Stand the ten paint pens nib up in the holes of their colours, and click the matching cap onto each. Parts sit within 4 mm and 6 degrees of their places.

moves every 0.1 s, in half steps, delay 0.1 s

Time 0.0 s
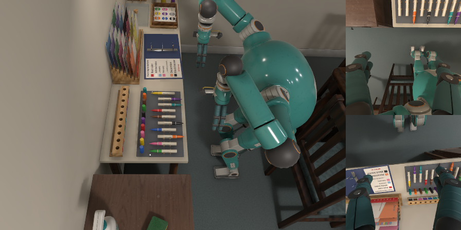C554 R544694482500600501497501400126t500425646i512574647m488574647e551648554 L553686390500600500503500600126t500575645i512426647m488426647e591657333

hold
R500494500e494506500 L500494500
R502480501e485512495 L503480499e496490501
R502464501499500502500e482506491 L503464499499500502500e492480499
R503452499e485494488 L502452501e493468502
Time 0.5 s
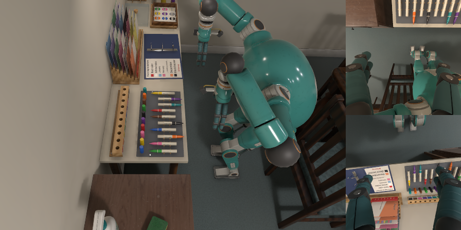C554 R545691482500600501497501400126t500425646i512574647m488574647e550649554 L553683390500600500503500600126t500575645i512426647m488426647e590656333

R503446499e491484488 L502446501499500502500e495462502
R500452500502500501500e497480490 L502452501e495464502
R500458500e503474492 L500458500e499464502
R500468500e503476497 L500466500e502466501
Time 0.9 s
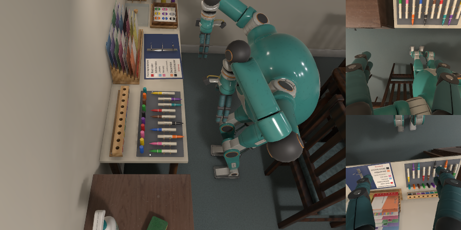C554 R545679482499600501497501400126t500425646i512574647m488574647e548646552 L553671390498600500503500600126t500575645i512426647m488426647e589648333

R500466500e506478496 L500464500e500468500
R500464500e508476496 L500464500e500468500
R498472499e510482497 L498470499e499470502
R496484499499500497500e510490497 L496484501e500478500
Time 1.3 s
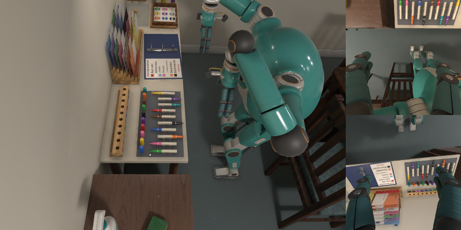C554 R545671482499600501497501400126t500425646i512574647m488574647e549640550 L553663390498600500503500600126t500575645i512426647m488426647e589641334

R496502501e501508498 L494502500499500497500e490498499
R497508501501500498500 Le489510500
L498502499501500498500
hold
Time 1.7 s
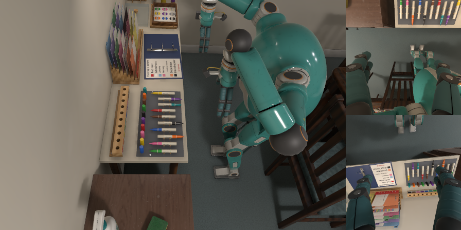C554 R544672482501600501497501400126t500425646i512574647m488574647e550641550 L552663390500600500503500600126t500575645i512426647m488426647e588639334

hold
R500498500
L500500500 B501502500
B502506500
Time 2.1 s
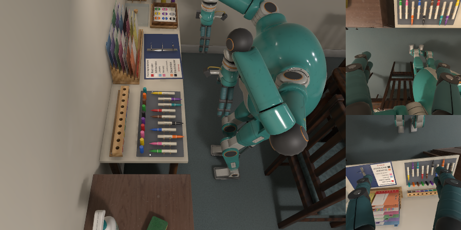C554 R544671482500600501497501400126t500425646i512574647m488574647e550640550 L553663390500600500503500600126t500575645i512426647m488426647e588639334

B503509501
B504513501
B505516501
B507520501
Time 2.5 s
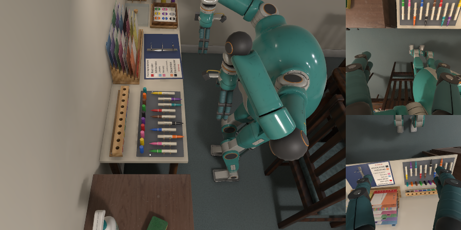C554 R543671477500600501498501400126t500425646i512574647m488574647e548640546 L551663386500600500502500600126t500575645i512426647m488426647e587639330

B508523502
B508526502
B509528502
B510530502
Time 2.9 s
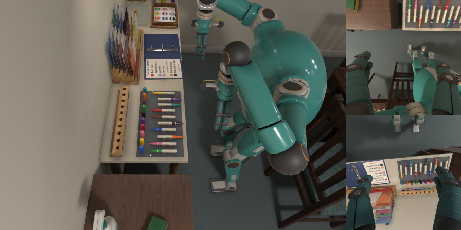C554 R539671466500600501498501400126t500425646i512574647m488574647e544640536 L548663375500600500502500600126t500575645i512426647m488426647e584639320

B511532502
B511534502
B512536503
B512537503
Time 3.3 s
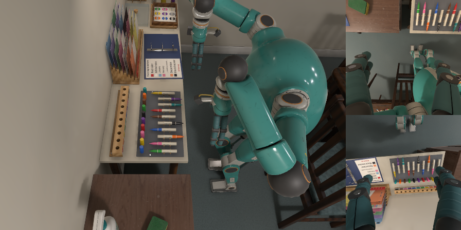C554 R534671451500600501499501400126t500425646i512574647m488574647e539640521 L543663360500600500501500600126t500575645i512426647m488426647e580639305

B512538502
B513538502
B513538503
B513538503
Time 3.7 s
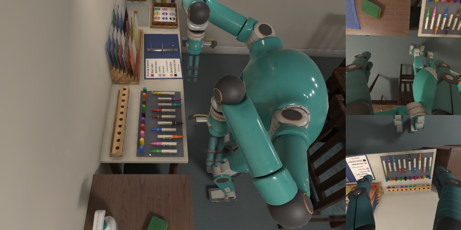C554 R528671433500600501500501400126t500425646i512574647m488574647e533640504 L538663342500600500500500600126t500575645i512426647m488426647e575639289

B512537502
B512537502
B511535503
B511533503
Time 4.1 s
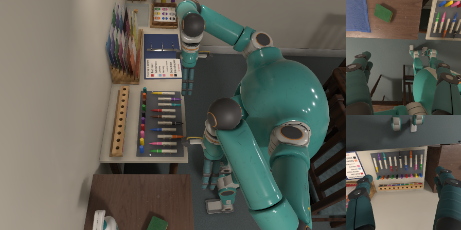C554 R522671416500600501500501400126t500425646i512574647m488574647e526640486 L534663325500600500500500600126t500575645i512426647m488426647e571639271

B510531502
B510529502
B509527502
B508524501
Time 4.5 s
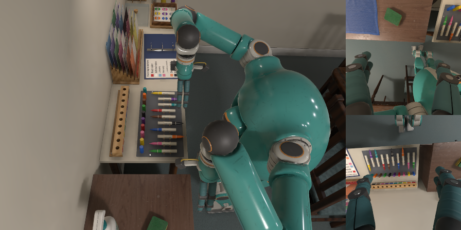C554 R518671402500600501501501400126t500425646i512574647m488574647e521640472 L530663311500600500499500600126t500575645i512426647m488426647e567639257

B507521501
B506517501
B504514501
R501500503 B503511501
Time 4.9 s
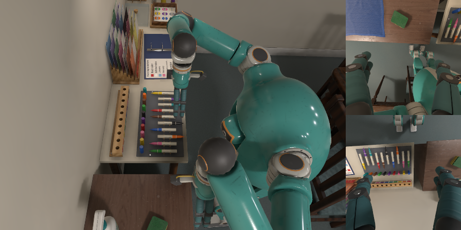C554 R515671393500600501501501400126t500425646i512574647m488574647e518640462 L527663302500600500499500600126t500575645i512426647m488426647e565639247

B502507501
B502503500
hold
hold
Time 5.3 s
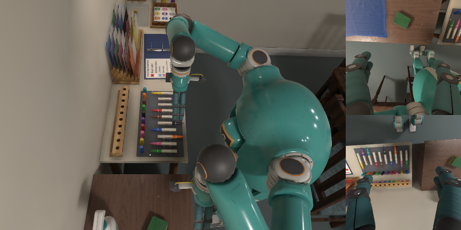C554 R514671390500600501502501400126t500425646i512574647m488574647e517640458 L527663299500600500499500600126t500575645i512426647m488426647e564639244

hold
hold
hold
hold
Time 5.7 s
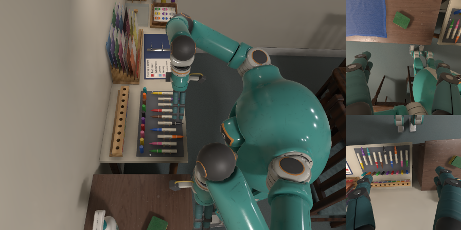C554 R514671390500600501501501400126t500425646i512574647m488574647e517640459 L527663299500600500499500600126t500575645i512426647m488426647e564639244

hold
E490504
E466514
E433529
E401543
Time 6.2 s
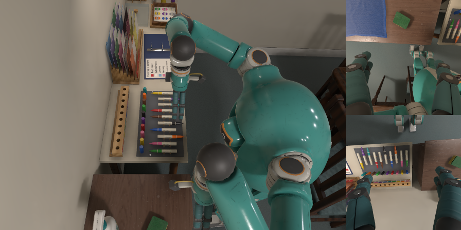C554 R514671390500600501501501400126t500425646i512574647m488574647e517640458 L526663299500600500499500600126t500575645i512426647m488426647e564639244

E379552
E370555
E379551
E402542
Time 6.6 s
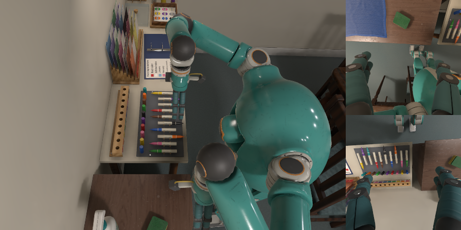C554 R514671390500600501501501400126t500425646i512574647m488574647e517640458 L526663299500600500499500600126t500575645i512426647m488426647e564639244

E437527
hold
hold
hold
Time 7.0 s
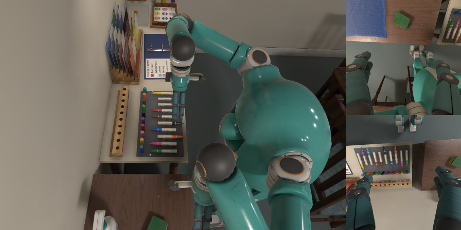C554 R514671390500600501501501400126t500425646i512574647m488574647e517640458 L526663299500600500499500600126t500575645i512426647m488426647e564639244

hold
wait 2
R499500503t500502500i500498500m500498500
R498500505499500503500t500511500i500489500m500489500e508486511
R497500511499500507500t500512500i500488500m500488500e513480520
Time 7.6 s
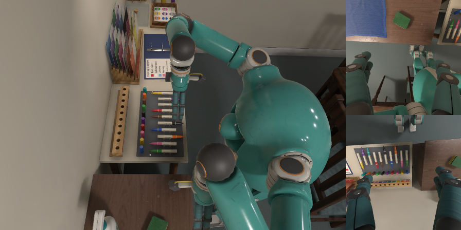C554 R514671390500600501501501400126t500425646i512573647m488573647e517640459 L526663299500600500499500600126t500575645i512426647m488426647e564639244

R496500518500500509500t500510499i500489499m500489499e514484522
R494500523500504509500t500508499i500490499m500490499e521478530
R492498527499512512500t500506500i500489500m500489500e529468537
R489500535499526514500t500506500i500488500m500488500e537462544
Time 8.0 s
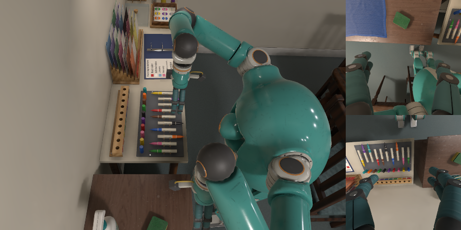C554 R513671394494600501500501400103t500439645i512559647m488559647e520636464 L526663299500600500499500600126t500575645i512426647m488426647e564639244

R488500541496540514500t500506500i500487500m500487500e538470545
R485500544491556514500t500507500i500488500m500488500e538482550
R484500547487568514500t500508500i500488500m500488500e536492546
R485502551486578512500t500509500i500488500m500488500e535498547
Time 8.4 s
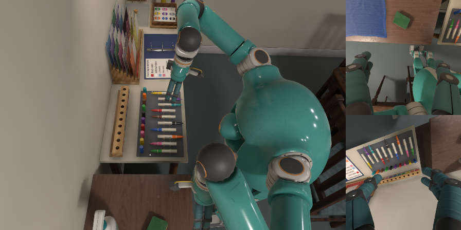C554 R510671402484599501471497404081t500446646i512544646m488544646e528630474 L526663299500600500499500600126t500575645i512426647m488426647e564639244

R484504550485580510500t500509500i500488500m500488500e534502546
R484516550483580507500t500509500i500488500m500488500e533508544
R484530550482580505500t500509500i500488500m500488500e534510543
R484550550480580501500t500512500i500488500m500488500
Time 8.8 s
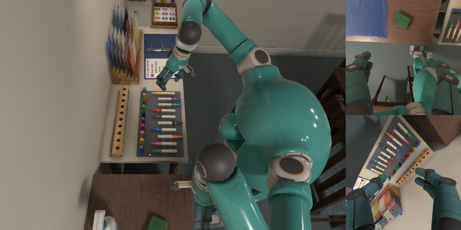C554 R506673414477597502423483439057t500457646i512531647m488531647e536630484 L526663299500600500499500600126t500575645i512426647m488426647e564639244

R482568551481582499500t500512500i500495500m500495500
R481586549482582496500t500512500i500495500m500495500
R481600549483582493500t500512500i500497500m500497500
R480608552485582490500t500503499i500497499m500497499
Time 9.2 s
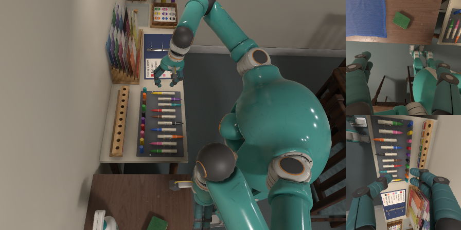C554 R503687425478598503402478497034t500470646i512521647m488521647e542636493 L526663299500600500499500600126t500575645i512426647m488426647e564639244

R481608549487582489500t500514495i500487496m500487496
R482608546489582488500t500504500i500499500m500499500
R484608543491584487500t500514496i500491497m500491497
R485610535495584487500t500498502i500505502m500505502
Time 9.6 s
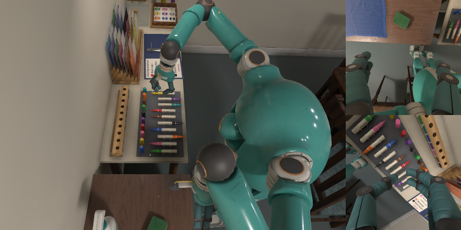C554 R499711436489599503419489557014t500482643i512513645m488513645e544646497 L526663299500600500499500600126t500575645i512426647m488426647e564639244

R487608530498582488500t500498502
R488602525499576489500
R492594518500568491500
R495578512502552495500
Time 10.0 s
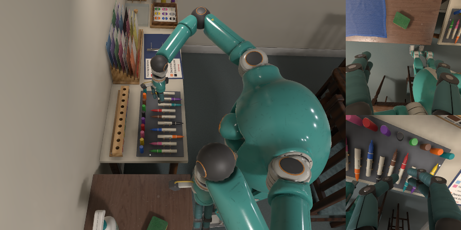C554 R497735443501600504467497594018t500481645i512517646m488517646e540656497 L526663299500600500499500600126t500575645i512426647m488426647e564639244

R497562506503538496500e484526488
R497542504503522496500
R498524501501508497500
R500512500500502500500
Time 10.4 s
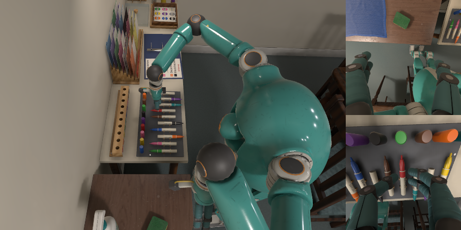C554 R496749445507600505497496600020t500481646i512517647m488517647e537663494 L526663299500600500499500600126t500575645i512426647m488426647e564639244

hold
hold
R507504501
R513512500
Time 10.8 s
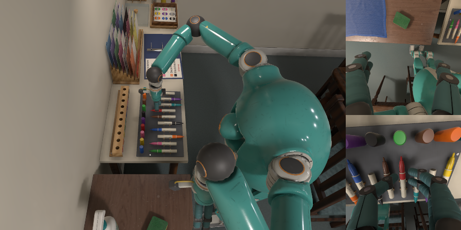C554 R496751445507600505498496600020t500481646i512517647m488517647e537664494 L526663299500600500499500600126t500575645i512426647m488426647e564639244

R513518500
R507522501
R503524501
R502522499t500505500i500496500m500496500
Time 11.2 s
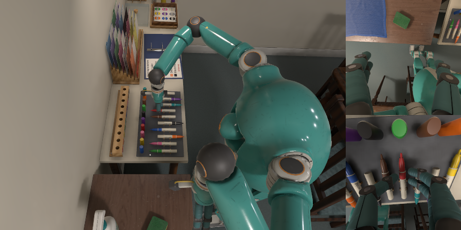C554 R499754445507600505498496600020t500481646i512517647m488517647e537665495 L526663299500600500499500600126t500575645i512426647m488426647e564639244

R502516499t500506500i500495500m500495500
R500508500i500495500m500495500
Rt500501500i500495500m500498500
Rt500503499i500498499m500498499
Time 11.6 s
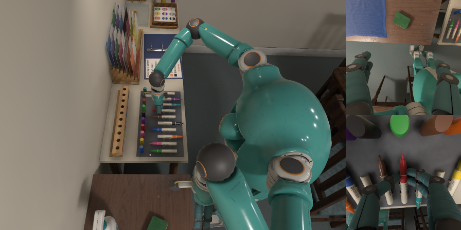C554 R499757444507600504498496600013t500485646i512514647m488515647e537667494 L527663299500600500499500600126t500575645i512426647m488426647e564639244

Rt500507497i500495498m500495498
Rt500511495i500493496m500492496
R498500501t500511495i500492497m500492497
R500486500t500511496m500492497
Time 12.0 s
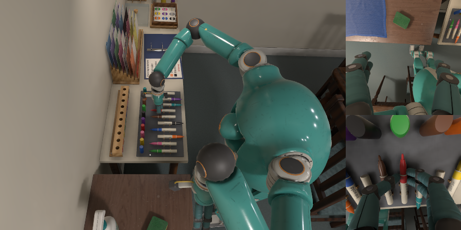C554 R499758444507600504498496600011t500486645i512513646m488514646e537667494 L526663299500600500499500600126t500575645i512426647m488426647e564639244

R500468500
R498446496496498502500
R498432488491494505500
R489424472483486514500e522460515
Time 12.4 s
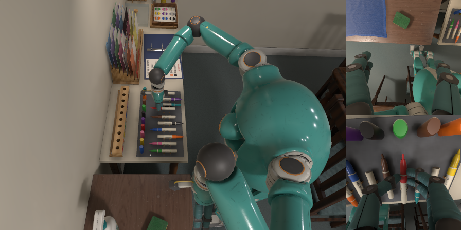C554 R498751444506600503497497600010t500487645i512513646m488514646e538664495 L526663299500600500499500600126t500575645i512426647m488426647e564639244

R478424455474480523500e526464518
R466422437463474533500e532472521
R457428421457470543500e528484519
R447438410460470551500
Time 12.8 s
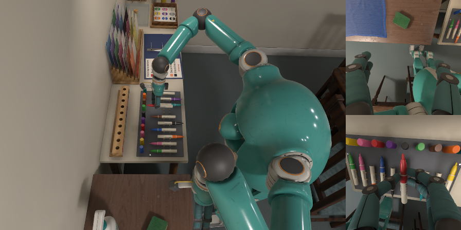C554 R493734434490598484482514597010t500487645i512513646m488514646e544657499 L526663299500600500499500600126t500575645i512426647m488426647e564639244

R440456405462470557500
R434472406467474561500
R435492405471478564500
R444502410477484562500e479602482
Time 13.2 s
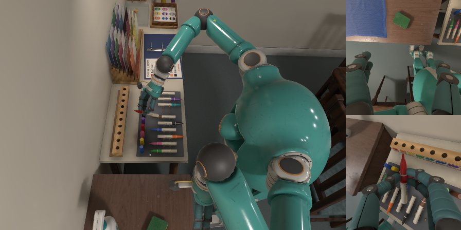C554 R480724413460579453453526584010t500487645i512513646m488514646e544660500 L526663299500600500499500600126t500575645i512426647m488426647e564639244

R451506417482488560500e491644475
R448508428482496560500e507678462
R441512436480504561500e524696439
R442518447479508559500e540688422
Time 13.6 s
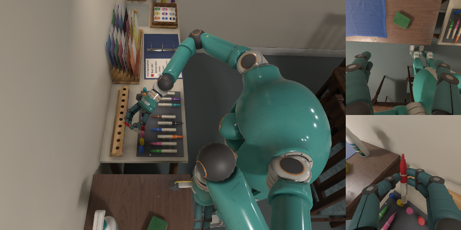C554 R467723394436546438435512575010t500487645i512513646m488514646e542688494 L526663299500600500499500600126t500575645i512426647m488426647e564639244

R449520464478512548500
R463528481483512532500
R477524494489508517500
R488516499493506508500
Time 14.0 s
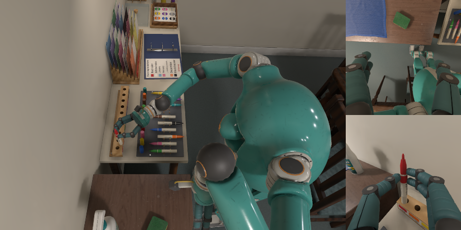C554 R456726385422512438438500578010t500487645i512513646m488514646e550721478 L526663299500600500499500600126t500575645i512426647m488426647e564639244

hold
R498504501
hold
R499502498500500500500
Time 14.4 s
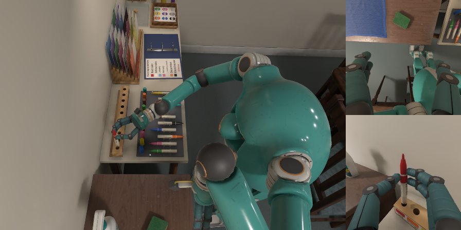C554 R454727385420507440440500580010t500487645i512513646m488514646e553726474 L526663299500600500499500600126t500575645i512426647m488426647e564639244

R500508496501500502500
R500518491503500505500
R500526491504500507500
R500526496
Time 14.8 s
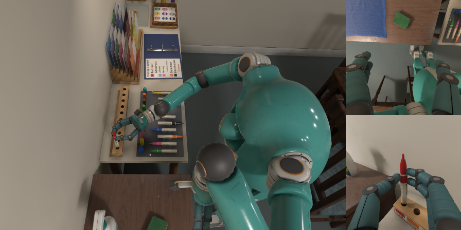C554 R454729384420507440440498580010t500487645i512513646m488514646e554727472 L526663299500600500499500600126t500575645i512426647m488426647e564639244

R500528500
R500530500
R501532502
R501526502
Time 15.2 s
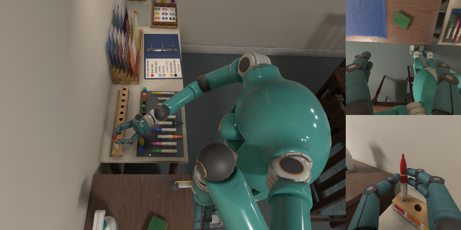C554 R454735384420506440440497580010t500487645i512513646m488514646e557731468 L526663299500600500499500600126t500575645i512426647m488426647e564639244

R500518500t500505498i500495498m500495498
R500510500t500501500i500499500m500499500
R500504500t500499500i500501500m500501500
Rt500498500i500503500m500503500
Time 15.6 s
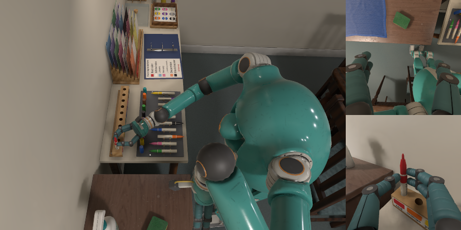C554 R454740384420506440440497580011t500486646i512514647m488514646e558733466 L526663299500600500499500600126t500575645i512426647m488426647e564639244

Rt500497500i500504500m500504500
hold
Rt500498500m500501500
Rt500498500
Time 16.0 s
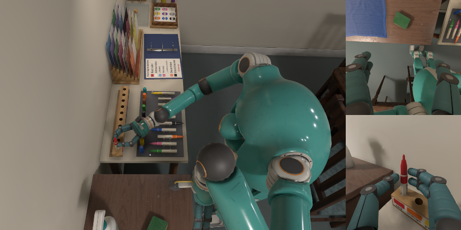C554 R454740384420506440440497580019t500482646i512518647m488518647e558733466 L526663299500600500499500600126t500575645i512426647m488426647e564639244

R506496503
R519490515
R533484523504500500500
R544474526514502501500
R550468521532506501500e498456567
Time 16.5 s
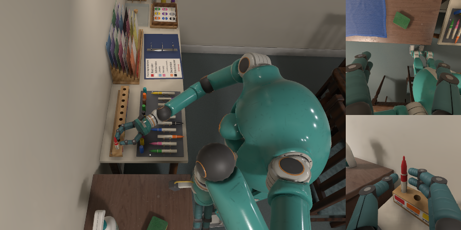C554 R458738387420507440440496580020t500481646i512518647m488518647e561732471 L526663299500600500499500600126t500575645i512426647m488426647e564639244

R551468514556506502500
R550470509578504501500
R555484509595498499500
R563492512605488493500
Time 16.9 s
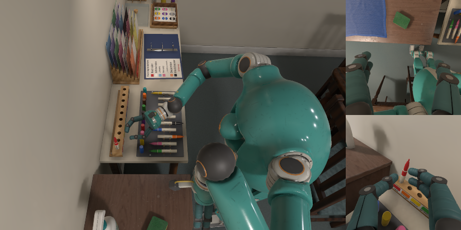C554 R470731390418527450443463574020t500481646i512518647m488518647e554717485 L527663299500600500499500600126t500575645i512426647m488426647e564639244

R569496515610478489500e400390488
R570498517607468483500e409398470
R570496517603456476500e418404458
R569498515595444469500e432410457
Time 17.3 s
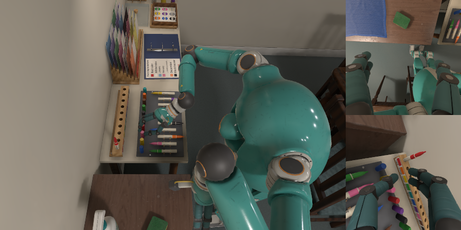C554 R484731395427563475432429518020t500481646i512518647m488518647e534695483 L526663299500600500499500600126t500575645i512426647m488426647e564639244

R568508513584436462500e447420460
R567518514572428457500
R567532514561420449500
R565544515546418450500
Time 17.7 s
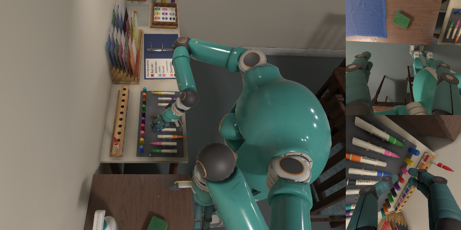C554 R500733399454588496428460443020t500481646i512518647m488518647e523678476 L526663299500600500499500600126t500575645i512426647m488426647e564639244

R559548513529418457500
R552552513515420465500
R542550511503430476500
R530542509497444486500
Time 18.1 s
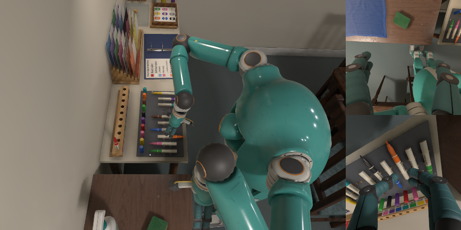C554 R514744403485599501471497404020t500481646i512518647m488518647e522676476 L526663299500600500499500600126t500575645i512426647m488426647e564639244

R519530506496462493500
R510518501496478497500
hold
hold
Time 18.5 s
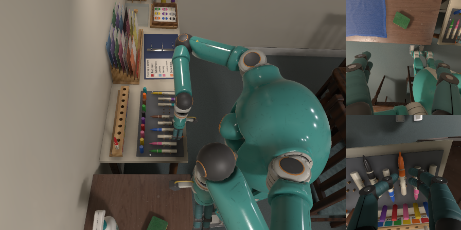C554 R520751404493600496501496400020t500481646i512518647m488518647e525678480 L526663299500600500499500600126t500575645i512426647m488426647e564639244

hold
R499514503
R498528505
R497532504
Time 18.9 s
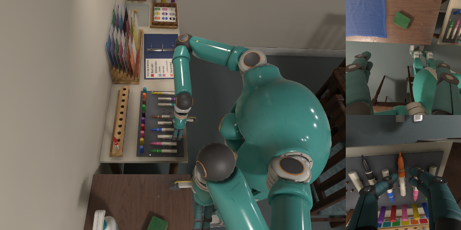C554 R520752404493600495502496400020t500481646i512518647m488518647e526679480 L526663299500600500499500600126t500575645i512426647m488426647e564639244

R498524501t500505500i500495500m500496500
R500516500t500506500m500495500
Rt500506500i500494500m500495500
Rt500501500i500494500m500495500
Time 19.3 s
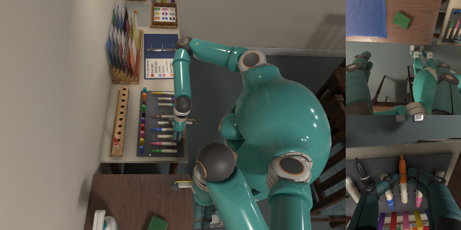C554 R519757405493600495502496400014t500484646i512515647m488515647e526682480 L526663299500600500499500600126t500575645i512426647m488426647e564639244

R500504500t500502499i500499499m500499499
Rt500506497i500497498m500496498
Rt500510496i500494497m500494497
R500500500t500513495i500492497m500492497
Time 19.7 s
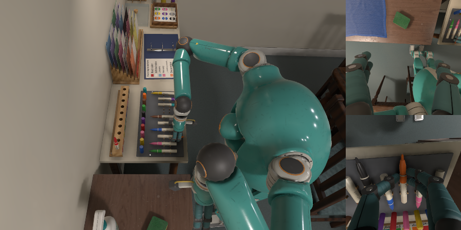C554 R519757405493600496502496400012t500485646i512513647m488514647e526682480 L526663299500600500499500600126t500575645i512426647m488426647e564639244

R500490500t500512496
R500476500t500511496i500492497m500492497
R497458499498506501500i500491497m500491497e497468506
R495444498495514503500
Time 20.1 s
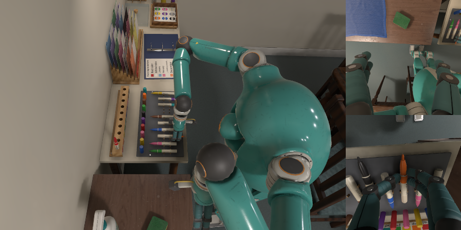C554 R519755405493600495502496400010t500487645i512513646m488514646e526680480 L526663299500600500499500600126t500575645i512426647m488426647e564639244

R486436496487530509500
R475434495478548514500
R459432495467566518500
R446434493454576520500
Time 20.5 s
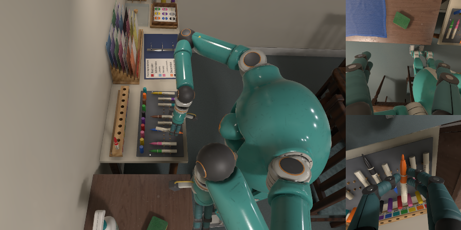C554 R516742404484598488480485403010t500487645i512513647m488514647e528673484 L526663299500600500499500600126t500575645i512426647m488426647e564639244

R431440490444580519500
R421448488438578515500
R416462488431572512500
R414478487426566510500
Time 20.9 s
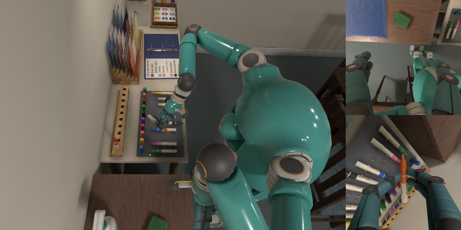C554 R501728401458585468436448443010t500487645i512513647m488514647e537674493 L526663299500600500499500600126t500575645i512426647m488426647e564639244

R414492487420562504500e542576514
R414502487416556500500e544598501
R413506486410548498500e549620485
R414508487407542496500e554638464
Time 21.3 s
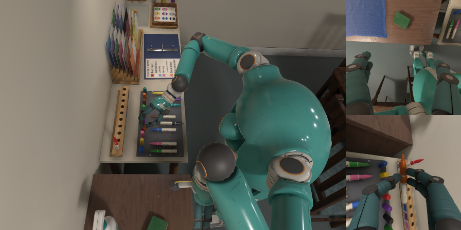C554 R481724397436559450427433514010t500487645i512513647m488513647e545690496 L526663299500600500499500600126t500575645i512426647m488426647e564639244

R417510490405536492500e556640445
R424514493408528490500
R436520496419520489500
R451524497434512488500
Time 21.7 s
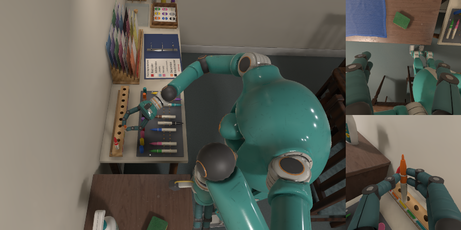C554 R462725395423524441436468570010t500487645i512513647m488514647e556718486 L526663299500600500499500600126t500575645i512426647m488426647e564639244

R466520496457506491500
R480514497476504497500
R492508498490502499500
hold
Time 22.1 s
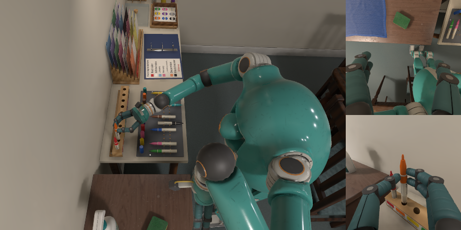C554 R454729395420508440440499580010t500487645i512513647m488514647e559728476 L526663299500600500499500600126t500575645i512426647m488426647e564639244

hold
hold
R501504497504500500500
R500508496507500501500
R500514496
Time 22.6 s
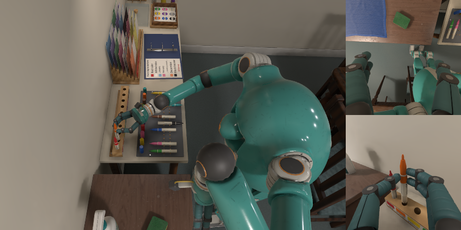C554 R454730394420508440440499580010t500487645i512513647m488514647e559728475 L526663299500600500499500600126t500575645i512426647m488426647e564639244

R499522498502500499500
R500530500
R501532502
R501528502
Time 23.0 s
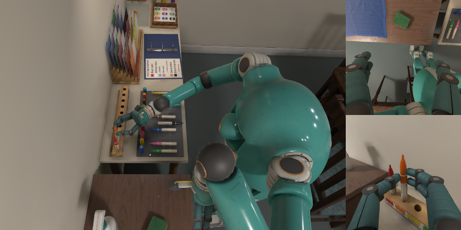C554 R454734394420510440440498580010t500487645i512513647m488514647e560729474 L526663299500600500499500600126t500575645i512426647m488426647e564639244

R500522500t500508497i500493497m500493497
R500514500t500503499i500498499m500498499
R500508500t500499500i500501500m500501500
Rt500498500i500502500m500502500
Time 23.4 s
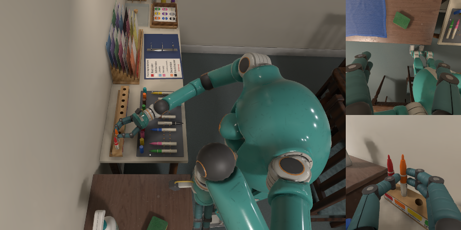C554 R454739394420510440440498580010t500486646i512513647m488514646e561731473 L526663299500600500499500600126t500575645i512426647m488426647e564639244

Rt500497500i500503500m500503500
Rt500497500i500503500m500503500
Ri500503500
R502498504t500498500
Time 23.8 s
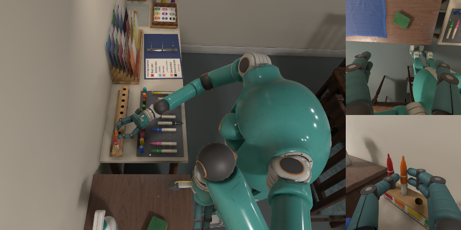C554 R454739394420510440440498580016t500483646i512516647m488517647e561731473 L526663299500600500499500600126t500575645i512426647m488426647e564639244

R515494510
R528488519
R540476528501502493500
R548468535501506481500
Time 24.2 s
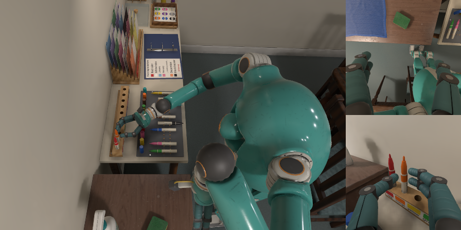C554 R457738396420510440440498580020t500481646i512518647m488518647e564731475 L526663299500600500499500600126t500575645i512426647m488426647e564639244

R550466546503512464500e523472551
R547468561507518451500e505454561
R547476584514522442500
R552488606520524437500
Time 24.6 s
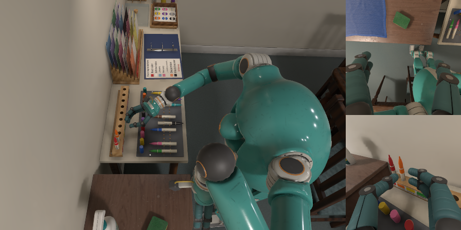C554 R468731407420532448448509585020t500481646i512518647m488518647e569725486 L526663299500600500499500600126t500575645i512426647m488426647e564639244

R554492621521524434500
R553498628521524434500e490388569
R552510631522524436500
R549522633524524435500
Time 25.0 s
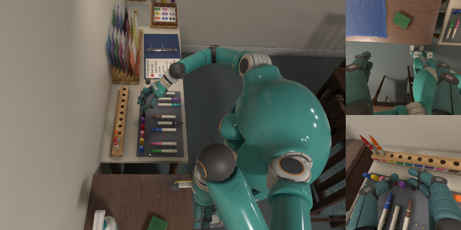C554 R480731433438573470471515595020t500481646i512518647m488518647e567704502 L526663299500600500499500600126t500575645i512426647m488426647e564639244

R548540631523524433500
R545554626521522434500
R538562604521516441500
R530560581521510450500
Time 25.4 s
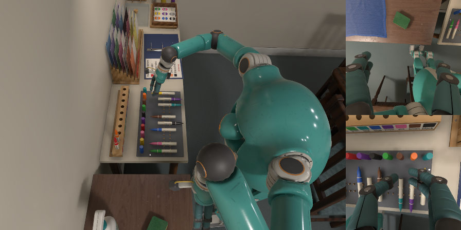C554 R492739461477597492494506600020t500481646i512518647m488518647e567690508 L526663299500600500499500600126t500575645i512426647m488426647e564639244

R520548550514504463500
R512532526508500477500
R506516511506500490500
hold
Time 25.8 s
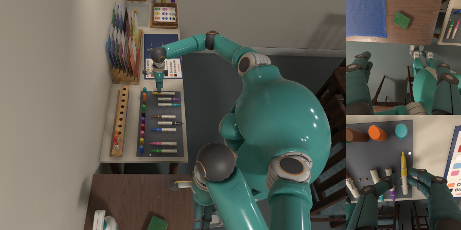C554 R498750474506600503498497600020t500481646i512518647m488518647e561691505 L526663299500600500499500600126t500575645i512426647m488426647e564639244

hold
hold
R497520499
R496536500
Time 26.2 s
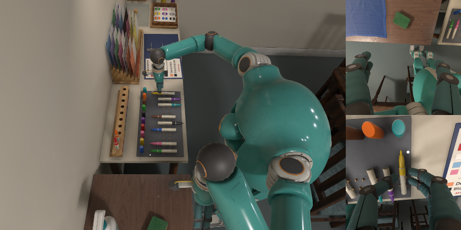C554 R498750474507600505498495600020t500481646i512518647m488518647e561691505 L526663299500600500499500600126t500575645i512426647m488426647e564639244

R497536499
R497526499t500505500i500495500m500495500
R498516501
R500506500t500506500i500495500m500495500
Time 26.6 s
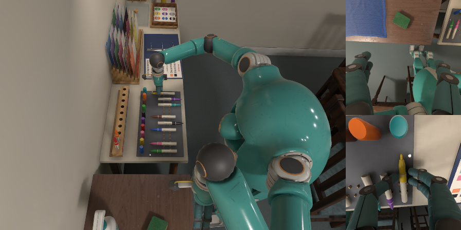C554 R498757474507600505498495600019t500482646i512517647m488517647e561695504 L526663299500600500499500600126t500575645i512426647m488426647e564639244

R501504502500498500500t500501500i500494500m500494500
Ri500497500m500499500
Rt500505498i500497498m500496498
Rt500510496i500495497m500494497
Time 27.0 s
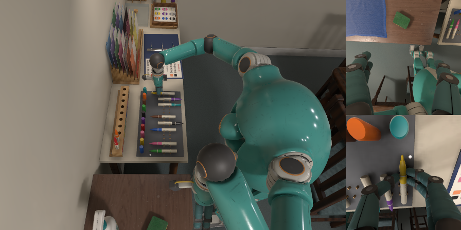C554 R497757474507600504497496600012t500484646i512513647m488513647e561695504 L527663299500600500499500600126t500575645i512426647m488426647e564639244

R502502499t500513495i500493497m500492497
R503486501m500492497
R502464499
R498440492498498505500i500492497
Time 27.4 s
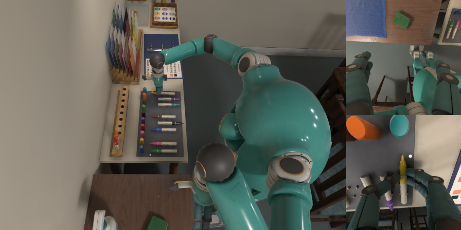C554 R498757474507600504497496600010t500486645i512513647m488513647e561694504 L526663299500600500499500600126t500575645i512426647m488426647e564639244

R495424482495496512500
R487418455490488524500
R475418427485482540500
R459422399480480556500
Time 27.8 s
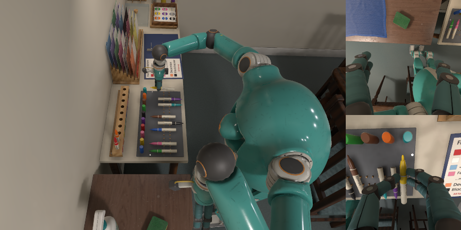C554 R496741469497600501493499600010t500486645i512513647m488513647e562689506 L526663299500600500499500600126t500575645i512426647m488426647e564639244

R447432381476478565500
R437450370473478569500
R432472369472480567500e495574469
R429490368471480568500e495596453
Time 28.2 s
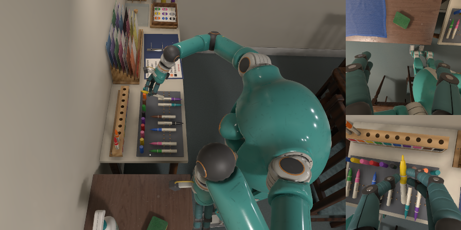C554 R484726444454587481475508597010t500486645i512513647m488513647e563694505 L527663299500600500499500600126t500575645i512426647m488426647e564639244

R426502372471478568500e503610437
R425510381471476568500
R426514401473476567500
R436524432479480561500
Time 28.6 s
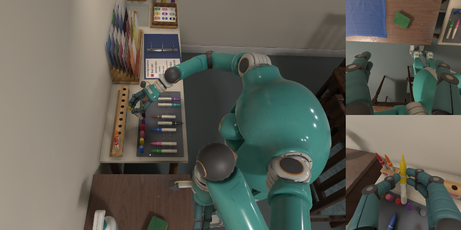C554 R467724415424548455454511588010t500486645i512513647m488513647e562715492 L526663299500600500499500600126t500575645i512426647m488426647e564639244

R447528460483484552500
R463526481490488537500
R478518496497494520500
R489510501498498508500
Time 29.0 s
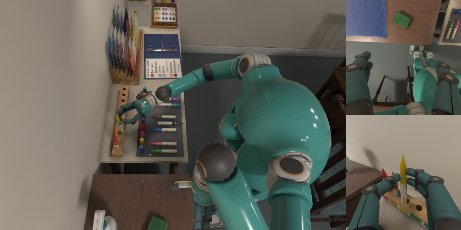C554 R455728404420511441440502580010t500486645i512513647m488513647e562724483 L526663299500600500499500600126t500575645i512426647m488426647e564639244

hold
R500502500
hold
hold
R501504497504500503500
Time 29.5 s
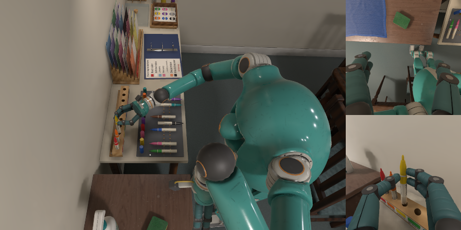C554 R454729404420507440440500580010t500486645i512513647m488513647e561724483 L526663299500600500499500600126t500575645i512426647m488426647e564639244

R501510497507500505500
R501516497
R500522500
R501530502
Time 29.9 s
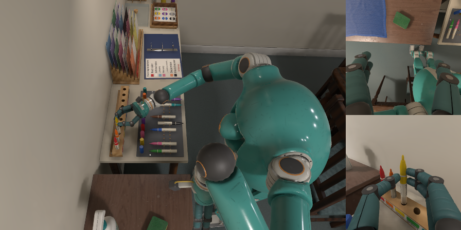C554 R454731404420507440440496580010t500486645i512513647m488513647e561725482 L526663299500600500499500600126t500575645i512426647m488426647e564639244

R501532502502500499500
R500528500
R500522500t500508497i500494497m500493497
R500514500t500503499i500498499m500498499
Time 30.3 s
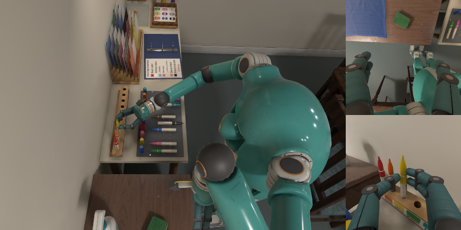C554 R454737404420508440440496580010t500486645i512513647m488513647e562726481 L526663299500600500499500600126t500575645i512426647m488426647e564639244

Rt500499500i500501500m500501500
R500502500t500498500i500502500m500502500
R500500500t500497500i500503500m500503500
Rt500497500i500503500m500503500
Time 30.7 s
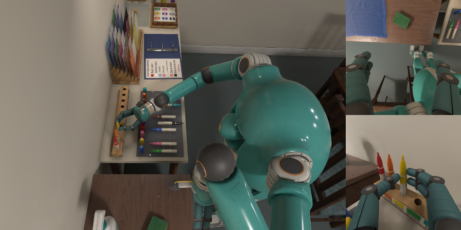C554 R454739404420508440440496580013t500484646i512514647m488515647e562726480 L526663299500600500499500600126t500575645i512426647m488426647e564639244

Ri500503500m500503500
hold
R501500502
R515494510
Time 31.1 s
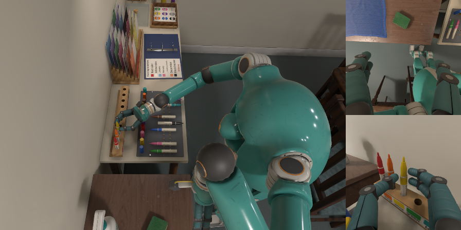C554 R454739404420508440440496580019t500481646i512517646m488518647e562726480 L526663299500600500499500600126t500575645i512426647m488426647e564639244

R529486521
R546478525501498493500
R557470522501496481500
R565466506505494463500e513444561
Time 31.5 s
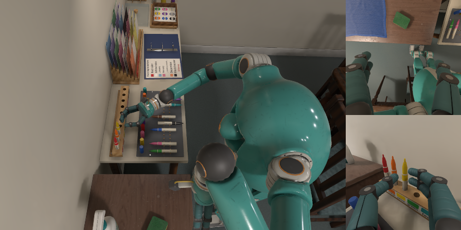C554 R462735408421511439439498579020t500481646i512518646m488518647e567725485 L526663299500600500499500600126t500575645i512426647m488426647e564639244

R566468487508494448500e483428557
R569476472513496436500e456428537
R572488461517498427500
R573492454521504425500
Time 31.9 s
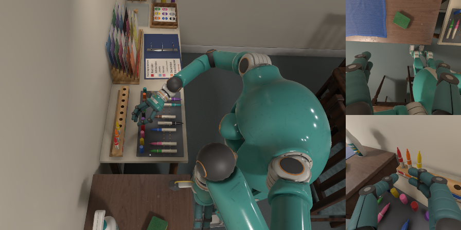C554 R477730405435546440440518578020t500481646i512518646m488518647e565712496 L526663299500600500499500600126t500575645i512426647m488426647e564639244

R572498452524510426500
R568510450529518428500
R559524450536522433500e386484407
R543542449540526440500e396488388
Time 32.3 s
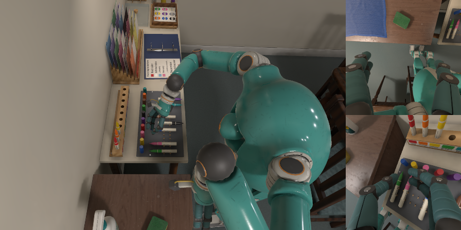C554 R493732395466584458463529588020t500481646i512518646m488518647e545705488 L526663299500600500499500600126t500575645i512426647m488426647e564639244

R528556451544530442500
R514562458544528451500
R503560467541524462500
R499548478530518475500
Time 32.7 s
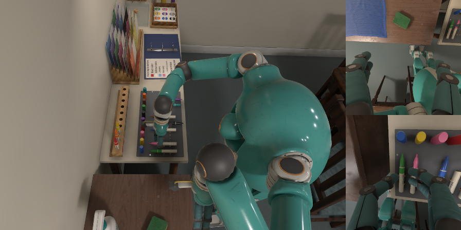C554 R499744386498600492491508599020t500481646i512518646m488518647e526704462 L526663299500600500499500600126t500575645i512426647m488426647e564639244

R499532489519510485500
R498516496509504495500
R499504498502502499500
R500502500
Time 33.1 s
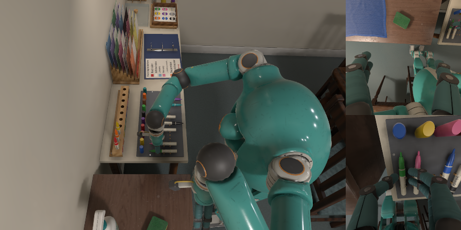C554 R499750385507600505498495600020t500481646i512518646m488518647e522704450 L526663299500600500499500600126t500575645i512426647m488426647e564639244

hold
R500502500
R502518499
R502534499500498500500
R502534499
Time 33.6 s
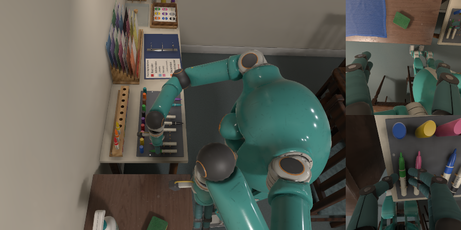C554 R499752384507600504498496600020t500481646i512518646m488518647e523705450 L526663299500600500499500600126t500575645i512426647m488426647e564639244

R500524500t500505500i500496500m500495500
R500514500t500506500i500495500m500494500
R500508500
Rt500506500i500495500
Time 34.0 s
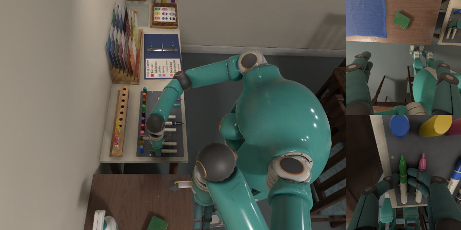C554 R499757384507600504498496600014t500484646i512515647m488515647e524708450 L526663299500600500499500600126t500575645i512426647m488426647e564639244

Rt500502499i500499500m500497499
Rt500506497i500496498m500494497
Rt500510495i500493496m500491496
R501502502t500511495i500492496m500490496
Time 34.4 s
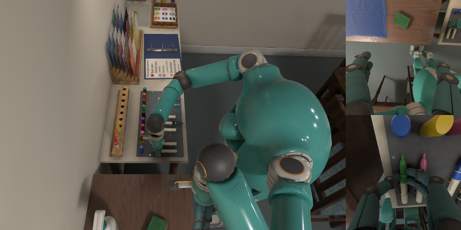C554 R499758384507600504497496600011t500486645i512513647m488514647e524708450 L526663299500600500499500600126t500575645i512426647m488426647e564639244

R501486502
R501464502501500502500i500493498
R498440505497498504500
R494424510493492508500e486468525
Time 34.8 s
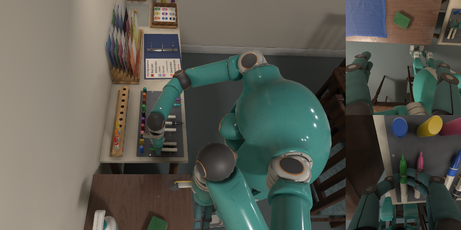C554 R500752384506600504497496600010t500486645i512513646m488514647e523707450 L526663299500600500499500600126t500575645i512426647m488426647e564639244

R485418522485484522500e494464553
R472418533476476536500
R456422549467470549500
R441432559466470559500
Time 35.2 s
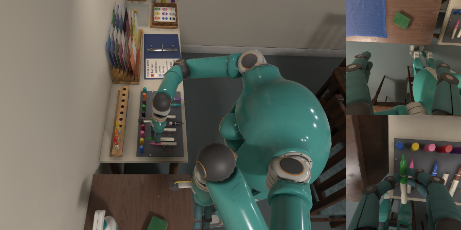C554 R494735390486598489483508598010t500486645i512513646m488514647e523700461 L526663299500600500499500600126t500575645i512426647m488426647e564639244

R431450562467472565500
R426472560468472567500
R425490559472476570500e610520595
R425502559475480572500e609534568
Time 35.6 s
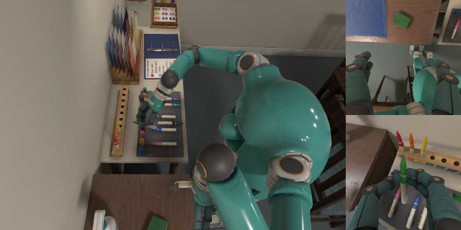C554 R478725402448575460455516588010t500486645i512513646m488514647e540699487 L526663299500600500499500600126t500575645i512426647m488426647e564639244

R426508553475484572500e599552535
R425514547475488572500e583572503
R433520536474494562500e555572480
R444526523474500548500e522556470
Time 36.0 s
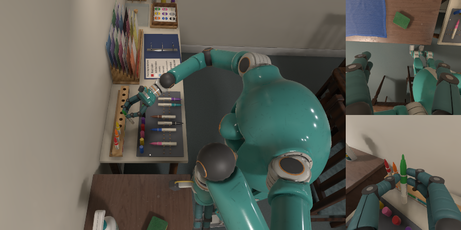C554 R462725412425531442440503580010t500486645i512513646m488514647e560709496 L527663299500600500499500600126t500575645i512426647m488426647e564639244

R460524510480502531500
R476516502489500517500
R488508499495500507500
hold
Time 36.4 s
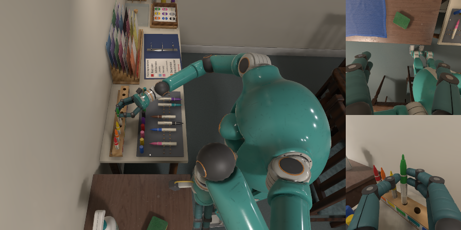C554 R454729415421508439439500579010t500486645i512513646m488514647e562716491 L526663299500600500499500600126t500575645i512426647m488426647e564639244

hold
hold
R498504496503502501500
R497510495505500504500
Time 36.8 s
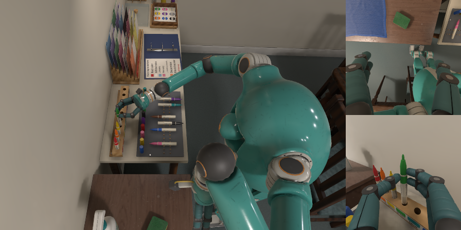C554 R454729414421508440440500580010t500486645i512513646m488514647e562717491 L526663299500600500499500600126t500575645i512426647m488426647e564639244

R498518496
R499524498
R502530499
R501532502
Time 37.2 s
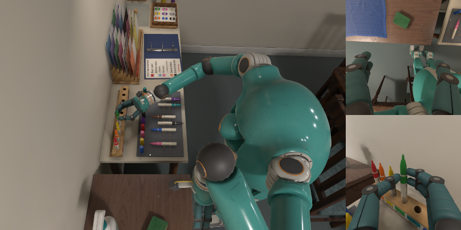C554 R454734414421507440439497579010t500486645i512513646m488514647e562719489 L526663299500600500499500600126t500575645i512426647m488426647e564639244

R501528502
R500522500t500508497i500494498m500493498
R500514500t500503499i500498499m500498499
Rt500499500i500501500m500501500
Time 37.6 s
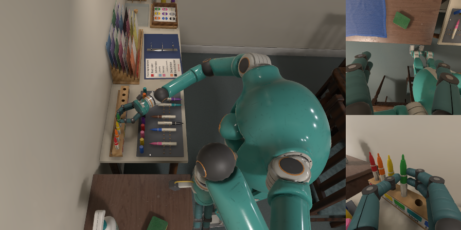C554 R454739414421507440439497579010t500486645i512513646m488514647e562720488 L526663299500600500499500600126t500575645i512426647m488426647e564639244

Rt500498500i500502500m500502500
Rt500497500i500503500m500503500
Ri500503500
Rt500498500
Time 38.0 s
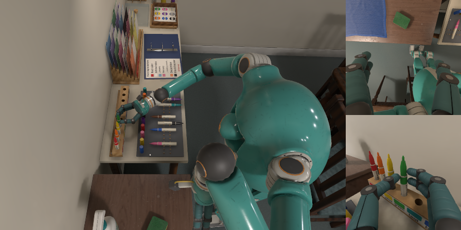C554 R454739414421507440439497579016t500484645i512516646m488516647e562720488 L526663299500600500499500600126t500575645i512426647m488426647e564639244

Rt500498500
R501500502
R513494511
R528486519502500499500
R541478526504502498500
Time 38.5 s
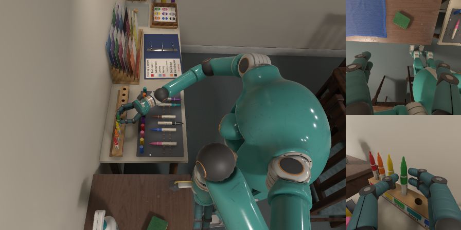C554 R455739415421507440439497579019t500481645i512518647m488518647e563720489 L526663299500600500499500600126t500575645i512426647m488426647e564639244

R546472527504504495500
R545470524510504490500
R543470520519506485500
R545478521534504486500
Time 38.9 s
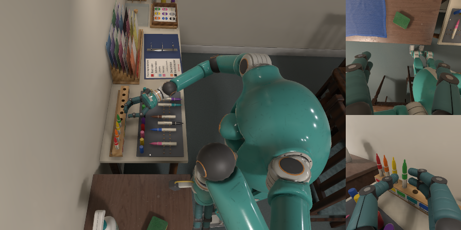C554 R464733420420514442441496581019t500481645i512518647m488518647e573718495 L527663299500600500499500600126t500575645i512426647m488426647e564639244

R552490524552500490500
R558494532573490497500
R561496538585478502500
R562496539592466503500
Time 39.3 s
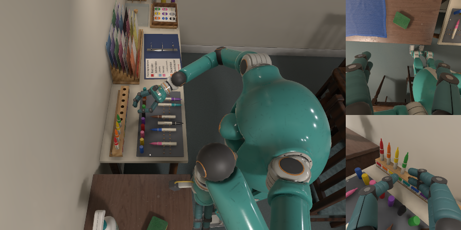C554 R476731426422540452440469574019t500481645i512518647m488518647e578708503 L526663299500600500499500600126t500575645i512426647m488426647e564639244

R562498539593458500500
R563498541589450497500
R563502541582442492500
R562510544577434488500
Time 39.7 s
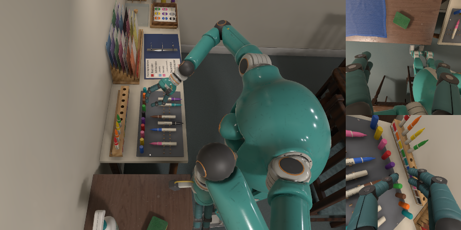C554 R490731436434567467426435517019t500481645i512518647m488518647e573676513 L526663299500600500499500600126t500575645i512426647m488426647e564639244

R561520542571428484500
R560532540564424479500
R559542541557418476500
R552546538550414475500
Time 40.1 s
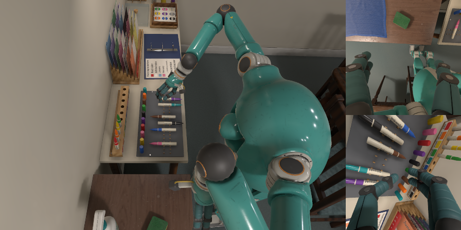C554 R504735445457588481430454445019t500481645i512518647m488518647e572659513 L526663299500600500499500600126t500575645i512426647m488426647e564639244

R547546532543414475500
R537546523532420476500
R527542517521430480500
R517530511513448486500
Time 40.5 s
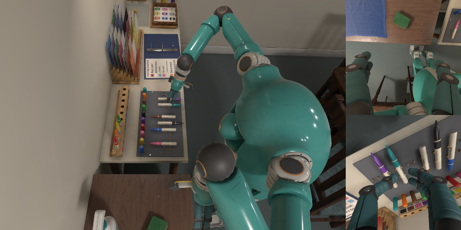C554 R516745453484598492475488404019t500481645i512518647m488518647e569662512 L526663299500600500499500600126t500575645i512426647m488426647e564639244

R510518506507468492500
R505508502504486495500
hold
hold
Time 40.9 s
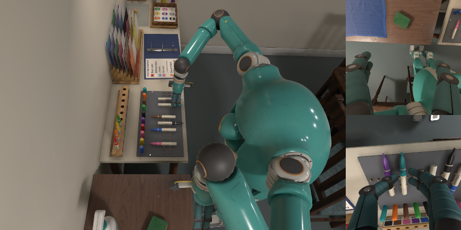C554 R519750455493600495502495400019t500481645i512518647m488518647e567665511 L526663299500600500499500600126t500575645i512426647m488426647e564639244

R499518498
R496536497500498500500
R497536499
R500526500t500504500i500496500m500495500
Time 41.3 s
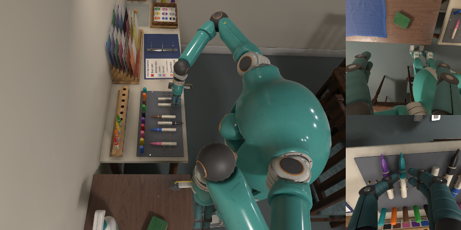C554 R518754454494600496502496400019t500481645i512518647m488518647e566669511 L526663299500600500499500600126t500575645i512426647m488426647e564639244

R500516500t500505500i500495500m500494500
Rt500505500i500495500
Rt500502500i500495500
Rt500499500i500495500m500499499
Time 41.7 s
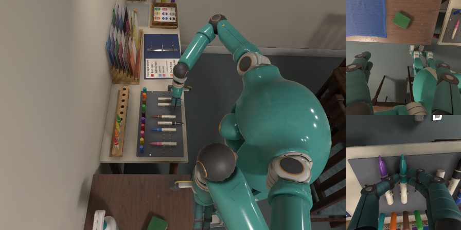C554 R518757455494600496502496400013t500484646i512514647m488514647e565671511 L527663299500600500499500600126t500575645i512426647m488426647e564639244

Rt500504499i500497499m500495498
Rt500508497i500495498m500492497
Rt500513495i500493496m500491496
R499492498t500512495m500491497
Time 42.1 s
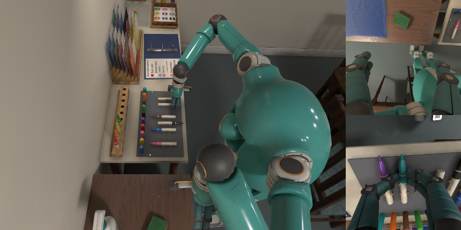C554 R518757454494600496502496400011t500485645i512512647m488513647e565671511 L526663299500600500499500600126t500575645i512426647m488426647e564639244

R501476497498502501500t500511496
R499456498498506501500
R495444496500514500500
R484436488497532499500
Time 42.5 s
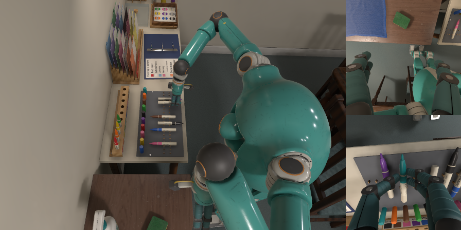C554 R518751454493600496499496400010t500485645i512512646m488513647e566668511 L526663299500600500499500600126t500575645i512426647m488426647e564639244

R472432481493552499500
R458430473486572503500
R445434466479584511500
R432438462466588521500
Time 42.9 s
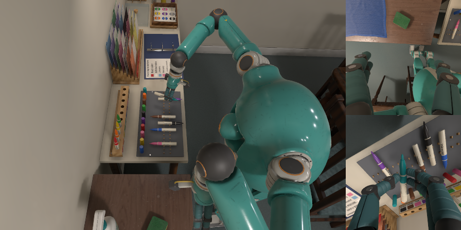C554 R510736449488599492456488411010t500486645i512512646m488513647e564664510 L526663299500600500499500600126t500575645i512426647m488426647e564639244

R421444459453588530500e511486503
R419462459442586531500e514498504
R418478458434580529500
R418494458426574526500
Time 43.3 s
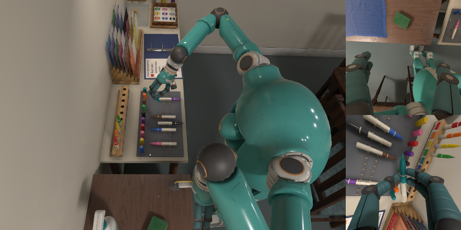C554 R493725440457587475420451466010t500486645i512512646m488513647e565662511 L527663299500600500499500600126t500575645i512426647m488426647e564639244

R415500457418570524500
R415506457408562520500
R416506461405554517500
R420510470403546514500e527684440
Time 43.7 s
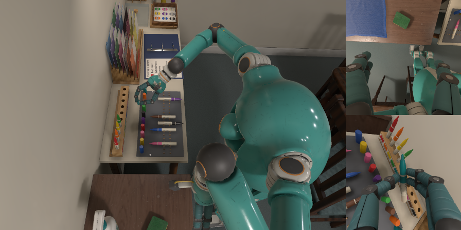C554 R473724429428555458430442543010t500486645i512512646m488513647e565682509 L526663299500600500499500600126t500575645i512426647m488426647e564639244

R429514477404536511500
R440522485412524509500
R452528492426516506500
R468522495450510504500
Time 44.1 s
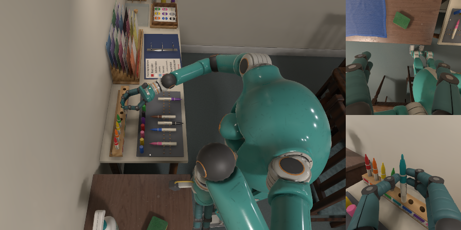C554 R458727425415518451448484584010t500486645i512512646m488513647e570717494 L526663299500600500499500600126t500575645i512426647m488426647e564639244

R480516497472504504500
R490508499488502502500
R497504499
hold
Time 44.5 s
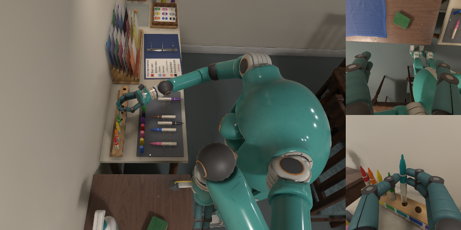C554 R454729424413507451451501587010t500486645i512512646m488513647e571725486 L526663299500600500499500600126t500575645i512426647m488426647e564639244

hold
R499504498507500496500
R498510496511500494500
R498516496507500496500
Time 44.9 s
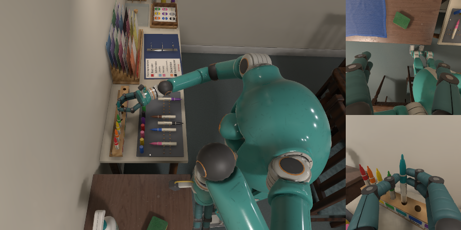C554 R453730424413510452452498587010t500486645i512512646m488513647e571726486 L526663299500600500499500600126t500575645i512426647m488426647e564639244

R499524498
R500528500
R501530502
R501528502
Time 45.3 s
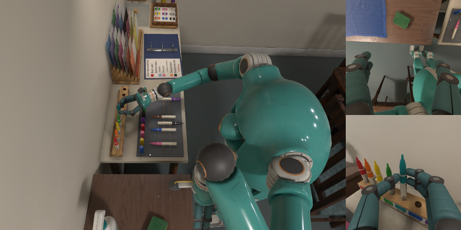C554 R453735424413512452452497587010t500486645i512512646m488513647e570726485 L526663299500600500499500600126t500575645i512426647m488426647e564639244

R500522500t500508497i500495499m500493498
R500514500t500503499i500498499m500498499
R500506500t500499500i500501500m500501500
Rt500498500i500502500m500502500
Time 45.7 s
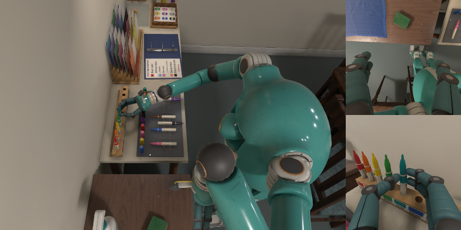C554 R453739424413512452451497587011t500485645i512513646m488513647e571727485 L526663299500600500499500600126t500575645i512426647m488426647e564639244

Rt500497500i500503500m500503500
Rt500497500i500503500m500503500
Rt500498500m500503500
Ri500502500
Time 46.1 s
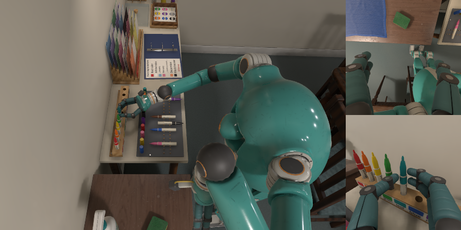C554 R454739424413512452451497587018t500482646i512516646m488517647e571727485 L526663299500600500499500600126t500575645i512426647m488426647e564639244

hold
hold
Ri500501500
Rm500500499
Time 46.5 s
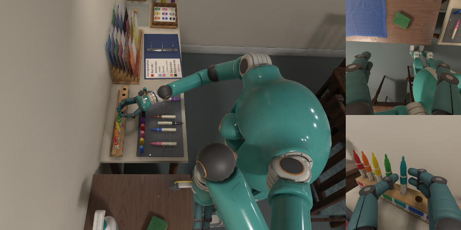C554 R454739424413512452452497587019t500481645i512517646m488518647e571727485 L526663299500600500499500600126t500575645i512426647m488426647e564639244

hold
R506498503
R519492510
R535484518501498497500
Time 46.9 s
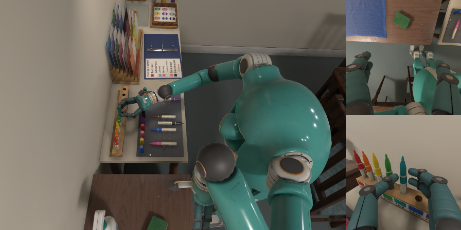C554 R455739424413512452452497587020t500481645i512518647m488518646e571727485 L526663299500600500499500600126t500575645i512426647m488426647e564639244

R547474520501498490500
R551468515502496478500
R548466504502494462500e497430563
R545470491506494447500e468410563
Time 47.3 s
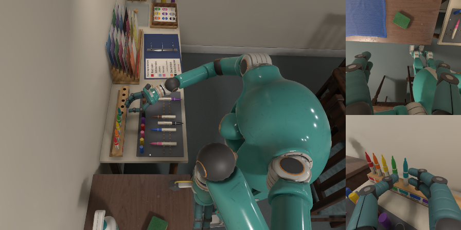C554 R465733428416523450450502586020t500481645i512518647m488518646e578722492 L527663299500600500499500600126t500575645i512426647m488426647e564639244

R550480482508494434500e448410546
R553490476512498430500e435422526
R556494472516504428500e420436504
R554500473518510429500e414454483
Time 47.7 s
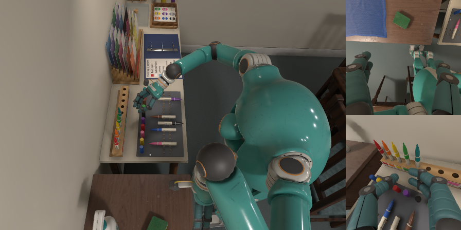C554 R476731424438563453454520587020t500481645i512518647m488518646e568704503 L526663299500600500499500600126t500575645i512426647m488426647e564639244

R555512471522516431500e408472463
R554530469528520435500
R552548470534522436500
R547558473538522443500
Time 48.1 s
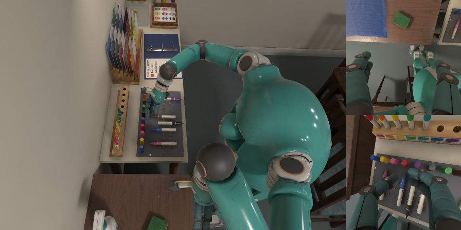C554 R489735418473592473478521595020t500481645i512518647m488518646e549697496 L526663299500600500499500600126t500575645i512426647m488426647e564639244

R540562476538522452500
R530556484532518462500
R520542491523512476500
R512528496514506488500
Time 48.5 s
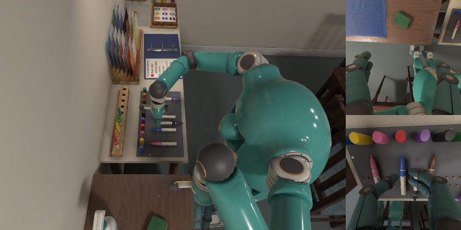C554 R498748415503600500496500600020t500481645i512518647m488518646e534701479 L526663299500600500499500600126t500575645i512426647m488426647e564639244

R505512497506502494500
R502504499
hold
hold
R498516501
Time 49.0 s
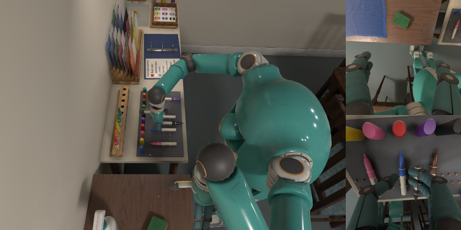C554 R499751414507600505498495600020t500481645i512518647m488518646e532703475 L526663299500600500499500600126t500575645i512426647m488426647e564639244

R498532501
R500536500
R500526500t500504500i500496500m500497500
R500514500t500505500i500495500m500496500
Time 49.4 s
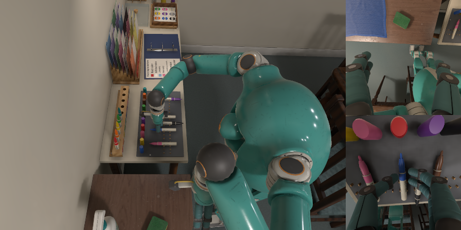C554 R499756414507600504498496600020t500481645i512518647m488518646e533705475 L526663299500600500499500600126t500575645i512426647m488426647e564639244

R500508500t500505500m500496500
Rt500505500i500495500m500496500
Rt500501500i500499500m500500501
Rt500504498i500496498m500497499
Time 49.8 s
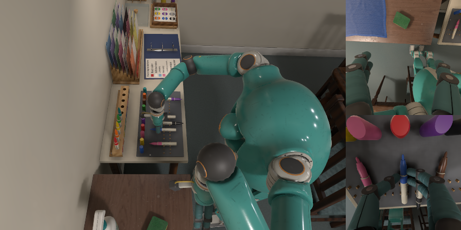C554 R499758414507600504498496600012t500485646i512514647m488515647e534705475 L527663299500600500499500600126t500575645i512426647m488426647e564639244

Rt500508496i500493497m500494497
R501500502t500511495i500492496m500491496
R501484502t500510496i500492497m500492497
R498464501
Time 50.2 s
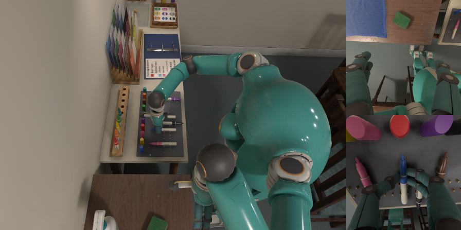C554 R499758414507600504498496600010t500486645i512513646m488514646e534706475 L526663299500600500499500600126t500575645i512426647m488426647e564639244

R497442504496496502500
R495426507490490507500e492450532
R485418515478478519500e510432561
R472416524466466530500
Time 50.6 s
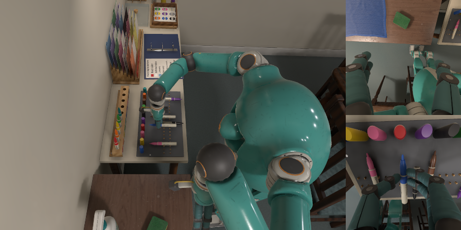C554 R498746415504600501495499600010t500486645i512513646m488514646e532699478 L526663299500600500499500600126t500575645i512426647m488426647e564639244

R457422534457460543500e572476586
R440432541452460555500e594494586
R431452544457460564500
R424468545464464572500
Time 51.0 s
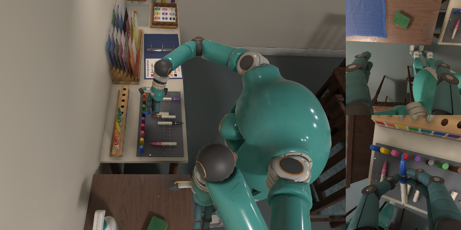C554 R488729421478593469464522591010t500486645i512513646m488514646e546692496 L526663299500600500499500600126t500575645i512426647m488426647e564639244

R425490543471472577500
R424502541475482580500
R429510536474496573500
R432512530471506564500
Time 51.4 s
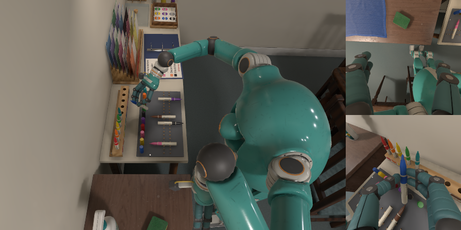C554 R471725429444559442434512574010t500486645i512513646m488514646e566699504 L526663299500600500499500600126t500575645i512426647m488426647e564639244

R439518522471512552500
R446522513474514544500
R459522508480512534500
R474520503488508520500
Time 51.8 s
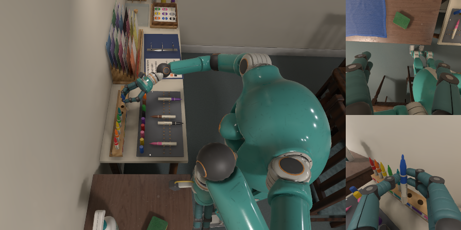C554 R457727434424519438437501577010t500486645i512513646m488514646e572720493 L526663299500600500499500600126t500575645i512426647m488426647e564639244

R487512498496504509500
hold
hold
R500500500500500500500
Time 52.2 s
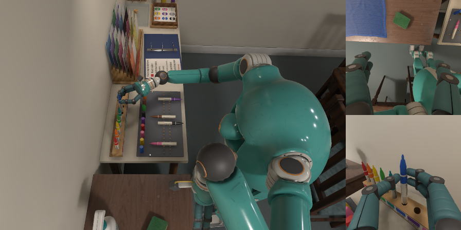C554 R453729435420508440440500580010t500486645i512513646m488514646e573729484 L526663299500600500499500600126t500575645i512426647m488426647e564639244

hold
hold
R498504496501500502500
R496508493504500503500
R498514492
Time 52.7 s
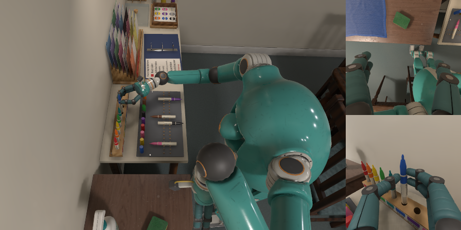C554 R453730434420507440440499580010t500486645i512513646m488514646e573729483 L526663299500600500499500600126t500575645i512426647m488426647e564639244

R500520496
R500528500
R500532500
R500530500
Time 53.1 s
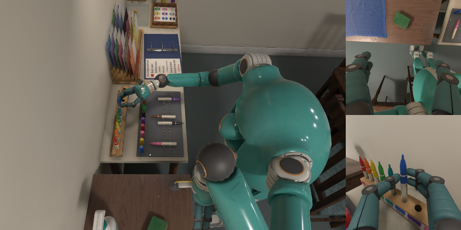C554 R453735433420508440440498580010t500486645i512513646m488514646e573731480 L526663299500600500499500600126t500575645i512426647m488426647e564639244

R500524500i500493498
R500516500t500504499i500497499m500496499
R500508500t500499500i500500499m500501500
R500502500t500498500i500502500m500502500
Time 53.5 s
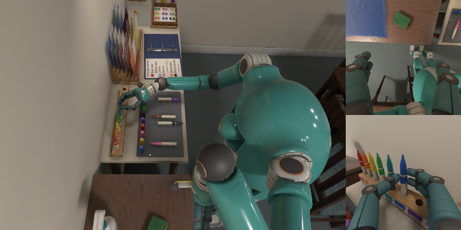C554 R453739433420508440440498580011t500486645i512513646m488514646e573734476 L526663299500600500499500600126t500575645i512426647m488426647e564639244

Rt500497500i500503500m500503500
hold
Ri500502500
Rt500499500
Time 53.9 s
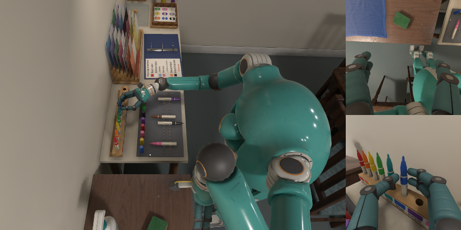C554 R453739433420508440440498580017t500483645i512516646m488517646e574734476 L526663299500600500499500600126t500575645i512426647m488426647e564639244

R508496507t500499500i500501500
R523490517t500499500i500501500m500501500
R537482526505498504500t500499500
R549474528513492511500t500499500
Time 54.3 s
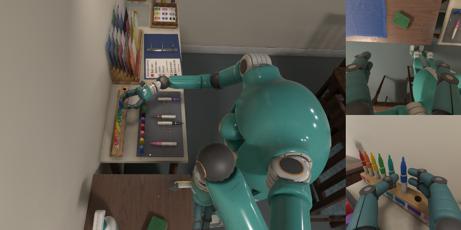C554 R456738436420508440440498580019t500482645i512517646m488518646e576734478 L526663299500600500499500600126t500575645i512426647m488426647e564639244

R555470527530484522500
R556470524548478533500
R559476525561470538500e528470544
R565484528573464534500
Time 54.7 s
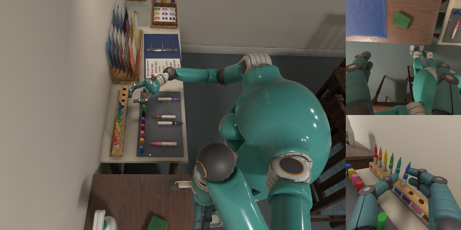C554 R469732441427511432433465566020t500481645i512518646m488518646e584732484 L526663299500600500499500600126t500575645i512426647m488426647e564639244

R573490534580458527500
R576494536583454519500
R576496536583452514500
R576498536582452513500
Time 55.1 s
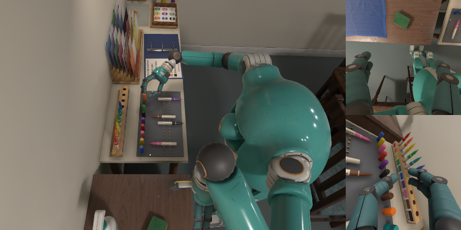C554 R485730449447543427431428508020t500481645i512518646m488518646e589717499 L526663299500600500499500600126t500575645i512426647m488426647e564639244

R575510534583450510500
R575526534582446508500
R573542531579440503500
R570550528579436499500
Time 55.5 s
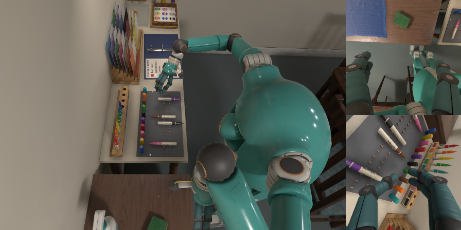C554 R503735457468580449448440439020t500481645i512518646m488518646e592697511 L526663299500600500499500600126t500575645i512426647m488426647e564639244

R559554525573434497500
R549554519566432492500
R534544513549446490500
R520530507531464490500
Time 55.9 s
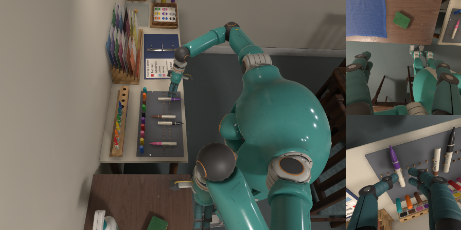C554 R516747463488598486489485402020t500481645i512518646m488518646e585683514 L526663299500600500499500600126t500575645i512426647m488426647e564639244

R510518501517480493500
R504506500
R502502499
hold
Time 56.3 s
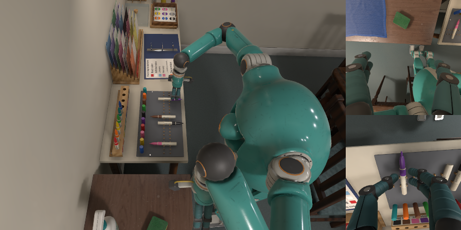C554 R518750464493600496502496400020t500481645i512518646m488518646e580683513 L526663299500600500499500600126t500575645i512426647m488426647e564639244

hold
R499512498
R501528497500498500500
R499534498
R500530500t500501500
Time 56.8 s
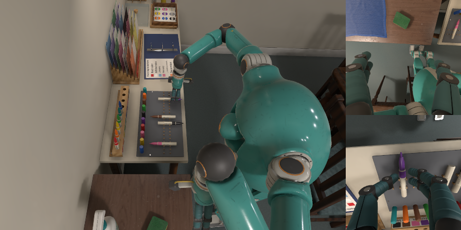C554 R518753464493600496502496400020t500481645i512518646m488518646e580685513 L526663299500600500499500600126t500575645i512426647m488426647e564639244

R500518500t500505500i500496500m500495500
R500510500
Rt500504500i500496500
Rt500499500i500496500m500495500
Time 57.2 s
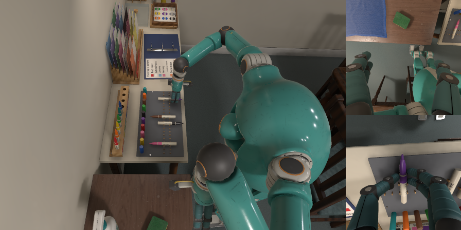C554 R518757464493600496502496400014t500484645i512515646m488515647e580688512 L527663299500600500499500600126t500575645i512426647m488426647e564639244

Ri500496500m500499500
Rt500501500i500501500
Rt500505499i500498499m500497499
R500496500t500510497i500496498m500494498
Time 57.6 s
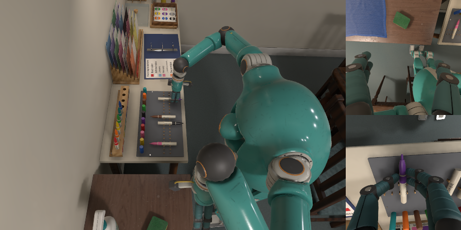C554 R518757464493600496502496400013t500483645i512513647m488514647e580688512 L526663299500600500499500600126t500575645i512426647m488426647e564639244

R502484499t500512496i500492497m500492497
R499464498498500501500t500510496
R499448498495500503500t500510496i500492497m500491497
R491438496489500506500
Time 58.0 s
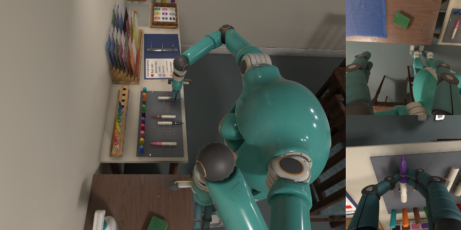C554 R518754464493600495502496400010t500486645i512513646m488513647e580685513 L526663299500600500499500600126t500575645i512426647m488426647e564639244

R479434491482500512500
R463432486471514518500
R450432484460532519500e531508504
R436436478449552514500e521538498
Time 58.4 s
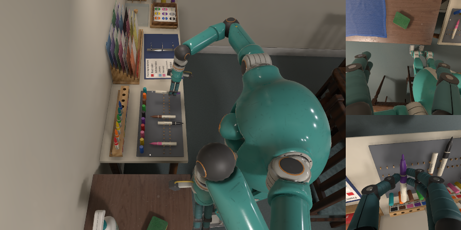C554 R513740462484597482499482402010t500486645i512513646m488513647e583677515 L526663299500600500499500600126t500575645i512426647m488426647e564639244

R424444477438570506500
R416454475430578497500
R413470474425578492500
R415488473422574490500
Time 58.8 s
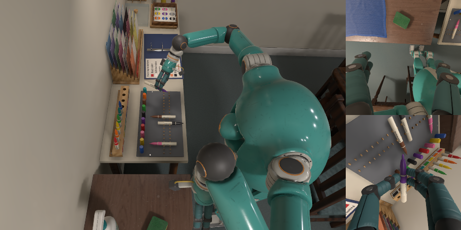C554 R496727456463581455458442430010t500486645i512513646m488513647e585688513 L526663299500600500499500600126t500575645i512426647m488426647e564639244

R415500473417570486500
R413504474414564483500
R413506474411558482500
R416508475405554480500
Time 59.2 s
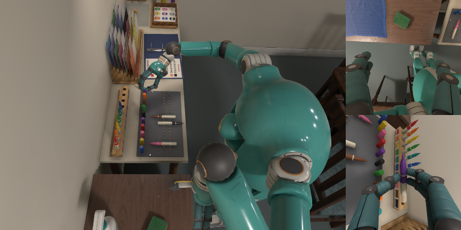C554 R477724449441553439431428504010t500486645i512513646m488513647e582707505 L526663299500600500499500600126t500575645i512426647m488426647e564639244

R422512478402546478500
R432516484407536475500
R445520491418526474500
R462520493439518480500
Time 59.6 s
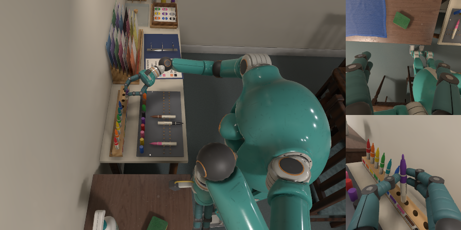C554 R459726445425519437435469569010t500486645i512513646m488513647e576726488 L526663299500600500499500600126t500575645i512426647m488426647e564639244

R478516496464510488500
R488510499483504493500
R496504500
hold
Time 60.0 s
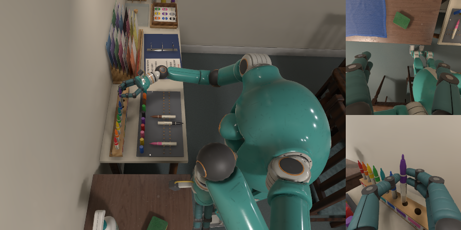C554 R453729444421508440440500580010t500486645i512513646m488513647e573732480 L526663299500600500499500600126t500575645i512426647m488426647e564639244

hold
R500504500507500501500
R500508500513500502500
R500516500510500501500
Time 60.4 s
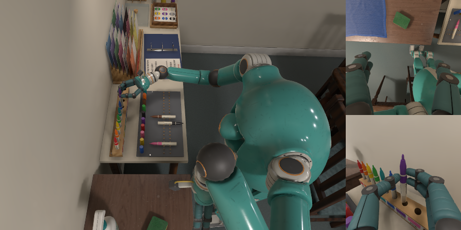C554 R453729444421509440440499580010t500486645i512513646m488513647e573732480 L526663299500600500499500600126t500575645i512426647m488426647e564639244

R502524499
R502530499
R500532500
R498528501
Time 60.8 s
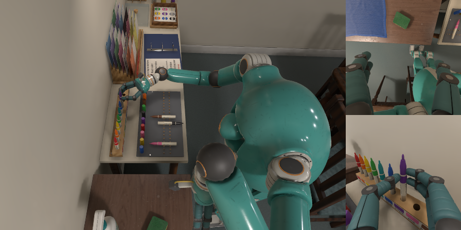C554 R453734444421511440440495579010t500486645i512513646m488513647e574733479 L526663299500600500499500600126t500575645i512426647m488426647e564639244

R500520500t500507497i500494498m500493497
R500512500t500502499i500498499m500498499
R501506502t500499500i500501500m500501500
Rt500498500i500502500m500502500
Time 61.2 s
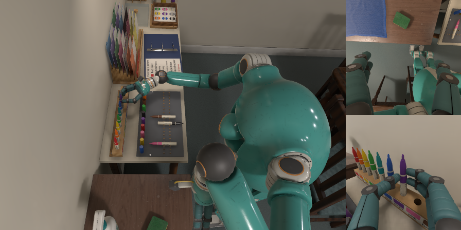C554 R453739444421511440440495580011t500485645i512513646m488513647e574734476 L526663299500600500499500600126t500575645i512426647m488426647e564639244

R500502500t500497500i500504500m500503500
Rm500503500
Rm500504500
Rt500499500m500502500
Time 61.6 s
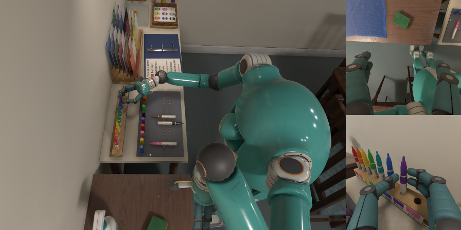C554 R453739444421511440440495580017t500482645i512516646m488516647e574734476 L526663299500600500499500600126t500575645i512426647m488426647e564639244

Ri500501500
R501498502
R515492510
R529486521501500497500
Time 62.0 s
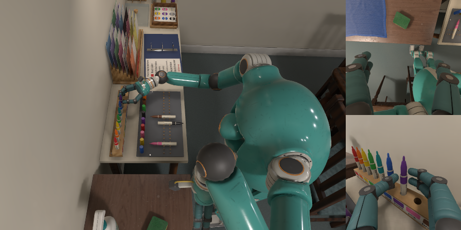C554 R453739444421511440440495580019t500481645i512517646m488518647e574734476 L526663299500600500499500600126t500575645i512426647m488426647e564639244

R540478524503496494500
R548468517507490487500
R549464494512482471500
R546468466515478456500
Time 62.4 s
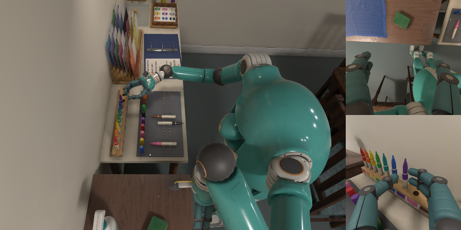C554 R461734448423517438437496577019t500481645i512518646m488518647e580730485 L526663299500600500499500600126t500575645i512426647m488426647e564639244

R545478444515482444500
R547488427512488434500
R549492417511496428500
R550494412515506426500
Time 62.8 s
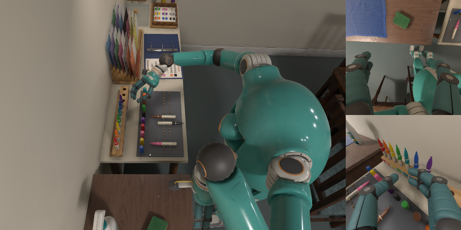C554 R472730437446551433429516569019t500481645i512518646m488518647e574710501 L526663299500600500499500600126t500575645i512426647m488426647e564639244

R553502408523516429500
R554514403529524432500
R553530401537532437500
R553548401547536443500
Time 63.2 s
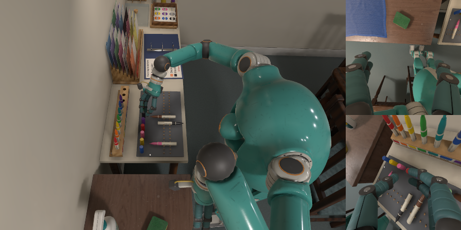C554 R485732417475582449453536581019t500481645i512518646m488518647e552699497 L526663299500600500499500600126t500575645i512426647m488426647e564639244

R550558407553538451500
R542562423554536462500
R533554444548530474500
R523540467533520485500
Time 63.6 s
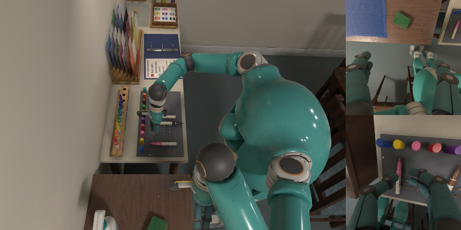C554 R496744399500599488487512598019t500481645i512518646m488518647e529701471 L526663299500600500499500600126t500575645i512426647m488426647e563639244

R512526484519512492500
R506512494
R502502499
R500500500500500500500
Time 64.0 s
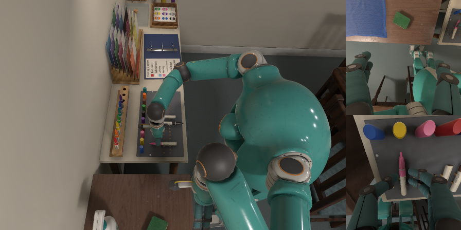C554 R499750394507600505498495600019t500481645i512518646m488518647e524703460 L526663299500600500499500600126t500575645i512426647m488426647e564639244

hold
R500508500
R500524500
R500534500
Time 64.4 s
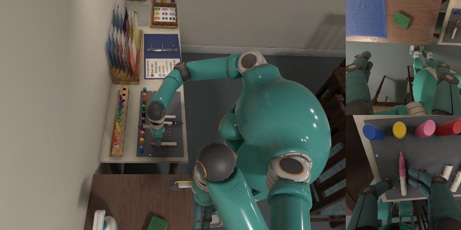C554 R499751394507600505498495600019t500481645i512518646m488518647e524703459 L526663299500600500499500600126t500575645i512426647m488426647e564639244

R500532500
R500522500t500505500i500495500m500494500
R500510500
R500504500m500494500
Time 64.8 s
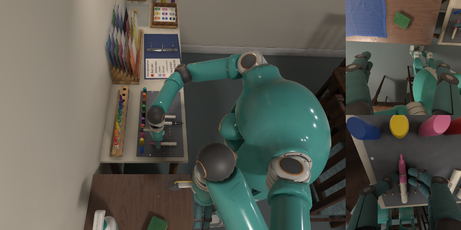C554 R499757394507600505498495600018t500482645i512517646m488517647e526706459 L526663299500600500499500600126t500575645i512426647m488426647e564639244

Rt500499500i500495500m500499499
Rt500501500i500499500m500497499
Rt500505499i500497499m500494498
Rt500509497i500495498m500492497
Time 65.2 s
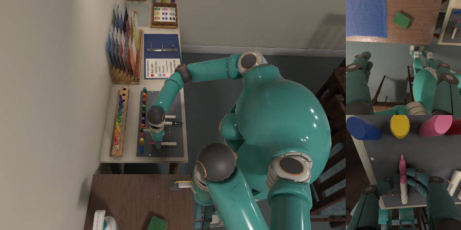C554 R499758394507600504498496600012t500484645i512513647m488514647e526706459 L526663299500600500499500600126t500575645i512426647m488426647e564639244

R501496502t500511496i500493497m500490497
R501478502m500490496
R500454504498498501500t500511496i500492497
R499432510496498505500i500493497
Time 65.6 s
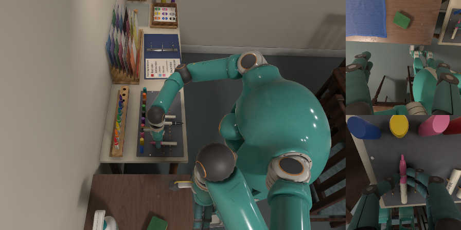C554 R499756394507600505498495600010t500486645i512513646m488513647e525705459 L526663299500600500499500600126t500575645i512426647m488426647e564639244

R491420525489496513500
R477418551480492527500
R465422578473486542500
R449424600467484556500
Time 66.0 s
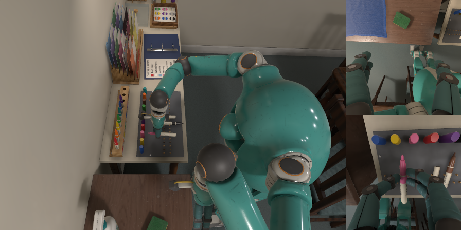C554 R497739400495600496494504600010t500486645i512512646m488513647e527699470 L526663299500600500499500600126t500575645i512426647m488426647e564639244

R437438611466482564500
R430460615472482565500e643470625
R428480611478486569500e642478594
R424492611483490573500
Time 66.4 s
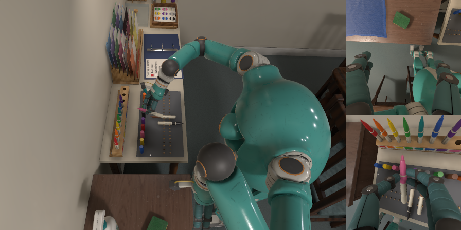C554 R483726423455584470475521595010t500486645i512513646m488513647e551693499 L527663299500600500499500600126t500575645i512426647m488426647e564639244

R425506606487494573500
R424508600489502576500
R427516585491506573500
R436524559494510565500
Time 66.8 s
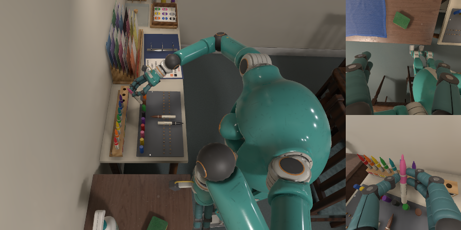C554 R465724445420545459460512591010t500486645i512513646m488513647e575697508 L527663299500600500499500600126t500575645i512426647m488426647e564639244

R449526532493510551500
R465528512495508532500
R479518500498506517500
R492510498
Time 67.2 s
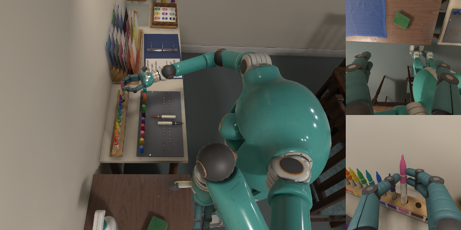C554 R454728454408510463463501593010t500486645i512513646m488513647e578714499 L526663299500600500499500600126t500575645i512426647m488426647e564639244

R497504499
hold
hold
R500506496503500501500
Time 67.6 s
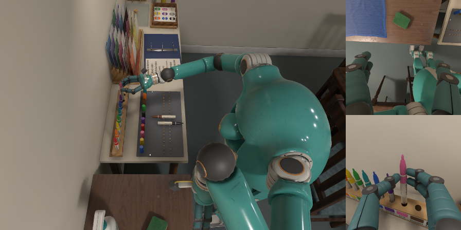C554 R453729454407507464464500593010t500486645i512513646m488513647e578717497 L526663299500600500499500600126t500575645i512426647m488426647e564639244

R500512496504500500500
R501518497
R500524500
R500530500
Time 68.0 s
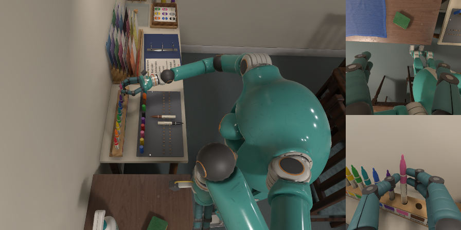C554 R453732453407508464464498593010t500486645i512513646m488513647e578718496 L526663299500600500499500600126t500575645i512426647m488426647e564639244

R500532500
R500528500501500502500
R500522500t500508497i500495498m500493498
R500512500t500503499i500498499m500498499
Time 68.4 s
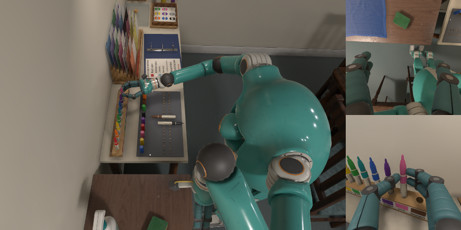C554 R453738453407508464464497593010t500486645i512513646m488513647e578720494 L526663299500600500499500600126t500575645i512426647m488426647e564639244

R500504500t500499500i500501500m500501500
R500502500t500498500i500502500m500502500
Rt500497500i500503500m500503500
Rt500497500i500503500m500503500
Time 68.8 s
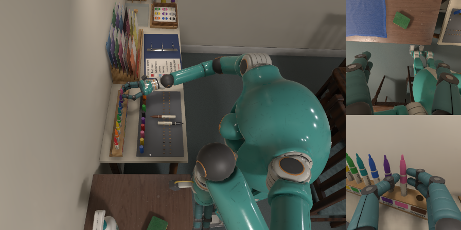C554 R453739453407508464464497593014t500484646i512514646m488515647e578720494 L526663299500600500499500600126t500575645i512426647m488426647e564639244

Rm500503500
Ri500502500
hold
hold
Rm500500499
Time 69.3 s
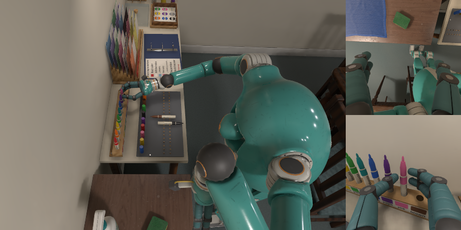C554 R453739453407508464464497593020t500481646i512517646m488518647e578720494 L526663299500600500499500600126t500575645i512426647m488426647e564639244

R506498503
R520492507
R538484511501500497500
R551474514501500490500
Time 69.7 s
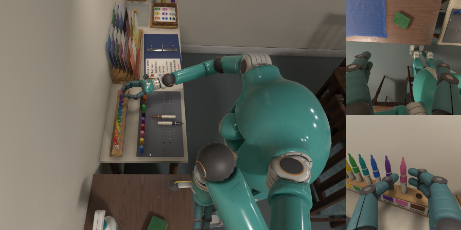C554 R456738454407508464464497593020t500481646i512518646m488518646e580720495 L526663299500600500499500600126t500575645i512426647m488426647e564639244

R553468510502500478500
R548466497503502464500
R547470482506504449500e503444539
R550480471510506438500e473430539
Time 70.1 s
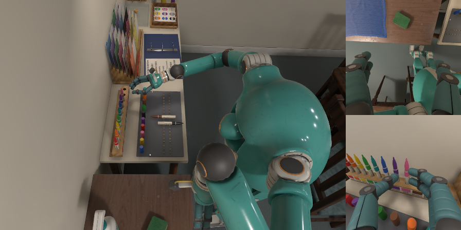C554 R467732455410528466465503594020t500481646i512518646m488518646e589714501 L527663299500600500499500600126t500575645i512426647m488426647e564639244

R551490464511508433500e446428531
R553494460513508432500
R555502459515510431500
R552514458517512430500
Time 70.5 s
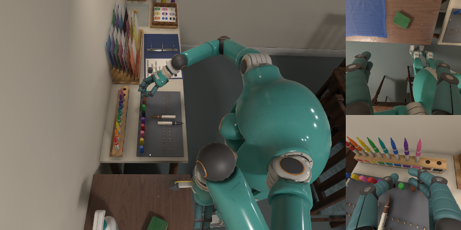C554 R480730447434571476475509596020t500481646i512518646m488518646e579699508 L526663299500600500499500600126t500575645i512426647m488426647e564639244

R551530459518514431500
R551548459518514431500
R545560462520514435500
R537564467519514442500
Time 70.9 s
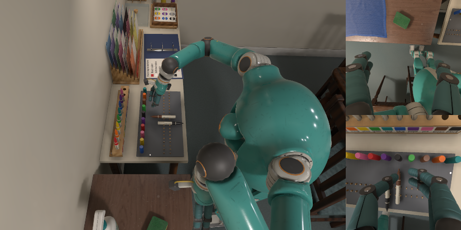C554 R492739439475597492490506599020t500481646i512518646m488518646e557697501 L526663299500600500499500600126t500575645i512426647m488426647e564639244

R529558473516512453500e441520445
R519542485512508468500e462502468
R512526493508504482500e476492486
R505512497e491492496
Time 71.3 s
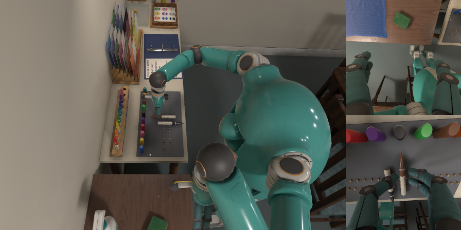C554 R498750435505600504498496600020t500481646i512518646m488518646e543700489 L526663299500600500499500600126t500575645i512426647m488426647e564639244

hold
R498498501
hold
hold
R500518500
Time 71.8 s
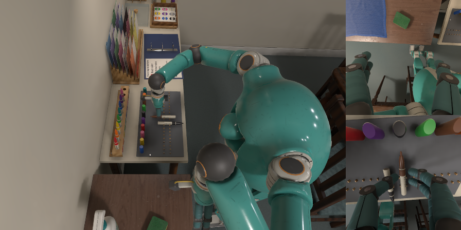C554 R499751434507600505498495600020t500481646i512518646m488518646e542699489 L526663299500600500499500600126t500575645i512426647m488426647e564639244

R498534501
R500534500
R500524500t500505499i500496500m500497500
R500516500t500506499m500496500
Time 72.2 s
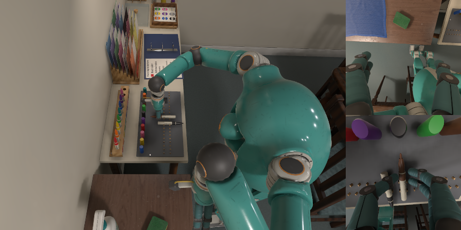C554 R499756435507600505498495600020t500481646i512518646m488518646e543702488 L526663299500600500499500600126t500575645i512426647m488426647e564639244

Rt500505500i500496500m500496500
Rt500499500i500495500m500496500
Ri500500501m500496500
Rt500504499i500498499m500498499
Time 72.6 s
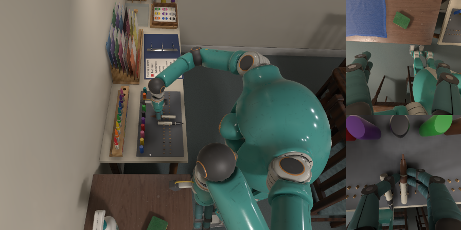C554 R499758434507600504498496600013t500485646i512514647m488515647e543702488 L527663299500600500499500600126t500575645i512426647m488426647e564639244

R500504500t500509497i500496498m500496498
R500500500t500513495i500493497m500494497
R500486500t500511496
R499464503
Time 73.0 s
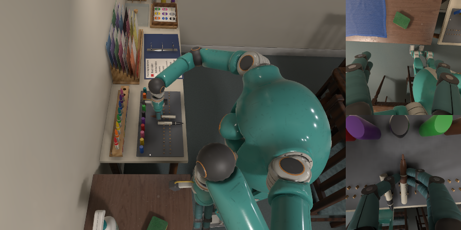C554 R499758434507600504498496600011t500486645i512513646m488514646e543702488 L526663299500600500499500600126t500575645i512426647m488426647e564639244

R498440505497498504500i500492497m500493497
R495426507494496510500
R485418519491494525500
R472418533485490540500
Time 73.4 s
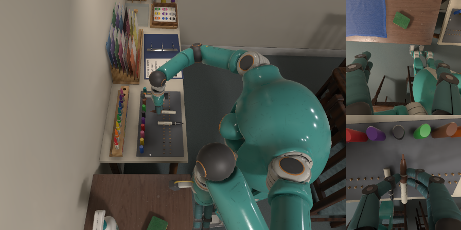C554 R498746435503600502497498600010t500487645i512513646m488514646e543698491 L526663299500600500499500600126t500575645i512426647m488426647e564639244

R457424546481486553500
R444432555478486564500
R434450558479486570500e608470562
R428470557482486571500e605492543
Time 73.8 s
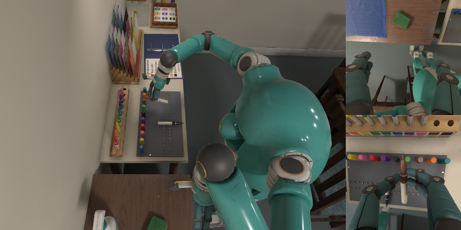C554 R488729444465593488487508599010t500487645i512513646m488514646e558688505 L526663299500600500499500600126t500575645i512426647m488426647e564639244

R424488557483488573500e596526523
R422500558483490575500
R425512554484492572500
R428514548486494571500
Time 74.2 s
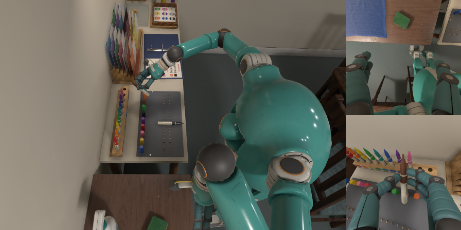C554 R471725456425560471471510595010t500487645i512513646m488514646e578692510 L526663299500600500499500600126t500575645i512426647m488426647e564639244

R437522534489496565500
R445528520491498555500
R459524508493500538500
R476516502497500520500
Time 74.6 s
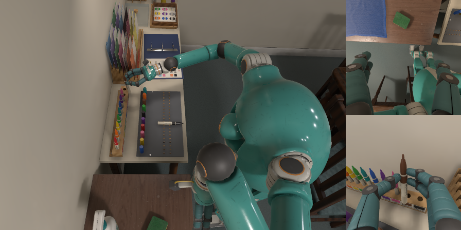C554 R456727463408517464464502593010t500487645i512513646m488514646e580705505 L526663299500600500499500600126t500575645i512426647m488426647e564639244

R488510499499500507500
hold
hold
hold
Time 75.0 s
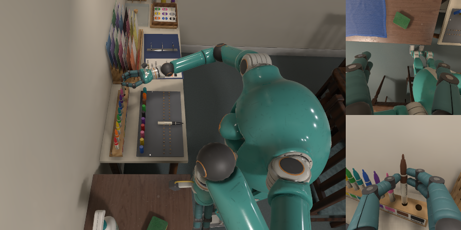C554 R453729464407508464464500593010t500487645i512513646m488514646e577707503 L526663299500600500499500600126t500575645i512426647m488426647e564639244

R498504496503500501500
R499510494504500503500
R500518496504500503500
R500524500
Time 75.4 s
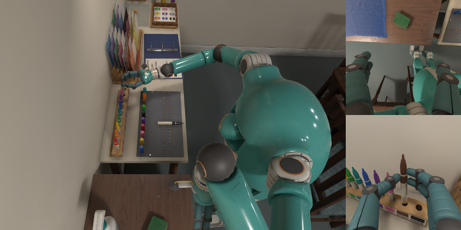C554 R453730463407508464464498593010t500487645i512513646m488514646e577709503 L526663299500600500499500600126t500575645i512426647m488426647e564639244

R500528500
R500532500
R500528500
R501522502t500507497i500494497m500495498
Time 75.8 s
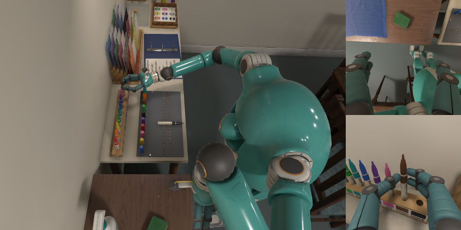C554 R453736463407507464464497593010t500487645i512513646m488514646e576710501 L526663299500600500499500600126t500575645i512426647m488426647e564639244

R500514500t500502499i500498499m500498499
Rt500499500i500501500m500501500
R500502500t500498500i500502500m500502500
Rt500497500i500503500m500503500
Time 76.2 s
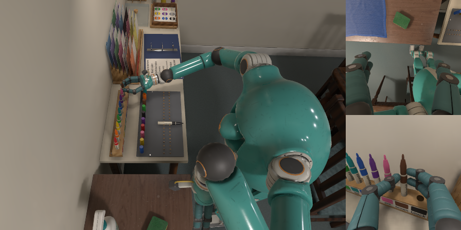C554 R453740463407507464464497593012t500485645i512514646m488515646e576711501 L526663299500600500499500600126t500575645i512426647m488426647e564639244

Rt500498500
Rt500498500i500502500m500501500
R503498501t500498500
R516492505i500501500m500501500
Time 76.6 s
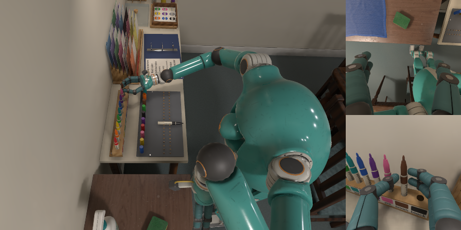C554 R453740463407507464464497593017t500483645i512517646m488517646e576711501 L526663299500600500499500600126t500575645i512426647m488426647e564639244

R532486512502500499500
R546478514511500499500
R554470512525500496500
R554468498547498491500
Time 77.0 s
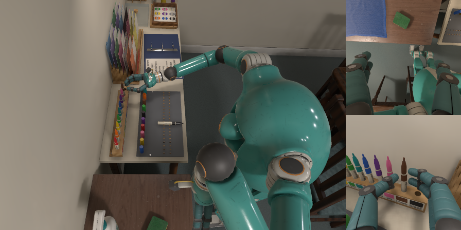C554 R459737465407509464464494593019t500481645i512518646m488518646e582709503 L526663299500600500499500600126t500575645i512426647m488426647e564639244

R550470482569494485500e543484513
R552478470587486480500e514452526
R557486458600478475500e479410541
R564494445602466470500
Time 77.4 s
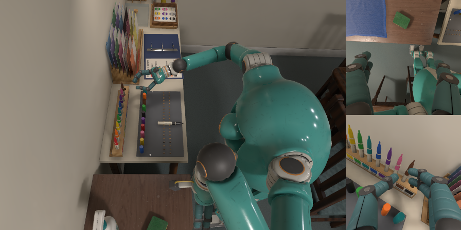C554 R471731462411535470456455578020t500481645i512518646m488518646e592704507 L527663299500600500499500600126t500575645i512426647m488426647e564639244

R565496440597458468500
R565498444588450466500e415400507
R565500447579444462500e417454490
R567504443572434457500e412488477
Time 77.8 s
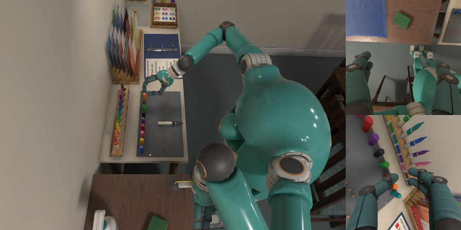C554 R485730450430570485429431515020t500481645i512518646m488518646e577680513 L526663299500600500499500600126t500575645i512426647m488426647e564639244

R567512439565424452500
R566526437555416450500
R567540434545410449500
R563548439533408455500
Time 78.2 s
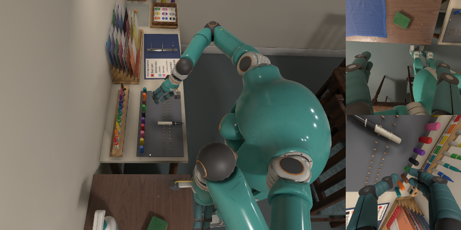C554 R501733438463593497424468444020t500481645i512518646m488518646e557680506 L526663299500600500499500600126t500575645i512426647m488426647e564639244

R557552446520408465500
R548552458510418476500
R539548467503428489500
R528538480498446496500
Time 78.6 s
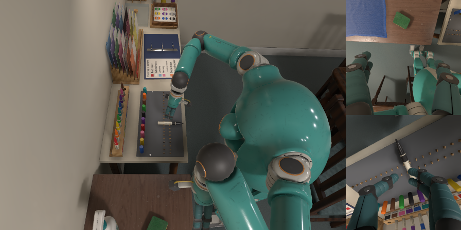C554 R514744427491600499473497404020t500481645i512518646m488518646e546687498 L526663299500600500499500600126t500575645i512426647m488426647e564639244

R518526491497468499500
R509512495497484499500
hold
hold
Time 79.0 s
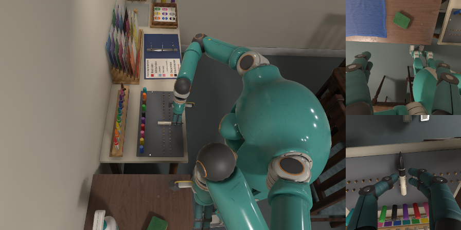C554 R519751424493600495501496400020t500481645i512518646m488518646e546690497 L526663299500600500499500600126t500575645i512426647m488426647e564639244

R498518501500500500500
R497532504
R499532503
R498526501t500504500i500496500m500497500
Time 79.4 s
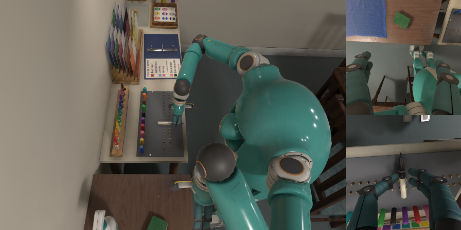C554 R519754424494600495502495400020t500481645i512518646m488518646e547691497 L526663299500600500499500600126t500575645i512426647m488426647e564639244

R500516500500498500500
R500506500t500504500i500496500m500496500
Rt500504500i500496500m500496500
Rt500499500i500498500
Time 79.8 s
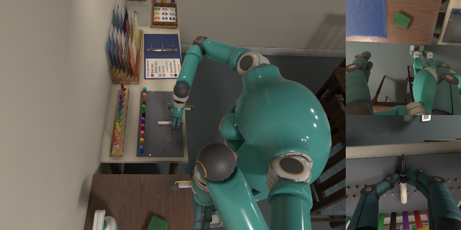C554 R519757425493600495503496400014t500484645i512515646m488515646e548693497 L527663299500600500499500600126t500575645i512426647m488426647e564639244

Rt500499500i500499500m500501500
Rt500504498i500497498m500498499
R500502500t500509497i500494498m500495498
R500492500t500511496i500493497m500493497
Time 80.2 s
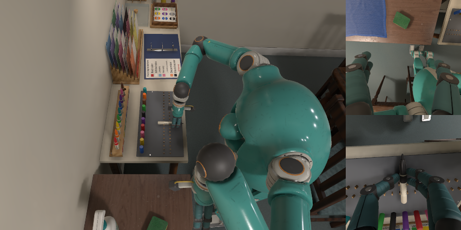C554 R519757424493600496503496400013t500484645i512514647m488514646e548693497 L526663299500600500499500600126t500575645i512426647m488426647e564639244

R500480500500502500500
R499464503500506500500i500492497
R497452506498512501500
R485442515497530499500
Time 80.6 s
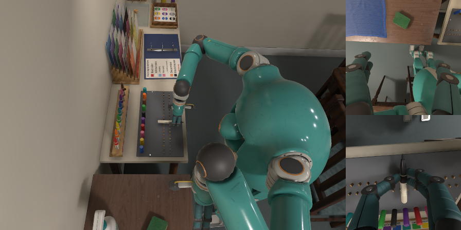C554 R519753425494600496501496400010t500486644i512513646m488514646e547691497 L526663299500600500499500600126t500575645i512426647m488426647e564639244

R476438527496548497500
R464436538492566502500
R453436548487582509500
R442440556479588520500
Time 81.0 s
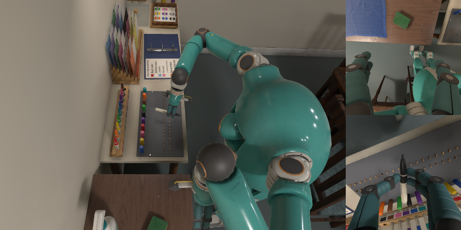C554 R513740430491599495467492406010t500486644i512513646m488514646e549683501 L526663299500600500499500600126t500575645i512426647m488426647e564639244

R431444562472590529500
R427452567463588536500
R422464567456586540500
R422480567447582540500e575458525
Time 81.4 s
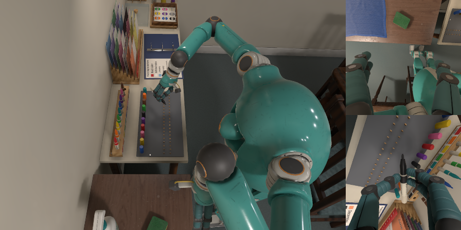C554 R498728443466593488421465451010t500486644i512513646m488514646e563671510 L526663299500600500499500600126t500575645i512426647m488426647e564639244

R422494567438576540500e567480519
R423500564431570540500e559530513
R422504562422564537500e555594505
R422504562417556536500
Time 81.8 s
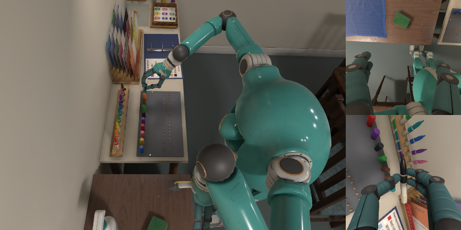C554 R480725457431570481427435523010t500486644i512513646m488514646e577669514 L526663299500600500499500600126t500575645i512426647m488426647e564639244

R424510561412550534500
R430512551411542532500
R437518539410534530500
R449520523421522527500
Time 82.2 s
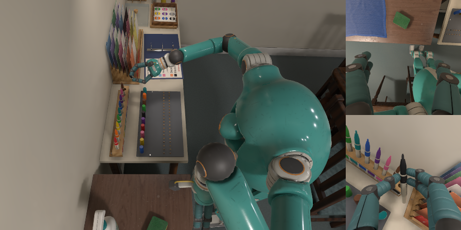C554 R463725470410536476462458582010t500486644i512513646m488514646e586701508 L526663299500600500499500600126t500575645i512426647m488426647e564639244

R460524510436514521500
R472520504459508513500
R484516500479504507500
R493508499
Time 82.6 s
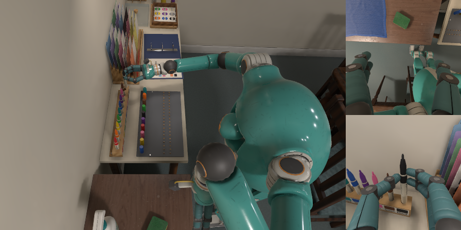C554 R454728473403510477477497597010t500486644i512513646m488514646e584717498 L526663299500600500499500600126t500575645i512426647m488426647e564639244

hold
hold
hold
R498506496503500501500
R496512493504500500500
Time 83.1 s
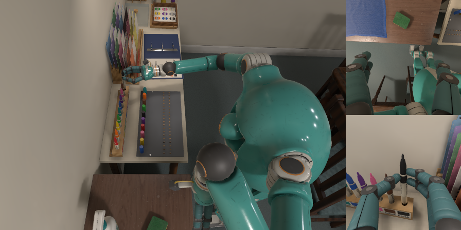C554 R453729473403508478477500597010t500486644i512513646m488514646e583717498 L526663299500600500499500600126t500575645i512426647m488426647e564639244

R497518495504500500500
R500524500
R501530502
R500532500
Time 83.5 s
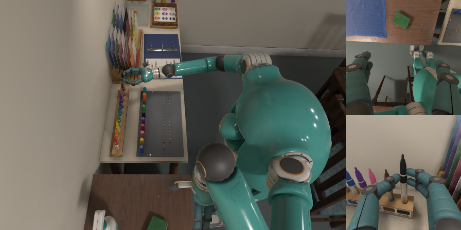C554 R452733472403508478477497597010t500486644i512513646m488514646e582719496 L526663299500600500499500600126t500575645i512426647m488426647e564639244

R500528500
R500520500t500506498i500494498m500495499
R500512500t500502499i500498499m500498499
R500506500t500499500i500501500m500501500
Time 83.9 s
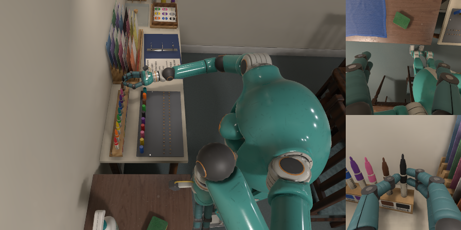C554 R453739473403508478477497597010t500486645i512513646m488514646e581719496 L526663299500600500499500600126t500575645i512426647m488426647e564639244

Rt500498500i500502500m500502500
Rt500498500i500502500m500502500
hold
Ri500502500
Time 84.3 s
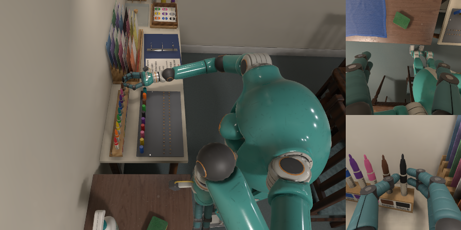C554 R453740473403508478477497597014t500484645i512515646m488515646e581719496 L526663299500600500499500600126t500575645i512426647m488426647e564639244

R503500501t500498500i500503500m500502500
R516494505t500497500i500503500
R533486507502500499500m500502501
R548476508512502493500t500498501m500502501
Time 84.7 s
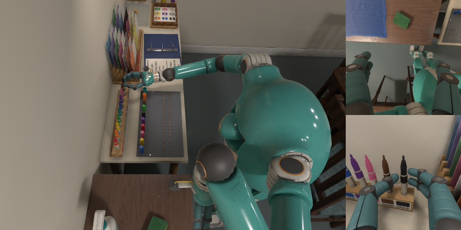C554 R454739473403508478477497597019t500482645i512517646m488517646e583719496 L526663299500600500499500600126t500575645i512426647m488426647e564639244

R556470506525502487500
R551468502547502473500e543494509
R545468499565500460500e512466527
R538474498574492451500e476420556
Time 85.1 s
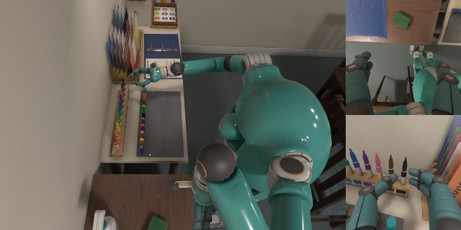C554 R465734474405524482477480595022t500480646i512518646m488519647e594719497 L527663299500600500499500600126t500575645i512426647m488426647e564639244

R533488494576484443500e440378571
R533498494571472437500e420352561
R532504496562462435500e413360538
R526518497553450433500e410400510
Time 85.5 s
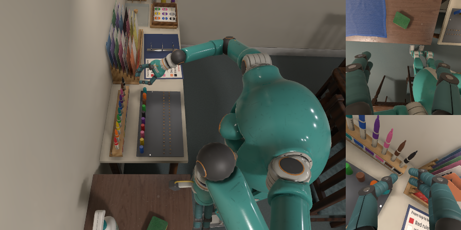C554 R473731473424565496451447569022t500480646i512518646m488519647e583696510 L526663299500600500499500600126t500575645i512426647m488426647e564639244

R520534499542444430500e407452487
R506538499530440434500
R497540495520440439500
R496534493510454456500
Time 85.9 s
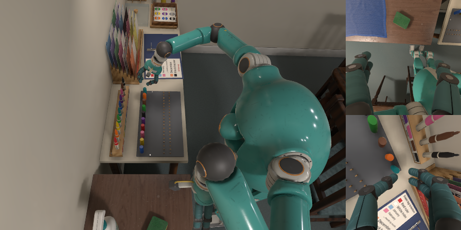C554 R479738474466594501408467523022t500480646i512518646m488519647e564683509 L526663299500600500499500600126t500575645i512426647m488426647e564639244

R497522495504470473500
R499512498501486488500
hold
R500500500500500500500
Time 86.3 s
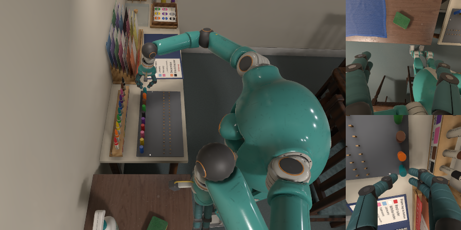C554 R479743473490599500401490498022t500480646i512518646m488519647e553686503 L526663299500600500499500600126t500575645i512426647m488426647e564639244

R500500500
R500504500
R500518504
R498534508
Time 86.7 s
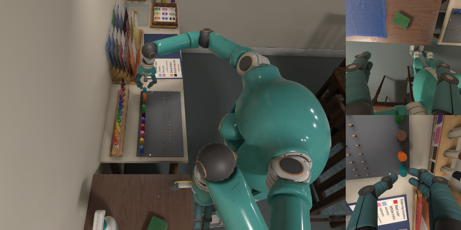C554 R479744473490599500401490498022t500480646i512518646m488519647e553686503 L526663299500600500499500600126t500575645i512426647m488426647e564639244

R498540505
R499540503t500505500i500497501m500496500
R499528503t500506500i500496501m500495500
R500514500t500506500i500495500m500495500
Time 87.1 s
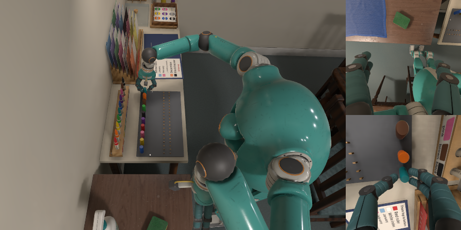C554 R479752474490599500401490498019t500482646i512518647m488517647e553689502 L526663299500600500499500600126t500575645i512426647m488426647e564639244

R500504500t500506500i500494500m500495500
Rt500501500i500498500m500495500
Rm500494500
Rt500504498i500496498m500498499
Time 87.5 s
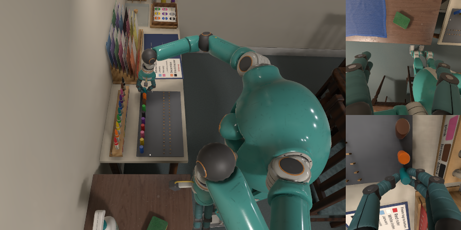C554 R478753474490599500401490498011t500485646i512515648m488513647e554690502 L526663299500600500499500600126t500575645i512426647m488426647e564639244

R500496500t500509496i500493497m500497498
R500476500t500511496i500492497m500496497
R500448500
R499422494t500509497m500495498
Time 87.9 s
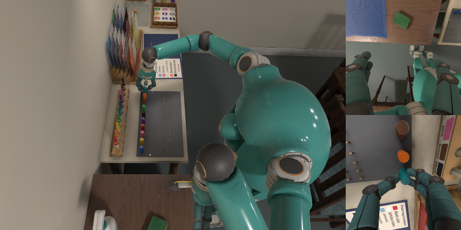C554 R478750474490599500401490498009t500487645i512514647m488512646e554689502 L526663299500600500499500600126t500575645i512426647m488426647e564639244

R499406482
R496398446i500492497
R487400409
R467418379t500510496i500491497m500494498
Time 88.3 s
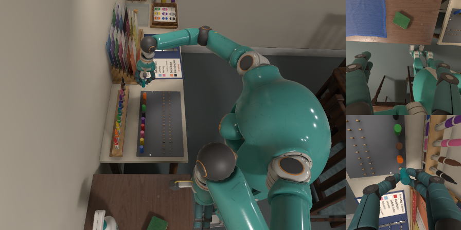C554 R478729466489599500401489498009t500487646i512514647m488512646e550682502 L527663299500600500499500600126t500575645i512426647m488426647e564639244

R447440363e397490415
R435466358e397478401
R431486367t500511496e411482394
R431498397t500511495i500490496m500493497e431490401
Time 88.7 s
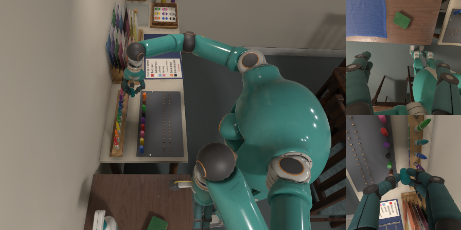C554 R465718436490599500401490498009t500487646i512514647m488511646e530679485 L526663299500600500499500600126t500575645i512426647m488426647e564639244

R433500431
R450502470
R467500493
R485500501
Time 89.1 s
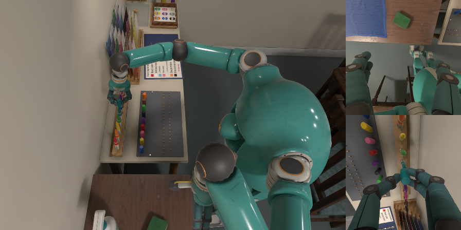C554 R453718424490599500401490499008t500488645i512514647m488511646e518677467 L526663299500600500499500600126t500575645i512426647m488426647e564639244

hold
hold
R501508502496500497500
R501518502494500494500
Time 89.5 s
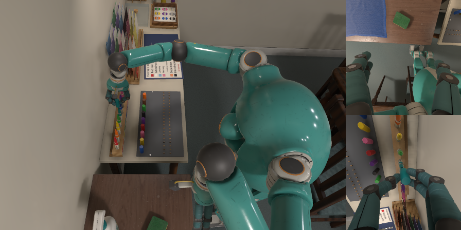C554 R452718424490599500401490498008t500488645i512514647m488511646e517676465 L526663299500600500499500600126t500575645i512426647m488426647e564639244

R500530500494500494500
R498538501
R498540501500500500500
R501534502t500508497i500492497m500495498
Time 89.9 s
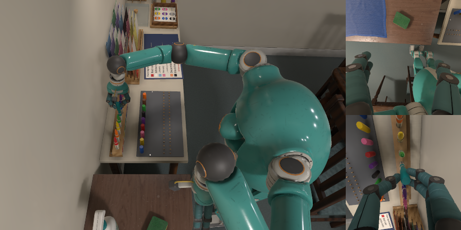C554 R452725424493600496400493499008t500488645i512514647m488511646e518679465 L526663299500600500499500600126t500575645i512426647m488426647e564639244

R502524499t500503499i500497499m500498499
R500514500t500499500i500501500m500501500
R500516500t500498500i500502500m500502500
R498524501501500497500t500497500i500503500m500503500
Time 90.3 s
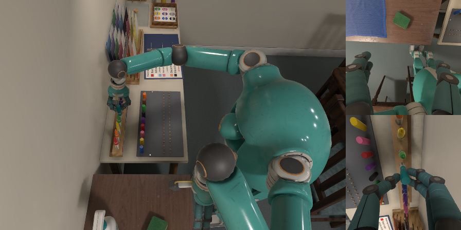C554 R452730424493600497400493499011t500486646i512515647m488512646e518682465 L526663299500600500499500600126t500575645i512426647m488426647e564639244

R497544499503500494500t500496500i500504500m500504500
R496560500503500494500t500489499i500510499m500510500
R495562498503500494500t500491500i500507500
R496556500503500494500
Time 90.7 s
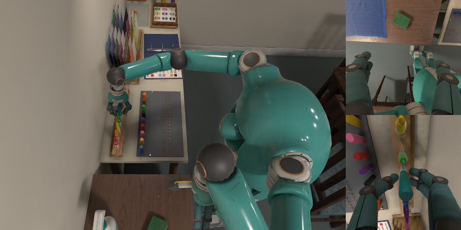C554 R451740424497600499400497499024t500479645i512522647m488519646e518685462 L526663299500600500499500600126t500575645i512426647m488426647e564639244

R497548499t500498500i500501500
R501540502501500497500
R502536504
R504536503
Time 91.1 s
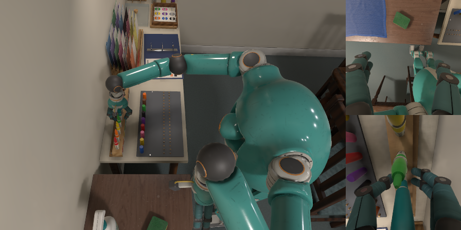C554 R451749424500600500400500498031t500475645i512524647m488523646e517689458 L527663299500600500499500600126t500575645i512426647m488426647e564639244

R506538503
Rm500501500
hold
hold
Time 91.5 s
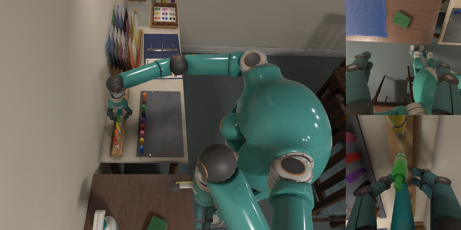C554 R451749424499600499400499498032t500475645i512524647m488524646e518689457 L527663299500600500499500600126t500575645i512426647m488426647e564639244

R505496504
R505456504e495476516
R499414503e493456517
R501386502e493446513
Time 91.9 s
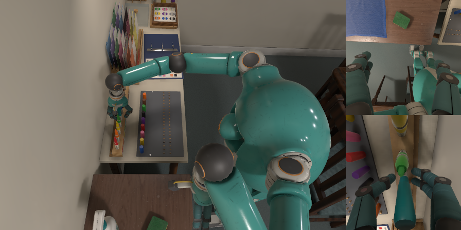C554 R451744424501600500400501498032t500475645i512524647m488524646e517688459 L526663299500600500499500600126t500575645i512426647m488426647e563639244

R506392499e493450508
R512414498e497460511
R535446502500500500500
R564474502499500503500t500504500i500496500m500497500e526500556
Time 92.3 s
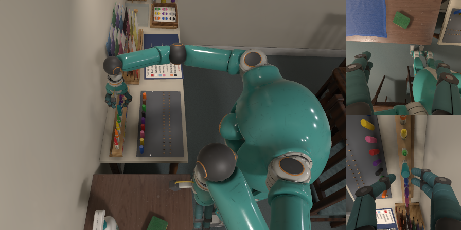C554 R453722424500600500400500498032t500475645i512524647m488524646e516678462 L526663299500600500499500600126t500575645i512426647m488426647e564639244

R585498502500500504500i500495500m500496500e537500573
R593510500500500504500t500504500e541496576
R588538498500500504500t500501500i500499500m500499500e540514562
R570564499498500505500t500505499i500496499m500497500
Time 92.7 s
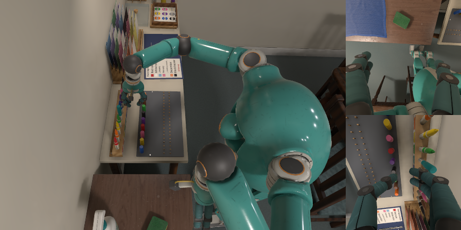C554 R472722424495600500400495498024t500479645i512520647m488521646e523677476 L527663299500600500499500600126t500575645i512426647m488426647e564639244

R540580499498500505500t500501500i500499500m500499500
R515584499500500504500t500505499i500495499m500497500
R504570498500500504500t500498500i500501500m500499500
R501550497
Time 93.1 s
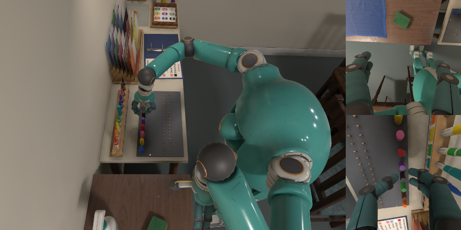C554 R479739424491600500400491498019t500482645i512517646m488519646e530685483 L526663299500600500499500600126t500575645i512426647m488426647e564639244

R499524498t500497501
R500510500
hold
hold
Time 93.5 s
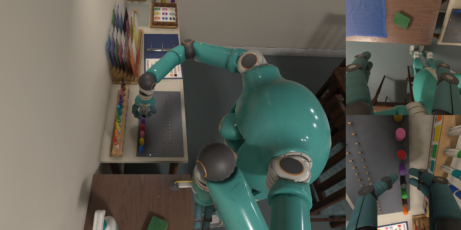C554 R479743424490600500400490498022t500480645i512519646m488519646e531688483 L526663299500600500499500600126t500575645i512426647m488426647e564639244

hold
hold
hold
hold
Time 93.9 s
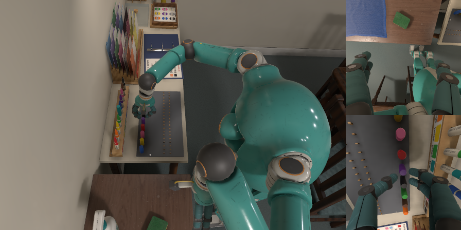C554 R479743424490600500400490498022t500479646i512519646m488519646e531688483 L526663299500600500499500600126t500575645i512426647m488426647e564639244

R499518503
R499538503
R499546503
R500540500t500504500i500496500m500497500
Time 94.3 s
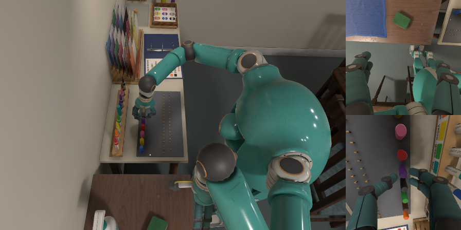C554 R479749424490600500400490498022t500479646i512519646m488519646e531690483 L526663299500600500499500600126t500575645i512426647m488426647e564639244

R500526500t500505500m500496500
R500514500t500505500i500496500
R500506500t500505500i500496500m500496500
Rt500505500i500495500m500496500
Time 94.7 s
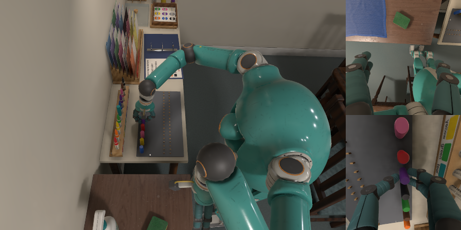C554 R479753424490600500400490498014t500484646i512516646m488515646e532693482 L526663299500600500499500600126t500575645i512426647m488426647e564639244

Rt500500499i500501500m500496500
Rt500499500i500501500m500496501
R501498502m500496500
R501476502m500498500
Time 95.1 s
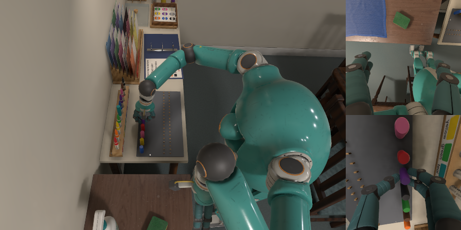C554 R479754424490600500400490498012t500484646i512516647m488511647e532693482 L526663299500600500499500600126t500575645i512426647m488426647e564639244

R500448500t500504499i500496499m500499499
R499420503t500506497i500495498m500498498
R497404511t500506498e493448513
R490398533t500505498m500496499
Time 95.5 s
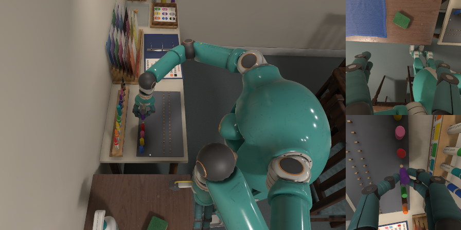C554 R479740425490599500401490498010t500486645i512515646m488510646e531688483 L526663299500600500499500600126t500575645i512426647m488426647e564639244

R476398552t500506498i500495499m500495499
R448418564500500500500i500494498m500495498
R421436568
R410466556t500507497
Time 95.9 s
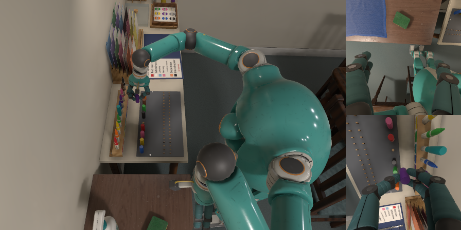C554 R471720437490599500401490498009t500486645i512515646m488509646e531676487 L527663299500600500499500600126t500575645i512426647m488426647e564639244

R409488538i500494498
R428500518t500509497i500493498m500495499
R450500504t500509496i500492497m500494498
R474502498t500510496i500491497
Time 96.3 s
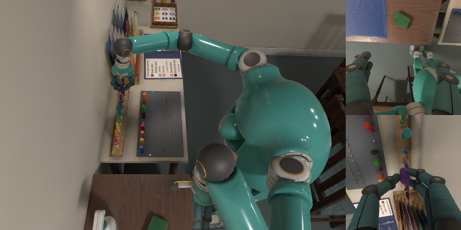C554 R453717444491600500400491498008t500487645i512515646m488509646e524673479 L526663299500600500499500600126t500575645i512426647m488426647e564639244

Rm500493497
hold
hold
R500510500497500499500
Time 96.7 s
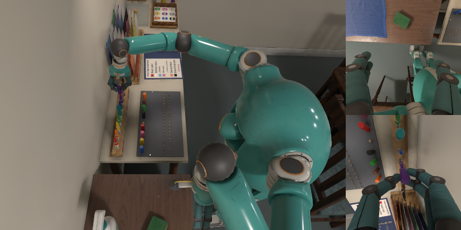C554 R451718444490599500401490498008t500487645i512515646m488509646e523672477 L526663299500600500499500600126t500575645i512426647m488426647e564639244

R498520501495500498500
R498532501
R498538501
R500540500
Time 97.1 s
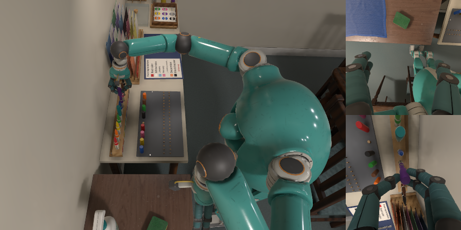C554 R451723444491600498400491499008t500487645i512514646m488509646e523675477 L526663299500600500499500600126t500575645i512426647m488426647e564639244

R501536502t500507497i500493497m500495498
R501524502t500502499i500498499m500498499
R500514500t500499500i500501500m500501500
R499516498499500498500t500498500i500502500m500502500
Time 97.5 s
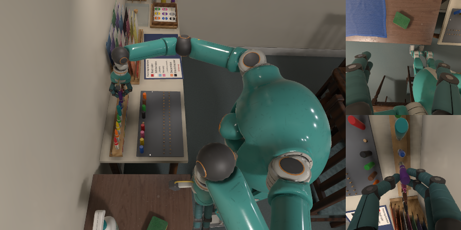C554 R451729444491600498400491499009t500486645i512515646m488509646e524678477 L526663299500600500499500600126t500575645i512426647m488426647e564639244

R499524498500500496500t500497500i500503500m500503500
R497544499502500495500t500496500i500504500m500504500
R496560500502500492500t500491500i500509500m500513500
R496562500502500492500i500506500
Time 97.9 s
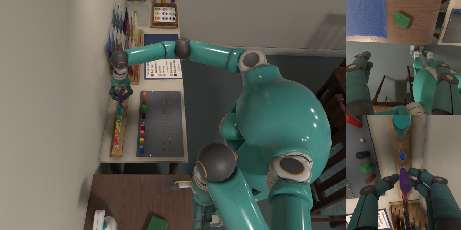C554 R451737444494600498400494499017t500482645i512519646m488513646e523681475 L526663299500600500499500600126t500575645i512426647m488426647e564639244

R495556498502500492500e488514474
R497548499e490510478
R500538500501500497500e497512486
R502534504
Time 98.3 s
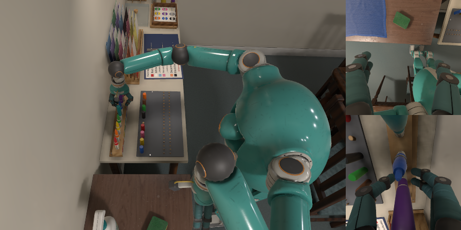C554 R450748444499600499400499499031t500475645i512524646m488523646e521685469 L526663299500600500499500600126t500575645i512426647m488426647e564639244

R505538504
R506538503
R506538503503500496500
Rt500499501m500500501
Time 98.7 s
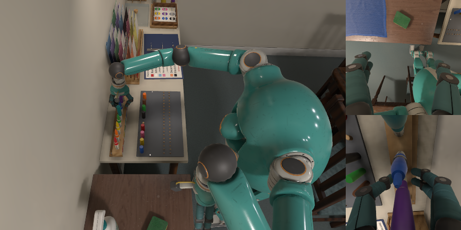C554 R450749444499600499400499498031t500476645i512524646m488524646e521685468 L527663299500600500499500600126t500575645i512426647m488426647e564639244

R505536504
hold
R505530504
R505498504
R505458504t500498501
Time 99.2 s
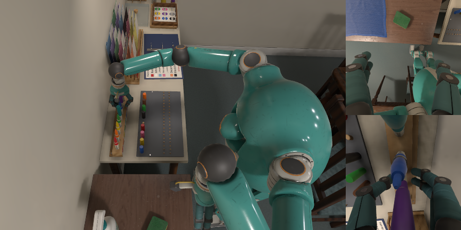C554 R451749444500600500400500498031t500476645i512524646m488524647e521685468 L527663299500600500499500600126t500575645i512426647m488426647e564639244

R501414502t500499500
R502388499
R506394499
R512412501
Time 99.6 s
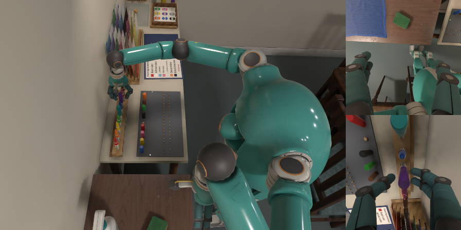C554 R451731444500600500400500499032t500474646i512524646m488524647e520679471 L527663299500600500499500600126t500575645i512426647m488426647e564639244

R537446501500500500500
R566476501499498503500t500505500i500496500m500495500e538494561
R588496503499500503500t500503499i500498500m500497499e552502576
R594510502500500504500t500507498i500496499m500495498
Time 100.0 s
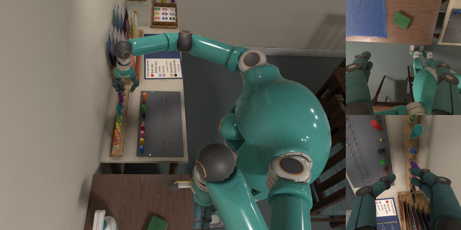C554 R461720444498600500400498498029t500476646i512522646m488522647e525674479 L526663299500600500499500600126t500575645i512426647m488426647e564639244

R587540501498500505500t500501500i500499500m500499500
R568562500498500505500t500504499i500497499m500497499
R541582501498500505500t500500501i500499501m500500501
R515586499498500505500t500502500i500498500m500499500
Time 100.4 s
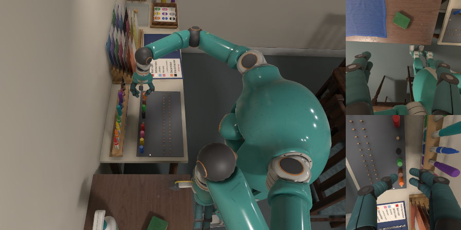C554 R478730445493600500400493498022t500480645i512520646m488519646e537677493 L527663299500600500499500600126t500575645i512426647m488426647e564639244

R504572498500500504500t500499501i500500501m500500501
R500552500
R500526500
hold
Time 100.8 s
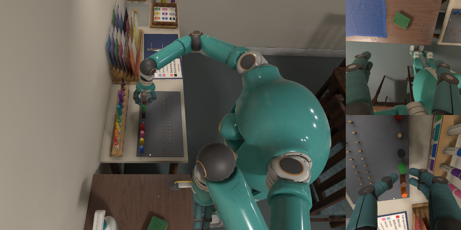C554 R479743445490600500400490498022t500480645i512519647m488519647e540684494 L526663299500600500499500600126t500575645i512426647m488426647e564639244

hold
hold
hold
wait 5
R500520500
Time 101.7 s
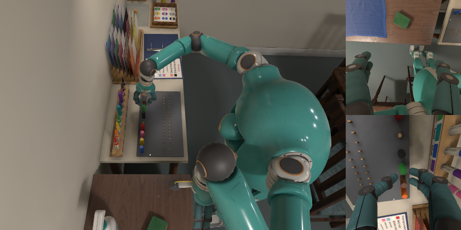C554 R479744444490600500400490498022t500480645i512520647m488519647e540685494 L526663299500600500499500600126t500575645i512426647m488426647e564639244

R499538498
R500544500
R498538501t500504500i500495500m500495500
R500526500t500505500i500494500
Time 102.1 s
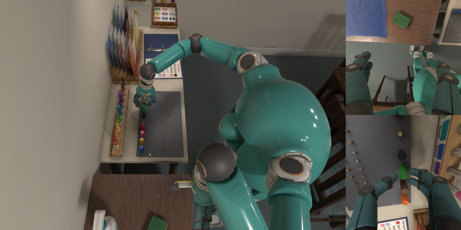C554 R479750444490600500400490498022t500480645i512520647m488519647e541688493 L526663299500600500499500600126t500575645i512426647m488426647e564639244

R502516499t500505500m500494500
Rt500505500i500494500m500494500
Rt500500499i500499500m500494500
Rt500499500m500494500
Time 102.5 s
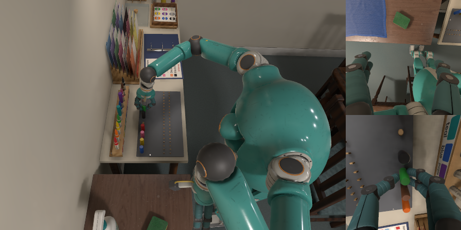C554 R479754444490600500400490498012t500485646i512515647m488513647e541690493 L526663299500600500499500600126t500575645i512426647m488426647e564639244

Rt500502500i500497499m500499500
R498496501t500507498i500494498m500498498
R500474500t500510497i500492498m500496498
R499448498i500493497m500495497
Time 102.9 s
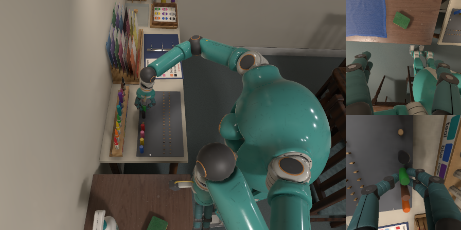C554 R479754444490600500400490498010t500485646i512514647m488510647e541689493 L526663299500600500499500600126t500575645i512426647m488426647e564639244

R500422496i500493497
R500406484500500500500t500508497i500492497m500495498e487454500
R492396452
R479400418
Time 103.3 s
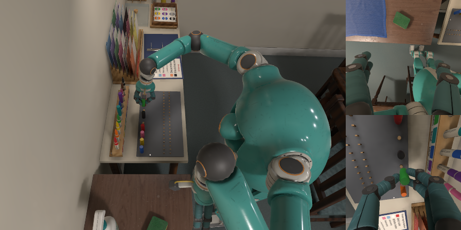C554 R479738443490599500401490498009t500486646i512513647m488510646e539682494 L526663299500600500499500600126t500575645i512426647m488426647e564639244

R451420397t500509496i500492497m500495498
R425438395m500494498
R410464410t500510496i500491497
R412486438
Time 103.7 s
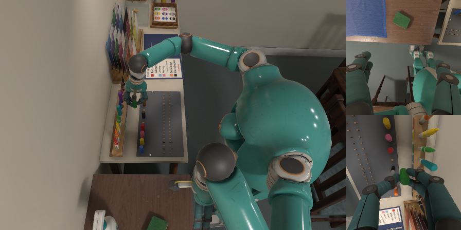C554 R468719422490600500401490498008t500486645i512513647m488510646e523677476 L526663299500600500499500600126t500575645i512426647m488426647e564639244

R428498468i500490496m500493497
R450502491
R473502501
Rt500511496
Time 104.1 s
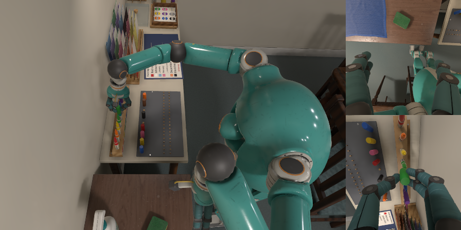C554 R453717414491600500400491498008t500486645i512513647m488509646e515674460 L526663299500600500499500600126t500575645i512426647m488426647e564639244

hold
hold
R498512501498500496500
R498522501496500493500
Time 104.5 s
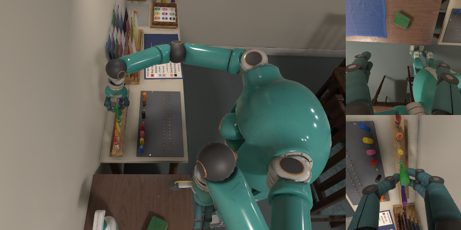C554 R452717414490599500401490498008t500486645i512513647m488509646e515673460 L526663299500600500499500600126t500575645i512426647m488426647e564639244

R498532501497500495500
R498538501
R500540500
R500536500t500508497i500492498m500496499
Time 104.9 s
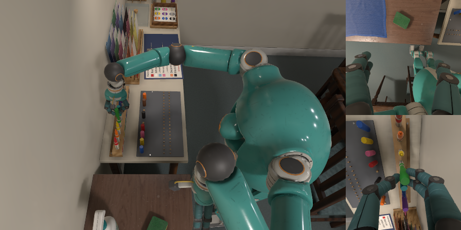C554 R452724414493600498400493498008t500486645i512513647m488509646e515677459 L526663299500600500499500600126t500575645i512426647m488426647e564639244

R500526500t500503499i500497499m500498499
R500514500499500498500t500499500i500501500m500501500
R500514500t500498500i500502500m500502500
R500524500501500497500t500497500i500503500m500503500
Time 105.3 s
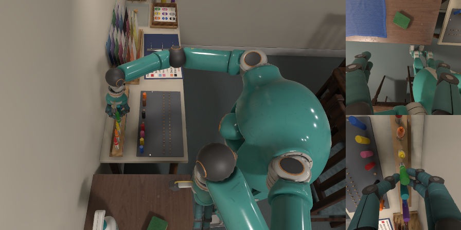C554 R452730414494600498400494498010t500485646i512514647m488510646e515679458 L526663299500600500499500600126t500575645i512426647m488426647e564639244

R498544501503500496500t500496500i500504500m500504500
R496560500502500495500t500490500i500510500m500512500
R497562499502500495500t500492499i500507499e499518480
R497556499502500495500m500509500e497514481
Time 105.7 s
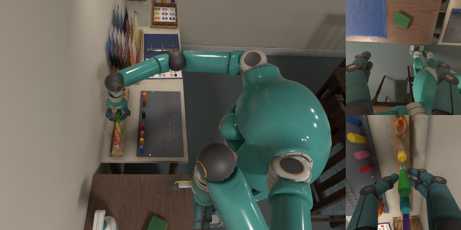C554 R451739414497600499400497498020t500480646i512519647m488515646e515683456 L526663299500600500499500600126t500575645i512426647m488426647e564639244

R498546501t500498500
R499538503501500497500
R501532502
R504538503
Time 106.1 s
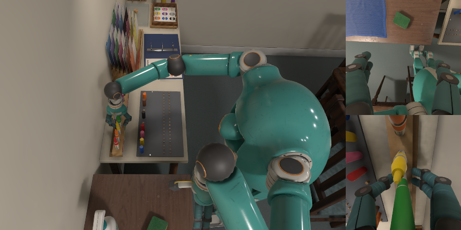C554 R451749414500600500400500498032t500475645i512524646m488524646e515686452 L526663299500600500499500600126t500575645i512426647m488426647e564639244

R505538504
R505536504
hold
hold
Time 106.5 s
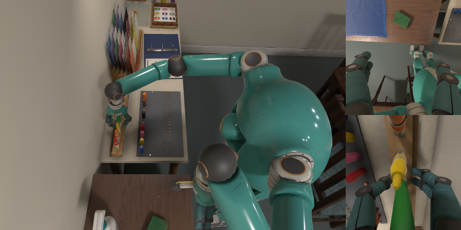C554 R451749414499600499400499498032t500475645i512524646m488524646e515687452 L527663299500600500499500600126t500575645i512426647m488426647e564639244

R505498504
R505458504
R499414503
R502386499
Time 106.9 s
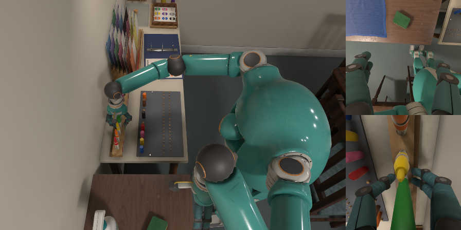C554 R452746415501600500400501498032t500475646i512524646m488524646e515686453 L526663299500600500499500600126t500575645i512426647m488426647e563639244

R506394499
R512414501500500500500
R535444502e508476536
R566476501501500502500t500504500i500497500m500496500
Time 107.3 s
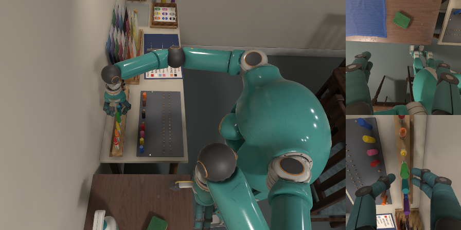C554 R452724414500600500400500498032t500475646i512524646m488524646e514676456 L527663299500600500499500600126t500575645i512426647m488426647e564639244

R588496503500500504500t500505500i500496500m500495500
R594510502498500505500i500496500
R584538500500500504500t500503499i500498500m500498500
R567564498500500504500t500501500i500498500m500499500
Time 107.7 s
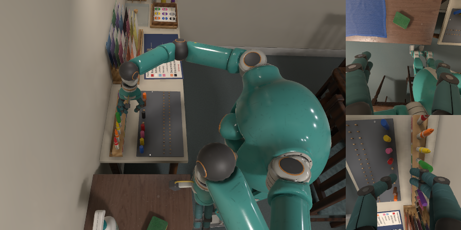C554 R470721415496600500400496498024t500479646i512521646m488520646e520678470 L527663299500600500499500600126t500575645i512426647m488426647e564639244

R539582497498500505500
R515586499498500505500
R504572498500500504500
R500550500
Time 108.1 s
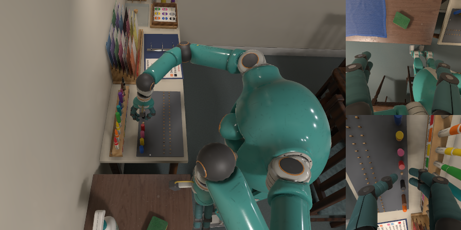C554 R479737414491600499400491498022t500480645i512519646m488519646e525687476 L526663299500600500499500600126t500575645i512426647m488426647e564639244

R498526501
R500510500
hold
hold
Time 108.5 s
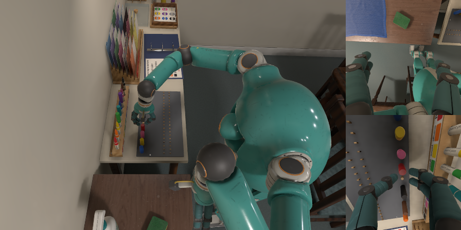C554 R479744414490600500401490498022t500480646i512519646m488519646e527691476 L526663299500600500499500600126t500575645i512426647m488426647e564639244

hold
R500516500
R500532500
R502540499
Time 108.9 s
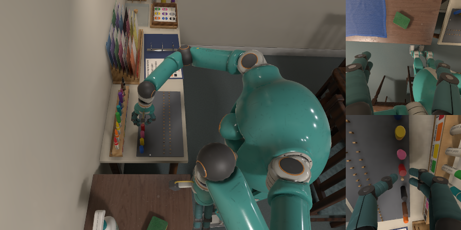C554 R479746414490600500401490498022t500480646i512519646m488519646e527691476 L526663299500600500499500600126t500575645i512426647m488426647e564639244

R500538500t500504500i500497500m500496500
R500528500t500505500i500496500
R500514500t500505500m500495500
R500506500t500505500i500496500m500495500
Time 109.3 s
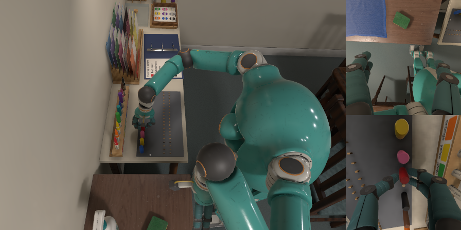C554 R479753414490600500400490498016t500483646i512516646m488516646e528695475 L526663299500600500499500600126t500575645i512426647m488426647e564639244

Rt500505500i500496500m500495500e499494503
Rt500499500i500501500m500495500
Rt500502499i500499500m500499500
R500498500t500506497i500495498m500497498
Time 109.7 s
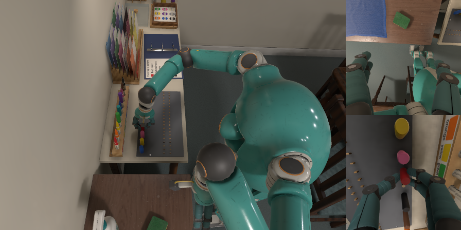C554 R479753414490600500401490498012t500485646i512516647m488512647e528694475 L526663299500600500499500600126t500575645i512426647m488426647e564639244

R500476500t500510496i500494498m500496498
R500448500t500508497
R502420495i500494498
R499404482m500495498
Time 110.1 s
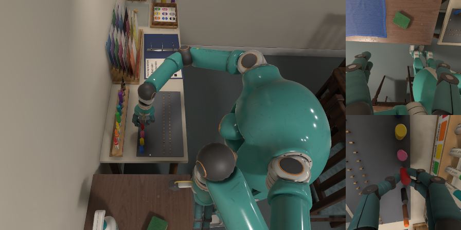C554 R479746414490599500401490498009t500487645i512515646m488512646e527692476 L526663299500600500499500600126t500575645i512426647m488426647e564639244

R490398451
R477402419500500500500
R452416399
R425438395
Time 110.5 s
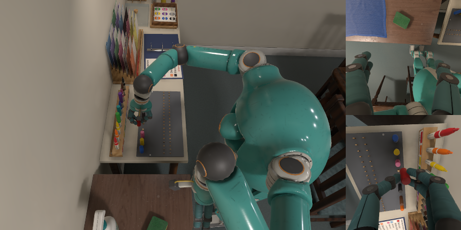C554 R475724401490599499401490498009t500487645i512515646m488512646e519683467 L526663299500600500499500600126t500575645i512426647m488426647e564639244

R411466411
R412488438t500508497i500493498m500494498
R429500470t500509496i500492497
R449502493t500510496m500493497
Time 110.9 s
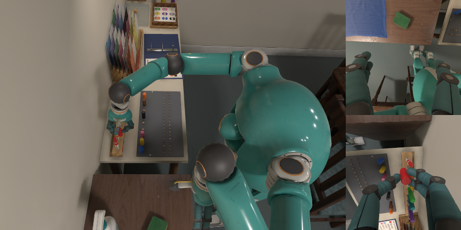C554 R457717384491600500400491498009t500487645i512515646m488512646e511674442 L526663299500600500499500600126t500575645i512426647m488426647e564639244

R472502504
Ri500492497
hold
hold
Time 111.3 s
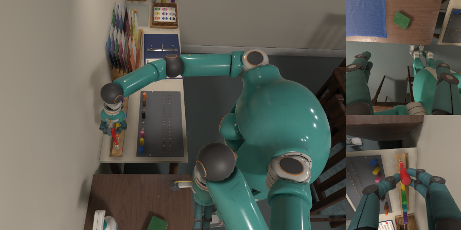C554 R452717384490600500401490498008t500488645i512514646m488511646e510672436 L526663299500600500499500600126t500575645i512426647m488426647e564639244

hold
R501510497499500498500
R501522497496500497500
R501532497
R500538500e504514503
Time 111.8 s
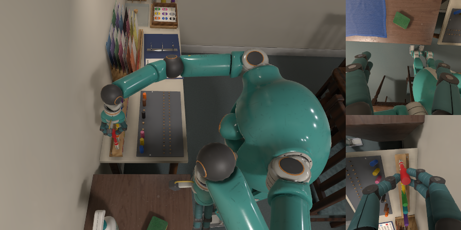C554 R453720384491600499400491498008t500488645i512514646m488511646e510674436 L526663299500600500499500600126t500575645i512426647m488426647e564639244

R500540500e503512501
R500536500t500507498i500494498m500495499
R500528500t500502499i500498499m500498499
R500512500500500500500t500499500i500501500m500501500
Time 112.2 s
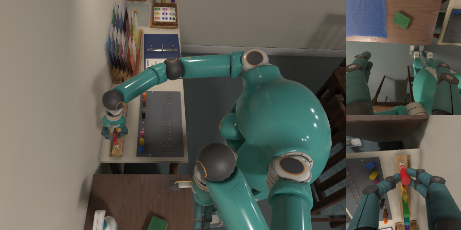C554 R453728384491600498400491498009t500487645i512514646m488511646e511677437 L526663299500600500499500600126t500575645i512426647m488426647e564639244

R500514500t500498500i500502500m500502500
R498524501501500497500t500497500i500503500m500503500
R496544500501500493500t500496500i500504500m500504500
R495560498501500490500t500490500i500509500m500510500
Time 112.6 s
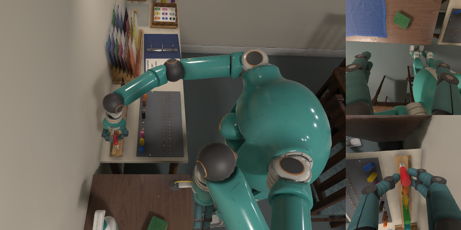C554 R453732384492600498400492498013t500485645i512517646m488513646e511679436 L527663299500600500499500600126t500575645i512426647m488426647e564639244

R496564500502500492500i500506500
R496558500502500495500
R498546501500500496500
R499540503501500497500
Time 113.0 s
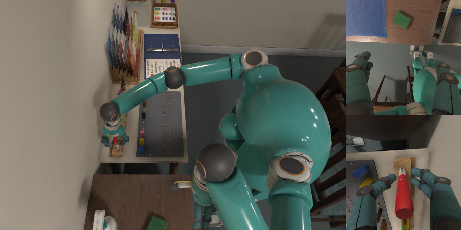C554 R452745384498600500400498498030t500476645i512523646m488522646e512683429 L526663299500600500499500600126t500575645i512426647m488426647e564639244

R501536502
R504538503
R505540504501500497500
hold
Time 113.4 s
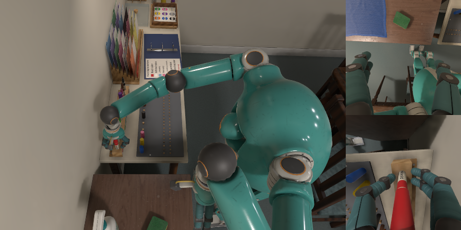C554 R451749384499600499400499498031t500475645i512524646m488523646e513685426 L527663299500600500499500600126t500575645i512426647m488426647e564639244

hold
hold
R503498505
R503458505
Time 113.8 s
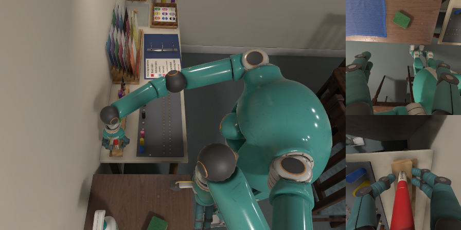C554 R452749384499600499400499498031t500475645i512524646m488523646e513685426 L527663299500600500499500600126t500575645i512426647m488426647e564639244

R499414503m500501500
R502386499e489442517
R506394499e491442512
R512412501
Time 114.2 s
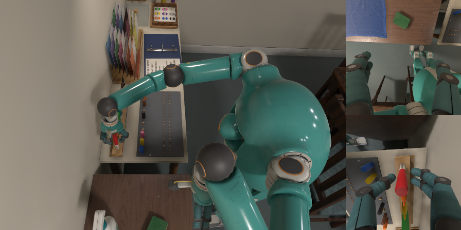C554 R452734384500600500400500498032t500475645i512524646m488524646e511678430 L526663299500600500499500600126t500575645i512426647m488426647e564639244

R537446501500500500500
R564476502501500502500t500504500i500496500m500497500
R585498502500500504500i500495500m500496500
R594508502498500505500t500504500i500496500e512522569
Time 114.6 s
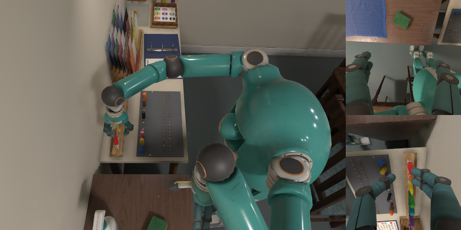C554 R460721384499600500400499498031t500476645i512523646m488524646e510675438 L526663299500600500499500600126t500575645i512426647m488426647e564639244

R587536501500500504500t500501500i500499500m500499500e512518560
R570562499500500504500t500505499i500497499m500497499e513530541
R542582498500500504500t500501500i500499500m500499500
R514580497498500505500t500505498i500496499m500497499
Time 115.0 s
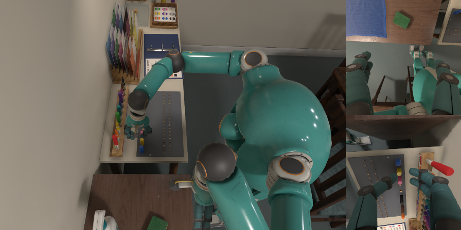C554 R478728385493600500400493498023t500480645i512519646m488521646e513681451 L527663299500600500499500600126t500575645i512426647m488426647e564639244

R504572498500500504500t500499501i500501501m500499501
R500552500
R500526500
Rt500499500i500501500
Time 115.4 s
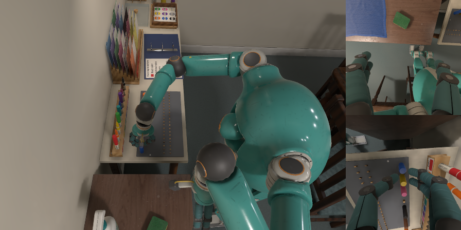C554 R480742384490599500401490498021t500481645i512518647m488519646e516688452 L526663299500600500499500600126t500575645i512426647m488426647e564639244

hold
hold
hold
R500518500
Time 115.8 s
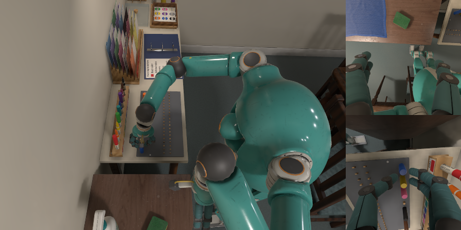C554 R480743384490599500401490498022t500480645i512519647m488519647e516689452 L526663299500600500499500600126t500575645i512426647m488426647e564639244

R500534500
R500542500
R500540500t500504500i500496500m500496500
R500528500i500495500m500495500
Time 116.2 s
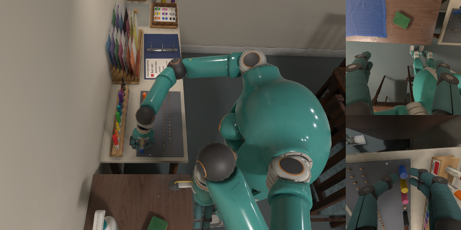C554 R480749384490600500401490498022t500480645i512519647m488519647e517692452 L526663299500600500499500600126t500575645i512426647m488426647e564639244

R499514498t500505500i500495500m500495500
R500506500t500505500i500495500m500495500
Rt500505500i500495500m500495500
Rt500499500i500499500m500494500
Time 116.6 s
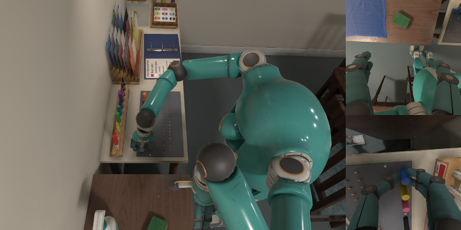C554 R480753384490599500401490498012t500485645i512515647m488514647e517694452 L526663299500600500499500600126t500575645i512426647m488426647e564639244

Rt500502499i500497499m500498499
Rt500507497i500494497m500496497
R500496500t500510496i500493497m500496497
R500476500t500509497i500494498
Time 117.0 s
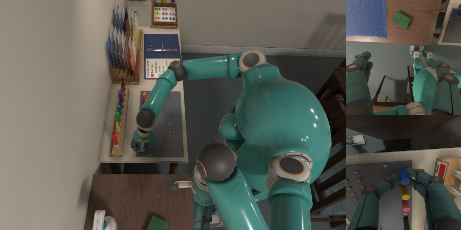C554 R480753384490599500401490498010t500485645i512513647m488511647e517694452 L526663299500600500499500600126t500575645i512426647m488426647e564639244

R500448500t500508497m500496499
R500422504e488458511
R500406516i500493497e490448519
R492398552e500446546
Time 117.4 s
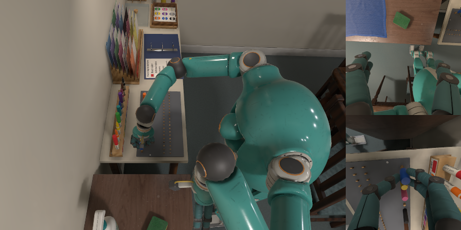C554 R480743385490599500401490498009t500487645i512514647m488512646e516689453 L526663299500600500499500600126t500575645i512426647m488426647e564639244

R483400591500500500500t500508497m500494498e511446571
R463420622e522450583
R441440639t500510496i500492497m500493497
R428466641i500491497
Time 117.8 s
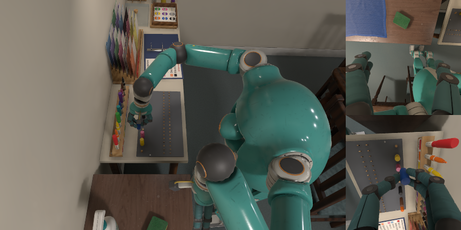C554 R476722402489599500401489498009t500487645i512513646m488511646e518677466 L526663299500600500499500600126t500575645i512426647m488426647e564639244

R425490631
R423498601
R429500563m500494498
R447500528
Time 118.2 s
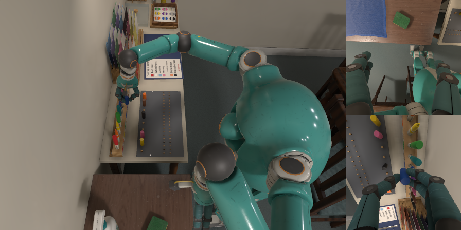C554 R460718430490600499400490498008t500487645i512513647m488511646e522672476 L526663299500600500499500600126t500575645i512426647m488426647e564639244

R467502506501500502500
R483500498
hold
hold
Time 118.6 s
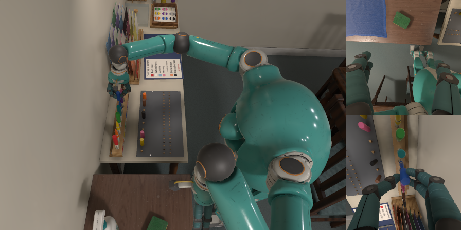C554 R451718434490600499401490498009t500487645i512513647m488511646e520671472 L526663299500600500499500600126t500575645i512426647m488426647e564639244

hold
R501510497499500498500
R503520496499500494500
R503532496
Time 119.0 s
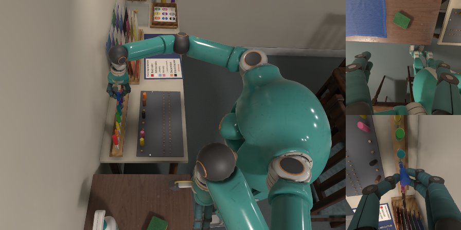C554 R451719434491600499400491498009t500487645i512513647m488511646e520672472 L526663299500600500499500600126t500575645i512426647m488426647e564639244

R499538498
R500538500
R501534502t500508497i500493498m500495498
R500524500t500503499i500498499m500498499
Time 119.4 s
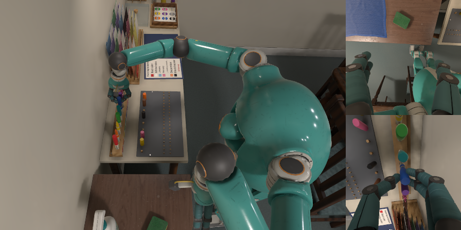C554 R452727433493600499400493498009t500487645i512513647m488511646e520675471 L526663299500600500499500600126t500575645i512426647m488426647e564639244

R500514500t500499500i500501500m500501500
R500516500499500498500t500498500i500502500m500502500
R498524501t500497500i500503500m500503500
R497544499500500496500t500496500i500504500m500504500
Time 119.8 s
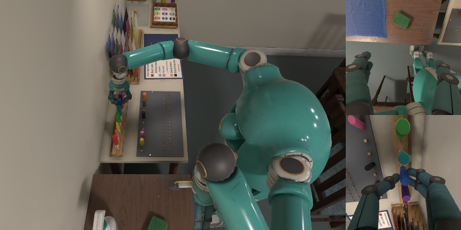C554 R452731434493600499400493498012t500485645i512515647m488513646e520678471 L527663299500600500499500600126t500575645i512426647m488426647e564639244

R496560500501500493500t500490500i500509500m500511500e492518481
R496564500502500492500t500492500i500507500
R496558500502500495500
R498546501501500497500
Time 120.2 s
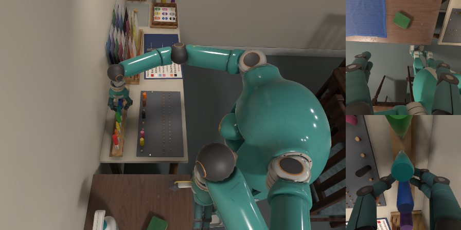C554 R451744434499600500400499498029t500476645i512523647m488522646e519682467 L526663299500600500499500600126t500575645i512426647m488426647e564639244

R499538503501500497500
R501536502
R504538503
R506540503
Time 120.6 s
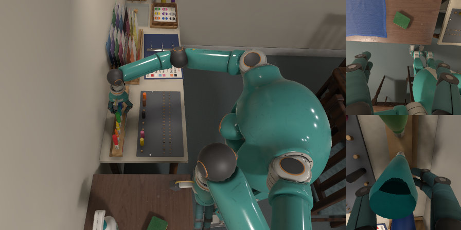C554 R450749434499600500400499498031t500475645i512524647m488524646e518685464 L527663299500600500498500600126t500575645i512426647m488426647e564639244

hold
R505538504
Rt500498501
R505532504
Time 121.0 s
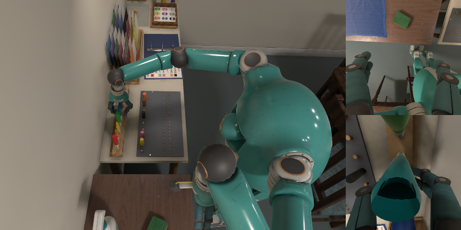C554 R451749434499600499400499498031t500476645i512524647m488524646e519685464 L527663299500600500499500600126t500575645i512426647m488426647e564639244

R505500504
R505460504
R501414502
R502386499t500500499
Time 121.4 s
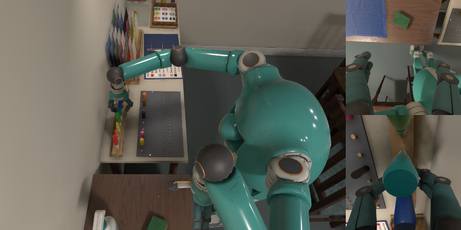C554 R451744434500600500400500498033t500474646i512524647m488524646e519684466 L526663299500600500499500600126t500575645i512426647m488426647e563639244

R507394501e497444511
R512414501t500501500
R535446502500500500500
R564476502t500503500i500495499m500496500
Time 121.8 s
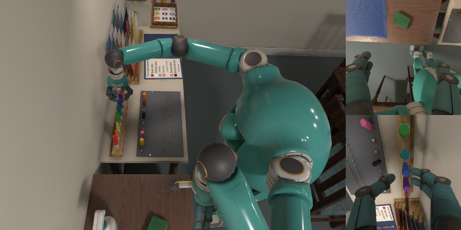C554 R453722434499600500400499498032t500475645i512524647m488524646e518673469 L526663299500600500499500600126t500575645i512426647m488426647e564639244

R588496503499500503500t500505500i500495500
R594508502499500507500m500496500
R586536499499500507500t500503499i500498499
R568564500498500505500t500501500i500499500m500498500e543522545
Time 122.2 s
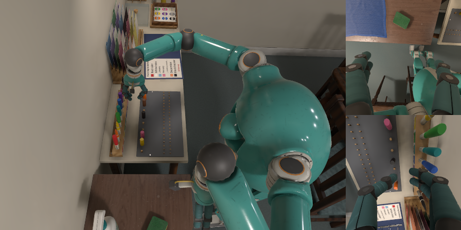C554 R472722434495600500400495498024t500479645i512519647m488520646e527674483 L527663299500600500499500600126t500575645i512426647m488426647e564639244

R540580499500500504500
R515582499500500504500
R502570499498500505500
R500552500
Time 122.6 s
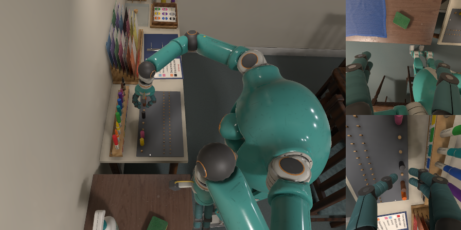C554 R479738434491600500400491498022t500480645i512519647m488519646e534680489 L526663299500600500499500600126t500575645i512426647m488426647e564639244

R500526500
R500508500
hold
hold
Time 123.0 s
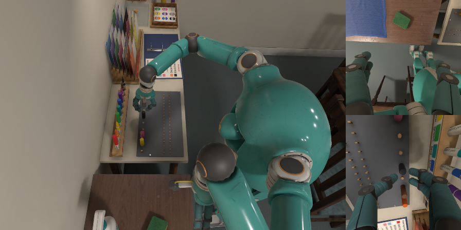C554 R479743434490599500401490498022t500480645i512519647m488519646e535684490 L526663299500600500499500600126t500575645i512426647m488426647e564639244

hold
hold
hold
hold
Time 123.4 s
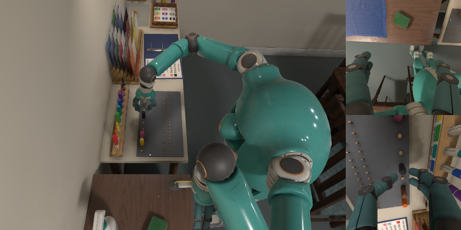C554 R479743434490599500401490498022t500480645i512519647m488519646e535684490 L526663299500600500499500600126t500575645i512426647m488426647e564639244

hold
hold
hold
R500520500
R500538500
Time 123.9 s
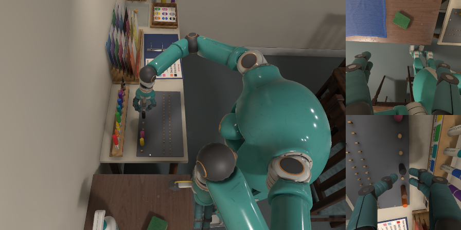C554 R479743434490599500401490498022t500480645i512519647m488519646e535684490 L526663299500600500499500600126t500575645i512426647m488426647e564639244

R501544502
R499540503t500504500i500496500m500497500
R500528500t500505500i500495500m500496500
R500514500t500505500i500495500m500496500
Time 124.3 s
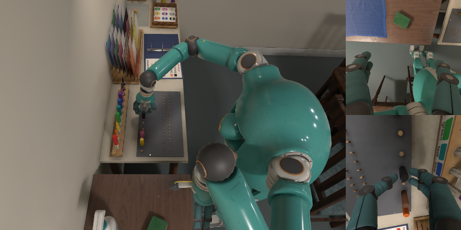C554 R479752434490599500401490498021t500480645i512518647m488518646e536688489 L526663299500600500499500600126t500575645i512426647m488426647e564639244

Rt500505500i500495500m500496500
Rt500501500i500494500m500496500
R500502500t500499500i500500499m500496500
Ri500500499m500496500
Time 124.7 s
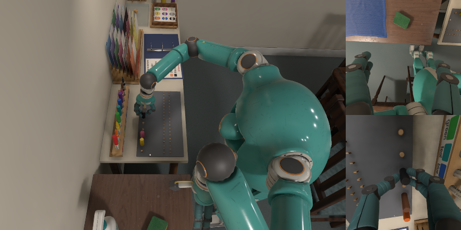C554 R479754434490599499401490498012t500485646i512514647m488514646e536689489 L526663299500600500499500600126t500575645i512426647m488426647e564639244

R500498500m500495500
R500474500t500501500i500499500m500501500
R500448500t500505498i500496499m500498499
R500422504t500508497i500495498m500497498
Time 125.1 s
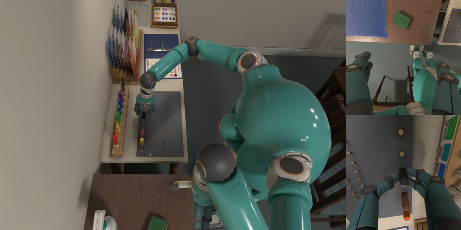C554 R479751434490599499401490498012t500483646i512514647m488511647e536688489 L526663299500600500499500600126t500575645i512426647m488426647e564639244

R499404514t500506498
R493396542t500506498i500495498m500496498
R484400572t500507497i500494498m500495498e519436531
R463418595
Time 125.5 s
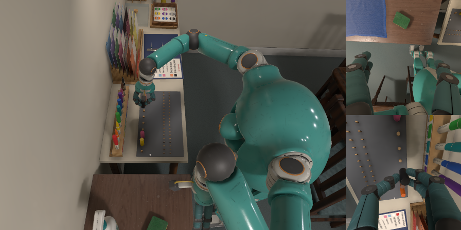C554 R479732439490599500401490498010t500485645i512513646m488510646e537678492 L526663299500600500499500600126t500575645i512426647m488426647e564639244

R442438608
R428466611
R424488604i500493498m500495498
R426500578t500508497m500494498
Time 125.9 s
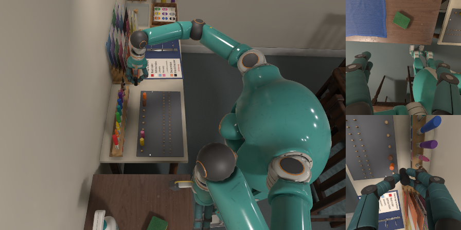C554 R467718461490600499401490498009t500486645i512513646m488510646e539669496 L527663299500600500499500600126t500575645i512426647m488426647e564639244

R429502550t500509496i500492497
R446502522m500493498
R464502506t500509497
R484502500
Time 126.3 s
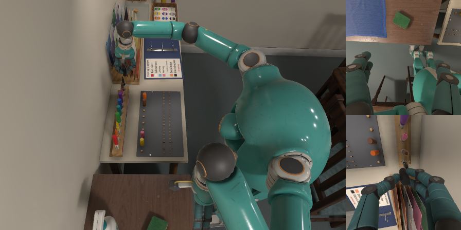C554 R453718474491600499400491498009t500486645i512513646m488510646e531669488 L526663299500600500499500600126t500575645i512426647m488426647e564639244

hold
hold
R498510496504500500500
R495520496506500499500
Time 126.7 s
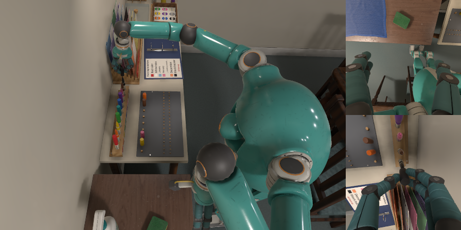C554 R451718474490600499401490498009t500486645i512513646m488510646e529669486 L526663299500600500499500600126t500575645i512426647m488426647e564639244

R496532497
R498540501
R500542500
R500534500t500507497i500494498m500495498
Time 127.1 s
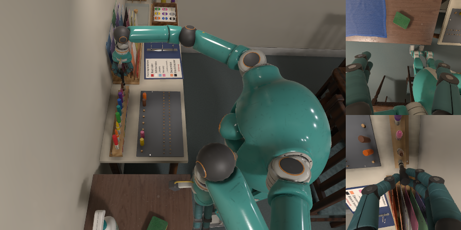C554 R450724473491600502400491498009t500486645i512513646m488510646e529672485 L526663299500600500499500600126t500575645i512426647m488426647e564639244

R500522500t500502499i500498499m500498499
R500514500t500499500i500501500m500501500
R500514500499500498500t500498500i500502500m500502500
R498524501500500496500t500497500i500503500m500503500
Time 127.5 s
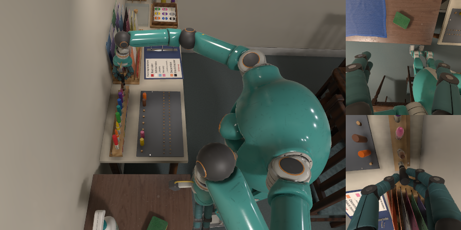C554 R450730473491600502400491498010t500485645i512514646m488510646e529675485 L526663299500600500499500600126t500575645i512426647m488426647e564639244

R498544501499500494500t500496500i500504500m500505500
R496560500498500492500t500491500i500510500m500512500
R496564500498502492500t500493500i500508500
R498558501498500492500
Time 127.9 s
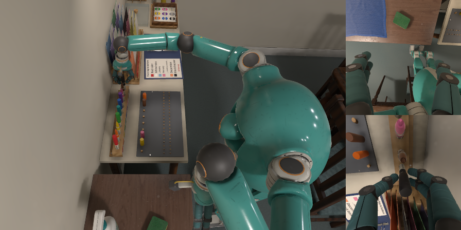C554 R450739474495600501400495498020t500480645i512518646m488516646e527678481 L526663299500600500499500600126t500575645i512426647m488426647e564639244

R499548503499500494500
R498538501
R501534502
R505538504
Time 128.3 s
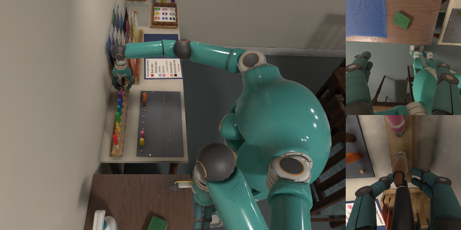C554 R449749474499600500400499498032t500475645i512524646m488523646e524683476 L526663299500600500499500600126t500575645i512426647m488426647e564639244

R506540503501500497500
hold
hold
Rt500499501
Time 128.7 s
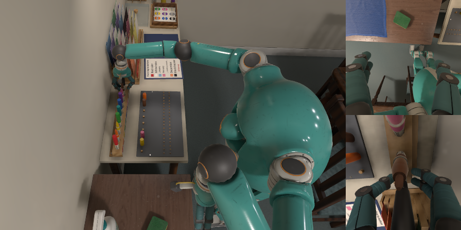C554 R450749474499600500400499498031t500476645i512524646m488523646e524683475 L527663299500600500499500600126t500575645i512426647m488426647e564639244

R504532503e501506502
R504500503t500498501
R504460503
R501416502t500499500
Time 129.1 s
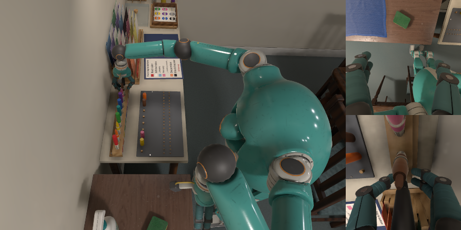C554 R450749474500600500400500498032t500475646i512524646m488523646e524682476 L527663299500600500499500600126t500575645i512426647m488426647e564639244

R502388499
R506394499
R512412501t500501500
R536444499
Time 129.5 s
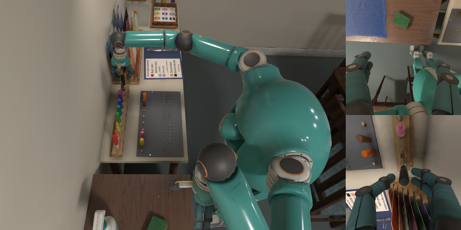C554 R451728474500600500400500498033t500474646i512524646m488523646e525673480 L527663299500600500499500600126t500575645i512426647m488426647e564639244

R565476494498500501500t500505500i500496500m500497500e557490567
R588498487498500505500t500505500m500496500e575494580
R598510479498500505500i500496500
R590536474498500505500t500504499
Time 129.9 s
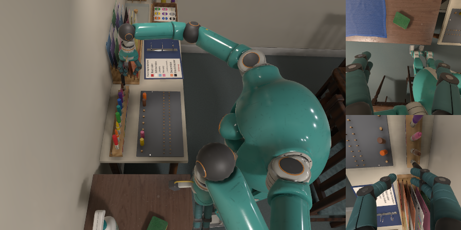C554 R463721473497600500400497498027t500478646i512522646m488522646e536670493 L526663299500600500499500600126t500575645i512426647m488426647e564639244

R571564471498500505500t500501500
R540582474498500505500i500499500
R517584477498500505500
R504572482500500504500
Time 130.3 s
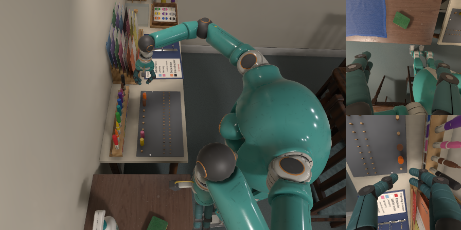C554 R478732467492600500400492498022t500480645i512520646m488520646e548672502 L527663299500600500499500600126t500575645i512426647m488426647e564639244

R500550491
R501526497
R500508500498500501500
hold
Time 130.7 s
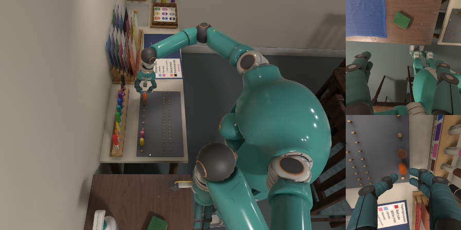C554 R479744464490600500400490498022t500480646i512519646m488520646e549678502 L526663299500600500499500600126t500575645i512426647m488426647e564639244

hold
hold
R499518498
R499534498
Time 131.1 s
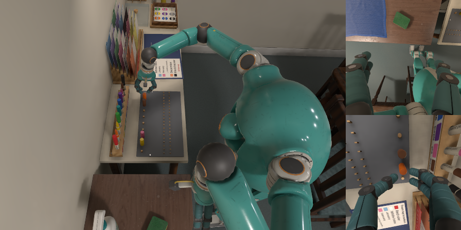C554 R479744464490599499401490498022t500480646i512519646m488520646e549678502 L526663299500600500499500600126t500575645i512426647m488426647e564639244

R500542500
R498538501t500504500i500497500m500497500
R500530500t500505500i500496500m500496500
R500516500t500505500i500496500m500496500
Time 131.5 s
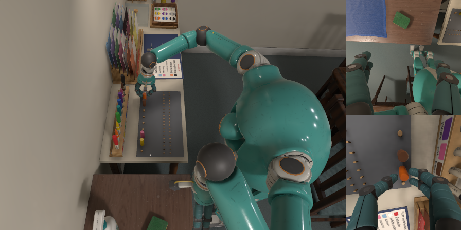C554 R479752464490599499401490498021t500481646i512519646m488519646e549682501 L526663299500600500499500600126t500575645i512426647m488426647e564639244

Rt500505500i500496500m500496500
Rt500501500i500499500m500496500
Ri500501500m500496500
Rm500496501
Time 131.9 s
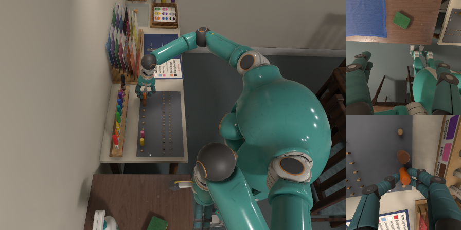C554 R479754464490599499401490498013t500486646i512516647m488514646e549683501 L526663299500600500499500600126t500575645i512426647m488426647e564639244

R500498500m500496501
R500488500m500495500
R500472500t500501500m500498500
R500454496t500505498i500497499m500497498
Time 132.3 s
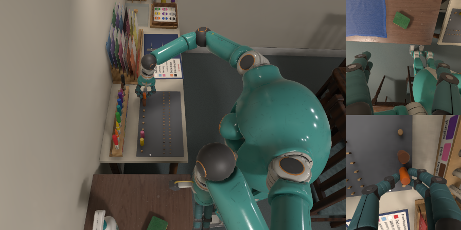C554 R479753464490599499401490498012t500485646i512517647m488511647e549682501 L526663299500600500499500600126t500575645i512426647m488426647e564639244

R502440487t500507498i500496499m500497498e496468505
R502430465t500506498
R502426436t500506498i500496499m500496498
R501426402i500495498m500495498
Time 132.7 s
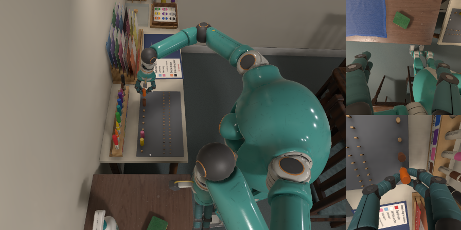C554 R479740461490599500401490498009t500487645i512516646m488510647e547677501 L526663299500600500499500600126t500575645i512426647m488426647e564639244

R502428376t500507497i500494498m500494498
R492432363
R481442363
R462458362e413492393
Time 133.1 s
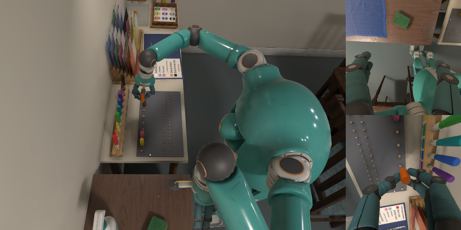C554 R478724435489599500401489498009t500487645i512516646m488509646e534676490 L526663299500600500499500600126t500575645i512426647m488426647e564639244

R446474361
R434488374
R430496388t500508497i500493498m500494498
R432500421t500509497
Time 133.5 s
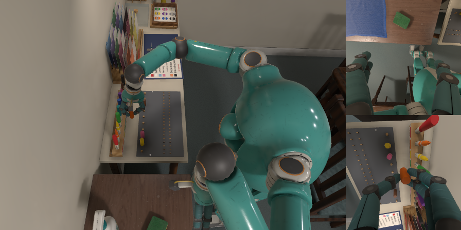C554 R467718406490600500401490498008t500487645i512516646m488509646e516674465 L526663299500600500499500600126t500575645i512426647m488426647e564639244

R437502454t500510496i500492497m500493497
R451502481
R468500495i500491497m500492497
R485500501t500508497i500493498m500494498
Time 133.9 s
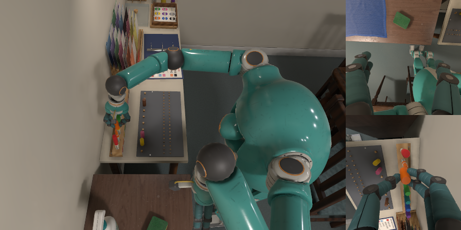C554 R454718394490600500400490498008t500488645i512515646m488509646e511672446 L526663299500600500499500600126t500575645i512426647m488426647e564639244

Rt500507497i500494498m500495498
hold
hold
R499510503499500498500
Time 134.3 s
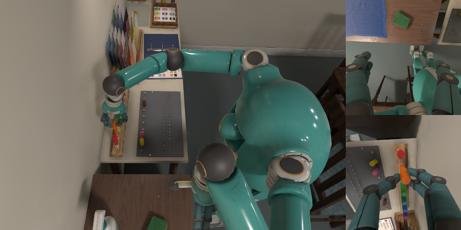C554 R452718394490599500401490498008t500487645i512516646m488509646e511671445 L526663299500600500499500600126t500575645i512426647m488426647e564639244

R499522503496500497500
R501532502
R501538502
R501540502
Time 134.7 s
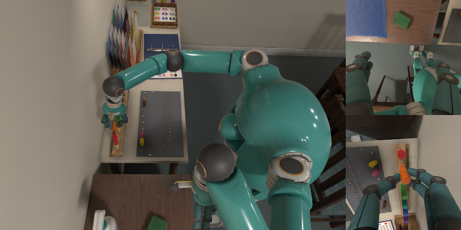C554 R452722394491600498400491499008t500487645i512516646m488509646e511674446 L526663299500600500499500600126t500575645i512426647m488426647e564639244

R500536500t500505498i500495499m500496499
R500524500t500502500i500498500m500499500
R500514500t500499500i500501500m500501500
R500514500502500499500t500498500i500502500m500502500
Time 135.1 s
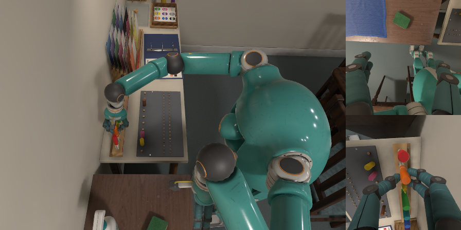C554 R452729394491600498400491499009t500487645i512516647m488510647e512678446 L526663299500600500499500600126t500575645i512426647m488426647e564639244

R498524501501500497500t500497499i500504499m500503499
R497544499501500493500t500496500i500504500m500504500
R495560498501500490500t500490500i500510500m500513500
R495564498502500492500i500506500e501516468
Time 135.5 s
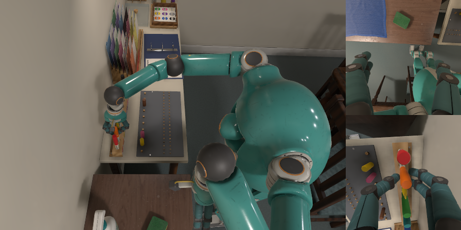C554 R452735394493600499400493499015t500484645i512519646m488512646e512680444 L526663299500600500499500600126t500575645i512426647m488426647e564639244

R495558498501500493500i500503500e500512470
R497546499502500495500
R500540500501500497500
R501534502
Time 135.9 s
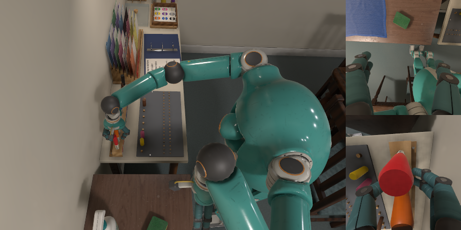C554 R451748394500600500400500498032t500475646i512525646m488524647e512684437 L526663299500600500499500600126t500575645i512426647m488426647e564639244

R505538504
R506540506501500497500
hold
hold
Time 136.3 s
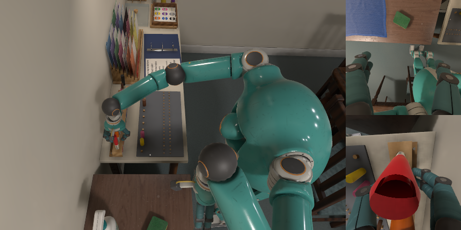C554 R451749394499600499400499498031t500476645i512524646m488524647e512684436 L527663299500600500499500600126t500575645i512426647m488426647e564639244

hold
R503498505
R503458505t500498501
R499416503t500499500
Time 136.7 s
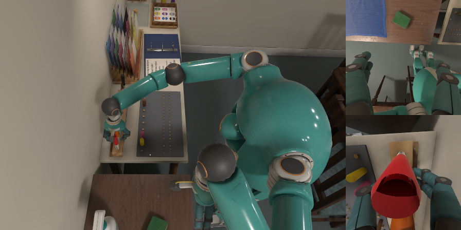C554 R452749394500600500400500498032t500475645i512524646m488524647e512685437 L527663299500600500499500600126t500575645i512426647m488426647e564639244

R503388501
R507392501
R511410499
R536446499500500500500e501478536
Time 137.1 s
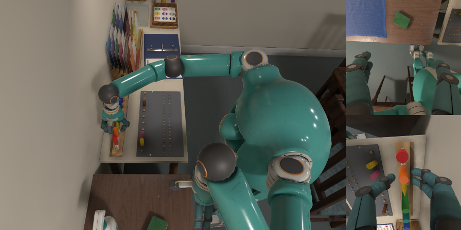C554 R452728395500600500400500498033t500474645i512524646m488524647e511676440 L527663299500600500499500600126t500575645i512426647m488426647e564639244

R566478501501500502500t500504500i500497500m500496500
R588498503500500504500t500505500i500496500m500495500
R594510502498500505500i500496500
R587536501500500504500t500502500i500499500m500498500
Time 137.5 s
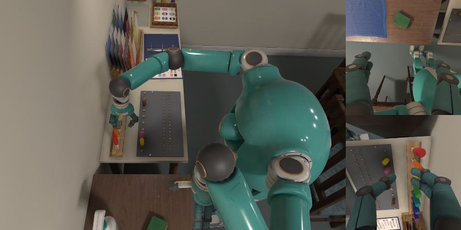C554 R465721394497600500400497498028t500477645i512522646m488522647e512675452 L526663299500600500499500600126t500575645i512426647m488426647e564639244

R568562500500500504500t500505498i500496499m500496498
R540582499500500504500t500502500i500499500m500498500
R515584499500500504500t500505499i500496499m500496499
R504570498500500504500t500507498i500494499m500494499
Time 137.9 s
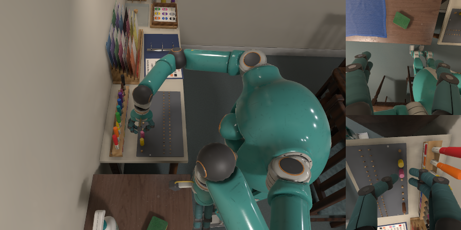C554 R479732395492600500400492498020t500482644i512519646m488518646e517684460 L526663299500600500499500600126t500575645i512426647m488426647e564639244

R502550499499500503500t500498501i500500501m500502501
R500526500
hold
Rm500502500
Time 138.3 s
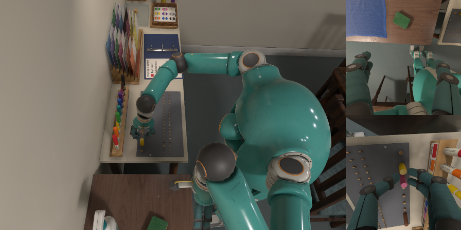C554 R480743394490600500401490498018t500482645i512517646m488517646e519690461 L526663299500600500499500600126t500575645i512426647m488426647e564639244

hold
hold
hold
hold
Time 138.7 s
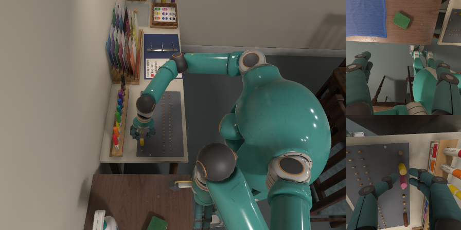C554 R480743394490600500401490498021t500480646i512518647m488519646e519690461 L526663299500600500499500600126t500575645i512426647m488426647e564639244

hold
hold
hold
hold
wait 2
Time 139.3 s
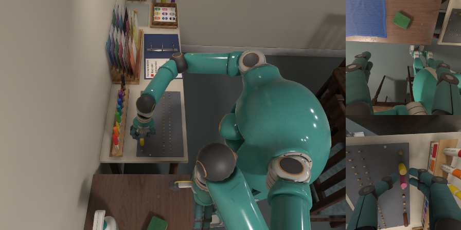C554 R480743394490600500401490498021t500480646i512519647m488519646e519690461 L526663299500600500499500600126t500575645i512426647m488426647e564639244

R499518498e502502499
R499536498e504510498
R502544499
R502540499t500504500i500495500m500496500
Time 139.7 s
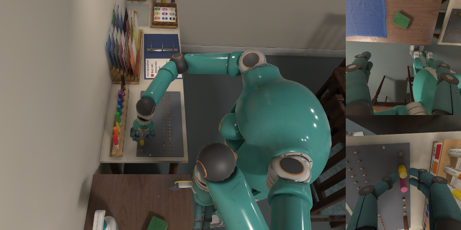C554 R480748394490600500400490498021t500480646i512519647m488519646e519691461 L526663299500600500499500600126t500575645i512426647m488426647e564639244

R500526500t500505500m500495500
R500514500t500505500i500494500
R500506500t500505500i500494500m500495500
Rt500501500i500499500m500495500
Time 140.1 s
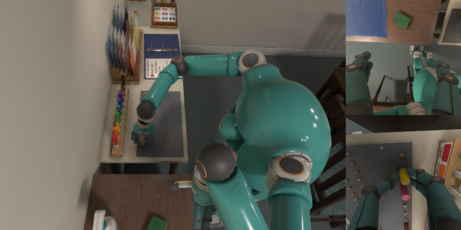C554 R480753394490600500401490498013t500485646i512514647m488515646e520694460 L526663299500600500499500600126t500575645i512426647m488426647e564639244

Rm500495500
Rt500503499i500496499m500499500
R500498500t500508497i500493497m500497498
R500476500t500510496i500491497m500496498
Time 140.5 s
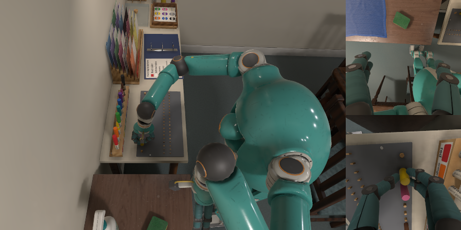C554 R480753394490600500401490498011t500485646i512513647m488512647e520694460 L526663299500600500499500600126t500575645i512426647m488426647e564639244

R500448500i500492497
R501420502
R498406505t500508497m500495498
R489400517
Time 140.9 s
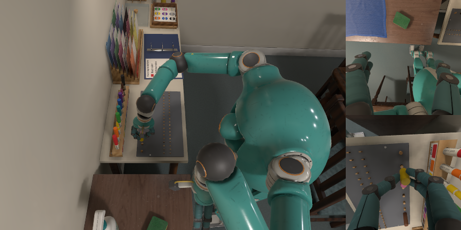C554 R480740394490599500401490498009t500486645i512513647m488512646e519690461 L526663299500600500499500600126t500575645i512426647m488426647e564639244

R476400527500500500500
R448416535e489444506
R421438535e488448491
R408466527
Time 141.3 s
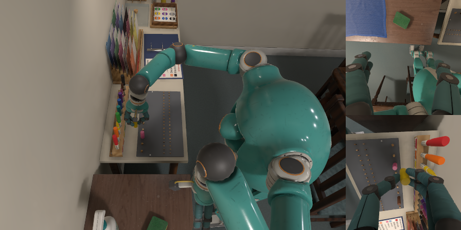C554 R471721401490599500401490498009t500486645i512513647m488512646e516678463 L527663299500600500499500600126t500575645i512426647m488426647e564639244

R409488517
R425502509t500509497i500491497m500494498
R449500502t500511496i500490497
R475500500i500490496m500493497
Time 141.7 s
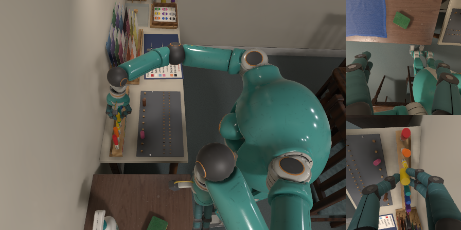C554 R454718404491600500400491498009t500486645i512513647m488512646e513672455 L526663299500600500499500600126t500575645i512426647m488426647e564639244

Rt500508497i500492497m500496498
Rt500507497
R500502500501500502500
hold
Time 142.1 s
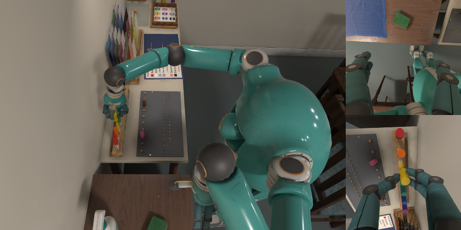C554 R452718404490599500401490498009t500486645i512513647m488512646e512672453 L526663299500600500499500600126t500575645i512426647m488426647e564639244

R500502500500500500500
R502508499495500496500
R502518499492500493500
R502530499
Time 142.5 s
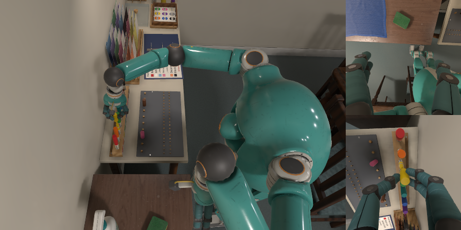C554 R452719404492600498400492498009t500486645i512513647m488512646e513672453 L526663299500600500499500600126t500575645i512426647m488426647e564639244

R500538500
R499540498
R500536500t500506498i500494498m500497499
R500524500t500502499i500498499m500499499
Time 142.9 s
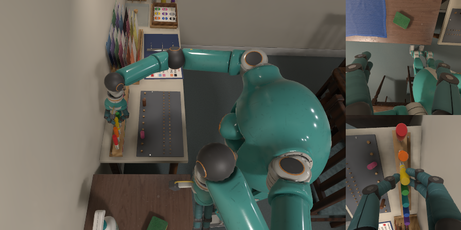C554 R452727404493600496400493498009t500486645i512513647m488512646e513676453 L526663299500600500499500600126t500575645i512426647m488426647e564639244

R500514500t500499500i500501500m500501500
R500516500t500498500i500502500m500502500
R498524501501500497500t500497500i500503500m500503500
R497544499503500494500t500496500i500504500m500505500
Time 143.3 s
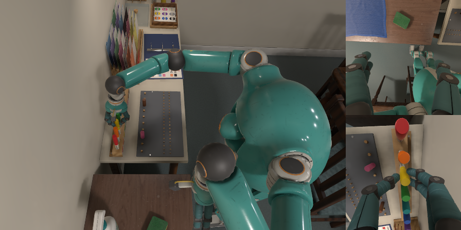C554 R452731404493600496400493498013t500484646i512515647m488513646e514679453 L527663299500600500499500600126t500575645i512426647m488426647e564639244

R496558500503500494500t500490500i500510500m500510501
R496562500503500494500t500492500i500508500
R496558500503500494500i500506499
R497550499503500496500m500503500
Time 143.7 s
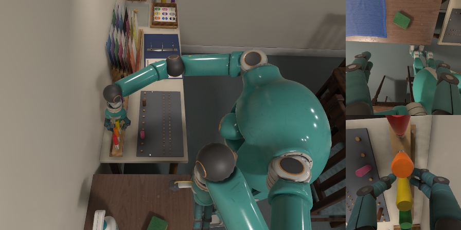C554 R451743404498600499400498498030t500476646i512523647m488522647e513683448 L526663299500600500499500600126t500575645i512426647m488426647e564639244

R501538502501500497500
R502534504
R504538503
R505538504
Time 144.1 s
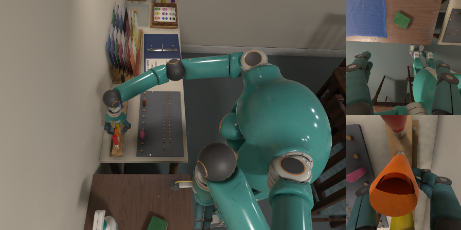C554 R451749404499600499400499498032t500475646i512524646m488524647e514686445 L527663299500600500499500600126t500575645i512426647m488426647e564639244

hold
hold
hold
R505498504e498494513
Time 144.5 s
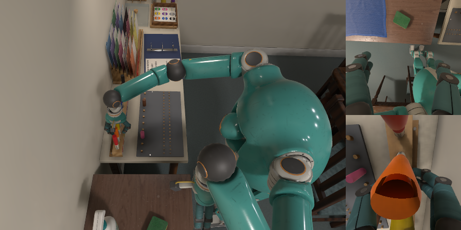C554 R451749404499600499400499498032t500475646i512524646m488524647e514686444 L527663299500600500499500600126t500575645i512426647m488426647e564639244

R505458504e494474519
R499414503
R500386500
R507394501
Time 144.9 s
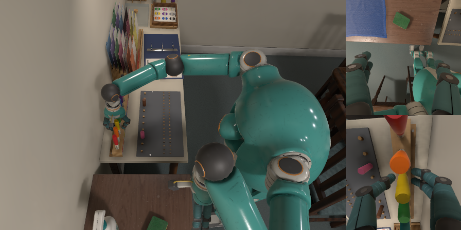C554 R451737404500600500400500498032t500475646i512524646m488524647e512681447 L526663299500600500499500600126t500575645i512426647m488426647e564639244

R513412500
R535446502500500500500
R564476502501500502500t500505500i500496500m500496500
R588496503500500504500m500495500e521514568
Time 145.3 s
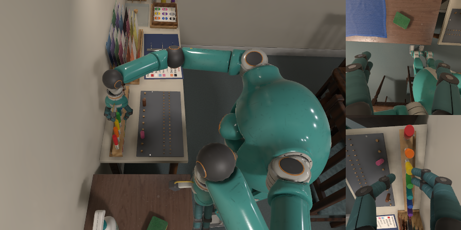C554 R457721404499600500400499498032t500475646i512524646m488524647e512674452 L526663299500600500499500600126t500575645i512426647m488426647e564639244

R594510502500500504500i500496500
R584538500500500504500t500503499i500499500
R569564497500500504500t500506498i500496499m500496499
R540580499500500504500t500501500i500498500m500499500
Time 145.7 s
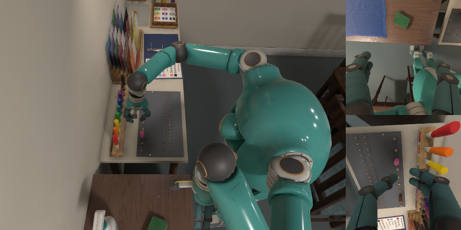C554 R476726405494600500400494498023t500480645i512521646m488519647e518679466 L527663299500600500499500600126t500575645i512426647m488426647e564639244

R515584499498500505500t500499500
R504570498498500505500t500497501i500500501m500501500
R501550497m500501500
R499526498501500502500
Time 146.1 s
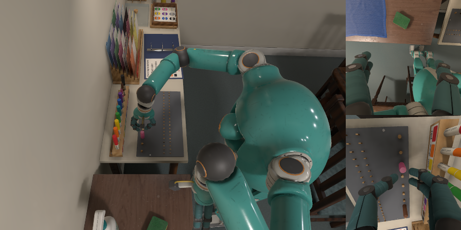C554 R480741404490600500401490498021t500480645i512519647m488518646e522688469 L526663299500600500499500600126t500575645i512426647m488426647e564639244

hold
hold
hold
hold
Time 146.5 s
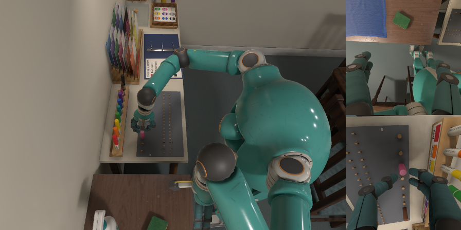C554 R480743404490599500401490498022t500480645i512519647m488519646e522690469 L526663299500600500499500600126t500575645i512426647m488426647e564639244

hold
R501518502
R501536502
R500544500
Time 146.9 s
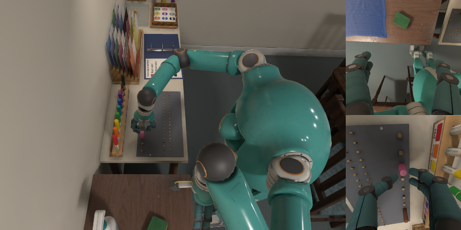C554 R480746404490599500401490498022t500480645i512519647m488519646e522690469 L526663299500600500499500600126t500575645i512426647m488426647e564639244

R498538501t500504500i500495500m500496500
R500528500t500505500
R499514498t500505500i500494500m500495500
R500506500t500505500i500494500m500495500
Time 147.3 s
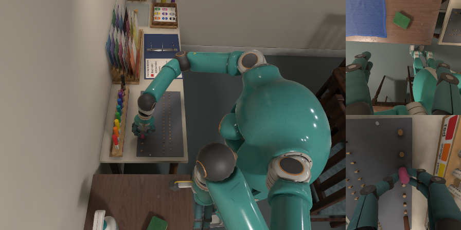C554 R480753404490599500401490498015t500484645i512515647m488516646e524694468 L526663299500600500499500600126t500575645i512426647m488426647e564639244

Rt500499500i500499499m500495500
Rt500499500m500495500
Ri500500499m500495500
Rm500495500
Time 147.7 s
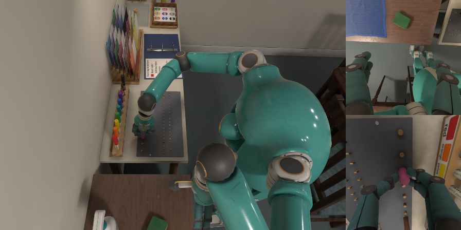C554 R480753404490599500401490498012t500484646i512514647m488511647e524694468 L526663299500600500499500600126t500575645i512426647m488426647e564639244

Rt500504498i500497499m500499499
Rt500508497i500495498m500498498
R500486500t500506498i500496499
R500462500t500506498i500496499m500497498
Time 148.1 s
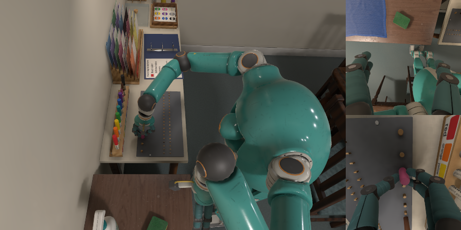C554 R480753404490599500401490498010t500485645i512514646m488510646e524694468 L526663299500600500499500600126t500575645i512426647m488426647e564639244

R499434503t500506498i500495498m500496498e490462507
R499412507i500494498m500495498e489450513
R496400534
R491400571m500496499
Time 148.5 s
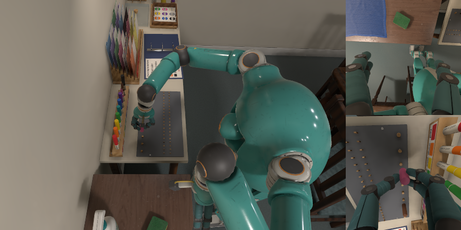C554 R480738406489599500401489498009t500485645i512514646m488510646e522687470 L526663299500600500499500600126t500575645i512426647m488426647e564639244

R474406607
R452426630t500508497i500494498m500495498
R433452638t500506498m500496499
R425478638500500500500
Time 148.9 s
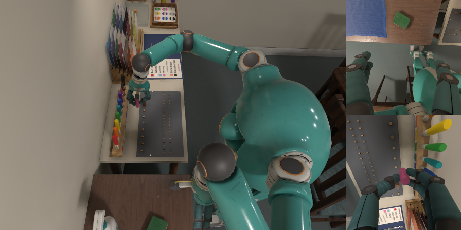C554 R472719431490599500401490498009t500486645i512513646m488510646e527676482 L527663299500600500499500600126t500575645i512426647m488426647e564639244

R424496616t500507497
R425500584t500508497i500493498m500495498
R437500548t500509496m500494497
R457502517i500492497m500493497
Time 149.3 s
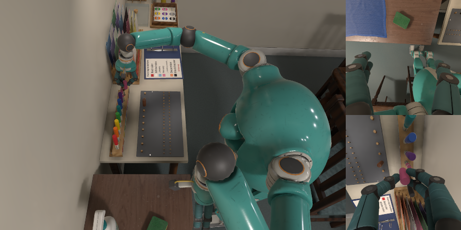C554 R456718453491600499400491498009t500486645i512513646m488510646e528672485 L526663299500600500499500600126t500575645i512426647m488426647e564639244

R477502499
R491500496t500508497i500493497m500495498
Rt500506498i500494498m500496499
R500502500
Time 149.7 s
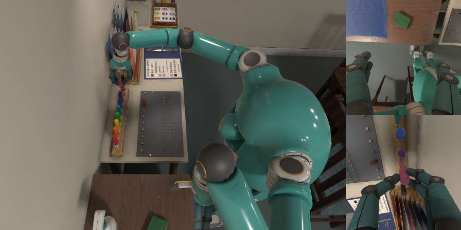C554 R451718454490600500401490498008t500486645i512513646m488509646e525671481 L526663299500600500499500600126t500575645i512426647m488426647e564639244

hold
hold
R499510498
R499520498499500498500
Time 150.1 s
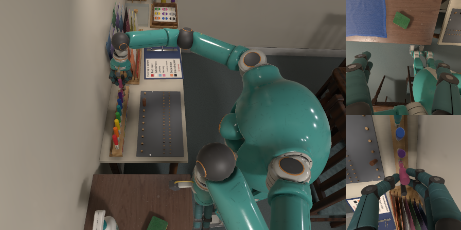C554 R451718454490599500401490498009t500486645i512513646m488509646e525671481 L526663299500600500499500600126t500575645i512426647m488426647e564639244

R499532498
R498538501
R500540500e503510501
R500536500t500505499i500496499m500497499
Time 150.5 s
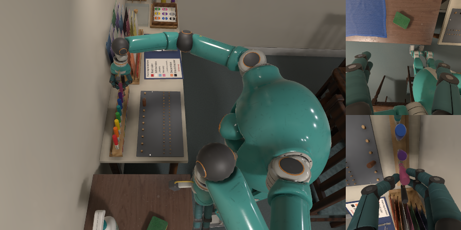C554 R451725454491600500400491498009t500486645i512513646m488509646e525674480 L526663299500600500499500600126t500575645i512426647m488426647e564639244

R500522500t500502500i500498500m500499500
R500516500t500499500i500501500m500501500
R500514500499500498500t500498500i500502500m500502500
R500524500500500496500t500497499i500503499m500504499
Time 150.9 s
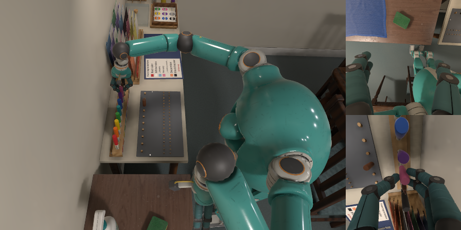C554 R451730454491600499400491498011t500484646i512514647m488510647e526676481 L526663299500600500499500600126t500575645i512426647m488426647e564639244

R497544499501500493500t500496500i500504500m500505500
R496560500501500493500t500491500i500509500m500512500
R497564499501500493500t500493500i500507500
R497556499501500493500i500505500m500508500
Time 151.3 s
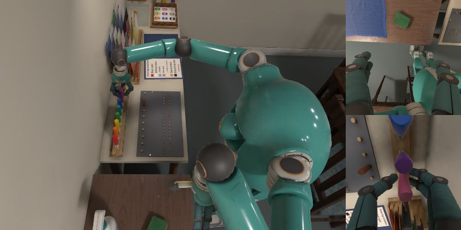C554 R451741454496600500400496498024t500478645i512520646m488518646e524680477 L526663299500600500499500600126t500575645i512426647m488426647e564639244

R498546501502500495500
R499538503501500497500
R501536502
R505538504
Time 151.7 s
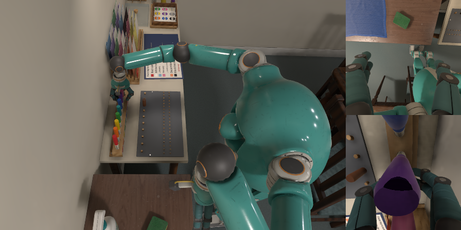C554 R450749454499600500400499498031t500475645i512523646m488523646e522684472 L527663299500600500499500600126t500575645i512426647m488426647e564639244

R506540503501500497500
hold
Rt500499501
hold
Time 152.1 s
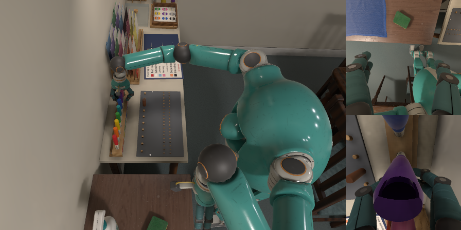C554 R450749454498600500400498498031t500476645i512523646m488523646e522685472 L527663299500600500499500600126t500575645i512426647m488426647e564639244

R506532503
R505500504
R505460504t500498501
R501414502
R502386499e497442515
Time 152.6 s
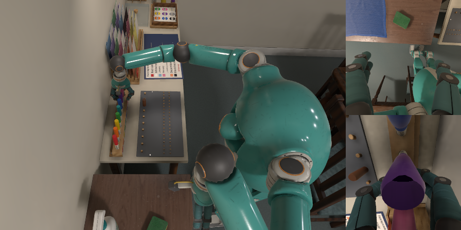C554 R451747454500600500400501498031t500475646i512523646m488524646e523684473 L526663299500600500499500600126t500575645i512426647m488426647e564639244

R506394499e497444511
R512414501t500500499e502458512
R535444502e522478536
R564476502500500500500t500505499i500496500m500496500
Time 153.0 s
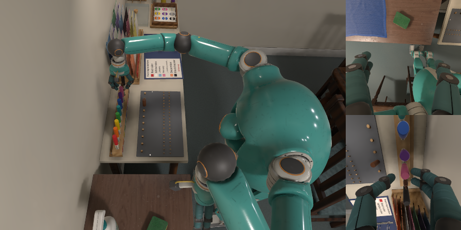C554 R452724454499600500400499498032t500474646i512523646m488524646e523673477 L527663299500600500499500600126t500575645i512426647m488426647e564639244

R587498501499500503500t500503500i500499500m500499500
R594508502499500507500t500506499i500496499m500496499
R587536501499500507500t500499500i500499500m500500501
R569562501498500505500t500503499i500497499m500497499
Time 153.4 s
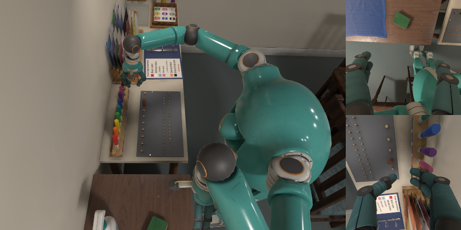C554 R469721454496600500400496498026t500478645i512521646m488521646e535673492 L527663299500600500499500600126t500575645i512426647m488426647e564639244

R538580500498500505500t500501501i500499501m500498501
R513584500498500505500t500503500i500499500m500498500
R504570498500500504500t500506498i500496499m500496499
R500550500t500500501i500499500m500499500
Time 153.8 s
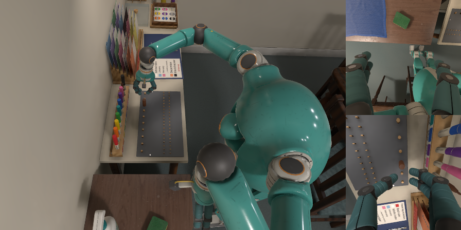C554 R479737454491600500400491498022t500480645i512519646m488519647e544678499 L527663299500600500499500600126t500575645i512426647m488426647e564639244

R500528500t500498501i500500501m500501500
Rm500502501
hold
hold
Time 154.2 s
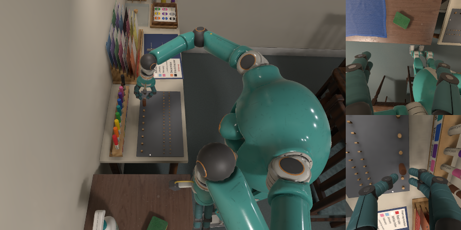C554 R479744454490599500401490498021t500480645i512519647m488519646e545681498 L526663299500600500499500600126t500575645i512426647m488426647e564639244

hold
R500518500e500502500
R500538500e502510499
R500544500
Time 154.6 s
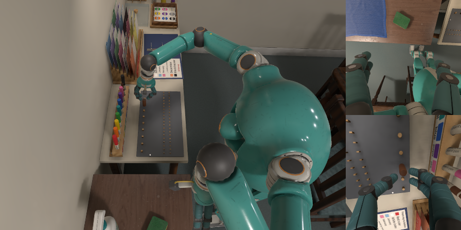C554 R479746454490599500401490498022t500480646i512519647m488519647e545681498 L526663299500600500499500600126t500575645i512426647m488426647e564639244

R500540500t500504500i500495500m500495500
R500526500t500505500i500494500
R500514500t500505500i500494500m500494500
R500506500t500505500i500494500m500494500
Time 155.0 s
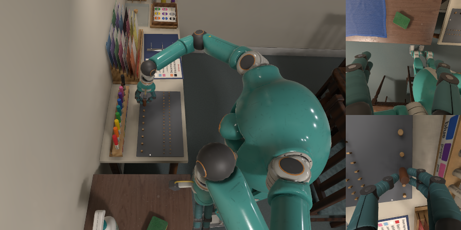C554 R479753454490599500401490498015t500483646i512515647m488516647e545685497 L526663299500600500499500600126t500575645i512426647m488426647e564639244

Rt500499500i500499500m500494500
Rt500499500m500494500
Rt500501500i500497499m500499500
Rt500507498i500494498m500498499
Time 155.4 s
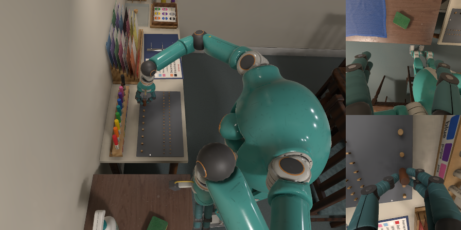C554 R479754454490599500401490498012t500483646i512514647m488510647e545685497 L526663299500600500499500600126t500575645i512426647m488426647e564639244

R500502500t500511496i500492497m500496497
hold
R500504500i500492497m500495498
R500502500
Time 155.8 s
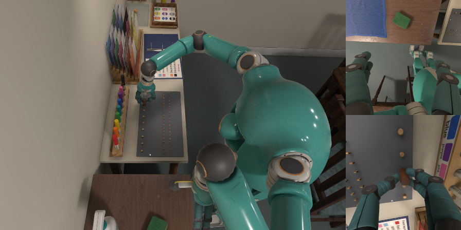C554 R479754454490599500401490498009t500486645i512513647m488510646e545685497 L526663299500600500499500600126t500575645i512426647m488426647e564639244

Ri500491497
Rt500509497m500494498
hold
R500488500t500511496i500489496m500493497
R500464500
R498434501
R499410503
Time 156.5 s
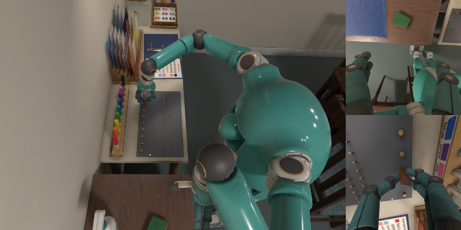C554 R479751454490599500401490498008t500486645i512513647m488510646e545684498 L526663299500600500499500600126t500575645i512426647m488426647e564639244

R496400509
R485396522
R462408530
R434426533
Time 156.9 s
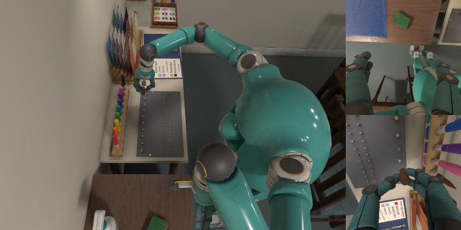C554 R477729457490599500401490498008t500486645i512513647m488510646e544675499 L527663299500600500499500600126t500575645i512426647m488426647e564639244

R413452529
R405478522
R416496513
R439502505501500502500
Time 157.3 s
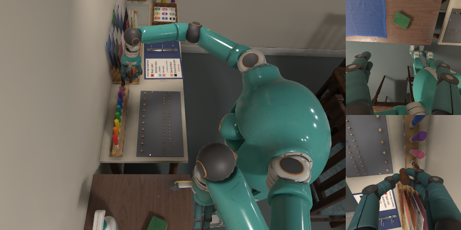C554 R460718463491600499400491498008t500486645i512513647m488510646e534671491 L526663299500600500499500600126t500575645i512426647m488426647e564639244

R463500499
hold
R498502501
hold
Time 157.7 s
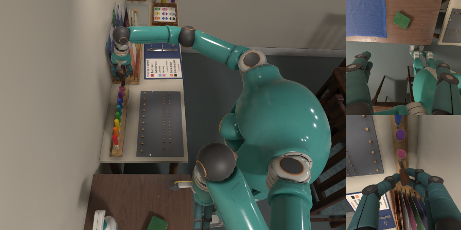C554 R451718464490600500401490498008t500486645i512513647m488510646e528671484 L526663299500600500499500600126t500575645i512426647m488426647e564639244

hold
R497510499497500499500
R496520500496500497500
R497532499498500496500
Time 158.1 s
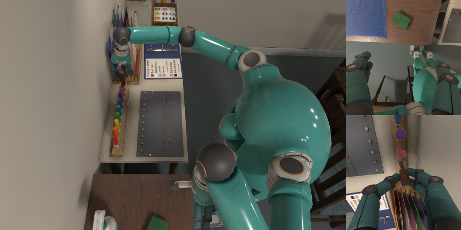C554 R451719464490600499401490498008t500486645i512513647m488510646e528672484 L526663299500600500499500600126t500575645i512426647m488426647e564639244

R498538501499500498500e499510498
R500540500
R501534502t500509496i500492497m500495498
R500524500t500503499i500497499m500498499
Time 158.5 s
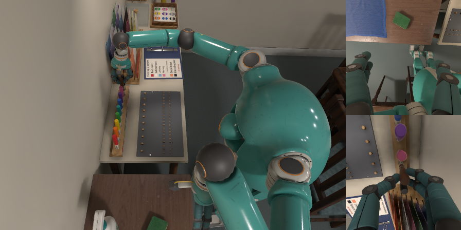C554 R450726464492600498400492498008t500486645i512513647m488510646e527674483 L526663299500600500499500600126t500575645i512426647m488426647e564639244

R498514501t500499500i500501500m500501500
R498514501t500498500i500502500m500502500
R500524500501500497500t500497500i500503500m500503500
R499546498501500493500t500496500i500504500m500504500
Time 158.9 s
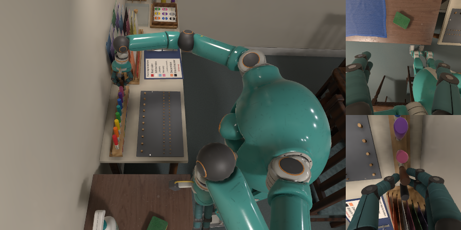C554 R450731464491600498400491498011t500484646i512514647m488511646e528676483 L526663299500600500499500600126t500575645i512426647m488426647e564639244

R496560497502500492500t500490500i500510499m500512500
R496564500502500492500t500492499i500508499
R496558502502500492500t500495500
R498546501
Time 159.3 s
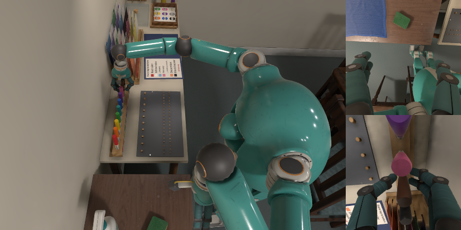C554 R450742464497600499400497498028t500476646i512522647m488520646e525681478 L526663299500600500499500600126t500575645i512426647m488426647e564639244

R500538500501500497500
R502536504
R505540504
R506540503
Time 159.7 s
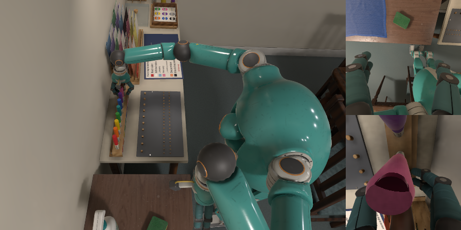C554 R450749464499600499400499498032t500475646i512524646m488524646e523684474 L527663299500600500499500600126t500575645i512426647m488426647e564639244

R505540504
hold
Rt500499500
R505534504t500494500i500504500m500505500
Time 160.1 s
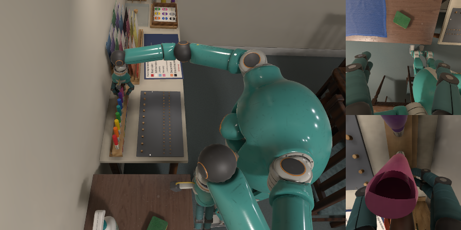C554 R450749464499600499400499498031t500476645i512524646m488524646e523684474 L527663299500600500499500600126t500575645i512426647m488426647e564639244

R505512504t500484500i500513500m500513500
R505480504t500476500i500516500m500517500
R502438504t500485500i500513500
R500398500t500495500e501446518
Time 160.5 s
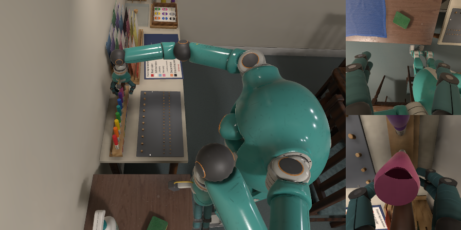C554 R450747465501600500400501498061t500458645i512536647m488536646e524684475 L526663299500600500499500600126t500575645i512426647m488426647e563639244

R502384499m500503500
R505390497t500502500
R515398499
R533408503
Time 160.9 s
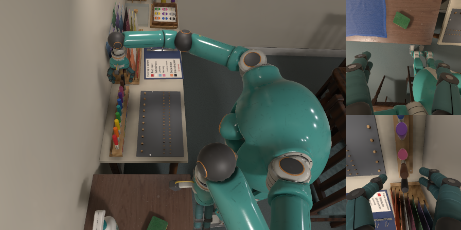C554 R451722464500600500400500498067t500457645i512540646m488541646e524672478 L527663299500600500499500600126t500575645i512426647m488426647e564639244

R560434502
R581458502
R588482503e559490564
R583496503e561490558
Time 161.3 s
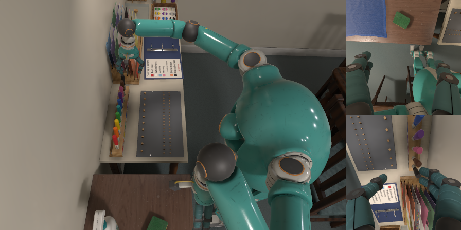C554 R465709465499600500400499498066t500457645i512541646m488541646e531667489 L527663299500600500499500600126t500575645i512426647m488426647e564639244

R566504501
R546506500
R522502499
hold
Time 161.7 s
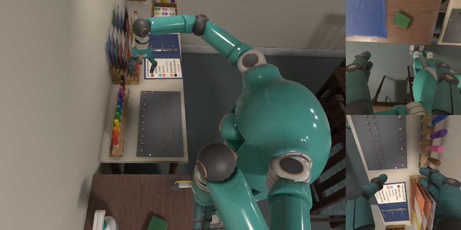C554 R478708465500600500400500498066t500457645i512541646m488541646e542665498 L527663299500600500499500600126t500575645i512426647m488426647e564639244

hold
hold
hold
hold
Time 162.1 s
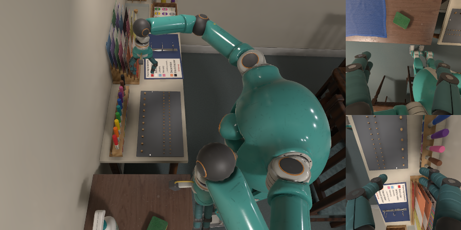C554 R478709465500600500400500498066t500457645i512541646m488541646e542665499 L526663299500600500499500600126t500575645i512426647m488426647e564639244

hold
hold
hold
hold
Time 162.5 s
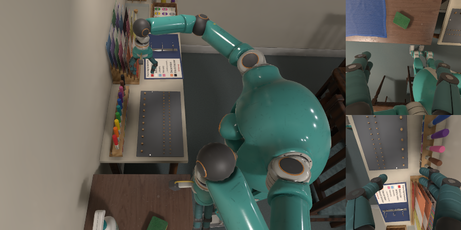C554 R478709465500600500400500498066t500457645i512541646m488541646e542665499 L526663299500600500499500600126t500575645i512426647m488426647e564639244

hold
hold
hold
hold
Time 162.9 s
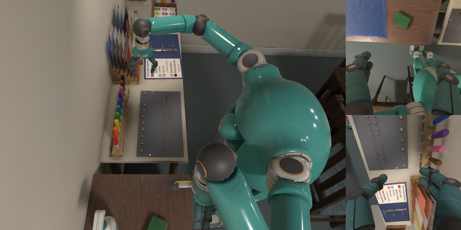C554 R478709465500600500400500498066t500457645i512541646m488541646e542665499 L526663299500600500499500600126t500575645i512426647m488426647e564639244

done
